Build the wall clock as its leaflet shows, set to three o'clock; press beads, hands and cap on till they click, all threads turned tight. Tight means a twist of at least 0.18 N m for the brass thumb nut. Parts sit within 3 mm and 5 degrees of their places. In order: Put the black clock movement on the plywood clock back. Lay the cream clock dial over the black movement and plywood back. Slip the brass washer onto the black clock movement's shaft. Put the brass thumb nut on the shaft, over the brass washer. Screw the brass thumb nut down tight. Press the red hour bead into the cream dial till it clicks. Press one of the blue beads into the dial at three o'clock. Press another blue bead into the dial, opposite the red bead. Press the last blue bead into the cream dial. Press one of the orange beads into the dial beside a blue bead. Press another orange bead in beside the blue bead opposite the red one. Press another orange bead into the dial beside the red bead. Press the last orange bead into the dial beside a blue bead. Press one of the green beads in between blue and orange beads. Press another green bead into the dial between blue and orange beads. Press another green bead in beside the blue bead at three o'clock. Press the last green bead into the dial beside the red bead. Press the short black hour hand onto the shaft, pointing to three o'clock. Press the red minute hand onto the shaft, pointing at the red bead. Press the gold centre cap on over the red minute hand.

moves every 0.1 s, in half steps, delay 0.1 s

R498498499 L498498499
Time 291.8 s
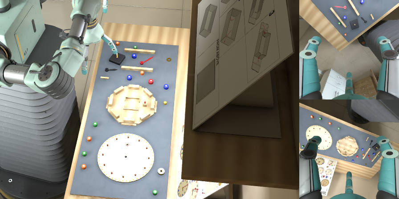C551 R453796543500600500526500597142t500418647i571541647m429541647e432757479 L465801630500600500474500403142t500582647i571459647m429459647e451772692

B501495504
B505483515
B510468528
B514457537
R498500482 L498494482 B516452541
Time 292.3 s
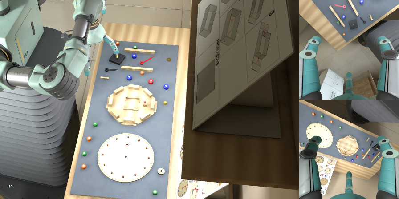C551 R456795538500600499519501598142t500418647i571541647m429541647e440757471 L462801626500600499481499402142t500582647i571459647m429459647e444771685

B515454540
B512462533
B507477520
hold
hold
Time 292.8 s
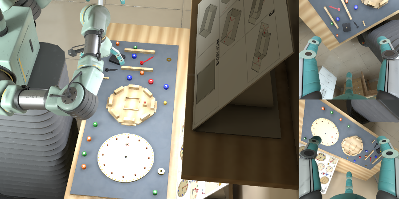C551 R461796528500600500509500600142t500418647i571541647m429541647e452757463 L458801617500600500491500400142t500582647i571459647m429459647e433772676

hold
hold
hold
hold
hold
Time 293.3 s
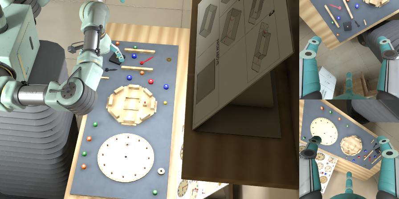C551 R461796528500600500509500600142t500418647i571541647m429541647e451757463 L458801617500600500491500400142t500582647i571459647m429459647e434771676

hold
hold
hold
hold
hold
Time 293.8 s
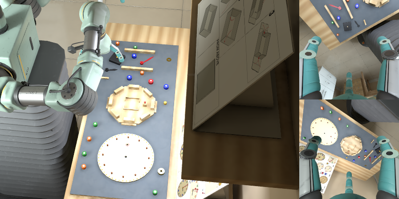C551 R461795529500600500509500600142t500418647i571541647m429541647e451757463 L458801618500600500491500400142t500582647i571459647m429459647e433772676

hold
hold
hold
hold
hold
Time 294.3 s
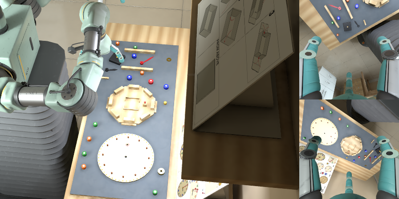C551 R461795529500600500509500600142t500418647i571541647m429541647e451757463 L458801618500600500491500400142t500582647i571459647m429459647e433772676

hold
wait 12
R507514484500488500500t500507500i494497500m506497500 L501518496500490500500t500493500i494503500m506503500
R519532469500476500500t500512500i490494500m510494500 L505544495500478500500t500488500i489506500m511506500
R536558444500458500500t500511500i490494500m510494500 L512580491500462500500t500489500i490506500m510506500
R547576429500446500500t500509499i491495499m509495499 L518604490500450500500t500491500i491506500m509506500
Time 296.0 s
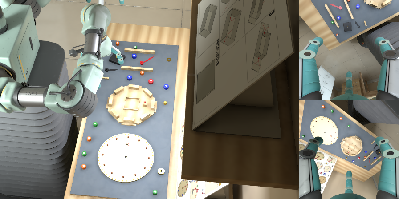C551 R464801525500600500496500600126t500429647i561535647m439535647e450760458 L459808617500600500502500400126t500571647i561464647m439464647e434776676

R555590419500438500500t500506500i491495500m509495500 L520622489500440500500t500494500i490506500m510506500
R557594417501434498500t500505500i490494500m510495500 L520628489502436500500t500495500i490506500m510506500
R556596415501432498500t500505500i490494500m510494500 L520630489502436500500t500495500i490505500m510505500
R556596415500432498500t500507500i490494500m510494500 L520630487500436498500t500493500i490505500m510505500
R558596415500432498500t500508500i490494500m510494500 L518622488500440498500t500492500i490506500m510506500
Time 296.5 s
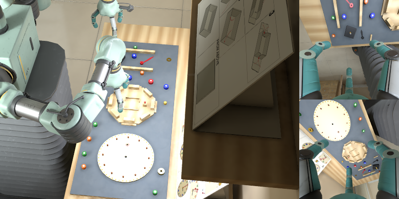C551 R476820508500600500452500588101t500437647i549528647m451528647e446772444 L464834615499600500544501410101t500563647i549472647m451472647e436795676

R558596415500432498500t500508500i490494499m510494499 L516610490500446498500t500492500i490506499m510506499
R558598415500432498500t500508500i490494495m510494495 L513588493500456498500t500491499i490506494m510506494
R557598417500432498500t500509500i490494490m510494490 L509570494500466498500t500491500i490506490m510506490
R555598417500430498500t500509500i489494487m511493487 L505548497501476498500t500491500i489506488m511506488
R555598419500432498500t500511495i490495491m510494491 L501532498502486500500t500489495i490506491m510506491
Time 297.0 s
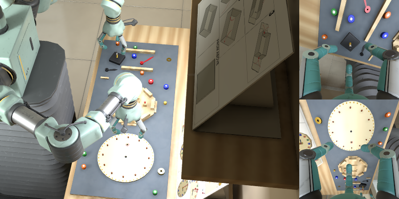C551 R490843489500600500414500552067t500450647i532518640m468519640e442782436 L467857613500600500573500432067t500549647i532481640m468481640e436807675

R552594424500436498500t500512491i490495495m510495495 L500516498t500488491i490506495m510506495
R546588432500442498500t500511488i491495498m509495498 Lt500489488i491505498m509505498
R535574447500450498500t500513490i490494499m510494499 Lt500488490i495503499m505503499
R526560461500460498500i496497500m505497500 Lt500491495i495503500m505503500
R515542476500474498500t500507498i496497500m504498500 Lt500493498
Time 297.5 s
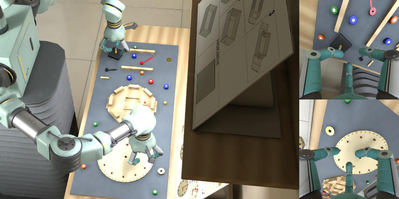C551 R500863474500600501400500508032t500470634i518511632m482510633e442791436 L468860613500600501576500435035t500531634i520488633m480488633e436808675

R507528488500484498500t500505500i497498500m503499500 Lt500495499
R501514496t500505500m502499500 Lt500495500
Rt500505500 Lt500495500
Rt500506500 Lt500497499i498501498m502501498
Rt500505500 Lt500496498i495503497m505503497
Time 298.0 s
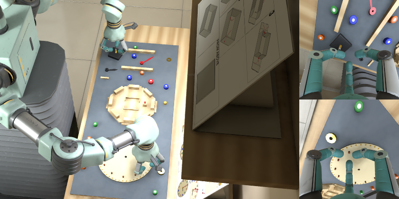C551 R502868472500600500400500498022t500478633i515508633m485509633e443793436 L468860613500600501576500435025t500522633i517490633m483490633e436808675

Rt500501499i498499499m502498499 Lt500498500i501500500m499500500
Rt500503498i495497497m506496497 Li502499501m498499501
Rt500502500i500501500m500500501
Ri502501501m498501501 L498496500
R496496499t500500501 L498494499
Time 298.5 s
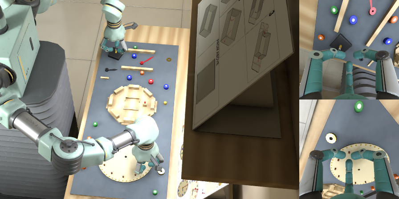C551 R502868472500600500400500498014t500483632i512507631m488507632e443793436 L468860613500600501576500435023t500520632i517490632m483490632e436808675

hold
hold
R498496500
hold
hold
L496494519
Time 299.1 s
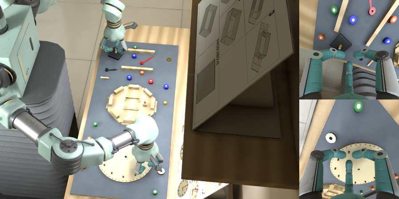C551 R502868472500600500400500498018t500483633i515508632m485508633e442793436 L468859613500600501576500435024t500520632i517490632m483490632e436808675

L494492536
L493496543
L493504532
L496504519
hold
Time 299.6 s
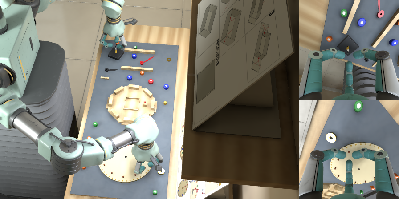C551 R502868472500600500400500498018t500483633i515508632m485508633e442793436 L467860620500600500576500435024t500520632i517490632m483490632e430806679

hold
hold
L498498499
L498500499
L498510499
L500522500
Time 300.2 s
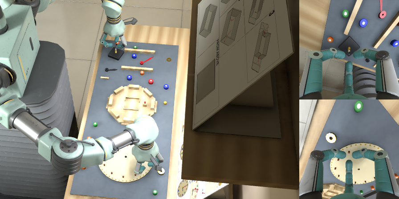C551 R502868472500600500400500498018t500483633i515508632m485508633e442793436 L467861620500600501576500435024t500520632i517490632m483490632e430806679

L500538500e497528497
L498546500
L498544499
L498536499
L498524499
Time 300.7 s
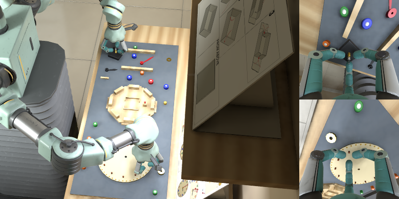C551 R502868472500600500400500498018t500483633i515508632m485508633e442793436 L467870620500600501576501435024t500520632i517490632m483490632e429811679

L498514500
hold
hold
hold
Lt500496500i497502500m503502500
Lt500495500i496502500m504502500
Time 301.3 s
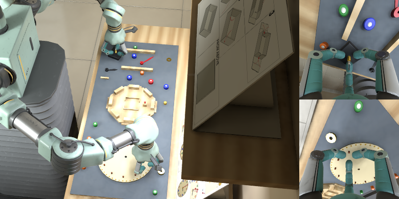C551 R502868472500600500400500498018t500483633i515508632m485508633e442793436 L467872620500600501576500435021t500518633i516491632m484491632e429812679

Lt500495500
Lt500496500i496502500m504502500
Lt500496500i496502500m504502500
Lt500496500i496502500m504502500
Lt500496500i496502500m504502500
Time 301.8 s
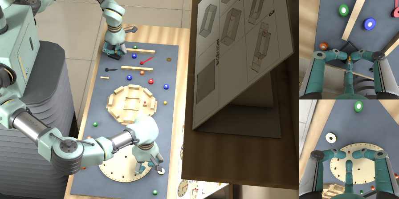C551 R502868472500600500400500498018t500483633i515508632m485508633e442793436 L467872620500600501576500435008t500511632i510494632m490494632e429812679

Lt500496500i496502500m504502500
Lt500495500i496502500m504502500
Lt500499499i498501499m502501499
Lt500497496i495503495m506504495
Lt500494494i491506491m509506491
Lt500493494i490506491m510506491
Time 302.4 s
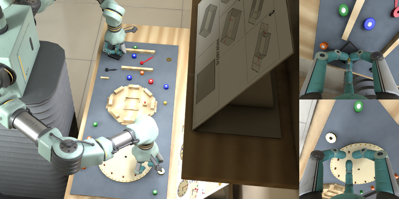C551 R502868472500600500400500498018t500483633i515508632m485508633e442793436 L467872620500600501576500435003t500509632i508495632m492495632e429812679

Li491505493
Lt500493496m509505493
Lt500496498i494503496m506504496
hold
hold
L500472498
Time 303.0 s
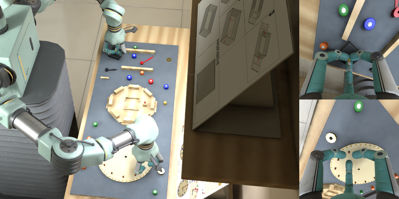C551 R502868472500600500400500498018t500483633i515508632m485508633e442793436 L467872620500600501576500435003t500509632i508495631m492495632e429812679

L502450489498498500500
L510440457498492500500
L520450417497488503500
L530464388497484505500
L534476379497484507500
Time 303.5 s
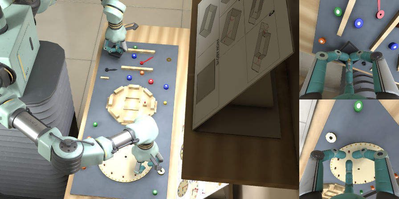C551 R502868472500600500400500498018t500483633i515508632m485508633e442793436 L471862608499600499580500440003t500509632i508495631m492495632e439812671

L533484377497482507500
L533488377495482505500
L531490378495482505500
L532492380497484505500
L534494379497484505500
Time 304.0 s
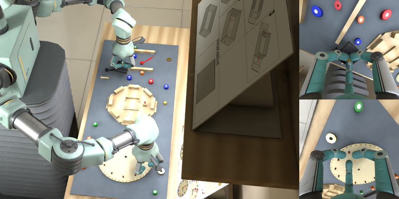C551 R502868472500600500400500498018t500483633i515508632m485508633e442793436 L478860583494600496587503450003t500509632i508495631m492495632e458815648

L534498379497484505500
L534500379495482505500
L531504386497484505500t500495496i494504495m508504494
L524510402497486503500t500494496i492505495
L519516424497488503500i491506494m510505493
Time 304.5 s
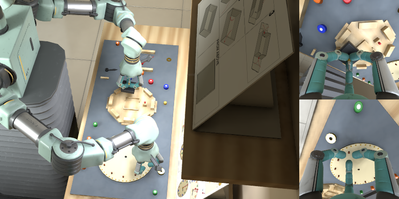C551 R502868471500600500400500498018t500483633i515508632m485508633e442793436 L486861554490599493593507463002t500509632i508495631m492495632e468817623

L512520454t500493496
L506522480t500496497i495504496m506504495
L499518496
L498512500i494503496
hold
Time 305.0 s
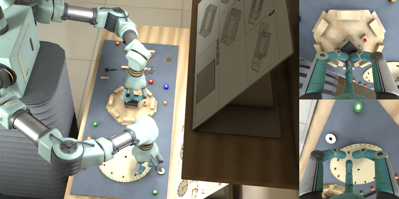C551 R502868471500600500400500498018t500483633i515508632m485508633e442793436 L488865548489599491594507466003t500509632i508496632m492495632e468820617

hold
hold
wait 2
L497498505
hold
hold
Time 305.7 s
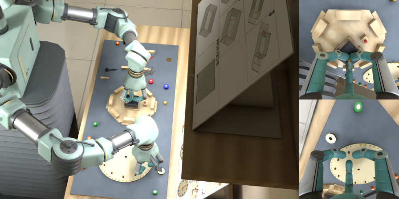C551 R502868471500600500400500498018t500483633i515508632m485508633e442793436 L488866548489599491594507466003t500509632i508496632m492495632e468820617

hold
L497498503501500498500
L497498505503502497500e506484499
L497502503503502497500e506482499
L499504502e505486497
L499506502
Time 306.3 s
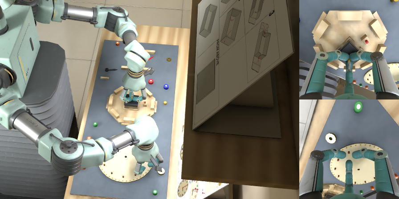C551 R502868471500600500400500498018t500483633i515508632m485508633e442793436 L487866548491599493593506465003t500509632i508495632m492495632e468818618

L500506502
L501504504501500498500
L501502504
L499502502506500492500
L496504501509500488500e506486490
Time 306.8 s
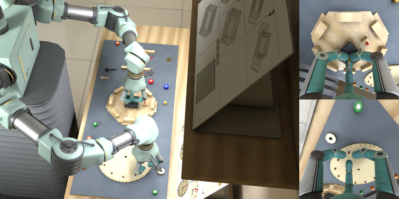C551 R502868471500600500400500498018t500483633i515508632m485508633e442793436 L488868549492600495593505465003t500509632i508495632m491495632e468818618

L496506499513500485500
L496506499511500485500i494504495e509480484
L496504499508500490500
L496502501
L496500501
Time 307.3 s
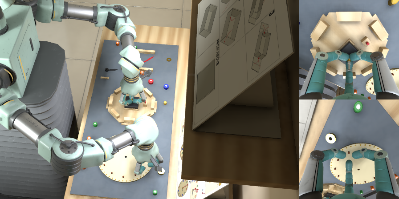C551 R502868471500600500400500498018t500483633i515508632m485508633e442793436 L488870548502600502594499465003t500509632i508496632m491495632e470814615

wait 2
Lt500497498i496503497m505503497
Lt500499499i498501499m502501499
Lt500501500i501500500m499500500
Lt500502500i502499500m498499500
Lt500503500i503498500m497498500
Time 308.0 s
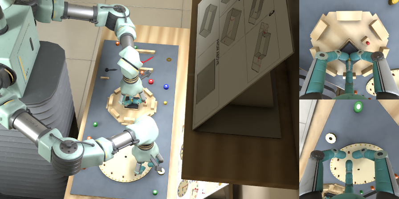C551 R502868471500600500400500498018t500483633i515508632m485508633e442793436 L488870548501600502594499465006t500511632i509495632m490495632e470815615

Lt500504500i503498500m496498500
Lt500506500i505497500m495497500
hold
Lm497498501
Li502499501
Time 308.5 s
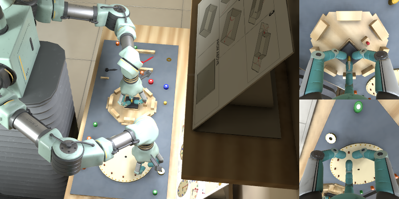C551 R502868471500600500400500498018t500483633i515508632m485508633e442793436 L488870548501600502594499465019t500518632i515492633m485491632e470815615

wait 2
Lt500500501m498498501
hold
L497494503
L497476503
L496452499500496500500
L490430482500482498500m501501500
L480424457500464498500
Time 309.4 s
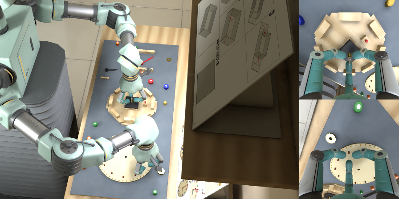C551 R502868471500600500400500498018t500483633i515508632m485508633e442793436 L487863547502600502595499468020t500518633i516491633m483490633e471810615

L466444424498440500500e512472427
L456470397498422500500e508482402
L448494381498412500500e502488387
L445504377498408499500e495496380
L445512377498406499500e486502380
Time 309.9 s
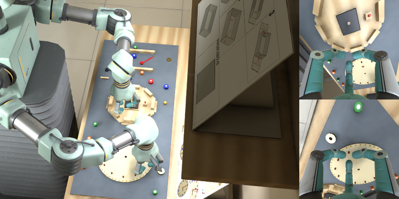C551 R502868471500600500400500498018t500483633i515508632m485508633e442793436 L476857522501600502595499532020t500518633i516491633m484491633e472806594

L446518381498406499500e479506382
L450524390498414500500e473510393
L455530406498422500500e470514406
L466532426498436500500e473514426
L476534448498450499500
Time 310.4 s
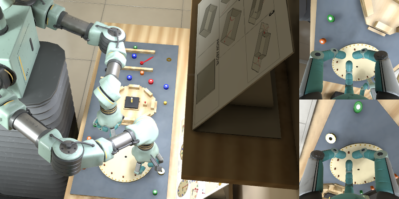C551 R502868471500600500400500498018t500483633i515508632m485508633e442793436 L467863501500600502562499578020t500518633i516491633m484491633e466808571

L485530471498466499500
L491524488498480499500e491516486
L495514497
hold
hold
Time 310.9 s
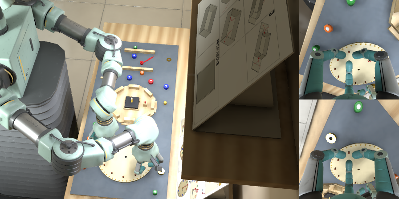C551 R502868471500600500400500498018t500483633i515508632m485508633e442793436 L465868497500600501549499587020t500518633i516491633m484491633e464810567

hold
R497510505 L499508504i499500500
R496520507 L497518505m501500500
R496528507 L497526505
R497526505 L497526503
R497522503 L499522502
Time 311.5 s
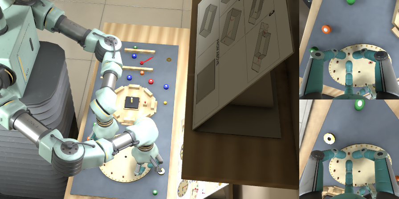C551 R502873472500600500400500498018t500483633i515508632m485508633e443796436 L465873497500600500549499587019t500518633i515491633m485491632e464813567

R499514502 L498516500
R498506500
hold
hold
Rt500505500i496498500m504498500 Lt500495500i496502500m504503500
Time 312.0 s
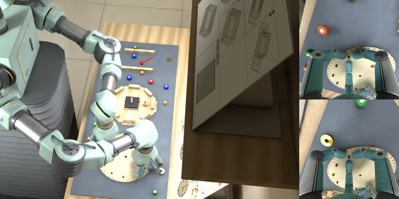C551 R502875472501600500400501498018t500483632i515508632m485508632e443797437 L465874497501600500549499587018t500517632i514492632m485491632e463814567

hold
Rt500505500m504498500
Rt500504500i496498500m504498500 Lt500496501i496502501m504502501
Rt500504501i496498501m504498501 Lt500496501m504502501
Rt500504501 Li496502501
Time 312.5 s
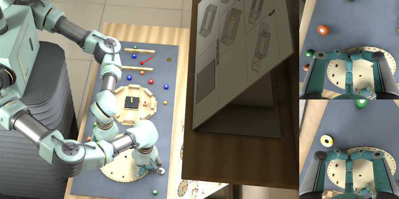C551 R502875472501600500400501498004t500491633i509505632m491505633e443797437 L465874497501600500549500587004t500510633i509495633m492495633e463814567

Rt500499500i496498500m499500500 Lt500501500i498501500m504502500
Rt500501498i498499498m502498498 Lt500499498i498501498m502501498
Rt500505496i493496494m507496494 Lt500495496i493504494m507504494
Rt500509494i490494491m512493491 Lt500490494i489506491m511506491
Rt500510494i489493491m513493490 Lt500490494i488507491m511506491
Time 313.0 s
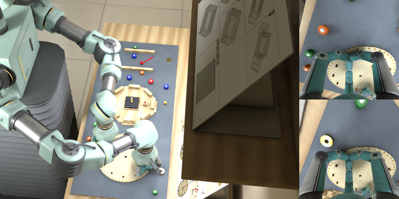C551 R502875472500600500400501498001t500492631i507504631m492505631e443797437 L465875497500600500549500587001t500509631i508495631m493496631e463815567

hold
Lm511507491
R497500503
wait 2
R496488501 L499488504
R494476501500504500500 L500474508500504500500
R492462502500514500500 L505462519500514500500
R487454505500524500500 L510454533500524500500
R483450514500532500500 L516452552500532500500
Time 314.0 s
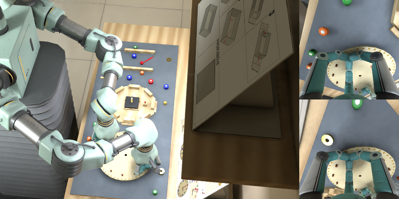C551 R501870472500600501400500506001t500492632i507504632m492505632e442794435 L466870499500600500555499584001t500508632i507495632m493496632e465811570

R479452523500538500500 L522452567500538500500
R477456534500544500500 L526456578500544500500
R475460541500546502500 L530460583500546500500
R474464545500546502500 L531464587500546500500
R472468550500546502500 L533468587500546500500
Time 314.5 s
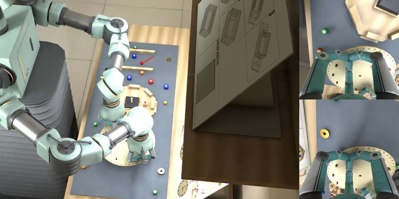C551 R496861479500600501407500538001t500492632i507504632m492505632e442791435 L473861516501600500579499562001t500508632i507495632m493496632e472802586

R469472552500546500500 L534470584500546500500
R470472556500546500500 L534474584500546500500
R468476559500546500500 L535476582500548500500
R469478563500546502500 L535478580500546500500i488508490
R468480565500546502500 L537480578500546502500
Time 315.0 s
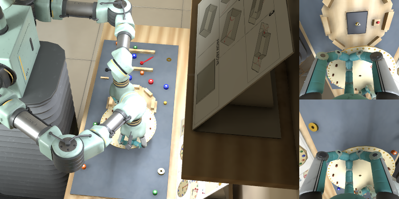C551 R489856493500600501429500571001t500492632i507504632m492505632e444790438 L482855536501600500597499526001t500508632i507495632m493496632e474794605

R467482569500546502500 L536482576500546502500
R465484572500546500500 L538484573500546500500
R466486574500546500500 L537484571500546500500
R466488576500546500500 L537486570500546500500
R469490577500546500500 L536490568502546500500
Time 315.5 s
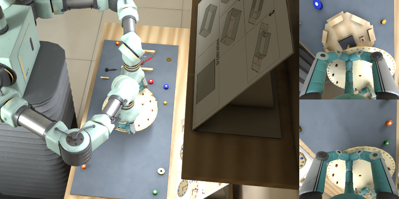C551 R482853509500600501459500591001t500492632i507504632m492505632e449792445 L491852552500600500599500490001t500509632i507495632m493496632e472788619

R471492577500544500500 L535494562501544498500
R472496574500540500500 L531496554500540500500
R475500567500536500500 L527498547500536500500
R477502559500532500500 L524502540500532500500
R481506550500528500500 L518506533500528500500
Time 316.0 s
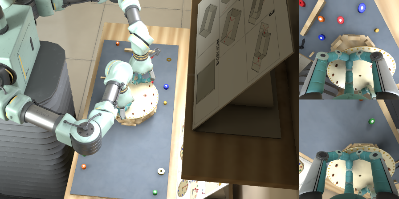C551 R477853523500600500485500599001t500492632i507504632m492505632e455796456 L497853563500600500593500463001t500509632i507495632m493496632e470785627

R483510541500524502500 L514510525500524498500
R486512530500518500500 L512512516500518498500
R490512519502514500500 L508514508500514500500
R492512508502508500500 L505512503502508500500
R494510501 L500510500i489509489
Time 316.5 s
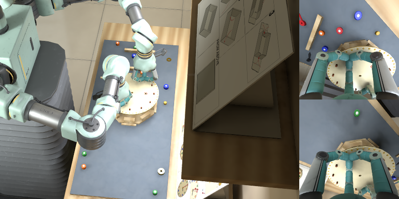C551 R475856530500600501499499600001t500493632i507504632m492505632e457800462 L500856566500600500587500450001t500509632i507496632m493496632e470787629

R496508499500502500500 L498506499
L498504500
R498502499 L498500500
hold
R498498499
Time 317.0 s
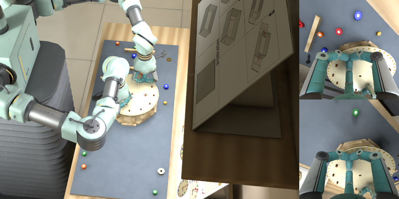C551 R475858530500600501500499600001t500493632i507504632m492505632e457801462 L500857566500600501587500450001t500509632i507496632m493496632e470787629

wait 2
R496500499 L496498499
R495504497 L496502499
R495512497 L496512499
R495518497 L496520499
R498524499 L498526500
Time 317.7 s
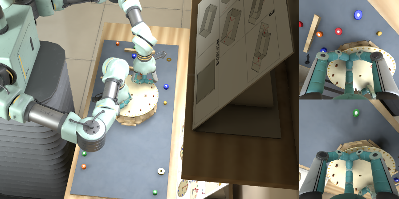C551 R475860530500600501500499600001t500493632i507504632m492505632e457803462 L500859566501600500587500450001t500509632i507496632m493496632e470789628

R498526499i489494491m513492490 L498526500
R498524499 L498524500
R496520501 L498518500
L498510500
hold
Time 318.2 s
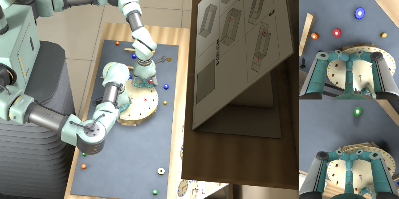C551 R475865530500600501500499600001t500493632i507504632m492505632e456806462 L500865566500600501587500450001t500509632i507496632m493496632e470792628

R498498499
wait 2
R498502499 L496502501
R498506499 L496508501498500500500
R498512499498498500500 L496514501
R498512499 L498514500
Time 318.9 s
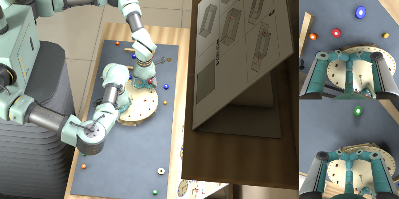C551 R475867529500600500499500600001t500493632i507504632m492505632e456807462 L500867566500600500587500450001t500509632i507496632m493496632e470794628

R498510500m513491489 L498510500
R498506499 L498506500
hold
hold
hold
Rt500504497i494497496m507495495 Lt500495497i494505495m506503496
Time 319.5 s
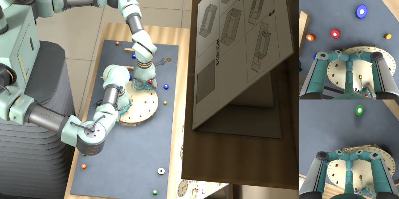C551 R475869530500600500499500600001t500493632i507504632m492505632e456808462 L500869566500600500587500450001t500509632i507496632m493496632e470795628

R498496499t500500501i499500500m501500500 L498496500t500500501i499500500m501500500
Rt500498500i501501500m499501500 Lt500502500i501499500m499499500
R498492499t500497500i503501500m497501500 L498494500t500503500i503498500m497499500
R504478491500498500500t500496499i504502499m497502499 L502480508t500504499i504498499m497498499
R513464476500492500500t500492500i507504500m493504500 L509466521t500508500i507496500m492496500
R536462444502484500500t500486501i512507501m488506500 L526462551t500511500i510495500m490494500
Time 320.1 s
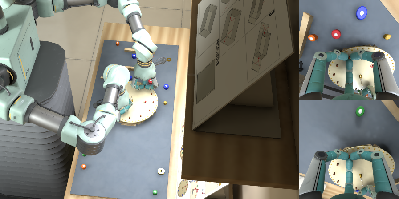C551 R476865527500600500496500600014t500486632i512508632m486508632e456806461 L501865568500600500587500450014t500516632i513492632m487493632e470793629

R560470414502476500500m490505500 L544472584i508496501
R577482390500470500500t500492500m494503500 L558486610m495497501
R583490382500466500500 L564496618
R583496380500466498500i502501500 L567502620
R583498380500466498500i501500500 L564506618
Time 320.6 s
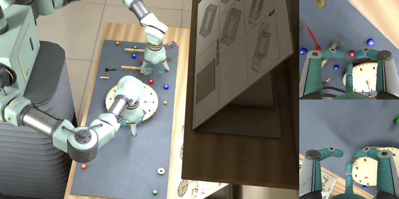C551 R494862502500600500473500596033t500475632i521513633m479512632e451798448 L515863593500600499587500450028t500523632i519489632m481489633e466790640

R581502379500466498500 L559508612
R583504380500466498500 L552512601
R578510385500466498500 L544512582
R570512395500468498500 L533514564
R558516413500474498500 L520516541
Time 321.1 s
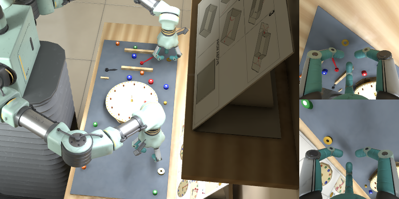C551 R512864476500600501449499586034t500475632i522512633m479512632e449796444 L526867612500600499587500450029t500523632i519489632m481489633e464792644

R544516432500480498500 L509516521
R527520459500486498500 L502510508
R512520479
R502514491
hold
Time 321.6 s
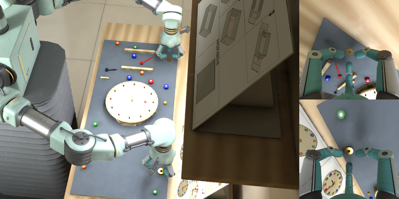C551 R517869469500600501442500582034t500475632i522512633m479512632e450798447 L527869614500600500587500450029t500523632i519489632m481489633e464794643

hold
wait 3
L497496497
hold
hold
hold
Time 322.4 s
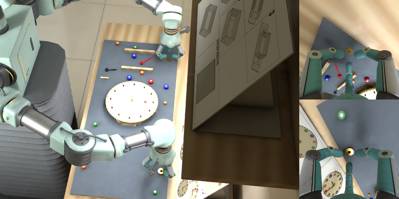C551 R517869469501600501443500582034t500475632i522512633m479512632e450798447 L527869614500600500587500450029t500523632i519489632m481489633e464794643

R498510500 L498510499
R498522500 L497522497
R497532503 L495534497
R496532501 L496534499
R496524501 L496526501
R498514500 L498516500
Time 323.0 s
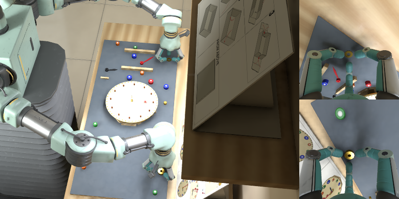C551 R517875469500600501443500582034t500475632i522512633m479512632e450802448 L527875614500600500587500450029t500523632i519489632m481489633e464798642

R498504500500498500500
hold
hold
Lm499499500
Li501499501
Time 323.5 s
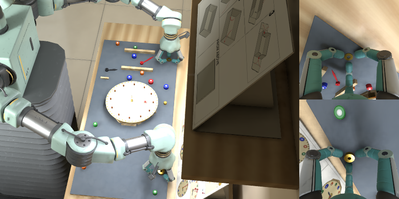C551 R517876469500600501442500581034t500475632i522512633m479512632e450802448 L528876613500600500587500450029t500523632i519489632m481489632e465798642

Lt500495501i497502501m503502501
R496498501 Li496502501
Lm504502500
Lt500496500i496503500m504503500
Lt500496500i496503500m504503500
Li496503500m504502500
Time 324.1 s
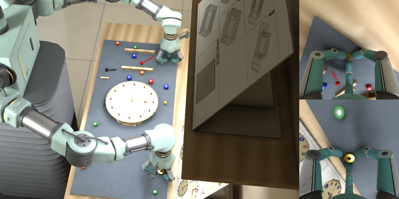C551 R517876469500600501442500581034t500475632i521512633m479512632e450802448 L528876613501600500587499450016t500516633i514492633m486492633e465798642

Lt500499500i498501500m502501500
Lt500499498i497502498m503501498
Lt500497497i495503496m505502496
hold
Lt500497498i495502497
hold
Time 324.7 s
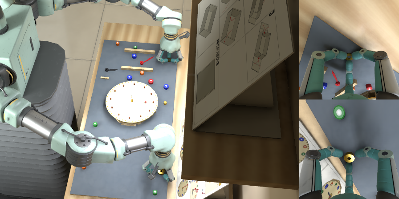C551 R517876469500600501442500581034t500475632i521512633m479512632e450802448 L528876613500600500587499450016t500516632i514492632m486492632e465798642

hold
L496494501
L494488499
Ri501501500 L492476494
L486466485
L475460463
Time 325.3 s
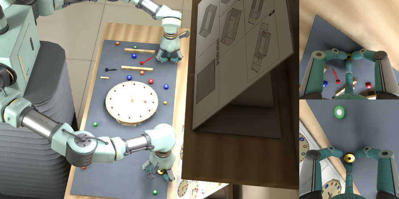C551 R517876469500600500442500581034t500475632i522513632m479512632e450802448 L527873612500600500587500450016t500516632i514492632m486492632e464796643

L462460441
L451462423500498502500
L447466414
L444468410500498500500
Ri500499500 L444470410500498500500
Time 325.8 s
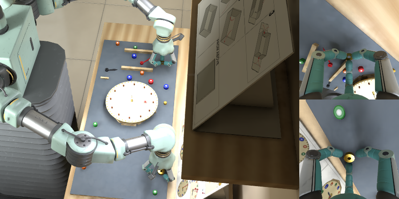C551 R517876469500600501442500581034t500475632i522513632m479512632e450802448 L516865594500600500587500451016t500516632i514492632m486492632e465791642

L444472410m504503498e514498472
Ri499499500 L444472410
L442476411
L442476411500498500500
L444478408
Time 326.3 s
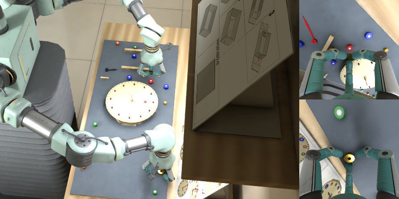C551 R517876469500600501442500581033t500475632i521512632m479512632e450802448 L503860574500600500588500452016t500516632i514492632m486492633e468790635

L444478410
L445480412
L445482414500498502500
L451486421
L457490432498498500500
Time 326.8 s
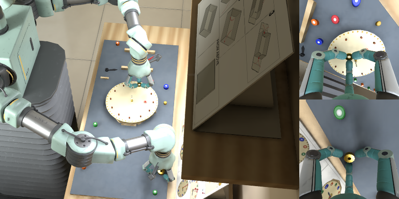C551 R517876469500600501442500581033t500475632i521512632m479512632e450802448 L493856556500600501588500453016t500516632i514492632m486492633e472788622

L465496447
L473502461
L482508477
L492512492
L496512499
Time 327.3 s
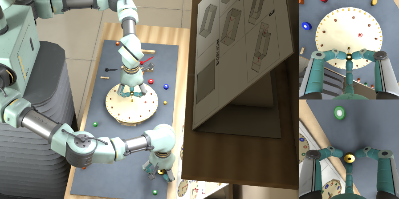C551 R517876469500600501442500581033t500475632i521512632m479512632e450802448 L487858548500600500589500454016t500516632i514492632m486492633e473790616

L499510502
hold
hold
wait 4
L499498502t500498499m505503496
hold
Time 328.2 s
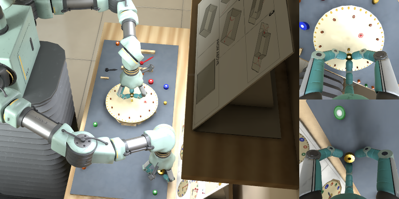C551 R517876469500600501442500581033t500475632i521512632m479512632e450802448 L488859548500600500589500454016t500516632i514492632m486492633e473791616

hold
L497500503
L497506503
L497518503
L497530503
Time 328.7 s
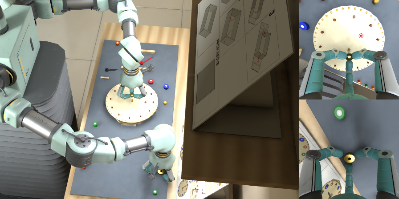C551 R517876469500600501442500581033t500475632i521512632m479512632e450802448 L487860548500600500589500454016t500516633i514493632m486493632e473792616

L497534503
L498532500
L498526500
L498522500
L499512502
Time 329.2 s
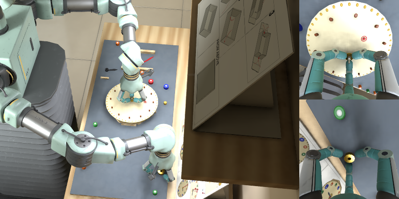C551 R517876469500600501442500581033t500475632i521512632m479512632e450802448 L487868548500600500589500454016t500516633i514493632m486493632e473796616

L499506502
hold
hold
Rt500505500i496498500m504498500 Lt500499500i497501499m502501499
L496498501t500500501i499500500m501500500
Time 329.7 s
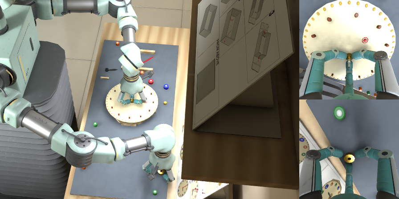C551 R517876469500600501442500581032t500476632i521512632m479512632e450802448 L488868548500600500589500454016t500516632i514493632m486493632e473797616

Ri496498500m504498500 Lt500502500i501499500m499499500
Rt500503500i496498500m504497500 L498494500t500503500i503498500m497498500
Rt500503500i496498500m504497500 L498474500t500505500i504498500m496498500
Rt500503500i498499500m500499500 L499448506t500505500i504498500m496498500
Rt500500499i497499498m503499498 L508430533t500503500i503498500
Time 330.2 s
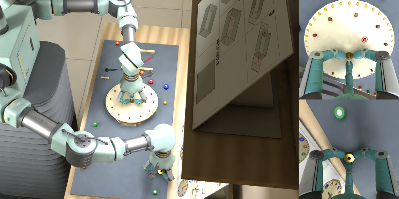C551 R517876469500600501442500581022t500481633i516510633m483509633e450802448 L488863548500600500589500454025t500522633i517490632m483490632e473795616

Rt500504497i492496495m508496495 L520428567m498499500
Rt500507494i488493491m513493491 L532446603
Rt500508495i488492491m513493491 L538468627
L543486640
Ri488493492m512494492 L543492640
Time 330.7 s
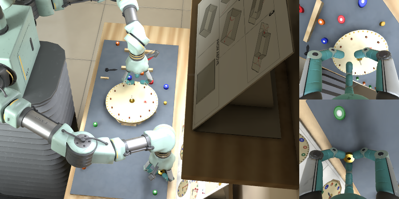C551 R517876469500600501442500581020t500482632i516509632m485509631e450803448 L495855570500600499589500454028t500522633i519489632m481490632e468786635

Rt500508495 L539498635
L537502623502500500500
L530506602
L524506579
L515510554
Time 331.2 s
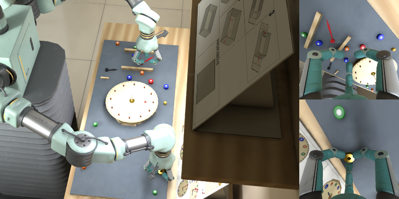C551 R517876469500600501442500581020t500482632i516509632m485509631e450803448 L503856596500600500589500454028t500522633i519489632m481489632e460786651

L510510535
hold
L499500506
hold
hold
hold
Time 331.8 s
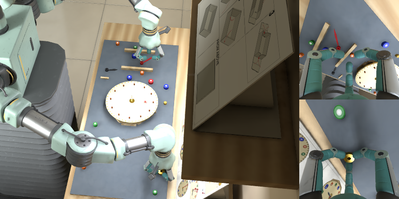C551 R517876469500600501442500581020t500482632i516509632m485509631e450803448 L505857600500600500589500454028t500522633i519489632m481489632e459787653

hold
hold
L497498497
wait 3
R498490500
R496484501500498500500
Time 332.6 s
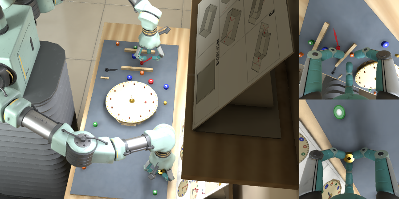C551 R517876469500600501442500581020t500482632i516509632m485509631e450802448 L505857600500600500589500454028t500522633i519489632m481489632e459787653

R494474508500486500500
R490468517500466500500m511493493
R484464537500436500500
R477464552500412500500
R472468566500396500500
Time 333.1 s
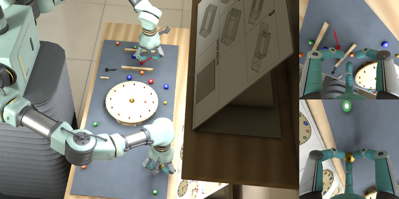C551 R515869476500600500414500550020t500482632i516509632m485508632e450798447 L505857600500600500589500454028t500522633i519489632m481489632e459787653

R469470571500390500500
R468472575500388500500
R468474573500388500500
R468476573500386500500
R468478573500386500500
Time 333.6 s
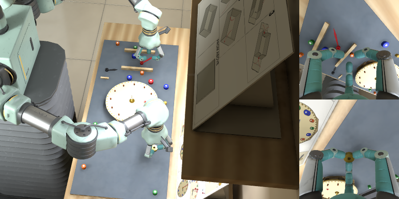C551 R509864491500600500403500474020t500482632i516509632m485508632e452791450 L505857600500600500589500454028t500522633i519489632m481489632e459787653

R470478575500386500500
R470480573500388500500
R468480575502388500500
R468480575502388500500
R468480575500386500500
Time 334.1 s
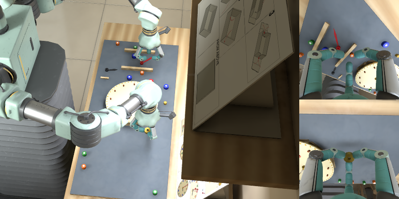C551 R502860510500600500467500405020t500482632i516509632m485508632e456785457 L505857600500600500589500454028t500522633i519489632m481489632e459787653

R468480573500386500500
R468484573500388500500
R468484575502388500500
R468484575500388500500
R468484575500386500500
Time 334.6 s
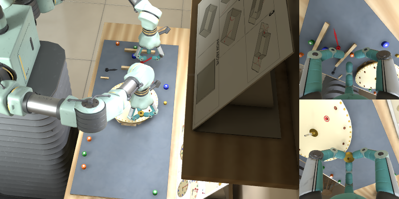C551 R495857527500600500553500415020t500482632i516509632m485508632e459780467 L505857600500600500589500454028t500522633i519489632m481489632e459787653

R468486573500386500500
R470490573500388500500
R469492571500392500500
R472494566502400500500
R476500555502414501500
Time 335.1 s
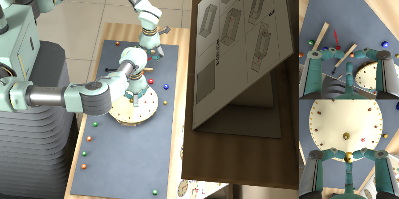C551 R489855543500600500598500483020t500482632i516509632m485508632e461776480 L505857600500600500589500454028t500522633i519489632m481489632e459787653

R481506541500432502500
R487512524500456500500
R492516510500478500500
R496514501
R498510499500498500500
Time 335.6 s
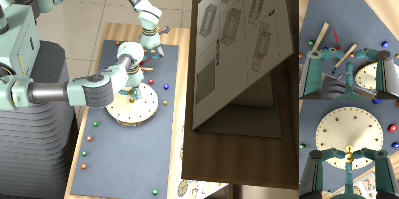C551 R487858548499600500600501509020t500482632i516509632m485508632e462777486 L505857600500600500589500454028t500522633i519489632m481489632e459787653

hold
R498500499 L498496499
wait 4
R497498497
hold
hold
hold
R498500499
R500504498
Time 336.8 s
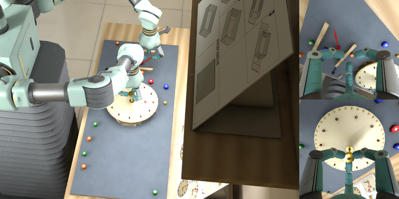C551 R487859548499600500600501509020t500482632i516509632m485508632e462778486 L505857600500600500589500454028t500522633i519489632m481489632e459787653

R500514498
R498524499
R498528499
R498526499
R497520497
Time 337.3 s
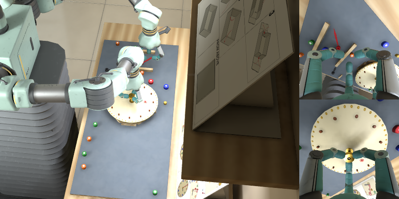C551 R488864548499600500600501509020t500482632i516509632m485508632e463781486 L505857600500600500589500454028t500522633i519489632m481489632e459787653

R495516497
hold
R498502499
hold
hold
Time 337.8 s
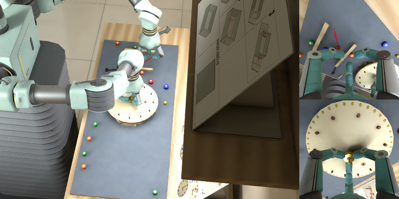C551 R487867548499600500600501509020t500482632i516509632m485508632e463783486 L505857600500600500589500454028t500522633i519489632m481489632e459787653

hold
R498500499t500507495i489493492m510494494
R495504497500508498500t500507496i490493493m509495495
R495504497500548498500t500506496i490494493m508495495e501520498
R495500497500594500500i491494494m508495496
R495500497502626500500t500506497m507496496
R496500499502636500500t500505497
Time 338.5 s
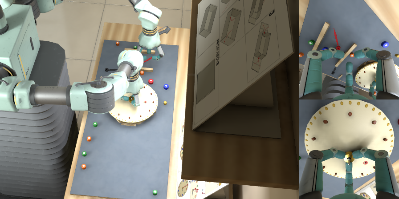C551 R487868548500600500593500463020t500481631i516508632m485508632e463786485 L505857600500600500589500454028t500522633i519489632m481489632e459787653

R496500499500638500500i491495494
R496500499500640500500
R496500499500640500500m506496496
R498500499500640500500e499536494 Le503502495
R498500499500640500500
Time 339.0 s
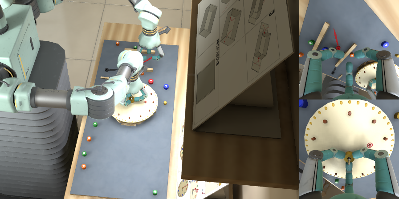C551 R487868548500600500512500401020t500481631i516508632m485508632e463791484 L505857600500600500589500454028t500522633i519489632m481489632e459787653

R498500499500640500500
R498500499500640500500
R498500499500640500500
R498500499500640500500
R498500499500638500500
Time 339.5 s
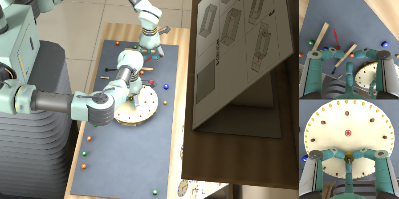C551 R487868548500600500417500444020t500481631i516508631m485508632e463798482 L505857600500600500589500454028t500522633i519489632m481489632e459787653

R498500499500638500500e497542503
R497500497500640500500
R497500497500640500500
R497500497500640500500
R498500499500640500500
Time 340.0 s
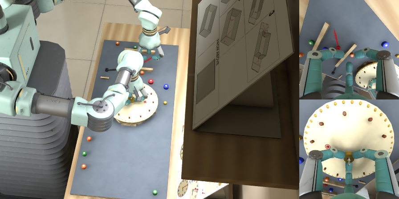C551 R487868548500600500407500537020t500481631i516508631m484508632e462806482 L505857600500600500589500454028t500522633i519489632m481489632e459787653

R498500499500640500500
R498500499500640500500
R497498497500640502500e490546511
R497498497500638502500
R495500497500630500500
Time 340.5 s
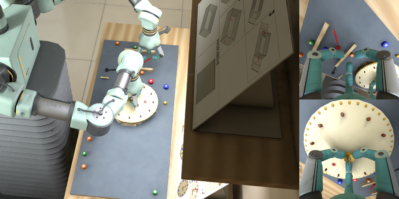C551 R487868548500600500500500600020t500481631i516508631m484508632e460815483 L505857600500600500589500454028t500522633i519489632m481489632e459786653

R496500499500590500500
R496498499500546500500
hold
hold
hold
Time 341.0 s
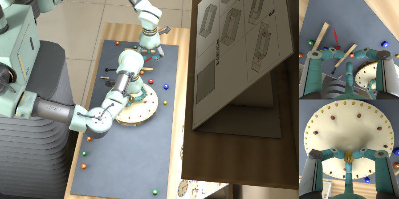C551 R487868548500600500540500592020t500481631i516508631m484508632e459818484 L505857600500600500589500454028t500522633i519489632m481489632e459786653

R495496497t500504498i494497496m505497497
R495492497t500501499i498499499m502499499
Rt500499500i501500500m499500500e503488497
R498492499500492500500t500498500i502501500m498501500
R498492499500454498500t500497500i503501500m498501500e511460493
R497494497500410500500e513448493
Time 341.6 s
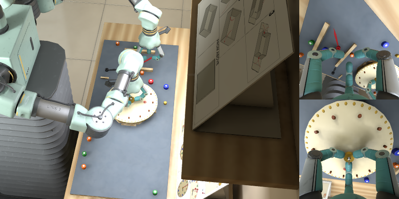C551 R487867548500600500525500597026t500478631i518509632m482509632e460815483 L505857600500600500589500454028t500522633i519489632m481489632e459787653

R499496496500380500500i501501500
R500496498500370500500i501501500m499501500
R498496499502368500500i501501500m498502500
R498496499502368500500t500499501i501501501
R498498499500368500500i501501501
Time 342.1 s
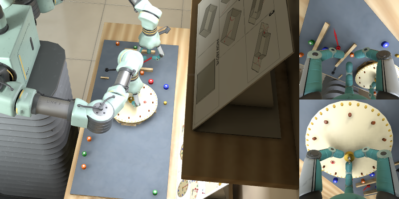C551 R487867548500600500431500573029t500477632i520511632m480511632e462804482 L505857600500600500589500454028t500522633i519489632m481489632e459787653

R498498499500368500500
R498496499500368500500
R498496499500368500500i500501500
R498496499500366500500
R498498499500366500500e501480504
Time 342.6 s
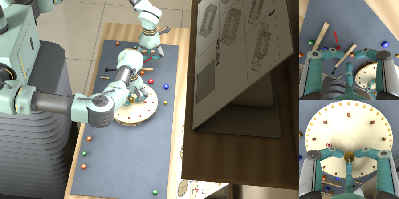C551 R487867548500600500401500488030t500477632i520512633m480511632e463796482 L505857600500600500589500454028t500522633i519489632m481489632e459787653

R498498499500368500500
R498498499500368500500
R498498499500368500500
R498498499500368500500
R500496498502368500500
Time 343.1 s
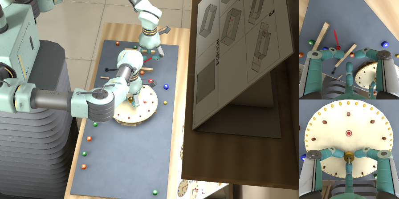C551 R487867548500600500460500409031t500477632i520512633m480511632e463791484 L505857600500600500589500454028t500522633i519489632m481489632e459786653

R497496497502366500500
R497496497500366500500
R497496497500368500500
R498496499500368500500
R498498499500368500500
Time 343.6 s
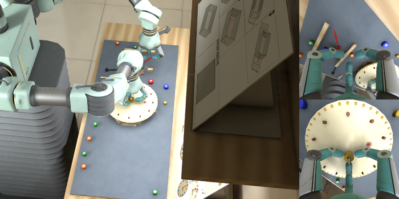C551 R487867547500600500566500425031t500477632i520512633m480511632e463785485 L505857600500600500589500454028t500522633i519489632m481489632e459786653

R498498499500366500500
R498498499500368500500e500494508
R498496499500368500500
R498498499500376500500
R498496499500412500500
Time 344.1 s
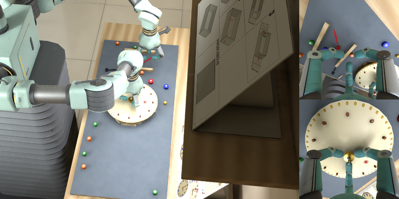C551 R487867548500600500600500507031t500477632i520512633m480511632e463782486 L505857600500600500589500454028t500522633i519489632m481489632e459787653

R498498499500456500500
hold
hold
hold
Rt500505500i496497500m504498500
hold
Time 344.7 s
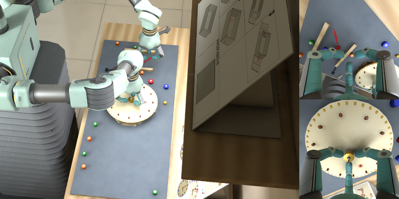C551 R487867548500600500596500526027t500479632i518511633m481511632e463781487 L505857600500600500589500454028t500522633i519489632m481489632e459787653

Ri496497500m504498500
Rt500504500i495497500m504498500
Rt500498500i500500499m504498500
Rt500501498i497498497m503499498
Rt500503497i493496495m506497496
Rm505497496
R498498499500524500500
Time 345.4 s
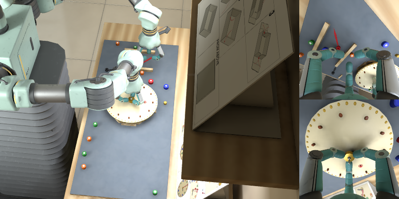C551 R487867548500600500597500526020t500481632i516509632m485508632e463781487 L505857600500600500589500454028t500522633i519489632m481489632e459787653

R498500499500568500500i494497497
R498500499500608500500
R498500499500626500500
R498500499500632500500t500504498i493497496m505497497
R498500499500632500500t500505498i492496496m506497496
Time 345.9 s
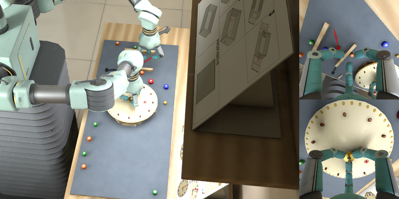C551 R487867548499600500589500454020t500481632i516508632m485508632e463784486 L505857600500600500589500454028t500522633i519489632m481489632e459787653

R498500499500632498500t500505497i491496495m507496495
R498500499500632498500e500528490
R498498499500634500500
R498498499502634500500t500505498
R498498499500632500500
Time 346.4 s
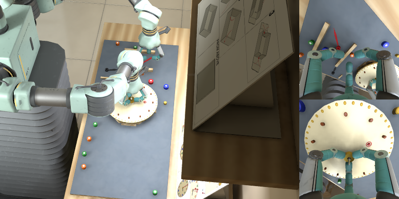C551 R487867548500600500505500400020t500481631i516508632m484508631e463789484 L505857600500600500589500454028t500522633i519489632m481489632e459787653

R497498497500632500500
R500500498500632500500
R499500496500634500500
R497498497500632500500
R497500497500632500500e497538495
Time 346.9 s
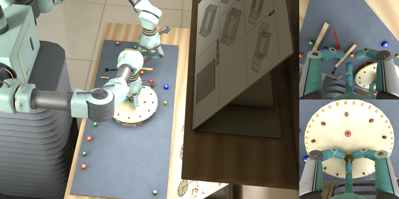C551 R487867548500600500423500436020t500481631i515509632m484508631e463794483 L505857600500600500589500454028t500522633i519489632m481489632e459787653

R498500499500632500500
R498498499500634500500
R498500499500634500500
R498500499500632500500
R498498499500632500500
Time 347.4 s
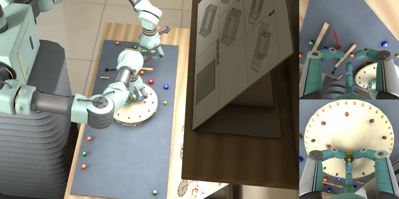C551 R487868548500600500406500533020t500481632i515509632m484508631e462801482 L505857600500600500589500454028t500522633i519489632m481489632e459786652

R498498499500632500500
R498500499500632500500
R498500499500632500500i493495495m508496495
R498498499500632500500
R498498499500632500500
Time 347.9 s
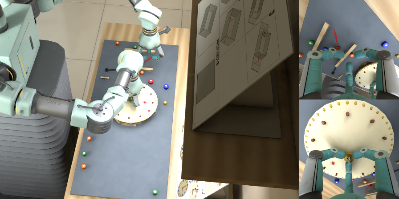C551 R487868548500600500490500600020t500482631i516509632m484508631e461809482 L505857600500600500589500454028t500522633i519489632m481489632e459786652

R498500499500608500500
R498498499500564500500
hold
hold
Rt500503499i495497498m505498498
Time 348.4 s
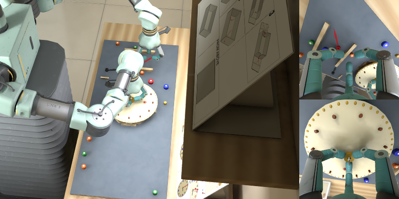C551 R487868548500600500538500592020t500482632i516508632m485508631e460813483 L505857600500600500589500454028t500522633i519489632m481489632e459786652

hold
R496498499500500500500t500501500i497498499m502499499
R495498497t500500499i499500500m500499500
R495496497t500499500i501501500m499500500
Rt500497500i502501500m498501500
R497496497500474500500t500497500i503501499m498501499
R498496499500430500500
R498496499502390500500
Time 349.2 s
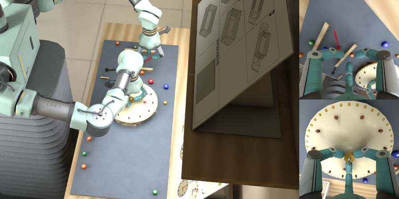C551 R487867547500600500523500597027t500478632i519510632m482510631e461811482 L505857600500600500589500454028t500522633i519489632m481489632e459786653

R498496499500372500500
R498496499500368500500
R498496499500366500500i501501501m499501501
R498498499502366500500t500499501
R498498499502366500500
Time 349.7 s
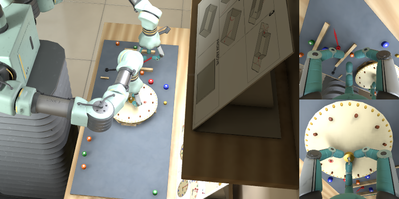C551 R487867548500600500429500570029t500477632i520511632m481511632e462802482 L505857600500600500589500454028t500522633i519489632m481489632e459786653

R499496496500366500500m499501501
R499496496500366500500i500501500
R498496499500364500500
R498498499502364500500
R498498499502366500500
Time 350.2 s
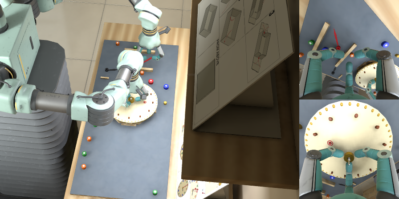C551 R487867547500600500404500473030t500476633i520512632m480511633e463794483 L505857600500600500589500454028t500522633i519489632m481489632e459786653

R498496499500366500500e502482508
R498496499500366500500
R498496499500366500500
R498498499500366500500
R498498499502364500500
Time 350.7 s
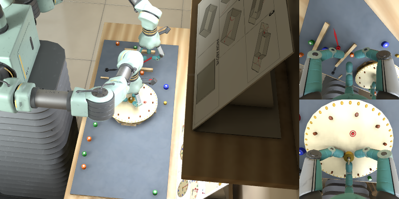C551 R487867547500600500475500403030t500476633i520512632m480511633e463789484 L505857600500600500589500454028t500522633i519489632m481489632e459786653

R498498499502364500500
R497496497500366500500
R498496499500366500500
R498498499500366500500
R498498499500366500500
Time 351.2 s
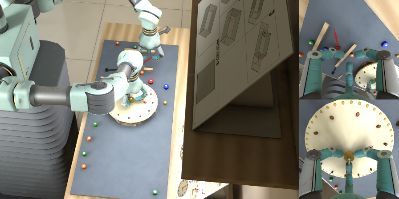C551 R487867547500600500572500431030t500476633i520512632m480511633e463784486 L505857600500600500589500454028t500522633i519489632m481489632e459786653

R498498499500366500500
R498496499500364500500
R500496498502364500500
R497498497500390500500
R498498499500436500500
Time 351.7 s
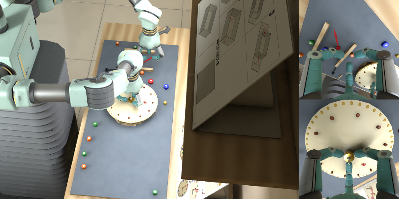C551 R487867547500600500595500530030t500476633i520512632m480511633e463780487 L505857600500600500589500454028t500522633i519489632m481489632e459786653

hold
hold
hold
R497496497500500500500t500505500i497498500m504498500
Ri496498500
Rt500505500i496498500m504498500
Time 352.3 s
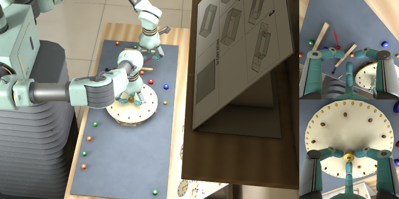C551 R487867547500600500594500535025t500480633i518511633m482510633e463780487 L505857600500600500589500454028t500522633i519489632m481489632e459786653

R498498499t500504500i496497500m504497500
Rt500499500i500499500m502499500
Rt500501498i497498498m503498498
Rt500504496i493496495m506497495
hold
R498498499500508500500t500504498
R498498499500546500500i494497497m505497497
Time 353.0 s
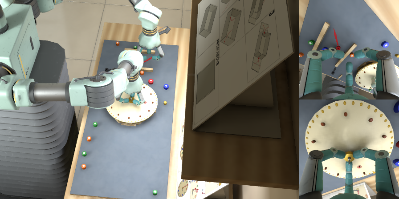C551 R487867547500600500594500534020t500481632i516509632m485509632e463780487 L505857600500600500589500454028t500522633i519489632m481489632e459786653

R498500499500590500500
R498502499500622500500
R498500499500632500500e503528493
R497500497500634498500t500504498i493497496m506497497
R497500497500634498500t500505497i492496495m507496495
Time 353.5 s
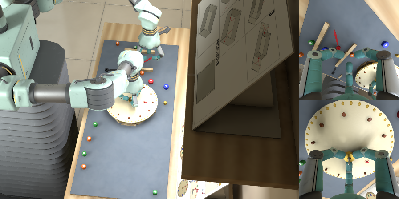C551 R487867548500600500588500452020t500481632i516509632m485508632e463783486 L505857600500600500589500454028t500522633i519489632m481489632e459786652

R497500497500636500500m508496495
R497500497502636500500
R497500497500636500500m507496496
R497500497500634500500
R498500499500634500500
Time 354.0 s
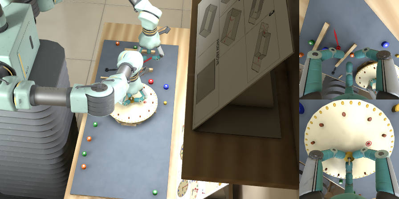C551 R487868548500600500502500400020t500481632i516508632m485508631e463788484 L505857600500600500589500454028t500522633i519489632m481489632e459786652

R497500497500634500500
R497500497500636500500
R497500497500636500500
R497500497500636500500
R497500497500634500500e497540495
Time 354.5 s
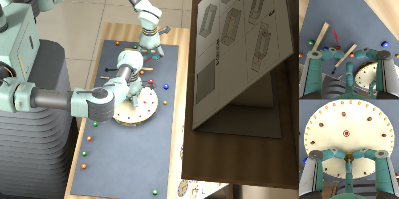C551 R487868548500600500420500440020t500481632i516508631m485508631e463793483 L505857600500600500589500454028t500522633i519489632m481489632e459786652

R497500497500634500500
R497500497500634500500
R497500497500634500500
R497500497500634500500
R497500497500636500500
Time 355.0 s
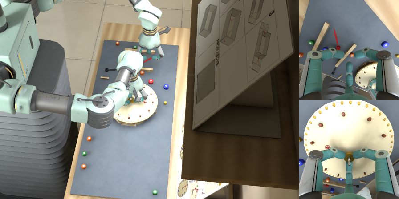C551 R487868548500600500408500539020t500481631i516508631m485509632e462801482 L505857600500600500589500454028t500522633i519489632m481489632e459786652

R497500497500636500500
R497500497500636500500
R497500497500634500500
R498500499500634500500
R498500499500626500500
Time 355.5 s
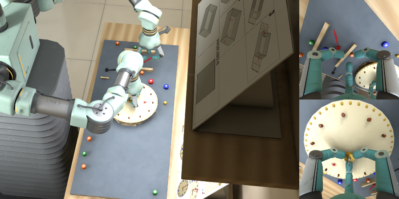C551 R487868547500600500499500600020t500482631i516509632m485509632e461809482 L505857600500600500589500454028t500522633i519489632m481489632e459786652

R496500499500588500500
R498500499500544500500
Rt500505498i491497495m507495495
hold
hold
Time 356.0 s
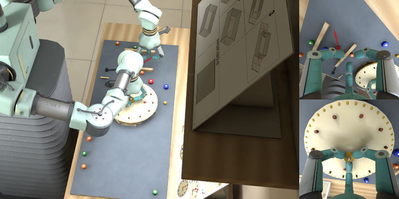C551 R487868547500600500538500593020t500482631i516509631m485508631e460812482 L505857600500600500589500454028t500522633i519489632m481489632e459786652

R495498497t500502499i496498498m504497498
R495496497t500500499i500499500m501500500
Rt500498500i501500500m499501500
R498496499500492500500t500497500i503501500m498501500
R496496499500452500500t500497500m498501500
R498496499500408500500i502501500
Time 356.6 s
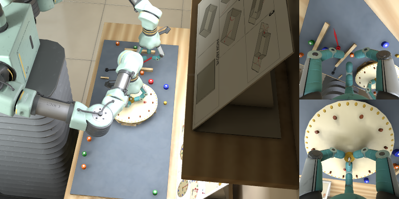C551 R487868547500600500529500596026t500479632i518510632m482510632e460811482 L505857600500600500589500454028t500522633i519489632m481489632e459786652

R498496499500378500500m499501500
R498496499500368500500
R498496499500366500500m500501499e506470501
R498496499500366500500m499501500
R498498499500366500500t500499501
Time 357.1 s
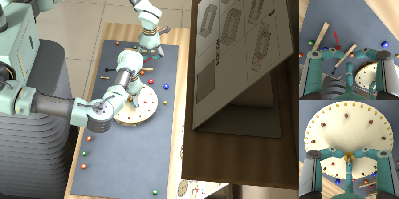C551 R487868547500600500444500583028t500478631i519511632m481511632e462803482 L505857600500600500589500454028t500522633i519489632m481489632e459786652

R498496499500366500500
R498496499502366500500i501501501
R498496499502364500500m499501501
R498498499500364500500
R498496499500366500500
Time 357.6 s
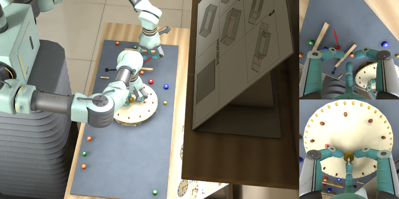C551 R487867547500600500400500492030t500477632i520511633m480512632e463795482 L505857600500600500589500454028t500522633i519489632m481489632e459786653

R498498499500366500500
R498496499500366500500
R498498499500366500500
R498496499500366500500
R497498497500366500500
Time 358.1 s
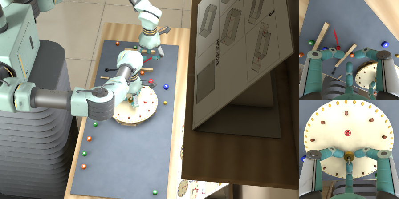C551 R487868547500600500457500410030t500477632i520511633m480512633e463788484 L505857600500600500589500454028t500522633i519489632m481489632e459786653

R498496499500366500500e499486506
R498498499502364500500
R498498499500364500500
R500494498500366500500
R498496499500366500500
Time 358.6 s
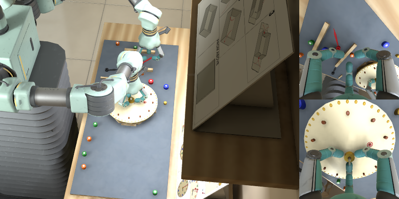C551 R487867547500600500565500424030t500477632i520511633m480512633e463784485 L505857600500600500589500454028t500522633i519489632m481489632e459787653

R498498499500366500500
R498498499500364500500
R498498499500366500500
R497498497500374500500
R497496497500412500500
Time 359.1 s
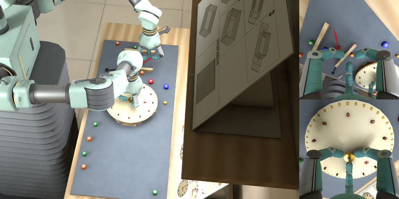C551 R487868547500600500598500517030t500477632i520511633m480512633e463780487 L505857600500600500589500454028t500522633i519489632m481489632e459787653

R498496499500456500500
R498498499
R498498499500498500500
hold
hold
Rt500504500i496498500m504498500
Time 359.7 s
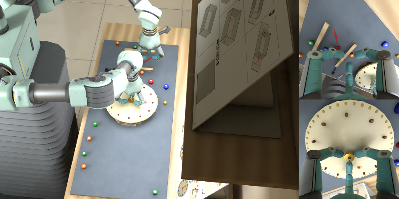C551 R487867547500600500593500536030t500477632i520511633m480512633e463780487 L505857600500600500589500454028t500522633i519489632m481489632e459787653

Rt500505500m504497500
Rt500505500i495497500m504497500
Rt500504500i495497500m504497500
Rt500499500i499499499m501500499
Rt500504497i492496495m508496495
Rt500509493i486492488m515492488
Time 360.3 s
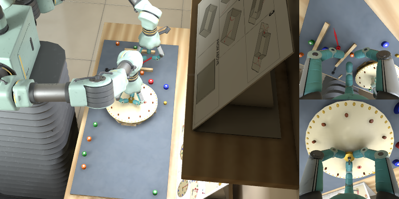C551 R487867547500600500593500536020t500482632i516509633m484509632e463780487 L505857600500600500589500454028t500522633i519489632m481489632e459787653

Rt500513491i481489484m519489485
R498498499500508500500i482490485
R498500499500548500500t500509495i486492490m513492491
R498502499500594500500t500508496i487493491m512493492
R498502499500624500500
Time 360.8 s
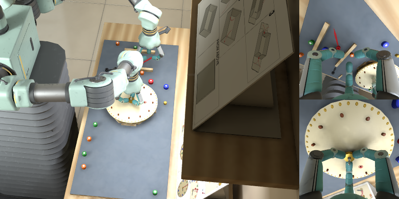C551 R487868547500600500599500511020t500482631i516509632m485509632e463781487 L505857600500600500589500454028t500522633i519489632m481489632e459787653

R498502499500636500500t500509494i485492489m514492490
R497502497500638500500t500511493i483491487m515491488
R497502497500638500500t500512492i481490485m517490486
R497502497500638500500
R497500497500640500500
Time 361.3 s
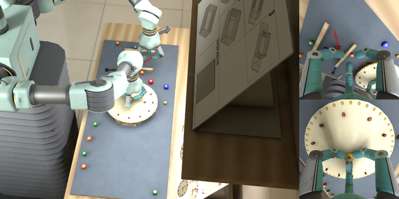C551 R487868548500600500559500419020t500482631i516508632m485509632e463784486 L505857600500600500589500454028t500522633i519489632m481489632e459787653

R497500497500640500500
R497500497500640500500
R497500497500638500500e500532490
R497500497500638500500
R497500497500638500500
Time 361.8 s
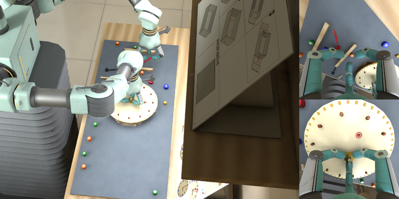C551 R487868548500600500456500410020t500482631i516508632m485509632e463789484 L505857600500600500589500454028t500522633i519489632m481489632e459787653

R497500497500638500500
R497500497500638500500
R497500497500638500500
R497500497500640500500
R497500497500640500500
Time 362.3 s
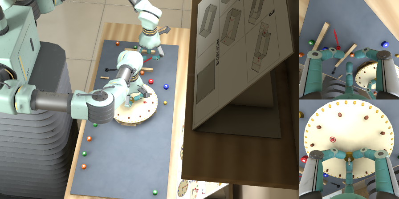C551 R487868547500600500400500507020t500482631i516508632m485509632e463795482 L505857600500600500589500454028t500522633i519489632m481489632e459787653

R495500497500638500500e498540500
R495500497500638500500i480492485m516489487
R496500499500638500500
R497502497500632500500
R497500497500592500500i478496486m514485487
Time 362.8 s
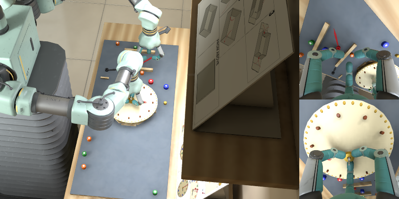C551 R487868548500600500447500585020t500482631i518504632m487512632e462802482 L505857600500600500589500454028t500522633i519489632m481489632e459787653

R495500497500548500500i477497485
Ri477499485m513481486
hold
Ri476500485m511480486
Rt500509495i482497489m511486490 Lt500501500i502499500m499499500
R495498497t500503498i493500497m504495497
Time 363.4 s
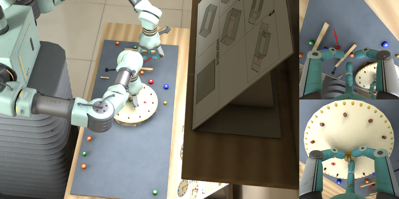C551 R487868547501600500466500594021t500482632i518504632m488514632e462804482 L505857600500600500589500454029t500523633i519489632m481489632e459787653

Rt500499500i501500500m500501500 Lm499499500
R495496497t500498500i502501500m498501500
R498494499t500496500i503502500m497501500 L499498494
R498474499t500496500i503502500m497501500 L499498480500510500500
R497452495t500498500 L503502460500522500500
R485436469t500499500i501503500m497499500 L505518433500540500500
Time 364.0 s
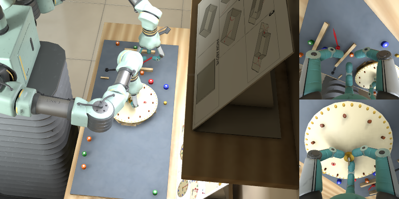C551 R487866547500600500466500594028t500478632i521505632m485516632e462801481 L505857598500600500587500451031t500523633i521488633m480489632e460787650

R471434439t500499501i500504501m496498501 L508538412500550500500
R457448405i499505501m496497501 L508546412500550500500
R451466386 L505544425500544500500
R444480375m499498500 L503534452500530498500
R442486374i500501500m499499500 L500526475500518498500
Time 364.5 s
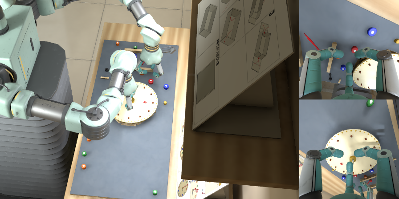C551 R479855530501600500466500594031t500476633i520511633m480513633e457795460 L507866581499600500565501424031t500523633i521488633m480488632e467792637

R440490374i500501500 L498514492500508498500
R442494374 L498504499
R442496374
R444500375
R446504383
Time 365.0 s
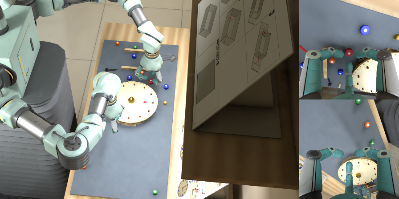C551 R465853499501600500466500594031t500476633i520512633m480512633e440794433 L507869579500600500561500421031t500523633i521488633m480488632e468793636

R451506394
R460508415
R468510433
R477514456
R485514473
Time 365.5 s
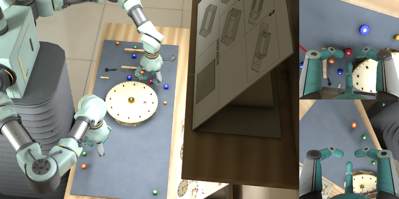C551 R457856480500600500466500594031t500476633i520512633m480512633e423794418 L507869579500600500561500421031t500523633i521488633m480488632e468793636

hold
R497502497
hold
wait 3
R499498504 L499498502
hold
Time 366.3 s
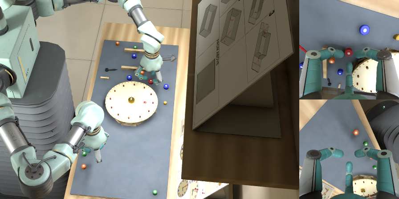C551 R456857478500600500466500594031t500476633i520512633m480512633e421795417 L507869579500600500561500421031t500523633i521488633m480488632e468793635

hold
hold
L497508503
L497518503
L497526503
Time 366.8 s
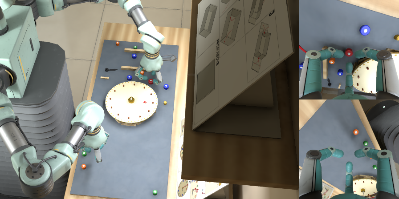C551 R456857479500600500466500594031t500476633i520512633m480512633e422795418 L507870580500600500561500421031t500523633i521488633m480488632e468794636

L497526503
L497520503
L496514501
L498506500
hold
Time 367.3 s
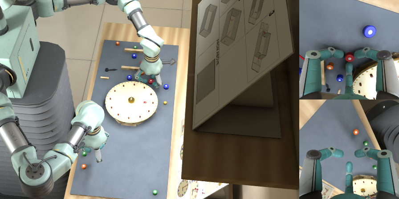C551 R456857479500600500466500594031t500476633i520512633m480512633e422795418 L507875580500600500561500421031t500523633i521488633m480488632e468797635

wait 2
Lt500494500i496502500m504502500
hold
Li496502500m504502500
Lt500497500i496502500m504503500
Lt500497500i496502500m504503500
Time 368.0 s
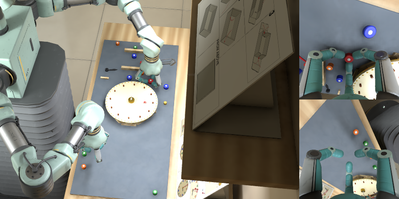C551 R456857479500600500466500594031t500476633i520512633m480512633e422795418 L507875580500600500561500421021t500517633i517490633m484490633e468797635

Lt500501500i496503500m500501500
Lt500496497i493504495m507504495
Lt500490493i486508489m514508489
Lt500489492i486507488m516508488
Lt500491494i488506492m514507491
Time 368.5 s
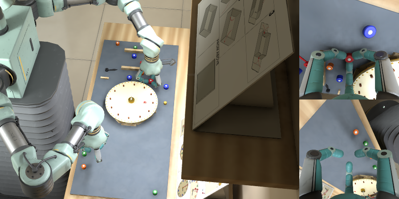C551 R456857479500600500466500594031t500476633i520512633m480512633e422795418 L507875580500600500561500421016t500516632i514492631m485492632e468797635

hold
hold
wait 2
L498476500
L499454496
L501434469
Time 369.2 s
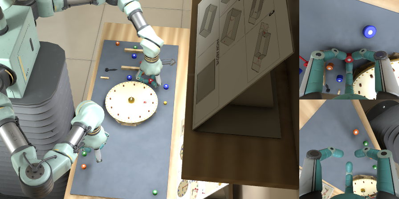C551 R456857479500600500466500594031t500476633i520512633m480512633e422795418 L507873580500600500561500421016t500516632i514492631m485492632e468795635

L502434436500498500500
L504444403
R498498500 L506460384
L503476382500498500500
L504486392
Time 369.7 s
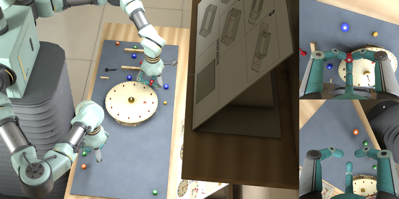C551 R456857479500600500466500594031t500476633i520512633m480512633e422795418 L508861559500600500562500421016t500516632i514492631m485492632e472789618

L503496415500498500500
L502504436500498500500
L500514463
L498518484
L500516498
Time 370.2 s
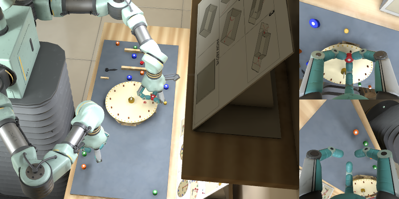C551 R456857478500600500466500594031t500476633i520512633m480512633e422795418 L509863545499600501563501422016t500516632i514492631m485492632e474791605

L499510502
hold
hold
hold
L499502502
L499508502m514508490
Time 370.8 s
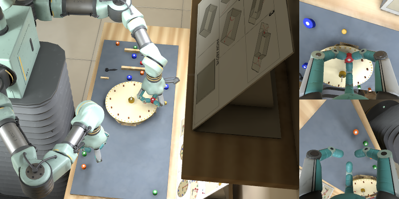C551 R456857479500600500466500594031t500476633i520512633m480512633e422795418 L509865545500600500563500422016t500516632i514492631m485492632e474792605

L499512502
L499512502
hold
L497502503
hold
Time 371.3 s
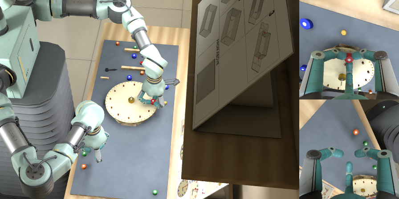C551 R456857479500600500466500594031t500476633i520512633m480512633e422795418 L509867545500600500563500422016t500516632i514492631m485492632e474794605

hold
hold
L499506502
L499514502
L498518500
L497522503t500491494i487508491m515509488
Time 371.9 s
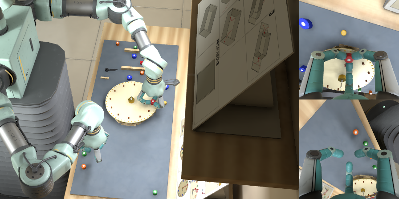C551 R456857479500600500466500594031t500476633i520512633m480512633e422795418 L509868545500600500563500422016t500516631i514492631m486492631e474794605

L497524503t500489493i485509489m517510486
Lt500488493i483510488m518511485
R500498502 L499510502t500488493i482510487m518510487
L497500503
hold
L497500503
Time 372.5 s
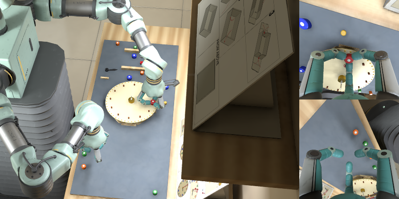C551 R456857479500600500466500594031t500476633i520512633m480512633e422795418 L509869545500600500563500422016t500516631i514492631m486492631e474795604

hold
hold
Lt500494496i490505494m510506494
L499500502t500500499i499500500m501500500
L499498502t500502500i501499500m499499500
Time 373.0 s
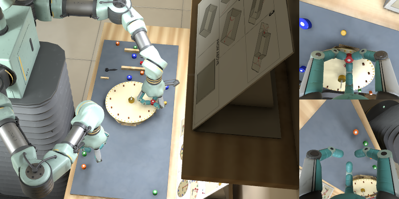C551 R456857479500600500466500594031t500476633i520512633m480512633e422795418 L509868545500600500563500422016t500516631i514492631m485492631e474794605

Lt500503500i502499500m498498500
Lt500504500i503498500m497498500
Li503498500m497498500
hold
Lt500502501i502499501
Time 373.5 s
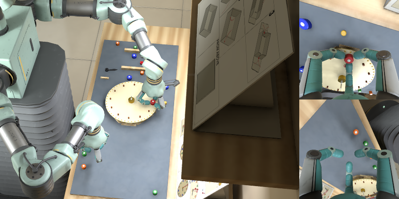C551 R456857479500600500466500594031t500476633i520512633m480512633e422795418 L509869545500600500563500422026t500521631i518490631m481489631e474794604

Li502499501m499499501
Lt500502502m499499501
L499486504
L500464508
L512454532
L533462570
L548486602
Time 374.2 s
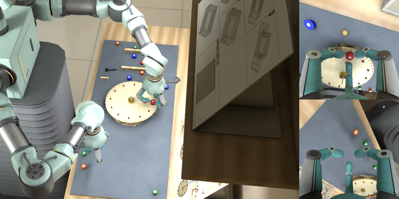C551 R456857478500600500466500594031t500476633i520512633m480512633e422795418 L511863548500600500563500422030t500523633i520489632m480488632e474790608

L555504613
L548518602
L540524583
L526524558
L514522534
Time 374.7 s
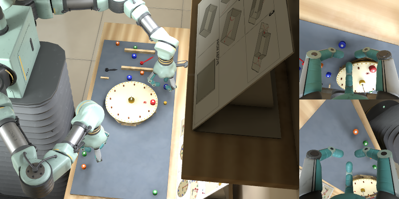C551 R456857479500600500466500594031t500476633i520512633m480512633e422795418 L523866571500600500563500422030t500523633i520489632m480488632e472792618

L504516516
L499510506
hold
hold
hold
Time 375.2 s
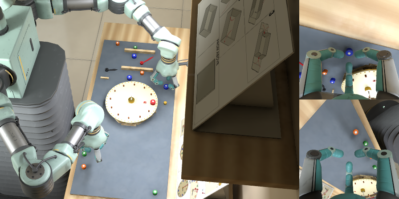C551 R456857479500600500466500594031t500476633i520512633m480512633e422795418 L524869573500600500563500422030t500523633i520489632m480488632e472794619

L496508501
L496518501
L496526501
L498526500
L498520500
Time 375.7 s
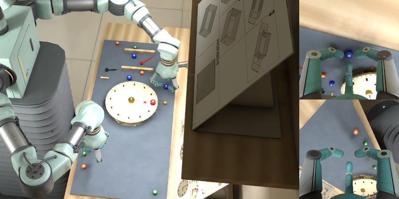C551 R456857479500600500466500594031t500476633i520512633m480512633e422795418 L523874572500600500563500422030t500523633i520489632m480488632e472797618

L498512500
hold
L497500503
hold
hold
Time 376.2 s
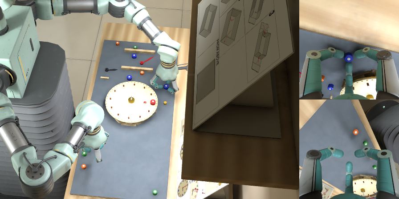C551 R456857479500600500466500594031t500476633i520512633m480512633e422795418 L523875572500600500563500422030t500523633i520489632m480488632e472798618

hold
Lt500495500i497502500m503502500
Lt500494500i496502500m504502500
Lm504502500
Lt500496500i496502500m504502500
Lt500497500i496502500m504503500
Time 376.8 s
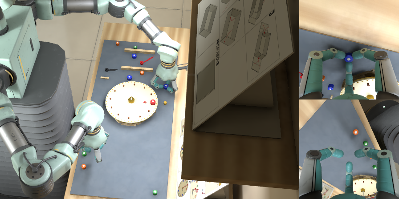C551 R456857479500600500466500594031t500476633i520512633m480512633e422795418 L523875572500600500563500422019t500517633i516491633m485491633e472798618

Lt500501500i499500500m500501500
Lt500496496i493504495m507504495
Lt500490492i486508488m514508488
Lt500486490i482511484m519510484
Li483510486m518510486
Li483510487m517509488
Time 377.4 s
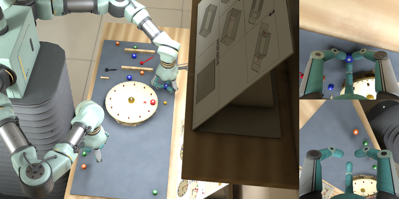C551 R456857479500600500466500594031t500476633i520512633m480512633e422795418 L523875573500600500563500422016t500516631i514492631m486492631e472798618

hold
Lt500488492
Lm517509487
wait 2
L492474494
L482448484
L459428454
L435428425
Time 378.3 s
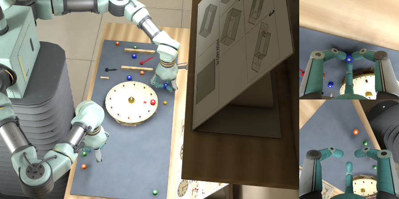C551 R456857479500600500466500594031t500476633i520512633m480512633e422795418 L522870571500600500563500422016t500516631i514492631m486492631e472793619

L415438401
L407450390
L403464385e507492441
L403474383e506498429
L404488387
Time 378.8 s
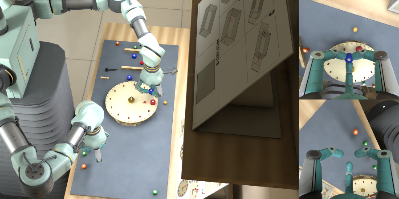C551 R456857479500600500466500594031t500476633i520512633m480512633e422795418 L503858547500600501563500422016t500516631i514492631m486492631e474787609

L410500396
L425512415
L442522435
L465528465
L484528485
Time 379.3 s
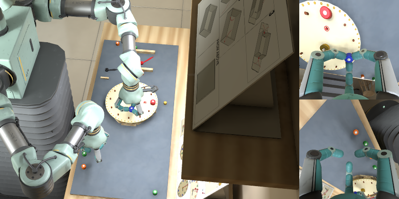C551 R456857478500600500466500594031t500476633i520512633m480512633e422795418 L486860527500600501563500422016t500516631i514492631m486492631e473790595

L496522499
L499512502i483511486
hold
hold
hold
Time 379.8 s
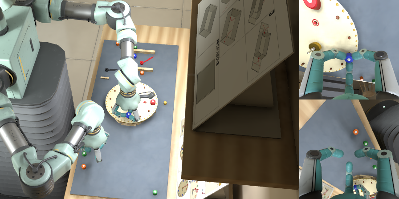C551 R456857479500600500466500594031t500476633i520512633m480512633e422795418 L485864526500600500563500422016t500516631i514492631m486492631e473793594

L498504500
L498510500
L498514500
L497514503
hold
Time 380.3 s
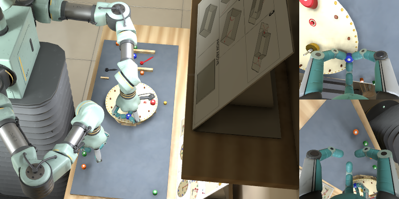C551 R456857479500600500466500594031t500476633i520512633m480512633e422795418 L485867526500600500563500422016t500516631i514492631m486492631e473794594

hold
hold
L499506502
L499514502
L499520502
L499524502
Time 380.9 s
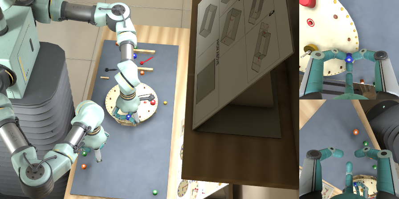C551 R456857479500600500466500594031t500476633i520512633m480512633e422795418 L485868526500600500563500422016t500516631i514492631m486492630e473795594

L499526502
hold
L497514503i483510488m517510488
L497504503
L497502503
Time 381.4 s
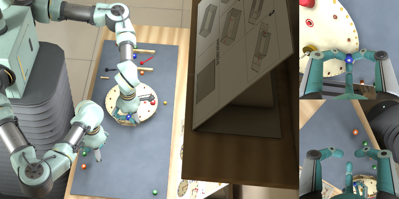C551 R456857479500600500466500594031t500476633i520512633m480512633e422795418 L485868526500600500563500422017t500516630i514492630m486492630e473795594

hold
hold
Ri499500500 L497500503t500491494i486508491m514508491
Rt500503499i496498498m504497498 Lt500497498i495503497m505503497
Rt500503500i498499500m502499500 Lt500501500i500499500m499500500
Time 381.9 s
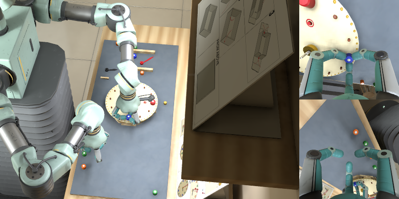C551 R456857479500600500466500594029t500477632i519511632m480512633e422795418 L485868526500600500563500422017t500516631i514492630m486492630e473795594

R497496505t500504499i496497498m505497498 L497494503t500502500i502499500m498499500
R491494516500496500500t500501501i500500501m500500501 L497474505500496500500t500503500i503498500m497498500
R485494534500494500500 L497448515500492500500t500503500
R474506564500488500500 L496434554500478498500
R465520588500484500500t500499500 L496438599500466500500t500503501i502499501m498499501
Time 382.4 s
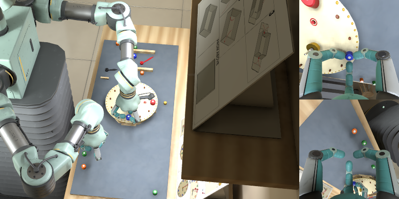C551 R455857482500600500464500593025t500480633i518510633m483510633e426796420 L485863527500600501565500424024t500520631i517490630m483490631e474791597

R461534599500482500500 L495460637498456500500m498498501
R464538594500482500500 L494482651498454500500i502499502m498498502
R471538577500486500500 L493500656500452500500t500502501e474514646
R478532556500488500500 L492512652502454501500i501499501
R485528532 L492524643502454501500m499500500
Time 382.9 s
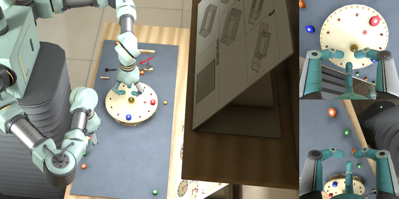C551 R448865502500600500452500588026t500479633i518510633m482510633e439803433 L484858561500600500589500454030t500523632i520489632m480488632e470790629

R491522516 L494532633500458500500
R495512505 L494538608500464500500
L494540581500472500500
R498500500 L495538548502482501500
L497530523502488500500
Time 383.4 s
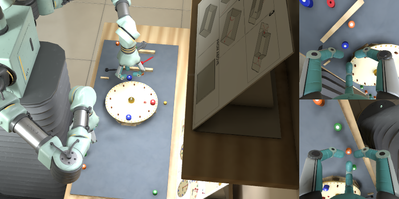C551 R446869505500600500450500587026t500479633i518510633m482510633e441806435 L483866584500600499598500478030t500524632i520488632m480489632e461796650

L500518508
hold
R498498499500498500500 L498500500500500500500
hold
hold
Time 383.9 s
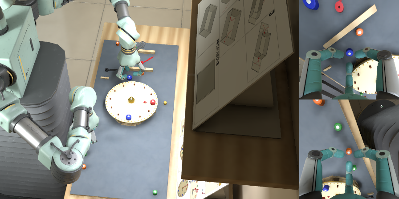C551 R447869505500600500450500587026t500479633i518510633m482510633e440806435 L483869585500600500598500481030t500524632i520488632m480489632e460797650

hold
hold
L498498499
R498498499
L500498498
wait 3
L496508501
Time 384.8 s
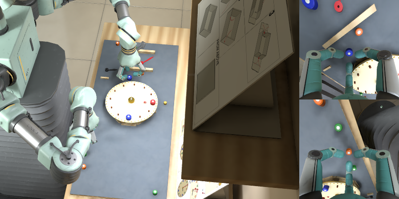C551 R447869504500600500450500586026t500479633i518510633m482510633e440806435 L484869585500600500598500481030t500524632i520488632m480489632e460797650

L496518499
L496526501
L498524500
L498520500
L498512499
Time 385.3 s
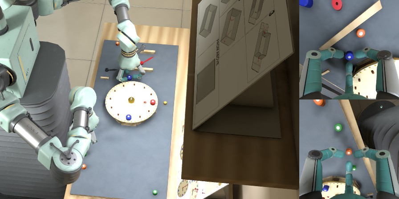C551 R447869504500600500450500586026t500479633i518510633m482510633e440806435 L483875585500600500598500481030t500524632i520488632m480489632e460800650

hold
L498500500
hold
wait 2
Lt500495500i497502500m503502500
Li496502500m504502500
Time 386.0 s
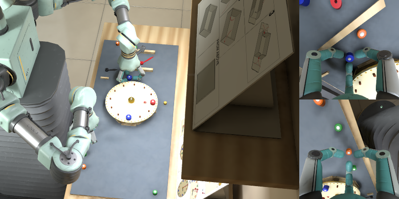C551 R447869504500600500450500586026t500479633i518510633m482510633e440806435 L483875585500600500598500481029t500523632i519489632m480489632e460801649

Lt500495500i496502500
Lt500496500i496502500m504502500
Lt500497500i496503500m504502500
Lt500499500i496503500m504502500
Lt500498498i496502497m504502497
Lt500493494i489506491m511506491
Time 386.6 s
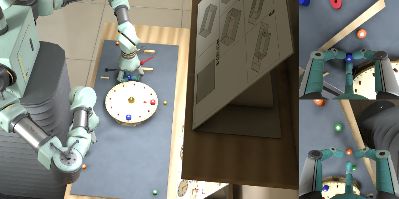C551 R446869504500600500450500586026t500479633i518510633m482510633e440806435 L483875585500600500598500481019t500517633i515492633m485491633e460801649

Lt500487490i483510484m517510485
Lt500487491i482510485m518510486
Lm517510487
Li483510487
hold
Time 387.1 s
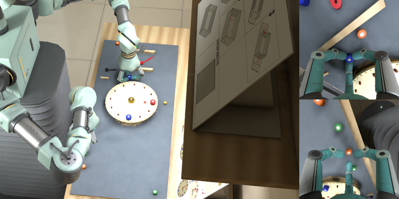C551 R447869504500600500450500586026t500479633i518510633m482510633e440806435 L483875585500600500598500481016t500516631i513492631m485492631e460801649

hold
R500508500 L498474500
R500520502 L496450493
R499528502 L482432465500502500500
R498526500 L461434431
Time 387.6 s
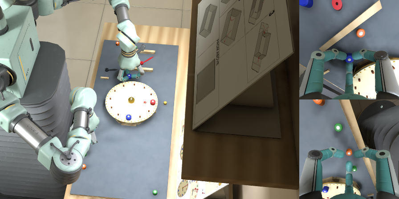C551 R447872505500600500450500586026t500479633i518510633m482510633e440808435 L483869583500600500598500481016t500516631i513492631m485492631e461797649

R498520499 L446448400500504500500
R498512499 L438462385
R498506499 L438478385500504500500
L445486394
L453498412
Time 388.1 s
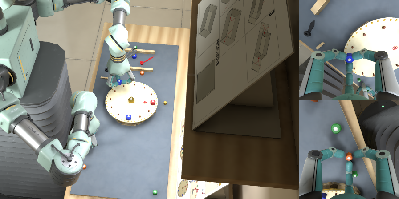C551 R447875504500600500450500586026t500479633i518510633m482510633e440810435 L472861562500600500598500478016t500516631i513492631m485492631e470795629

L461504431500502500500
L476512458
L488518482
L495518497
L497512503498500500500
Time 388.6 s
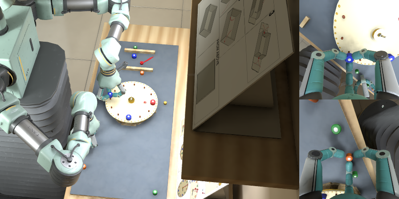C551 R447875504500600500450500586026t500479633i518510633m482510633e440810435 L465864550500600500597500477016t500516631i513492631m485492631e472798619

L499504502
hold
hold
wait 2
R499498502
L497498503
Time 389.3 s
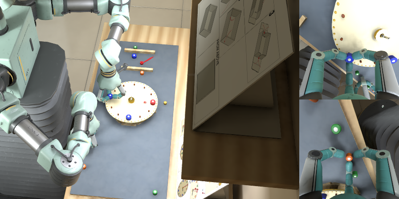C551 R447875504500600500450500586026t500479633i518510633m482510633e440810435 L465865550500600500597500477016t500516631i513492631m485492631e472799619

hold
R499496502
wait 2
L499502502
L499506504
L499512504
L499512502
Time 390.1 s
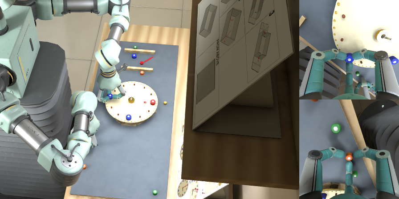C551 R447875504500600500450500586026t500479633i518510633m482510633e440810435 L465866550500600500597500477016t500516631i513492631m485492631e472800620

hold
hold
hold
Li484511487
hold
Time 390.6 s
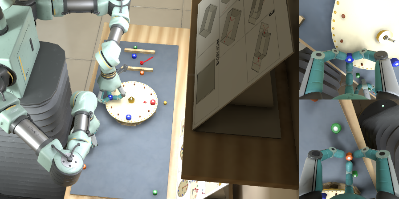C551 R447875504500600500450500586026t500479633i518510633m482510633e440810435 L465867550500600500597500477016t500516631i513492631m485492631e472801620

L499500502
L499506502
L499514502
L498518500
L498522500
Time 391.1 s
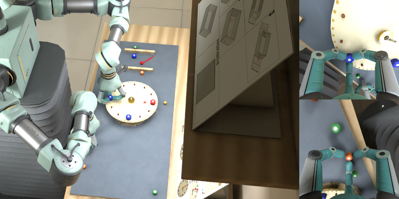C551 R447875505500600500450500586026t500479633i518510633m482510633e440810435 L465868550500600499597499477016t500516631i514492630m485492631e472801620

L498524500
Li483510487
L499510502
L499500502
L499498502
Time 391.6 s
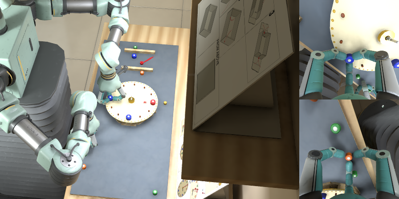C551 R447875504500600500450500586026t500479633i518510633m482510633e440810435 L465868550500600500597500477016t500516631i514492630m485492630e472802620

hold
hold
Lt500490494i486508491m514508491
Lt500497498i495503497m505503497
Lt500501500i501500500m499500500
Lt500502500i502499500m498499500
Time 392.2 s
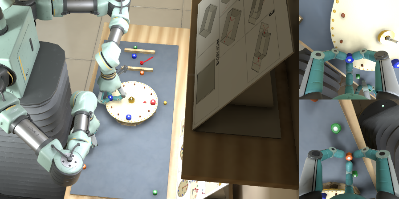C551 R447875504500600500450500586026t500479633i518510633m482510633e440810435 L465868550500600500597500477018t500517631i514492630m485492631e472801620

Lt500503500i503498500m498498500
Lt500504500i503498500m498498500
Lm498498500
hold
Lt500501501i502499501m498499501
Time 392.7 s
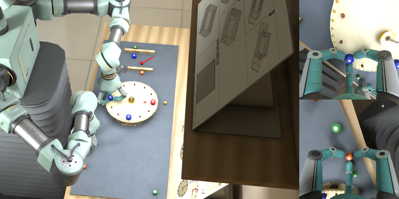C551 R447875504500600500450500586026t500479633i518510633m482510633e440810435 L465869550500600500597500477028t500522632i518490631m481489631e472802620

Lt500501501
L499494502t500501501i502499501
L499476506t500501501i502499501m499499501
L504458518500496500500i501499501
L517454556500492500500
L528466596500486500500
L538480627500482500500
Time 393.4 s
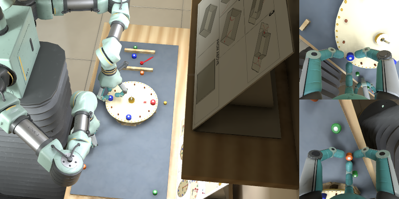C551 R447875504500600500450500586026t500479633i518510633m482510633e440810435 L467863556500600500598500480030t500523633i520488632m480488632e470797629

L540490637500480500500
L543498640500480500500
L545502640502480500500
L544506638502480500500
L542508636502480500500
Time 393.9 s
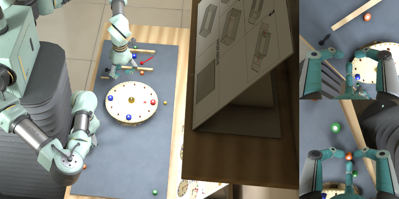C551 R447875505500600500450500586026t500479633i518510633m482510633e440810435 L478862587500600500600500496030t500523633i520488632m480488632e457794656

L538512629500480500500
L535516617500482500500
L530520596500486500500
L523520575502488500500
L513520546
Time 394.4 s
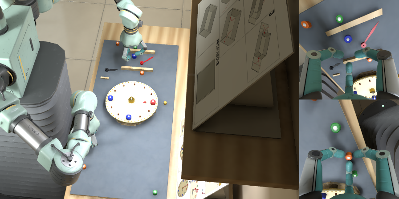C551 R447875505500600500450500586026t500479633i518510633m482510633e440810435 L487866614500600499599500510030t500523633i520488632m480488632e444795670

L505520523
hold
L499504502
hold
L498498499
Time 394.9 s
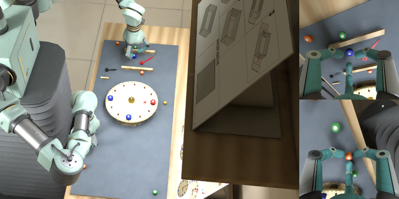C551 R447875505500600500450500586026t500479633i518510633m482510633e440810435 L488869618500600500599500512030t500523633i520488632m480488632e443797671

hold
L500498498500498500500
hold
L504498491
L515502474
L519510469
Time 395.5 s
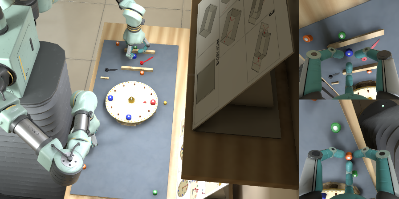C551 R447875505500600500450500586026t500479633i518510633m482510633e440810435 L489869616500600500599500512030t500523633i520488632m480488632e445797669

L513516476
L504516491
L498512499
R496498501 L500508498
L503502493
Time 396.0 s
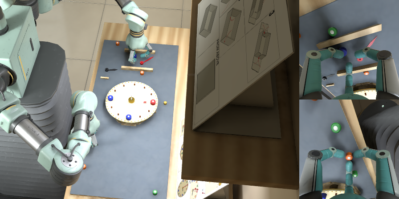C551 R447875505500600500450500586026t500479633i518510633m482510633e440810435 L491873613500600500599500513030t500523633i520488632m480488632e447799667

L506500488
L507498486i501500501
L507496488
L504492493
L498488500500494498500
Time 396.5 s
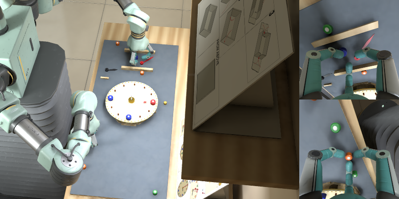C551 R447875505500600500450500586026t500479633i518510633m482510633e440810436 L493872611500600500599500513031t500523633i520488633m480488632e449799664

L490480509500484498500
L485478516500474500500
L482478521500466500500
L484484520500468500500
L485490516500474500500
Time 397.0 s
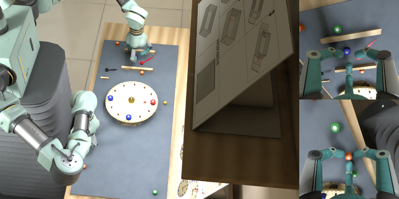C551 R447875505500600500450500586026t500479633i518510633m482510633e440810436 L490869615500600500594500533031t500523633i521488633m480488632e446798668

L490496509500484500500
hold
hold
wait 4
L497496497
hold
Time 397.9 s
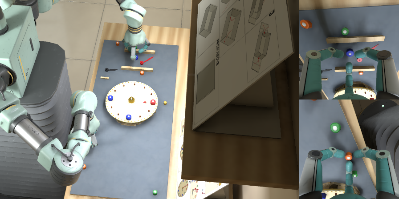C551 R447875505500600500450500586026t500479633i518510633m482510633e440810436 L489869616500600500593500538031t500523633i521488633m480488632e445798669

hold
hold
L501508498
L501520498
L501528498
L500526498
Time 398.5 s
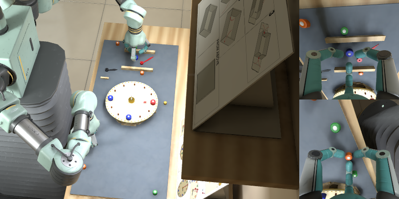C551 R447875505500600500450500586026t500479633i518510633m482510633e440810436 L490872615500600500593500538031t500523633i521488633m480488632e445800668

L500518498
L498512499
hold
hold
hold
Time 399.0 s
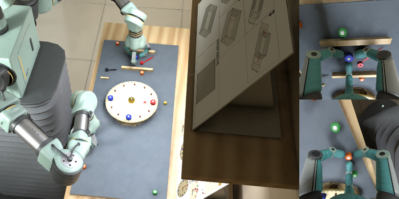C551 R447875505500600500450500586026t500479633i518510633m482510633e440810436 L490875615500600500593500538031t500523633i521488633m480488632e445802668

Lt500496500i496502500m503502500
Lt500495500m504502500
Lt500495500i495502500m504502500
Lt500496500i495503500m504502500
Lt500497500i496503500m504502500
Lt500499500i500501500m502501500
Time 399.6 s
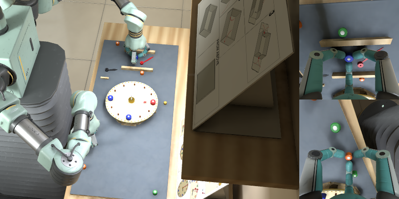C551 R447875505500600500450500586026t500479633i518510633m482510633e440810436 L490875615500600500593500538020t500517633i515491633m484491633e445802668

Lt500496496i493504494m507504495
Lt500491493i485508488m514508489
Lt500489492i483509486m516510487
Lt500492495i487507491m512507491
Lm512507492
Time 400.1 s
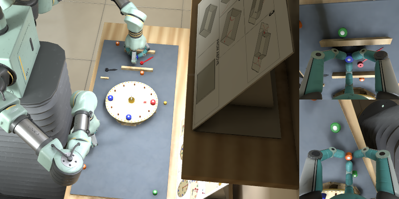C551 R447875505500600500450500586026t500479633i518510633m482510633e440810436 L490875615500600500593500538016t500516631i514492631m486492631e445802668

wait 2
L498476492
L499456478500502500500
L498444439e535472467
L497448398500504500500
L498456369
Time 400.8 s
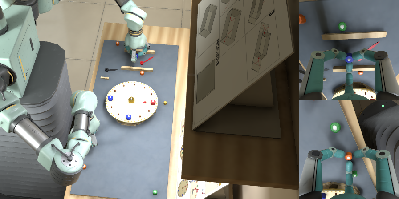C551 R447875505500600500450500586026t500479633i518510633m482510633e440810436 L490867606500600500593500537016t500516631i514492631m486492631e450798663

L498466359500504500500
L498474361500504500500
L497480371500504500500
L497486392500504500500
L497494417
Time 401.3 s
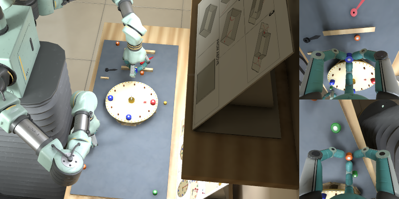C551 R447875505500600500450500586026t500479633i518510633m482510633e440810436 L490862579500600500594500534016t500516631i514492631m486492631e465797642

L498504447
L496512474
L498514492
L498510500
hold
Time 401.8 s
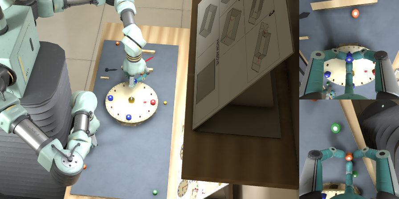C551 R447875505500600500450500586026t500479633i518510633m482510633e440810436 L490864569500600500594500533016t500516631i514492631m486492631e467799636

hold
hold
L498504500
L499510502
L499514502
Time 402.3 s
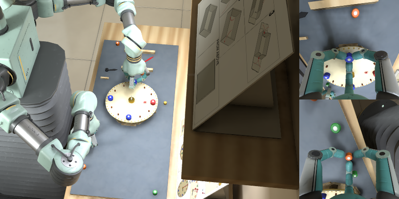C551 R447875505500600500450500586026t500479633i518510633m482510633e440810436 L490865569500600500594500533016t500516631i514492631m486492631e467799636

L499512502
hold
L498502500
hold
hold
hold
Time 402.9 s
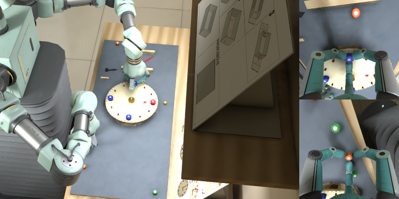C551 R447875505500600500450500586026t500479633i518510633m482510633e440810436 L490867570500600500594500533016t500516631i514492631m486492631e467801636

Rt500505500i495497500m504497500 L498506500
L498514500i488506492m512507491
Rt500505500m505497500 L498518500
Rt500504500i495497500m505498500 L498522500t500490494i486508491m514508490
Rt500504500i495497500m505498500 L496524501t500489493i484508489m515509489
Rt500501498i496498497m504498497 Lt500488493i482509488m517510488
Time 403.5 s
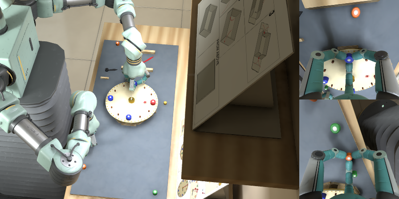C551 R446875505500600500450500586013t500485633i512507634m487507634e440810436 L490869569501600500594499533017t500516630i514492631m486492630e467802636

Rt500507494i489494491m511494491 L496512501i482510487
Rt500512490i483490484m517490484 L496502501
Rt500514490i482490483m519489483 L496500501m517510488
Rt500513492i482490485m518490485
hold
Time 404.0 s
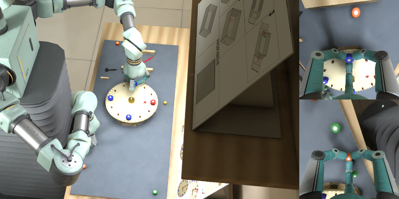C551 R447875505500600500450500586011t500486631i511506632m488507632e440810436 L490868569500600500594500533016t500516631i514492631m486492630e467801636

hold
R511480512m518489485 L496500501t500494496i490506493m509505494
R527462527 Lt500500499i499500500m501500500
R558450554 L498498500t500501500i501499500m499499500
R580450578 L499496502t500503500i502498500m498498500
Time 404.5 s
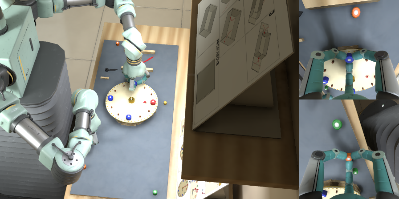C551 R451870509500600500450500586011t500486631i511506632m488507632e444807440 L490868569500600500594500533019t500518631i515492631m485492631e467801636

R594454593 L496478507i502498500m498499500
R594460593 L492460518
R580468580 L480454556
R564478563 L466464594t500501500i501500500m499500500
R540494540 L457480623t500501501i502499501m499499501
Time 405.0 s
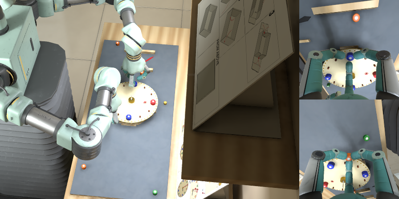C551 R471863527499600500450500586011t500486631i511506632m488507632e456801459 L487862578500600500594500533023t500520631i517490631m483491631e464797644

R520508522 L453490634t500502502m498499501
R506512507 L452498636
R500510500 L452502636m499499501
L454506636
R498502499 L453508634
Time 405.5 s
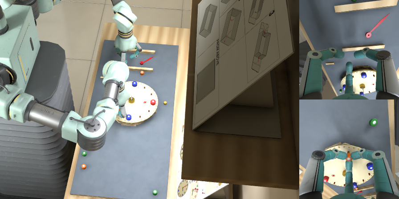C551 R474864530500600500450500586011t500486631i511506632m488507632e457802462 L478862606500600499594500533027t500522633i519489632m481489632e443795671

L456512627
L459514614
L466518594
L474520572
L482520545
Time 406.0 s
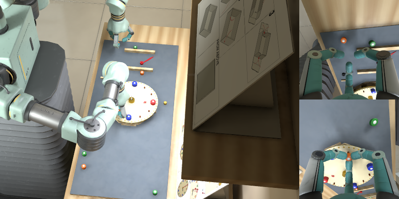C551 R474865531500600500450500586011t500486631i511506632m488507632e457803462 L470865632500600499594500533027t500522633i519489632m481489632e422795685

L491520523
L496512507
hold
hold
hold
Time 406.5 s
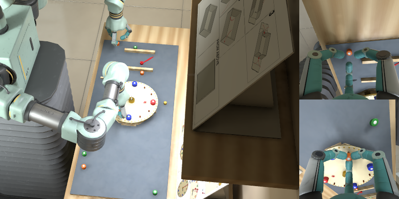C551 R474865530500600500450500586011t500486631i511506632m488507632e457803462 L468869637500600500594500533027t500522633i519489632m481489632e419796686

hold
hold
R497498497
hold
hold
R497498497
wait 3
R497500497 L498508499
R497504495 L500520498
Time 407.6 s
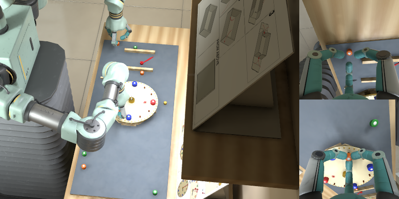C551 R474865530500600500450500586011t500486631i511506632m488507632e457803462 L468869637500600500594500533027t500522633i519489632m481489632e419796686

R497508495 L500526498
R497510497 L500524498
R498508499 L498518499
L498512499
hold
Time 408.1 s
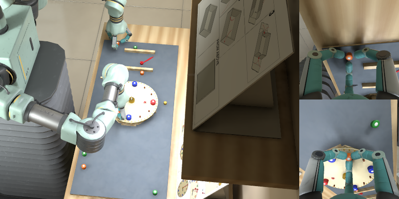C551 R474866530500600500450500586011t500486631i511506632m488507632e457804462 L468875637500600500594500533027t500522633i519489632m481489632e420798685

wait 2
R498498499 L498498500
R498492499
Rt500512492i482489484m517488485
R500494500
R498500500
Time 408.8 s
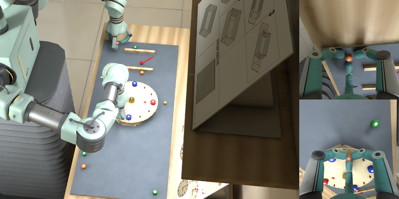C551 R474866530500600500450500586011t500486631i511506632m488506632e457803462 L468875637500600500594500533027t500522633i519489632m481489632e420798685

R498506499
R498506499
hold
hold
hold
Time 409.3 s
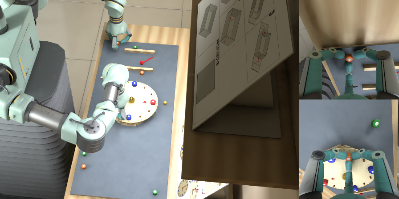C551 R474867530500600500450500586011t500486631i511506632m488506632e457804462 L468875637500600500594500533027t500522633i519489632m481489632e420798686

R498506499 Lt500495500i497502500m503502500
R498514499 Li496502500m504503500
R498520499 Lt500495500i496502500m504503500
R498520499 Lt500496500i496502500m504502500
R498522499 Lt500496500i496502500m504502500
Lt500496500i496502500m504502500
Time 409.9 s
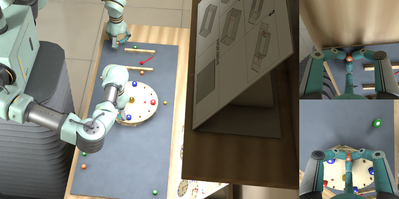C551 R474868530500600500450500586011t500485631i511506631m488506631e457805462 L468875637500600500594500533015t500515633i514492633m486492633e420798685

R497510497t500513492i483490486m519491486 Lt500501499i499500499m501500499
R497500497 Lt500496496i492505494m508504494
R497498497 Lt500490492i485509488m515509488
Lt500486490i482511484m519511484
Lt500487491i483510485
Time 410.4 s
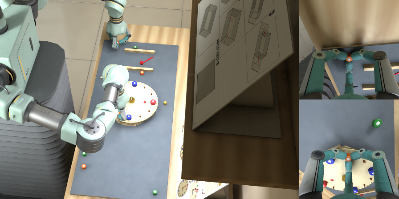C551 R474868530500600500450500586011t500485631i511506631m488506631e457805462 L468875637500600500594500533011t500514631i512494631m488493631e420798685

Li483509486m517510486
R497500497
Rt500510493i486492489m515492489 L499494496500502500500
R497498497t500504498i495497497m506497497 L499476486500506500500
Rt500499500i501500500m499500500 L499458467500512500500e522482491
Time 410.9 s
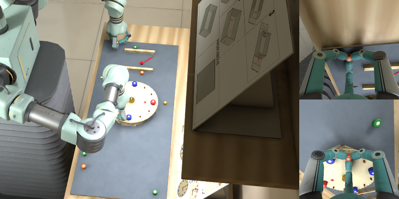C551 R474868530500600500450500586011t500485631i511506631m488506631e457805462 L468875637500600500595500533011t500514631i512493631m488493631e421798685

Rt500498500i502501500m498501500 L500448428500524500500
R497496497t500496500i503502500m498501500 L501450389500534500500
R493478489500494500500t500496500i503502500m497502500 L501458362500542500500
R486458476500486500500t500496500i505503500m496503500 L501466352500544500500
R468456440502470500500t500498501i504502501m497503500 L502472348500546500500
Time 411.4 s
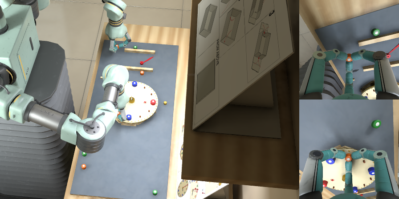C551 R474866529500600500448500585020t500481632i514508632m483508632e456803460 L469865617500600500599500511011t500514631i512493631m488493631e438795675

R448470401502454500500i503502501 L499478346500544500500
R433488372500442500500 L499482346500544500500
R427498363500436500500 L499484346500544500500e601490370
R425504363500434500500 L501488354500542500500
R428508365500436500500m501500500e395474385 L501492364500540500500
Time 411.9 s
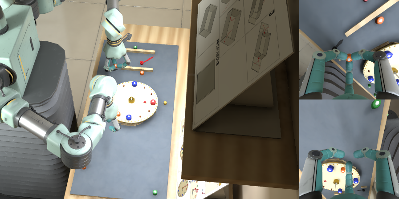C551 R461862505500600500419500559026t500479633i518510632m481511632e441796435 L469861582500600500597500476011t500514631i512493631m488493631e462794648

R431512370500438500500 L500498387498534500500
R435514380498442500500 L500504412498526499500
R442518401498450500500 L498514447498516499500
R455516422498460500500 L498518474500510498500
R470518451498474500500 L498516492
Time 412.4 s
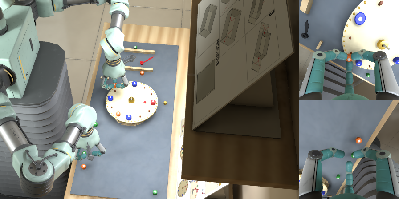C551 R447866478500600501402500518025t500479633i518510632m482511632e417793414 L469862561500600500589500455011t500514631i512493631m488493631e470794630

R483518473498484500500 L500512500
L500504502498500500500
R497504497
R498500500500500500500 L499498502
hold
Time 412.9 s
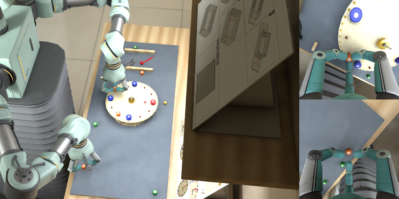C551 R444869473500600500400500508025t500479633i518510632m482511632e412794412 L470865560500600500589500454011t500514631i512493631m488493631e470795630

hold
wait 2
R499496504
R501496506 L499498504
hold
hold
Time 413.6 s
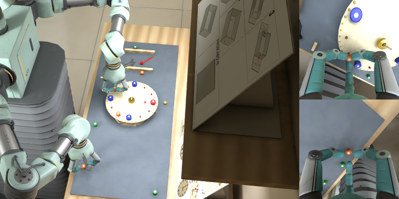C551 R444869473500600500400500508025t500479633i518510632m482511632e413794413 L470865560500600500589500454011t500514631i512493631m488493631e469795630

hold
R499508502 L497502503
R499520502 L497506503
R497526503 L497512503
R498526500 L499512502
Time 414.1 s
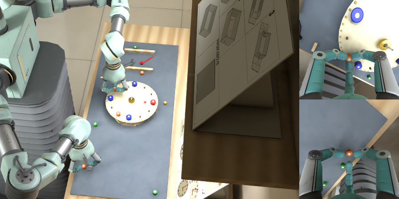C551 R444872473500600500400500508025t500479633i518510632m482511632e413796413 L470866561500600500589500454011t500514631i512493631m488493631e469796630

R498520500 L499508502
R499512502
hold
R499500502
hold
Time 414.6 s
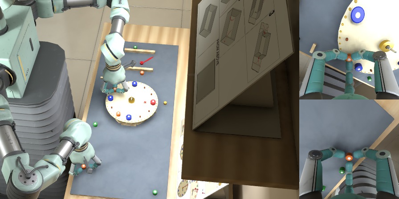C551 R444875473500600500400500508025t500479633i518510632m482511632e414797413 L470867561500600500589500454011t500514631i512493631m488493631e469797630

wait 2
Rt500505500i496498500m504498500 L499506502t500488492i483510485m517511485
L499514502
Rt500505500i496498500m504498500 L499520502
Rt500504500i496498500m504497500 L497524503
Rt500504500i496498500m504497500 L497524503
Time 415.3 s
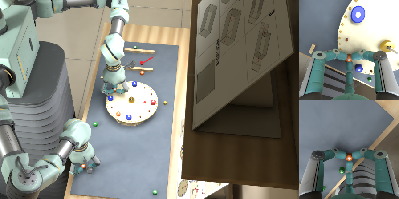C551 R444875473500600500400500508015t500485633i514508633m486508632e414797413 L470868560501600500589499454012t500514631i512494630m488494631e469798630

Rt500499500i500499500m500499500 Lt500487492i482510487m518510487
Rt500504496i493496494m507496494 L499510502
Rt500510492i486492488m514492488 L499502502
Rt500514490i481490484m518490484 L499500502
Ri483490486m517490486
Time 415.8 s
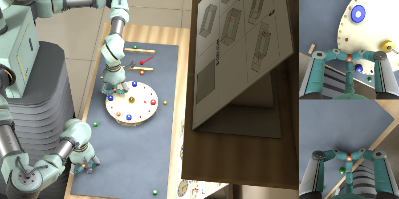C551 R445875473500600500400500508011t500486631i512507631m488507631e414797413 L470868560500600500589500454012t500514631i512493631m488494631e469798630

hold
hold
R507476511 L497500503t500493496i490505494m510505494
R518458523500498500500 Lt500500499i499500500m501500500
R547448551 L499500502t500501500i501499500m499499500
R569452576e596474562 L499496504500498500500t500503500i502499500m498499500
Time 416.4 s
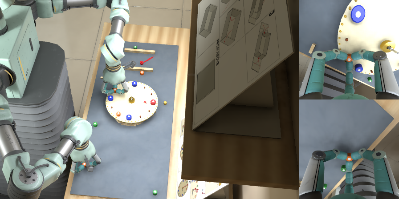C551 R448870477500600500400500508011t500487631i512507631m488507631e418795415 L470868560500600500589500454014t500515631i513493631m487493632e469798630

R590458596500498500500 L501478506500494500500t500504500i503498500m497498500
R596464605500496500500 L508460515500486500500t500504500i503498500m497498500
R599470606 L532456542500464500500m497498500
R599474606500496500500 L560466572500438500500i502499500
R601478608 L582484596500420500500t500501501i502499501m498499501
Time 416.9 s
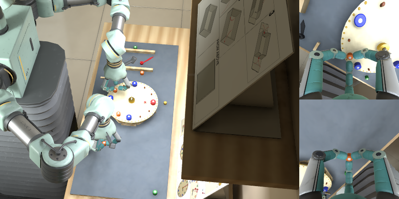C551 R468863496500600500400500506011t500487631i512507631m488507631e442791436 L473862565500600500594500467022t500520631i516491631m484491632e467794636

R599482608 L588498605500414500500t500501501m499499501
R599484608500498498500 L583510600500418500500i501499501
R598488604501496498500 L575516591500426498500
R595492599 L560522572501438498500
R587498591 L545524553501450498500
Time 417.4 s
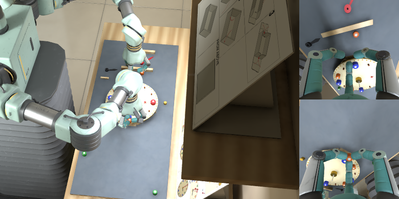C551 R491860521499600500400499503011t500487631i512507631m488507631e458790463 L492864586500600499596501529025t500521632i518490632m482490632e460797650

R573504575500498498500 L528524531502468500500
R556510557 L511522514500482500500
R532516534 L503514503500492500500
R513520513
R502518501
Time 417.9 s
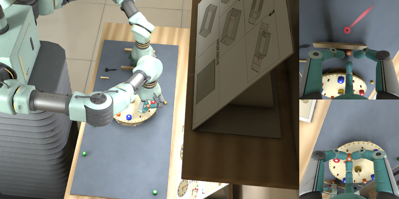C551 R505862535499600500400499502011t500487631i512507631m488507631e463792480 L498869592499600500588501548025t500521632i518490632m482490632e459800651

R498512499
hold
R498500499
hold
hold
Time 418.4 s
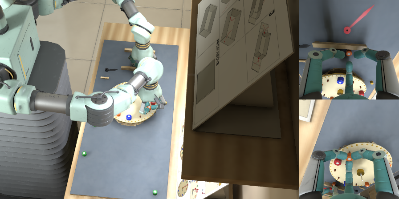C551 R505865535500600500400500502011t500487631i512507631m488507631e463793480 L497869592500600500588500548025t500521632i518490632m482490632e459800651

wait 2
R497496495 L497496495
R496496493
L497496495
R495498497
hold
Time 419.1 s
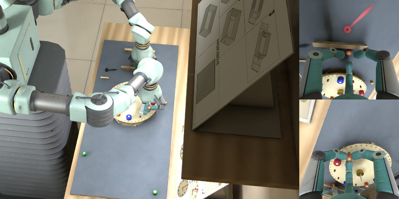C551 R505865534500600500400500502011t500487631i512507631m488507631e463793479 L497869592500600500588500548025t500521632i518490632m482490632e460800651

L498496499
hold
R498500499 L510500491
R500506500 L527504482
R500510500 L528510479
R500512498 L518516488
R498508499 L505516495
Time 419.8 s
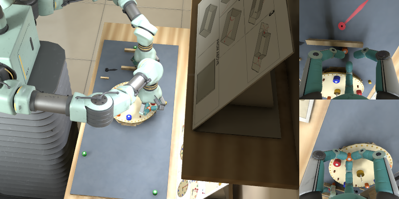C551 R506867535500600500400500502011t500487631i512507631m488507631e463794480 L502871589499600500588501548025t500521632i518490632m482490632e462802646

L500512498
L503506493
L509502486
L514498480
L517498477
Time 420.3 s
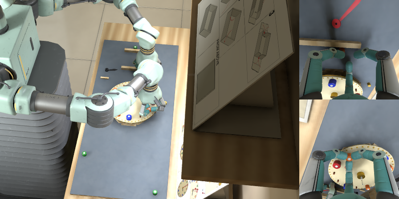C551 R505867535500600500400500502011t500487631i512507631m488507631e463795480 L504873587499600500588501548025t500521632i518490632m482490632e463803644

L520498479
R498498499 L520498479i501499501
L512494483
L506490490
L492482502500496498500
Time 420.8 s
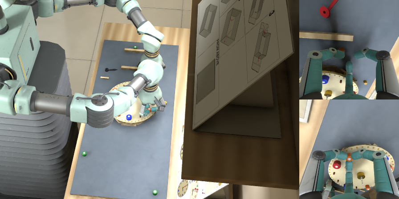C551 R505867535500600500400500502011t500487631i512507631m488507631e463795480 L507872583499600500588501548025t500521632i518489633m482490632e465803639

L478474511500490498500
L471474515500486498500
L473482515500486500500
L480492511
hold
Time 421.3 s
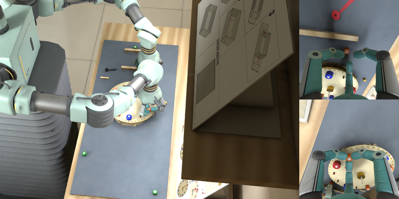C551 R505867535500600500400500502011t500487631i512507631m488507631e463795480 L503869586500600500584500555026t500521632i519489633m482490632e463801644

hold
hold
R498506499 L496508499
R498514499 L493518497
R498518499 L496526499
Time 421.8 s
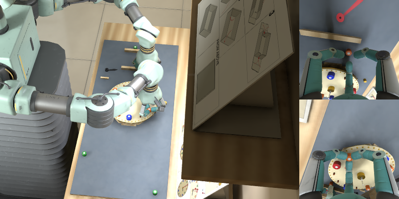C551 R506868535500600500400500502011t500487631i512507631m488507631e463795480 L502871586500600500583500555026t500521632i519489633m482490632e463802644

R497522497 L498526499
R497524497 L500522498
L500514498
R497512497
R497502497
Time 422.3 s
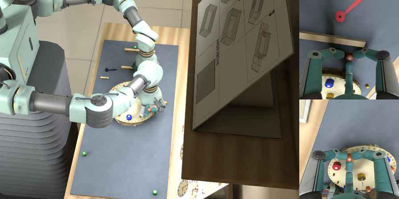C551 R506868535500600500400500502012t500487631i512507630m488507630e463796480 L502875586500600500583500555026t500521632i519489633m482490632e463805644

R497500497
L500498498
hold
hold
R498500499t500509494i486492490m514492490 Lt500496500i496502500m504502500
R498498499t500503498i495497497m505497497 Lt500495500i495503500
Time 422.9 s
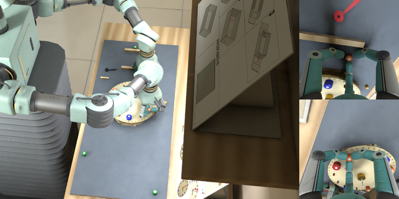C551 R506868535500600500400500502011t500487631i512507631m488507631e463796480 L502875586500600500583500555024t500520632i518489633m483490633e463805644

Rt500499500i501500500m499500500 Lm504502500
R495494497t500498500i502501500m498501500 Lt500496500i495503500m504502500
R491476496500498500500t500497500i503502500m497502500 Lt500496500i495503500m504502500
R480458492500496500500t500496500i503502500m497502500 Lt500501500i499500499m502501500
R443452486502492500500 Lt500496497i492504494m507504495
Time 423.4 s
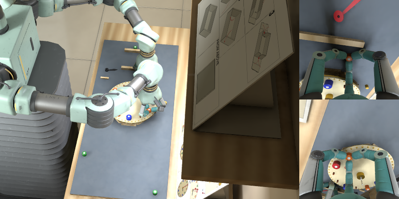C551 R504864534500600500400500501020t500482631i516509631m485509631e462793479 L502875586500600500584500555014t500516633i513492633m487493633e463805644

R404460475502486500500t500497501m498501501 Lt500490492i486509487m514508488
R373476468500484500500t500498501i502501501m498501501 Lt500488491i483510486m516509486
R362486462500482500500t500498501 Lt500491494i487508491m512507491
R358498463500482502500
R358504463500482502500
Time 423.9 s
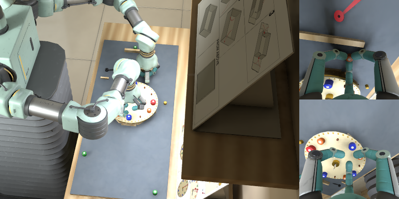C551 R476860527501600501401501488025t500479632i518510632m483510632e458789462 L502875586500600500583500555011t500514632i512493632m489494631e463805644

R365514468499482502500
R378520471499484502500m499500501
R402528476499486502500
R428530480500490502500
R456530488
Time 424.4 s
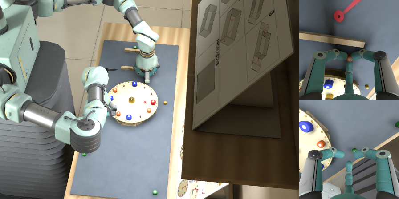C551 R453866522500600500403500477025t500479632i518510632m482510633e454793453 L502875586500600500583500555011t500514632i512493632m489494631e463805644

R478526495500496500500
R492516500
hold
hold
R498498499
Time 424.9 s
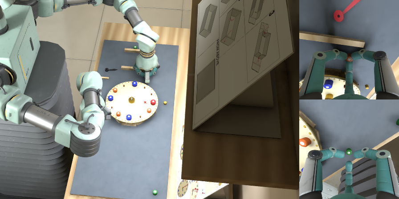C551 R451869522500600500403500476025t500479632i518510632m482510633e454796453 L502875586500600500584500555011t500514632i512493632m489494631e463805644

hold
R498500499 L498494500
R498510500 L498476500500502500500
R500520502 L497456495500508500500
R500526500 L495436470500530500500
R500526500 L493430442500554500500
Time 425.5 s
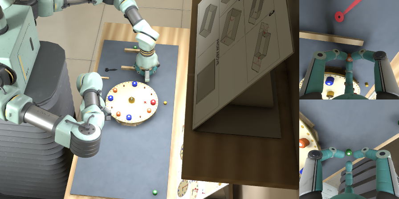C551 R452872522500600500403500476025t500479632i518510632m482510633e454798453 L502869585500600500587500550011t500514632i512493632m489494631e464801643

R498520499 L491442418502566500500
R498514499 L491462410502564500500
L491484418500554500500
L493496434500542500500
L495506462498526500500
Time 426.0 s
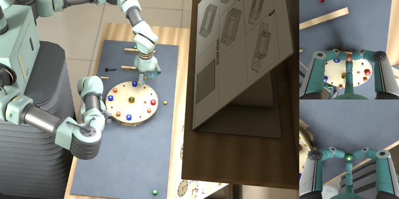C551 R452875521500600500403500476025t500479632i518510632m482510633e454800454 L501862567500600500600500507011t500514632i512493632m489494631e470794630

L496514482
L495514497i488508491
L496510501500500498500
hold
L498500500
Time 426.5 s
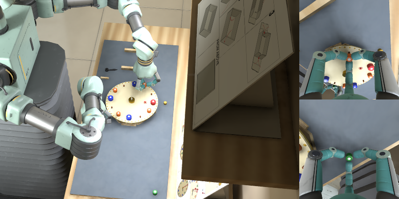C551 R452875522500600500403500476025t500479632i518510632m482510633e454800454 L500864565500600500600500501011t500514632i512493632m489494631e470796628

hold
hold
hold
L498498500
R499498502 L499498502
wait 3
L496504499
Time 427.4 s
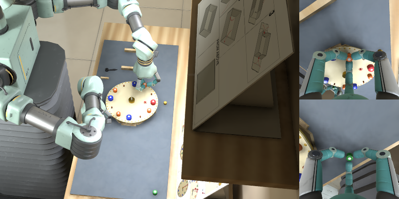C551 R452875522500600500403500476025t500479632i518510632m482510633e454800454 L501865565500600500600500501011t500514632i512493632m489494631e470796628

L496508499i489509491m511508492
L496512499
L498512500
L498508500
hold
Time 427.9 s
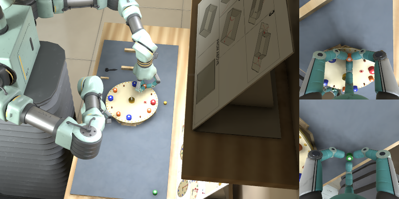C551 R452875522500600500403500476025t500479632i518510632m482510633e454800454 L500867565500600500600500501011t500515632i512494632m489494631e470798628

hold
hold
Rt500505500i496498501m505498500 L498506500
L498514500
Rt500505500i496498500m505498500 L496518501
Rt500504500i495497500m505497500 L496522501t500489492i486509490m513509490
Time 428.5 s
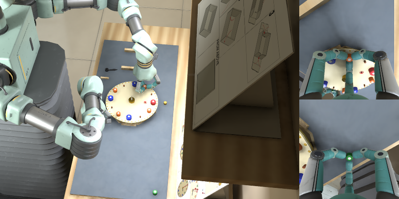C551 R451875522500600500403500476016t500484632i514508633m486508633e454800454 L500868565501600500600499501011t500515631i512494631m489494631e470799628

Rt500504500i495497500m504497500 L496524501t500487491i485509488m514509488
Rt500499500i499499499m501499499 Li482509485m518509485
Rt500504496i492495493m508495493 L498512500m517509486
Rt500510492i485492487m515492487 L496502501
Rt500514489i481490483m519490483 L496500501
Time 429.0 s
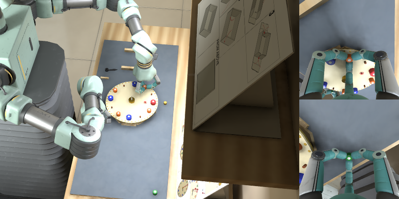C551 R452875522500600500403500476011t500486631i512507631m488506632e454800454 L500869565501600500600499501012t500514630i512494631m488494630e470799628

Rt500513491i482490485m518490485 L496500501
hold
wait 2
Lt500490494i486508490m514508490
Lt500497498i495503497m505503497
L496498501t500501500i501500500m499500500
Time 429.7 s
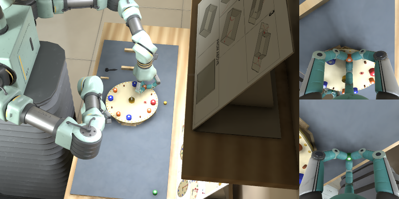C551 R452875522500600500403500476011t500486631i512507631m489507632e454800454 L500868565500600500600500501012t500515631i512494631m489494631e470799628

Lt500502500i502499500m498499500
L498500500t500503500i503498500m497498500
Lt500503500i503498500m497498500
Lt500503500
Li502498501m497498501
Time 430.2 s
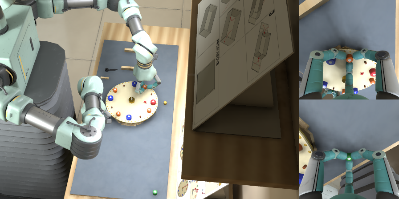C551 R452875522500600500403500476011t500486631i512507631m489507632e454800454 L500869565500600500600500501020t500519631i516492631m485492631e470799628

R498494500 Lt500501501i502498501
R501478504 Lt500501501
R507460511500498500500 L498494500m499499501
R525444529500496500500 L497476505500502500500i501499501
R544438549500494500500 L495458515500506500500
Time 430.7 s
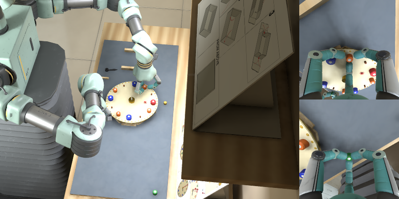C551 R455868525500600500403500474011t500486631i512507631m489507632e455796456 L500867566500600500600500501025t500521632i518490632m483490632e470798628

R556446565500492500500 L489454552500516500500t500500501
R557460567 L480466591500524500500
R551478560500494500500 L475480623500532500500m499499500
R540490548500496500500 L474490633500534500500
R525504529 L474496635500536502500
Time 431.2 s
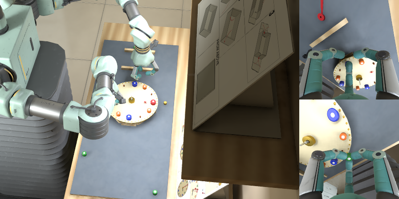C551 R466862537500600500405500470011t500486631i512507631m489507631e460791469 L497861585501600500598499482025t500521633i518490632m482490632e463792646

R511512512 L472500636500536502500
R502514500 L474504633500536500500
R498510499 L474508633502534500500
L475512623502532500500
L477516612502530500500
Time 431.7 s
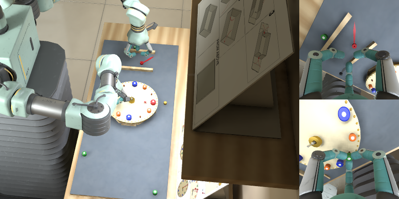C551 R467865539500600500405500470011t500486631i512507631m489507631e461792470 L491863618500600500589500454026t500521633i518490632m482489632e446790668

L480518591500526500500
L485520569500520500500
L489520542500512502500
L494520520502508500500
hold
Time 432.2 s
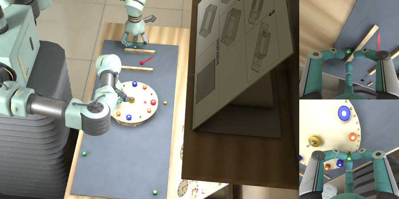C551 R467865539500600500405500470011t500486631i512507631m489507631e461792470 L489869631500600500582500443026t500521633i518490632m482489632e437792676

L498504500
L498498499500500500500
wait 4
R499498496 L499496496
hold
L499496496
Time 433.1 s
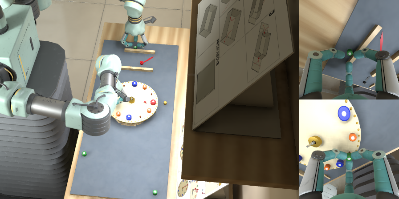C551 R467865539500600500405500470011t500486631i512507631m489507631e461792470 L489869631500600500582500443026t500521633i518490632m482489632e437792676

hold
hold
hold
R497502497 L514500507
R497506497 L530506514
R497510497 L527512512
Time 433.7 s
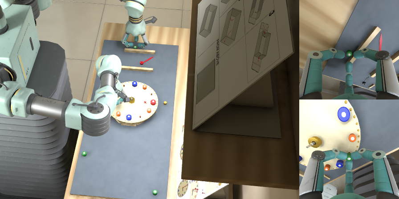C551 R467865539500600500405500470011t500486631i512507631m489507631e460793470 L492869632500600500582500443026t500521633i518490632m482489632e438792675

R498510499 L513516505
R498508499 L502514500
L500510500
L506504507
L511500514
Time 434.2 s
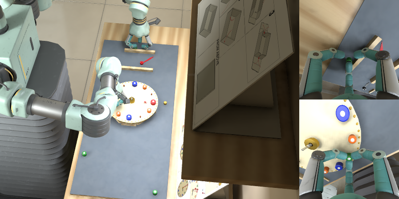C551 R467867539500600500405500470011t500486631i512507631m489507631e460794470 L494873633500600500582500443026t500521633i518490632m482489632e440794674

L517498519
L517498519
L517498519m500500501
L517496519
L511494514
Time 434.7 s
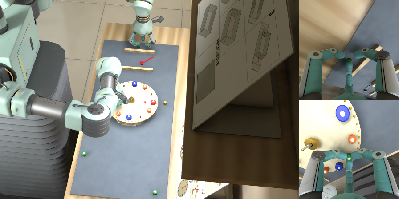C551 R467867539500600500405500470011t500486631i512507631m489507631e460794470 L498873637500600500582500443026t500521633i518490632m482489632e440794673

L503490505
L486480493
L474472485
L469476483
L474484485
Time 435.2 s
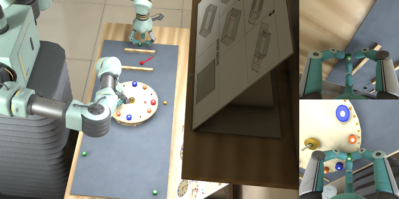C551 R467867539500600500405500470011t500486631i512507631m489507631e460794470 L496869637500600500582500443026t500521633i518490632m482489633e439792675

L483492490
hold
hold
hold
R498506499 L498508500
R498514499 L496518501
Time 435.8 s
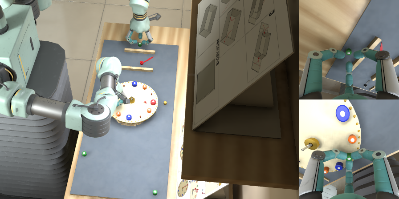C551 R467867539500600500405500470011t500486631i512507631m489507631e460794470 L494869636500600500582500443026t500521633i518490632m482489633e438792675

R498518499 L496526501
R498522499 L498526500
R498522499 L500520500
L500514498
R497510497 L500506498
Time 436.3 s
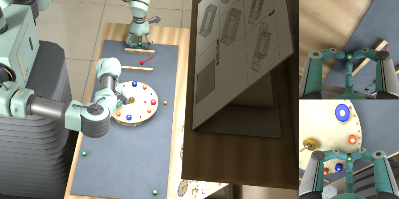C551 R467868539500600500405501470012t500486630i513507631m489507631e460795470 L494875636500600500582500443026t500521633i518490632m482489633e439795675

R497502497
R497500497
hold
hold
hold
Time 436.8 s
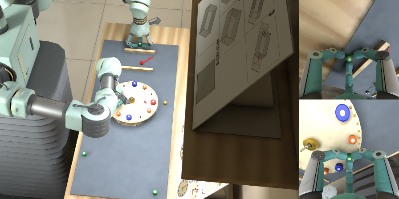C551 R467868539500600500405500470011t500486631i512507631m489507631e460795470 L494875636500600500582500443026t500521633i518490632m482489633e438795675

hold
R497500497t500506496i490495493m510494493 Lt500495500i496502500m505503500
Rt500501500i499500500m501500500
Rt500498500i501501500m499501500 Lt500495500i496503500m505503500
Rt500497500i502501500m498502500 Lt500496500i496503500m505503500
R498498499t500496500i503502500m497502500 Lt500496500i496503500m505503500
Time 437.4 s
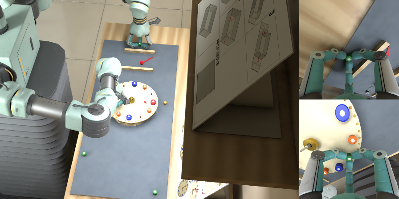C551 R467868538500600500405500470016t500483631i514508631m487508631e460795470 L494875636500600500582500443014t500515633i514492633m487492634e438795675

R498498499i503502500m497502500 Lt500499498i497502498m504502497
Lt500493494i489506491m511506490
Rt500498501m497501501 Lt500488490i483510485m517510484
Ri501501501 Lt500486490i481510484m518511484
Ri501501501m498501501 Lt500487491
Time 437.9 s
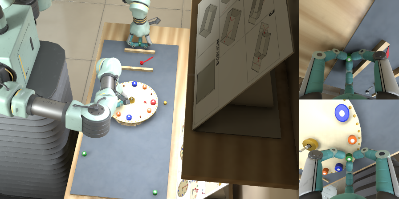C551 R467868539500600500405500470023t500480632i517510632m483510632e460795470 L494875636500600500582500443011t500514631i512493632m489494631e438795675

Rt500499501 Li482510485
Lm518510485
R497486497m499500500
R494466491
R484456465500502500500
R464460426500506500500
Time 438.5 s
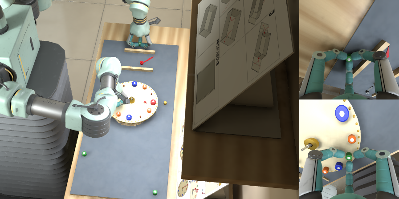C551 R466864537500600500405500470025t500479633i517510632m482510632e460792468 L494875636500600500582500443011t500514631i512493632m489494631e438795675

R450476392500510500500
R442488374500512500500
R439498368500512500500i501500500
R438504367500512500500
R440510372500512500500
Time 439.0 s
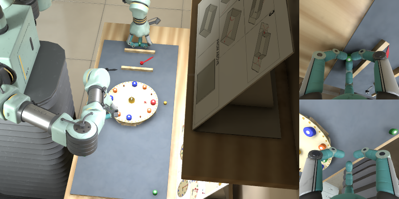C551 R454862510501600500402501478025t500479633i518510632m482510632e447790441 L494875636500600500582500443011t500514631i512493632m489494631e438795675

R444516382498512500500
R450520399499510502500
R461522419499508502500
R473524445500506500500
R485524469
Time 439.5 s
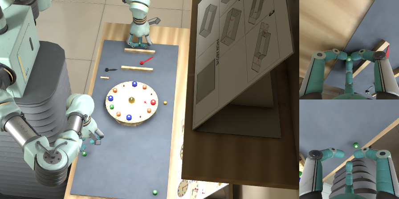C551 R445866490500600500401500486026t500479633i518510632m482510632e428792422 L494875636500600500582500443011t500514631i512493632m489494631e438795675

R492518485
hold
hold
hold
hold
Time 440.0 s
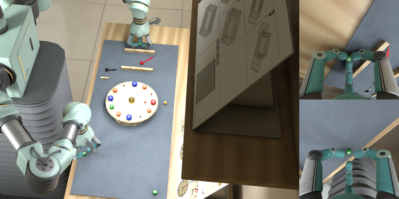C551 R444869487500600500401500486026t500479633i518510632m482510632e426794421 L494875636500600500582500443011t500514631i512493632m489494631e438795675

Li482510484m517510486
hold
L498498500
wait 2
R498510500 L496478491
R498522500 L493458477500504500500
R498528500 L486446440500510500500
R498526499 L477450403500514500500
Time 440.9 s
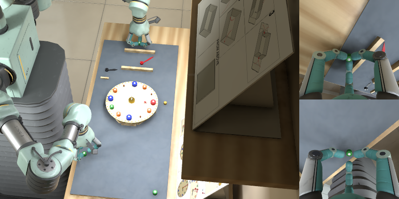C551 R444872487500600500401500486026t500479633i518510632m482510632e427796421 L493870632500600500581500441011t500514631i512493632m489494631e439793674

R498520499 L471458373500518500500
R498514499 L468464364500518500500
L467470360500520500500
L467474360500518500500e570486422
L465478360500520502500
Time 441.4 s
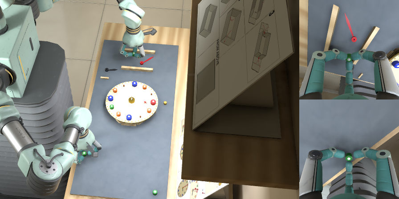C551 R444875487500600500401500486026t500479633i518510632m482510632e427798421 L486862599501600500571500429011t500514631i512493632m489494631e452790662

R498498500 L466480362500518502500
L467486368500518500500
L470492378498516500500
L475500399498514500500
L482508422498512500500
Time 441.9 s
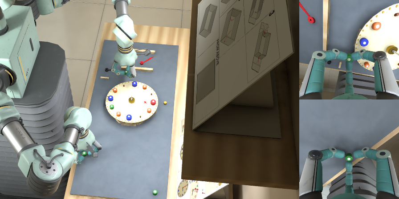C551 R444875487500600500401500486026t500479633i518510632m482510632e427798421 L479860572500600500561501421011t500514631i512493632m489494631e465789641

L487516454
L493520479
L497518497
L499512502
Li482511483m517510487
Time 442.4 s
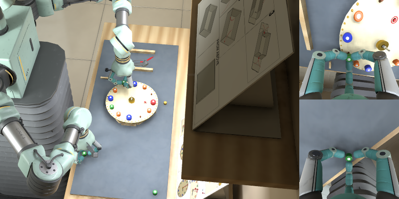C551 R444875487500600500401500486026t500479633i518510632m482510632e427798421 L478864567500600500559500420011t500514631i512493632m489494631e468792635

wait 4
R499498502
L499498502
hold
R499498502
hold
hold
L497504503
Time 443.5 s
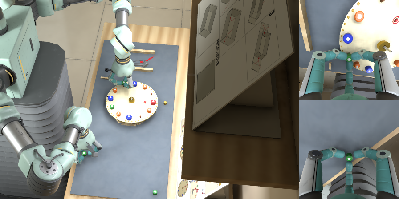C551 R444875487500600500401500486026t500479633i518510632m482510632e427798422 L479865567500600500559500420011t500514631i512493632m489494632e468792636

L496510501
L496514501
L496512501
L499508502
hold
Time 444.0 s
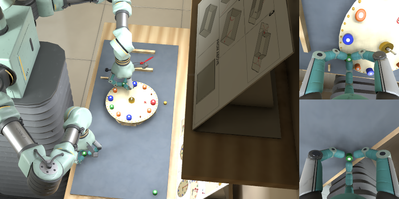C551 R444875487500600500401500486026t500479633i518510632m482510632e427798422 L478867568500600500559500420011t500514631i512493632m489494632e468794636

hold
hold
Rt500504500i497498500m503498500 L498506500
Rt500505500i496498500m504498500 L498514500
Rt500505500i496498500m504498500 L496520501
Rt500504500i496498500m504498500 L496524501
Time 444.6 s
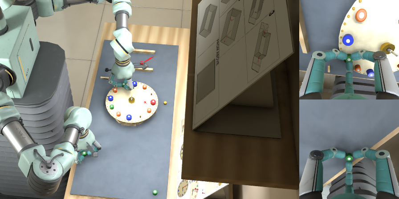C551 R443875487500600500401500486018t500484633i515508632m485509632e427798422 L478868567500600500559500420011t500514631i512493631m488494632e468795636

Rt500504500i496498500m504498500 L496524501t500488492
Rt500504500i496498500m504498500 Li482510487m518510485
Rt500502498i496498497m504498497 L497512503
R500498502t500507494i489494491m511493491 L497502503
Rt500512489i483490484m517490484
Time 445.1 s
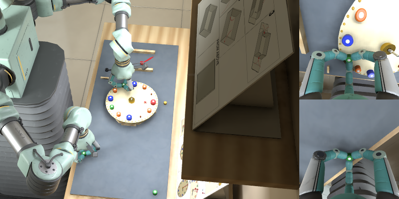C551 R444875487500600500401500486012t500486632i513507632m488507632e427798422 L478868567500600500559500420012t500514630i513493630m488494631e468795636

Rt500513490i482490485m518489484 L497502503
Rm518490485
hold
hold
R508482508 L499500502t500490494i486508490m514508489
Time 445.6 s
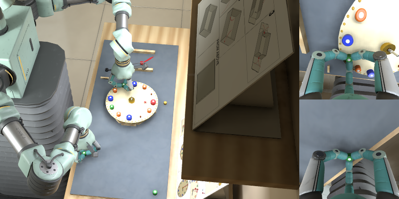C551 R444875487500600500401500486011t500487631i512507631m488507631e427798422 L478868567500600500559500420011t500514631i512493631m488494631e468795636

R521466520500502500500e525474519 Lt500497498i495503497m505503497
R549454542 Lt500501500i501500500m499500500
R574454561500504500500 L497496503t500502500i502499500m498499500
R593460575 L494478508t500503500i503498500m497498500
R601464581500504500500 L486458520t500503500i503498500
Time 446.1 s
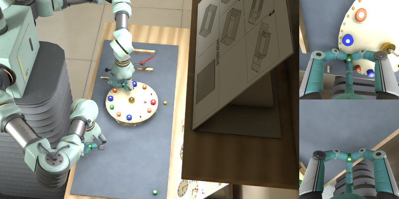C551 R454868495500600500401500488011t500487631i512507631m488507631e438793431 L478868568500600500559500420015t500516631i514492631m487493632e467794636

R604468585 L463460554t500503500i502499500
R604470585500504500500 L436478589m498498500
R604472585 L421502609i501499501m498498501
R604476585500504498500 L421514609t500501501
R596484578 L433520592i501499501
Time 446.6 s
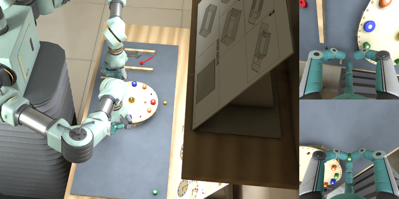C551 R480861515499600500400499491011t500487631i512507631m488507631e453789452 L466864586500600500559499420022t500519631i517491632m483490632e458792654

R588492570 L447522572t500501501i501499501m499500500
R572500555501502498500 L463520545m499500500
R555508541 L477518526
R530514522 L490510509
R512518509 L496504501
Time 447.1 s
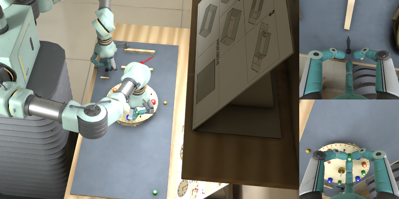C551 R496862527500600500400500492011t500487631i512507631m488507631e460790468 L458869597500600500559500420024t500520632i517490632m483490632e450794664

R502516501
R498510499
R498504499
hold
hold
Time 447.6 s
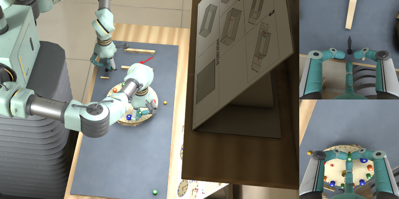C551 R497865528500600500400500492011t500487631i512507631m488507631e460792469 L458869597500600500559500420024t500520632i517490632m482490632e450795664

hold
hold
hold
R497498495 L497496497
L497496495
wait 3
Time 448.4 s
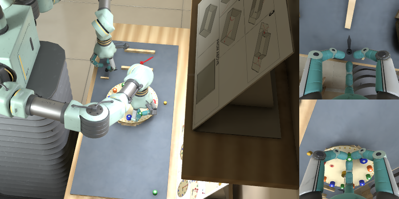C551 R497865527500600500400500492011t500487631i512507631m488507631e460792468 L458869596500600500559500420024t500520632i517490632m482490632e450795664

R496502499
R496506501
R498512500
R498512499
R498508499
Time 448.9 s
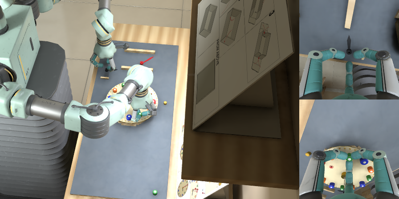C551 R497867528500600500400500492011t500487631i512507631m488507631e460794469 L458869596500600500559500420024t500520632i517490632m482490632e450795664

hold
hold
hold
R498506499
R498514499
R498518499
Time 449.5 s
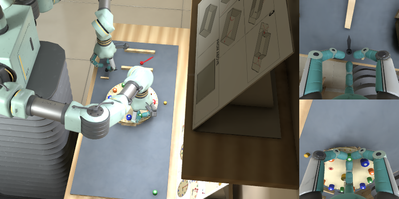C551 R497868528501600500400501492011t500487631i513507631m488508631e460794469 L458869596500600500559500420024t500520632i517490632m482490632e450795664

R497522497t500512492i481491486m517489486
R497524497
R497522497499502502500
R497512497
R497502497
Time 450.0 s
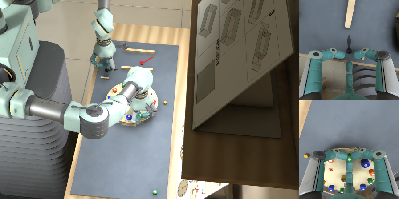C551 R497868528500600500400500493011t500487631i513506631m488507631e460795469 L458869596500600500559500420024t500520632i517490632m482490632e450795664

R497500497
hold
Rt500513491i482490485
hold
hold
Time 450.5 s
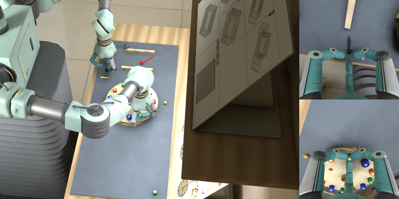C551 R497868528500600500400500493011t500487631i513506631m488507631e460794469 L458869596500600500559500420024t500520632i517490632m482490632e450795664

R497500497t500510494i486493490m514492490 L498510499
Rt500503498i495497497m505497497 L500522498
Rt500499500i501500500m499500500 L498530499
R497496497t500498500i502501500m498501500 L498528499
R498478492t500497500i502502500m497502500 L498520500
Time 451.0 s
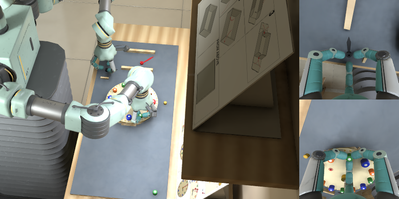C551 R497868528500600500400500493015t500485632i514507632m487508631e460794469 L458874596500600500559500420024t500520632i517490632m482490632e450797664

R500460482500502500500t500496500i503502500m497502500 L498512499
R507452443500508500500t500495500i503503500m496502500 L500504498
R514462402500514500500i503502501m497501501
R521474370500520500500t500498501i502502501
R523484359502522500500
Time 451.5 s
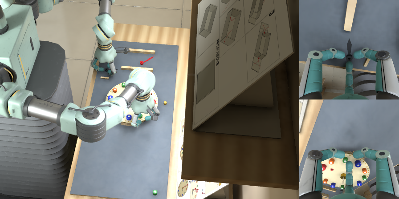C551 R499861513500600500400500500024t500480632i518510632m483510632e456789458 L458876596500600500559500420024t500520632i517490632m482490632e450799663

R525492359500522500500
R525494359500522500500
R523498359500522500500
R523500359500522500500
R523506359500520500500
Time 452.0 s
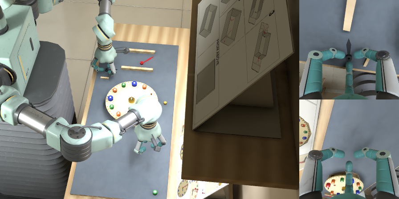C551 R505860478500600501402500519025t500479633i518510632m483510632e447789442 L458876596500600500559500420024t500520632i517490632m482490632e450799663

R523510361498520499500
R523514367498520499500
R519518380498518499500
R515522404500516500500
R510526428500512500500
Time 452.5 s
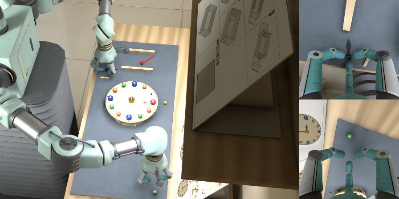C551 R510865451500600500406499533025t500479633i518510632m483510632e442791436 L458876596500600500559500420024t500520632i517490632m482490632e450799663

R505526458500508500500
R502522481
R499514496
hold
R498498500
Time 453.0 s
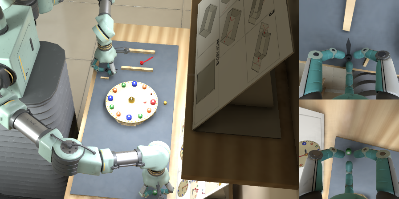C551 R511869447500600500406500535025t500479633i518510632m483510632e443794436 L458876596500600500559500420024t500520632i517490632m482490632e450799663

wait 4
R499496502 L497498503
hold
hold
hold
R497508503
R499520502
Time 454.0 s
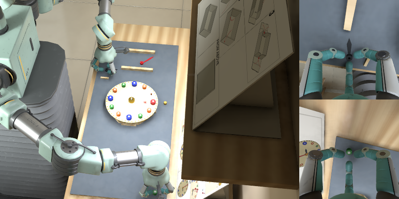C551 R511870447500600500406500535025t500479633i518510632m483510632e443795436 L458876596500600500559500420024t500520632i517490632m482490632e450799664

R499526502
R498526500
R496518501
R496512501 L498498500
hold
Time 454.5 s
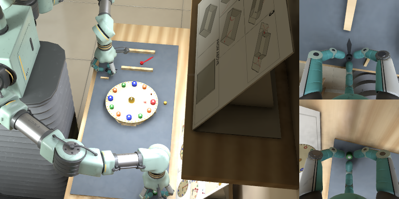C551 R511875447500600500406499535025t500479633i518510632m483510632e443798437 L458876596500600500559500420024t500520632i517490632m482490632e450799664

hold
R498498500
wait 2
Rt500505500i497498500m503498500
Rt500506500i496498500m504498500
Ri496498500
Rt500504500i496498500m504498500
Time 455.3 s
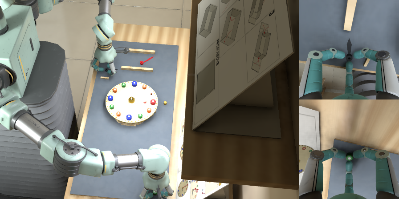C551 R511875447500600500406500535017t500485633i515509632m486508632e443798437 L458876596500600500559500420024t500520632i517490632m482490632e450799664

Rt500504500i496498500m504498500
Rt500499500i499500500m501499500
Rt500504496i493496495m506496495
Rt500510492i486492488m513492489
Rt500514489i481489483m518490484
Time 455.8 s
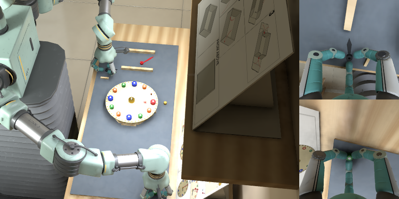C551 R511875447500600500406500535012t500487632i513507632m488506631e443798437 L458876596500600500559500420024t500520632i517490632m482490632e450799664

Rt500513491i482490485m517491486
hold
hold
R495482515
R496468536i482489485
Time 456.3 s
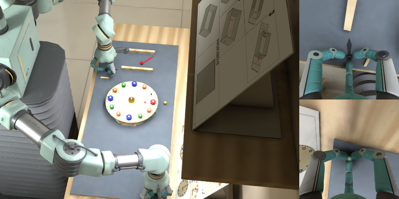C551 R511875448500600500406499535011t500487631i513508631m488506631e443798437 L458876596500600500559500420024t500520632i517490632m482490632e450799664

R494460573
R492464607
R491468629
R491472638500502500500
R492474642
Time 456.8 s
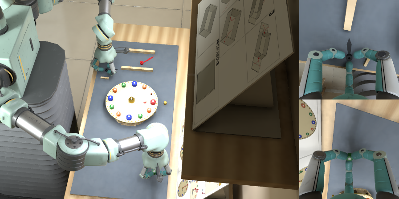C551 R510867474500600500407500536011t500487631i513507631m488506631e447793442 L458876596500600500559500420024t500520632i517490632m482490632e450799664

R492476642
R492478642
R492480642
R492480642
R490482642
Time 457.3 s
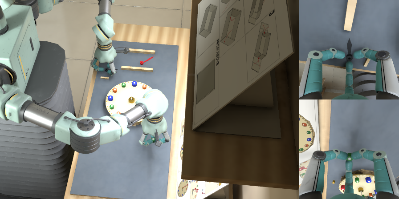C551 R509863506500600500407500536011t500487631i513507631m488506631e456791458 L458876596500600500559500420024t500520632i517490632m482490632e450799664

R492484642
R492486642
R491486640
R491488638
R491492631
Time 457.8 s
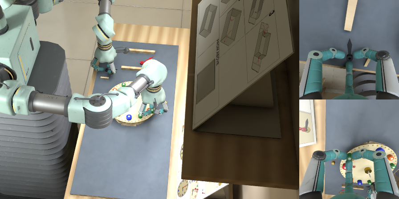C551 R508860538500600500407500536011t500487631i513507631m488506631e463791482 L458876597500600500559500420024t500520632i517490632m482490632e450799664

R491498619
R492502598
R493508576
R494514545
R496518519
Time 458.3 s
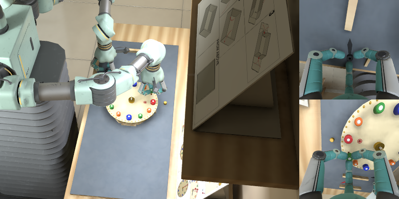C551 R507862557499600500407500536011t500487631i513507631m488506631e464793502 L458876597500600500559500420024t500520632i517490632m482490632e450799664

R499516502
R498510499
Ri483488485m517492487
hold
hold
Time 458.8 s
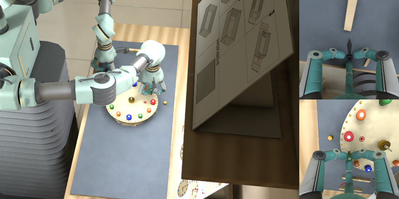C551 R507864557500600500407500536011t500487631i513507632m488506631e463794503 L458876597500600500559500420024t500520632i517490632m482490632e450799664

hold
hold
R497498495
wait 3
R497502497
R499506496
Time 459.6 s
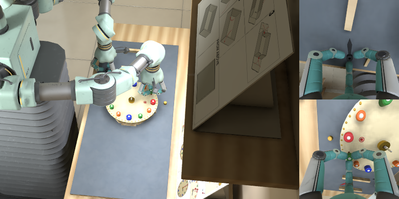C551 R507865557500600500407500536011t500487631i513507632m488506631e464795502 L458876597500600500559500420024t500520632i517490632m482490632e450799664

R499510496
R498512499
hold
hold
hold
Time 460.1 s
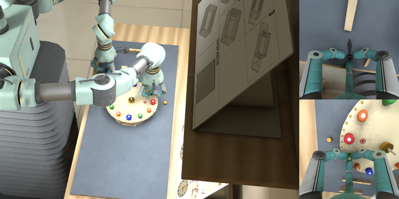C551 R507867557500600500407500536011t500487631i513507632m488506631e463796502 L458876597500600500559500420024t500520632i517490632m482490632e450799664

hold
R498506499 Lt500495500i496502500m504502500
R498514499
R498518499 Lt500495500i496503500m504502500
R497522497 Lt500496500i496503500m504502500
R497524497 Lt500496500i496503500m504502500
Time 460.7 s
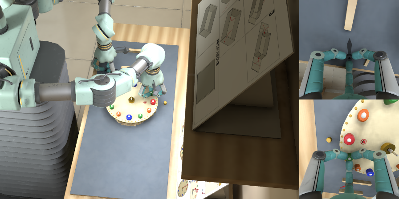C551 R508868557500600500407500536011t500487631i513507631m488507630e463797503 L458876597500600500559500420014t500515632i513493633m487492633e450799664

Ri482490485m517490486 Lt500496500i496502500m504502500
R497512497 Lt500498498i496502497m504502497
R495502497 Lt500493494i488506490m511506491
R495500497 Lt500488490i482510484m517510484
Lt500487490i482511483m518510484
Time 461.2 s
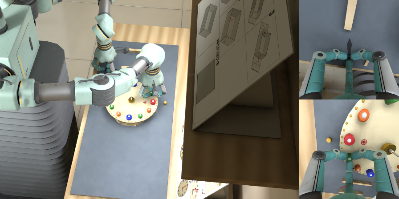C551 R508868557500600500407500536011t500487631i513507631m488507630e463797503 L458876597500600500559500420010t500513632i511493632m489493632e450799664

R495500497500502500500 Li482511484
hold
hold
hold
R497500497
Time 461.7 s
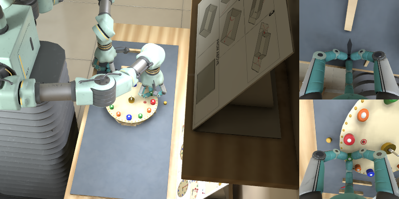C551 R508868557500600500407500537011t500487631i513507631m488507630e463797503 L458876596500600500559500420010t500513632i512493632m489493632e450799664

hold
L497498497
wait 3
Rt500510494i486492490m513492491
R497498497t500503498i495497497m505497497
Rt500499500i501500500m499500500
R497496497t500498500i502501500m498501500 L499494496500502500500
R496478493t500497500i503502500m497502500 L501478494500512500500
R494456485t500496500i503502500m497502500 L507460484500526500500
R489440453t500486502i510506501m489506501 L522444460500550500500
R481438418t500483504i517510508m483510507 L536438434502574500500
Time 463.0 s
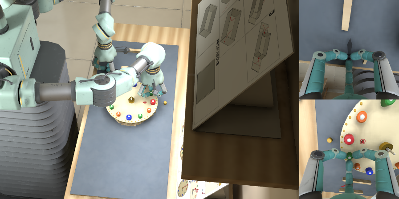C551 R507864555500600500407500537020t500483631i517509631m485509631e464793499 L459872595500600500551500414010t500513632i512493632m489493632e452795661

R476442387t500482508m484509508 L548440413502592500500
R473446375 L555446401500600500500
R472450371e480470379 L558454398500602500500
R473452373t500497502e473476385 L558458398498602500500
R472456371t500497501 L558464398500602500500
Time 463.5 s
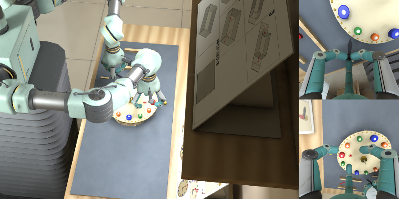C551 R502852530500600500407500537059t500462640i533518639m468519639e460784470 L471860575500600500481500402010t500513632i512493632m489493632e465782640

R472458371t500500499 L558468396498602499500
R474466379t500501499 L555476401500596498500
R477472390 L551482410500586498500
R479480410 L541494427500570500500
R484484430 L531504448498556500500m517511485
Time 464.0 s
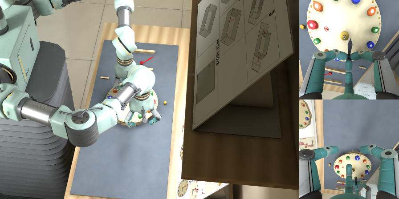C551 R497844501500600501407500537059t500462640i533519639m467519639e450779448 L485854551500600501417500444010t500513632i512493632m489493632e471776617

R489492451 L518514471498536500500
R493498469 L507518488
R494500485 L500516498500506498500
L498510500
hold
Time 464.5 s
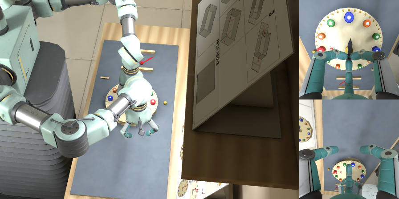C551 R495843493500600500407500537059t500462640i533519639m467519639e446779442 L487858547500600500409500458010t500513632i512493632m489493632e472778613

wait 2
L497498503
hold
R499498504
R499498506
hold
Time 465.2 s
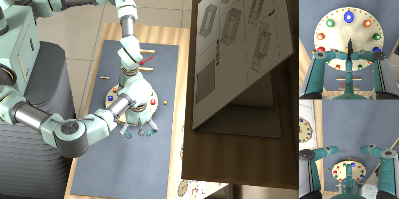C551 R495844494500600500407500537059t500462640i533519639m467519639e447779443 L487858547500600500409500458010t500513632i512493632m489493632e472778613

hold
hold
L499500502500492500500
L499506502500484500500
L499516502
L497522503
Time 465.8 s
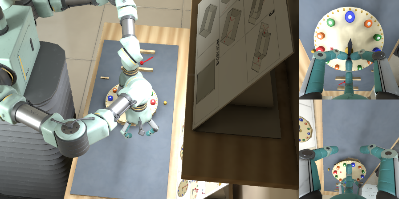C551 R495844494500600500407500537059t500462640i533519639m467519639e447779443 L487860547500600500412500452010t500513632i512493632m489493632e472780613

L497524503
L499522502
Li481511483m516512485
hold
L496500501
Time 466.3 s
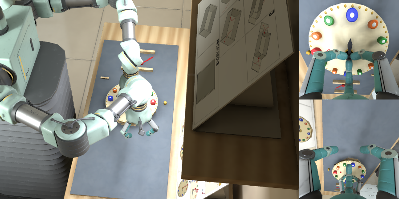C551 R495844494500600500407500537059t500462640i533519639m467519639e447779443 L487864547500600500412500452010t500513632i511493632m489494632e473782613

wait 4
L497496503
hold
hold
L499498502
hold
hold
L499498502500502500500
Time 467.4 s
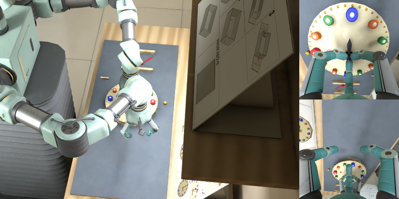C551 R495844494500600500407500537059t500462640i533519639m467519639e447779443 L487864548500600500412500452010t500513632i511493632m489494632e473782613

L499500502500506500500
L497506503i482512483m517511486
L497514503
L497518503
L499522502
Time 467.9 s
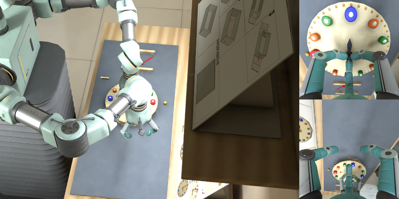C551 R495843494500600500407500537059t500462640i533519639m467519639e447779443 L487865548500600500411500454010t500513631i512493632m489494631e473783613

R499498502 L499524502
Li482510485m518510485
L497512503
L497502503
L497500503
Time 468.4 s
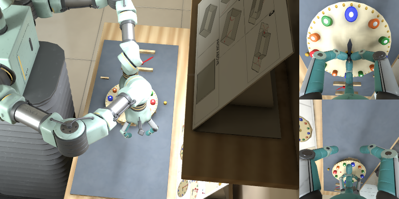C551 R495844494500600500407500537059t500462640i533519639m467519639e447779443 L487865548500600500411500454010t500513631i512494631m489494631e473783613

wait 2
Lt500490493i486508489m514508489
L497500503t500496498i495503497m505503497
Lt500501500i501500500m499500500
Lt500502500i502499500m498499500
Lt500504500i503498500m497498500
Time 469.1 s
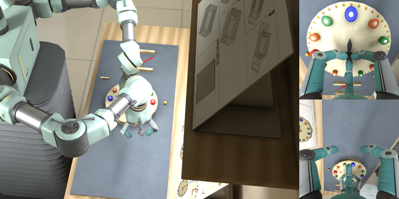C551 R495844494500600500407500537059t500462640i533519639m467519639e447779443 L487865548500600500411500454012t500514631i513493632m488494632e473783613

Lt500505500i503498500m496498500
Lt500505501i504497501m496497501
L498496500t500503501
Lm498498501
hold
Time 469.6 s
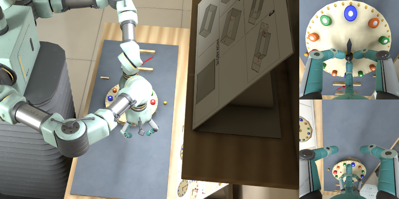C551 R495844494500600500407500537059t500462640i533519639m467519639e447779443 L487866548500600500411500454024t500520632i518490633m483490632e473783613

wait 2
L498494500
L498474500
L499454506500494500500
L504448534500466500500
L508456568500434500500
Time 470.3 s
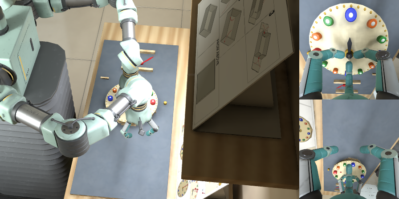C551 R495844494500600500407500537059t500462640i533519639m467519639e447779443 L487860549500600500414500449025t500520632i518490633m483490632e472779615

L512474596500408500500
L515488609500398500500
L514498614500394500500
L514504614500394500500
L513508610500394500500
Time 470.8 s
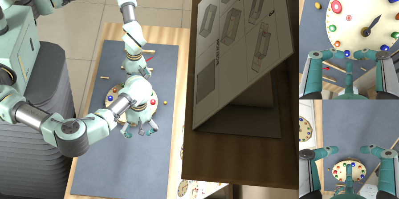C551 R495844494500600500407500537059t500462640i533519639m467519639e447779443 L491857570500600500466500406025t500520632i518490633m483490632e467780636

L515512609500394500500
L513518610502394500500
L515520607502396500500
L513524600502402500500
L513528589500412500500
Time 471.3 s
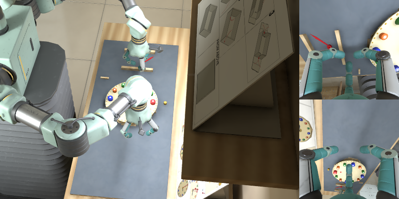C551 R495844494500600500407500537059t500462640i533519639m467519639e447779443 L495861595500600500546500411025t500520632i518490633m483490632e457786654

L508530570500426500500
L505530550500442500500
L502526526502460500500
L501522512502478500500
L499512502501490498500
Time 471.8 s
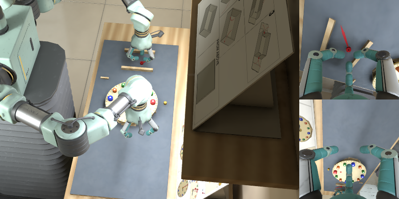C551 R495843495500600500407500537059t500462640i533519639m467519639e447779443 L497868608500600500583500445025t500520632i518490633m483490632e453791660

hold
hold
hold
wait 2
L500498498
hold
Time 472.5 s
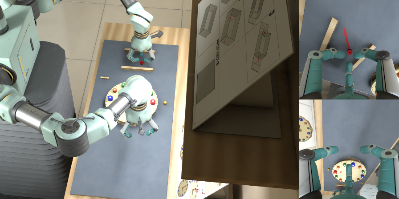C551 R495844494500600500407500537059t500462640i533519639m467519639e447779443 L497869608500600500584500446025t500520632i518490633m483490632e453792661

hold
L498496499
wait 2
L497508497
L497520497
L498528499
L498528499
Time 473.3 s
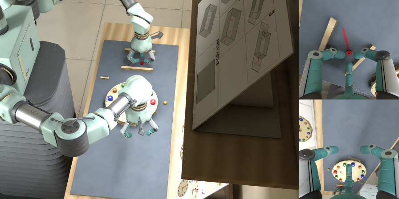C551 R495843494500600500407500537059t500462640i533519639m467519639e447779443 L497871607500600500584500446025t500520632i518490633m483490632e454794660

L498520499
L498512499
hold
hold
L498498500
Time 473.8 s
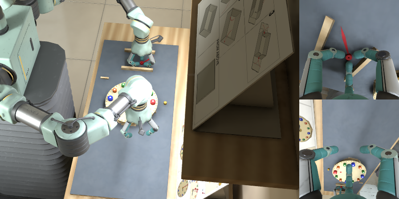C551 R495844494500600500407500537059t500462640i533519639m467519639e447779443 L497875607500600500584500446025t500520632i518490633m483490632e454796659

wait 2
Lt500495500i496503500m504503500
hold
Lt500495500i495503500m504503500
Lt500496500i495502500m505502500
Lt500496500i495502500m505502500
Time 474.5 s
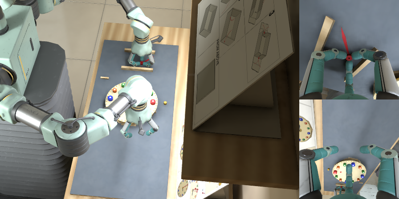C551 R495844494500600500407500537059t500462640i533519639m467519639e447779443 L497875607500600500584500446013t500514632i512493633m487493633e454796660

Lt500501500i499500499m501500499
Lt500496497i492505494m507504494
Lt500491492i485509487m514509487
Lt500486489i481511483m519511483
Lt500487491i482510485m518510485
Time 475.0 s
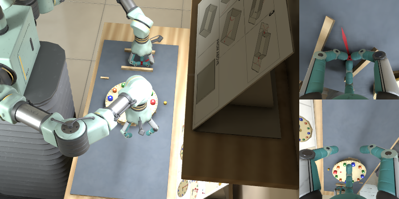C551 R495844494500600500407500537059t500462640i533519639m467519639e447779443 L497875607500600500584500446010t500513631i511494632m489494632e454796660

hold
hold
Li482510484
hold
hold
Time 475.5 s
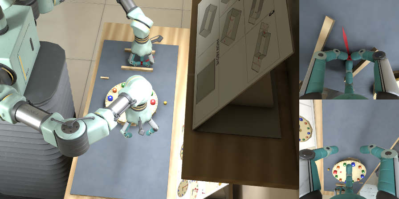C551 R495844494500600500407500537059t500462640i533519639m467519639e447779443 L497875607500600500584500446010t500513632i511494632m489493632e454796660

L497472495500504500500
L494446485500510500500
L490428447500524500500
L484428405500538500500
L478438370500548500500
L475448356500552502500
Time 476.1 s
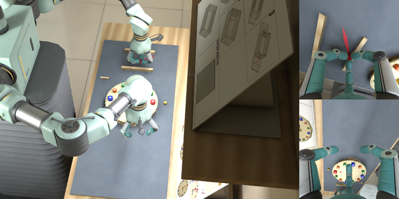C551 R495843495500600500407500537059t500462640i533519639m467519639e447779443 L494863593501600500571500430010t500513632i511494632m489493632e459788652

L473458350500554502500
L476464352500554500500
L475472356500552500500
L477478366500548500500
L480486386498540500500m517511485
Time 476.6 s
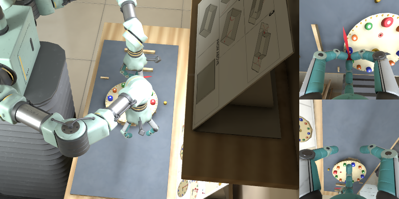C551 R495844494500600500407500537059t500462640i533519639m467519639e447779443 L490856563500600501540501408010t500513632i511494632m489493632e470783626

L483494409498532500500
L489508443498520499500
L494516473
L496516493500504500500
L498510500500502500500
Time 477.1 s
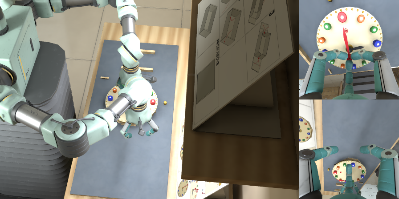C551 R495844494500600500407500537059t500462640i533519639m467519639e447779443 L487857547500600500522500403010t500513632i511494632m489494632e473784615

hold
hold
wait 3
L497498503
L497500505
hold
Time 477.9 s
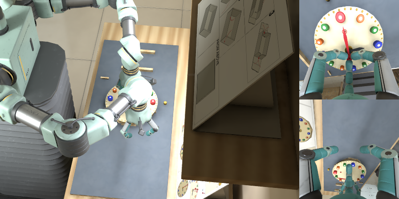C551 R495844494500600500407500537059t500462640i533519639m467519639e447779443 L487858547500600500522500402010t500513632i511494632m489494632e473784615

hold
Lm517512485
hold
hold
L498500500500496500500
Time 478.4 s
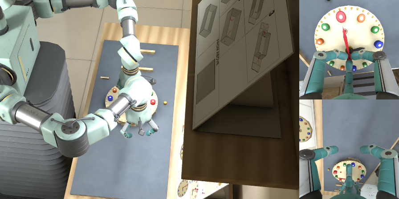C551 R495844494500600500407500537059t500462640i533519639m467519639e447779443 L487858548500600500522500402010t500513632i511494632m489494632e473784615

L496504501500492500500
L496510501500492500500
L496512501
hold
hold
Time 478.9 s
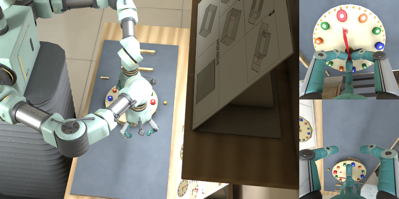C551 R495844494500600500407500537059t500462640i533519639m467519639e447779443 L487860548500600500526500403010t500513632i511494632m489494632e473786615

hold
hold
L499508502
L499516502
L499520502
L498516500
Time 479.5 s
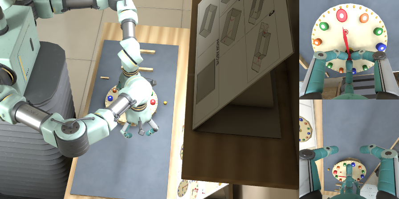C551 R495844494500600500407500537059t500462640i533519639m467519639e447779443 L487862548500600500526500403010t500513632i511494632m489494632e473788615

L498516500
L499522502
L499524502
Lm518510484
L497512503
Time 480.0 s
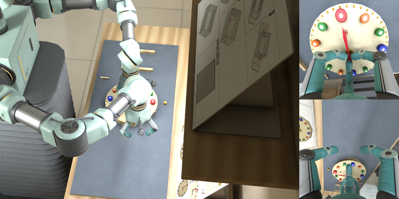C551 R495843494500600500407500537059t500462640i533519639m467519639e447779443 L487863548500600500526500403010t500513631i511494631m488493631e473788615

L497502503
L497500503
hold
hold
Lt500490494i486508489m514508489
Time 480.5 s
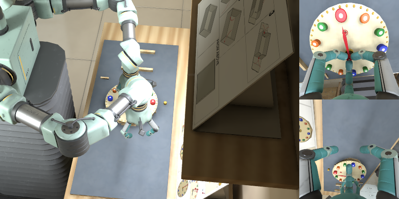C551 R495844494500600500407500537059t500462640i533519639m467519639e447779443 L487863548500600500526500403010t500513631i511494631m488493631e473788615

L497500503t500497498i495503497m505503497
Lt500501500i501500500m499500500
Lt500502500i502499500m498499500
Lt500504500i503498500m497498500
Lm497498500
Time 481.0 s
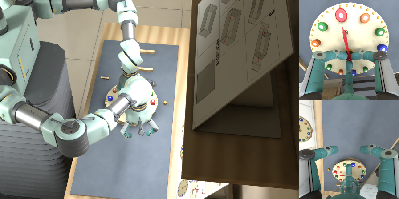C551 R495844494500600500407500537059t500462640i533519639m467519639e447779443 L487863548500600500525500403014t500516631i513493632m487493631e473788615

Lt500503500
L498496500i502499500
Lt500501501i502499501m498499501
Li502499501
L500494502t500501501
L500476502500494500500i501499500
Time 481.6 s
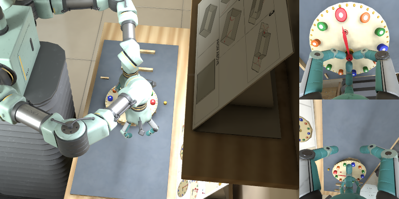C551 R495844494500600500407500537059t500462640i533519639m467519639e447779443 L487863548500600500525500403022t500519632i516491633m484491632e473788615

L507460503500484500500
L534454504500456498500
L563464508500428500500
L586480509500408500500
L597496510500400500500
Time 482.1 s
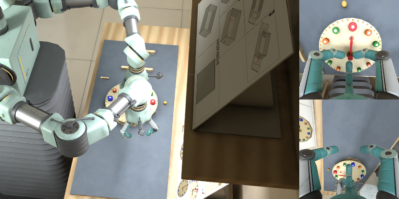C551 R495843494500600500407500537059t500462640i533519639m467519639e447779443 L497856549500600500560500420023t500519632i517490632m484490632e473785614

L599510510500396498500
L597518510500398498500
L587526511500404498500
L574532508500414498500
L549540507500430498500
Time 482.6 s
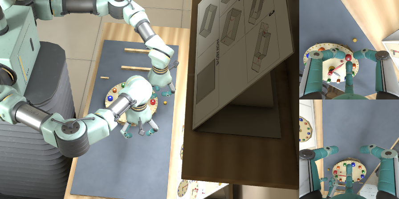C551 R495844494500600500407500537059t500462640i533519639m467519639e447779443 L519862550499600500600501491023t500519632i517490632m483490632e474792605

L528542504500448498500
L511538504501472498500
L502530501501488498500
hold
L496506501
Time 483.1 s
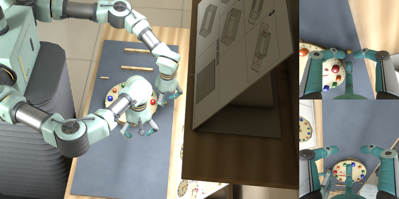C551 R495844494500600500407500537059t500462640i533519639m467519639e447779443 L522869551500600500600500509023t500519632i517490632m483490632e474798601

hold
L497498503
hold
L497498503
L497508503
L497518503
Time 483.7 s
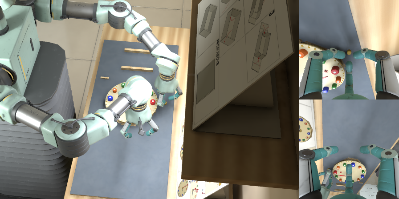C551 R495844494500600500407500537059t500462640i533519639m467519639e447779443 L522869551500600500600500508023t500519632i517490632m483490632e474798601

L497526503
L498526500
L498520500
L496512501
L497504503
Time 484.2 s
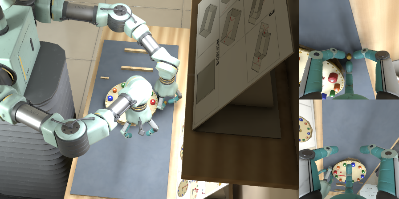C551 R495844494500600500407500537059t500462640i533519639m467519639e447779443 L522875551500600500600500508023t500519632i517490632m483490632e473802600

L497500503
hold
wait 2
Lt500495500i496502500m504502500
hold
Li496502500m504502500
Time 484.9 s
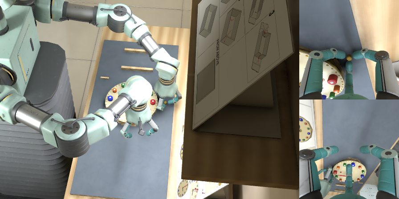C551 R495844494500600500407500537059t500462640i533519639m467519639e447779443 L522875551500600500600500508015t500515632i514492633m486492632e473802600

Lt500496500i496503500m504502500
Li496503500m504502500
Lt500496500i496502500m504503500
Lt500499498i496502497m503502497
Lt500493495i489506491m510506491
Lt500488490i483510484m517510484
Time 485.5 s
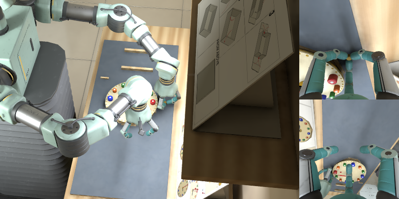C551 R495844494500600500407500537059t500462640i533519639m467519639e447779443 L522875551500600500600500508008t500513632i510494632m490494632e473802600

Lt500487490i482510484m518510484
Lt500488491
hold
hold
Lt500488492
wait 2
L497474503
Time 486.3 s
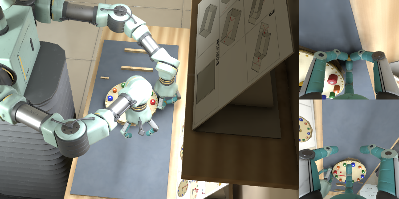C551 R495844494500600500407500537059t500462640i533519639m467519639e447779443 L522875551500600500600500508007t500512631i510494632m490494631e473802600

L492448502
L473420500
L446410496498498500500
L410420494
L383438492500498502500
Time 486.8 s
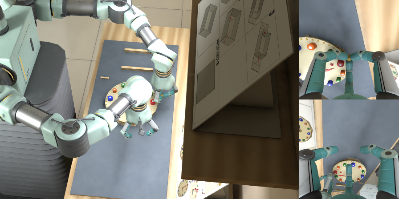C551 R495844494500600500407500537059t500462640i533519639m467519639e447779443 L512859550501600500600499509007t500511631i510494632m490494631e474792608

L375458490500498502500
L381472491500496502500
L397486491
L419498494
L450508495
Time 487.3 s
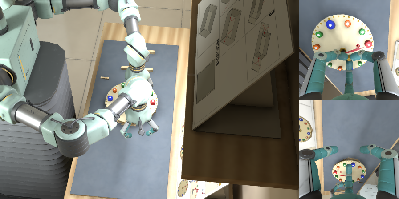C551 R495844494500600500407500537059t500462640i533519639m467519639e447779443 L489855548501600500599499511007t500511631i510494632m490494631e473788616

L475516498
L490516500
L496512501
hold
hold
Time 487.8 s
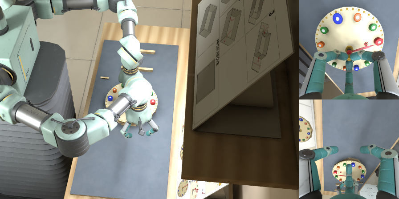C551 R495844494500600500407500537059t500462640i533519639m467519639e447779443 L487858548500600500599500511007t500511631i510494632m490494631e473791616

hold
L499502502
L499506502
L499510502
L498512500
L498508500
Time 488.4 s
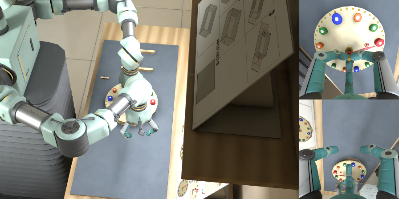C551 R495844494500600500407500537059t500462640i533519639m467519639e447779443 L487860548500600500599500511007t500511631i510494632m490494631e473792616

hold
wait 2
L498498500
L498494500
hold
L496494501
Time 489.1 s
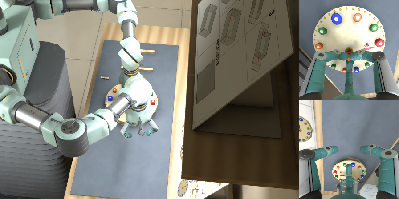C551 R495844494500600500407500537059t500462640i533519639m467519639e447779443 L487860548500600500599500511007t500511631i510494632m490494631e473792616

L496500501
L496504501
L499506502
hold
L499500502
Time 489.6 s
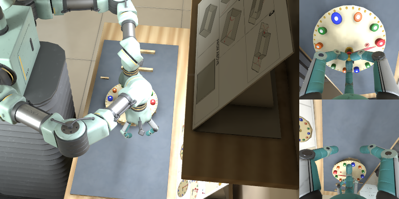C551 R495844494500600500407500537059t500462640i533519639m467519639e447779443 L487860548500600500599500511007t500511631i510494632m490494631e473792616

hold
hold
L498504500
L498508500
L498512500
L499516502
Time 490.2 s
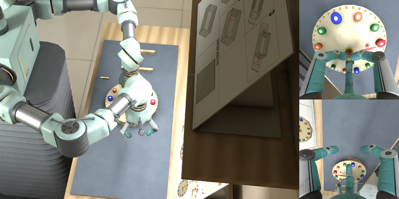C551 R495843494500600500407500537059t500462640i533519639m467519639e447779443 L487861548500600500599500511008t500511631i510494631m490494631e473793616

L499518502
L499516502
L499508502
L499502502
L499500502
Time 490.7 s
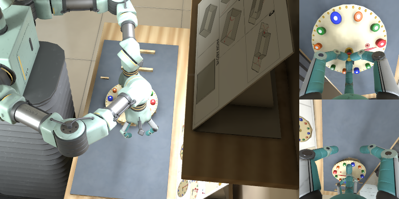C551 R495843494500600500407500537059t500462640i533519639m467519639e447779443 L487861547500600500599500511008t500512631i510494631m490494631e473793616

hold
hold
Lt500491494i486508489m514508489
L499498502t500497498i495503497m505503497
Lt500501500i501500500m499500500
L499496502t500502500i502499500m498499500
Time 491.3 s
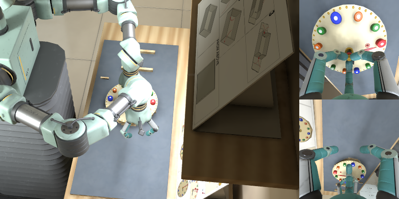C551 R495844494500600500407500537059t500462640i533519639m467519639e447779443 L487861548500600500599500511009t500512631i511494632m489494632e473793616

L495478505t500503500i503498500m497498500
L491458516t500504500i503498500m497498500
L478444546t500513502i511494500m490494500
L465442580t500518504i517490505m483490505
L453448607t500519508i517490508m483490508
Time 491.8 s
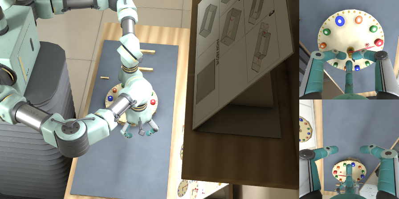C551 R495844494500600500407500537059t500462640i533519639m467519639e447779443 L485854552500600500599500511026t500522632i518490632m482490632e471787624

L448454621t500512506i512493507
L447462625t500505503
L448464623t500502501
L451472614t500502501
L454476603
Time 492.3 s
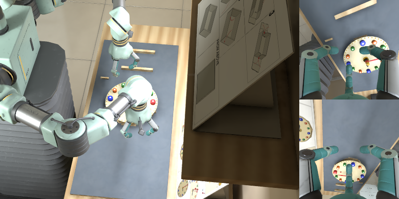C551 R495843494500600500407500537059t500462640i533519639m467519639e447779443 L474845579501600500599499511058t500537639i532481640m468481639e459782651

L461484587t500500499
L469490569t500499499
L476498549t500499500
L484502530t500501501
L491502514
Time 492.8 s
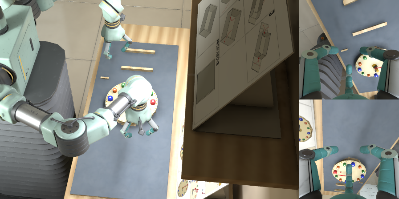C551 R495843495500600500407500537059t500462640i533519639m467519639e447779443 L467843596500600500599500511059t500537639i532481640m468481640e449782665

hold
hold
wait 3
L500498498
hold
hold
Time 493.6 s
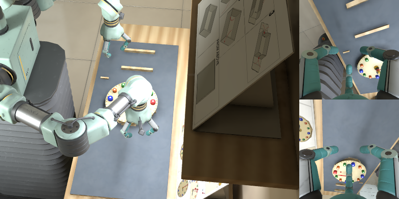C551 R495844494500600500407500537059t500462640i533519639m467519639e447779443 L467843597500600500599500511059t500538640i532481640m468481640e449782665

hold
hold
hold
hold
hold
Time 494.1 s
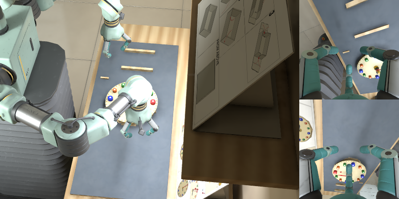C551 R495844494500600500407500537059t500462640i533519639m467519639e447779443 L467844597500600500599500511059t500538640i532481640m468481640e449782665

hold
hold
hold
hold
hold
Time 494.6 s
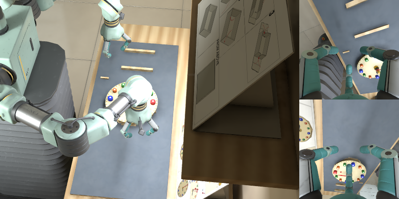C551 R495844494500600500407500537059t500462640i533519639m467519639e447779443 L467844597500600500599500511059t500538640i532481640m468481640e449782665

done
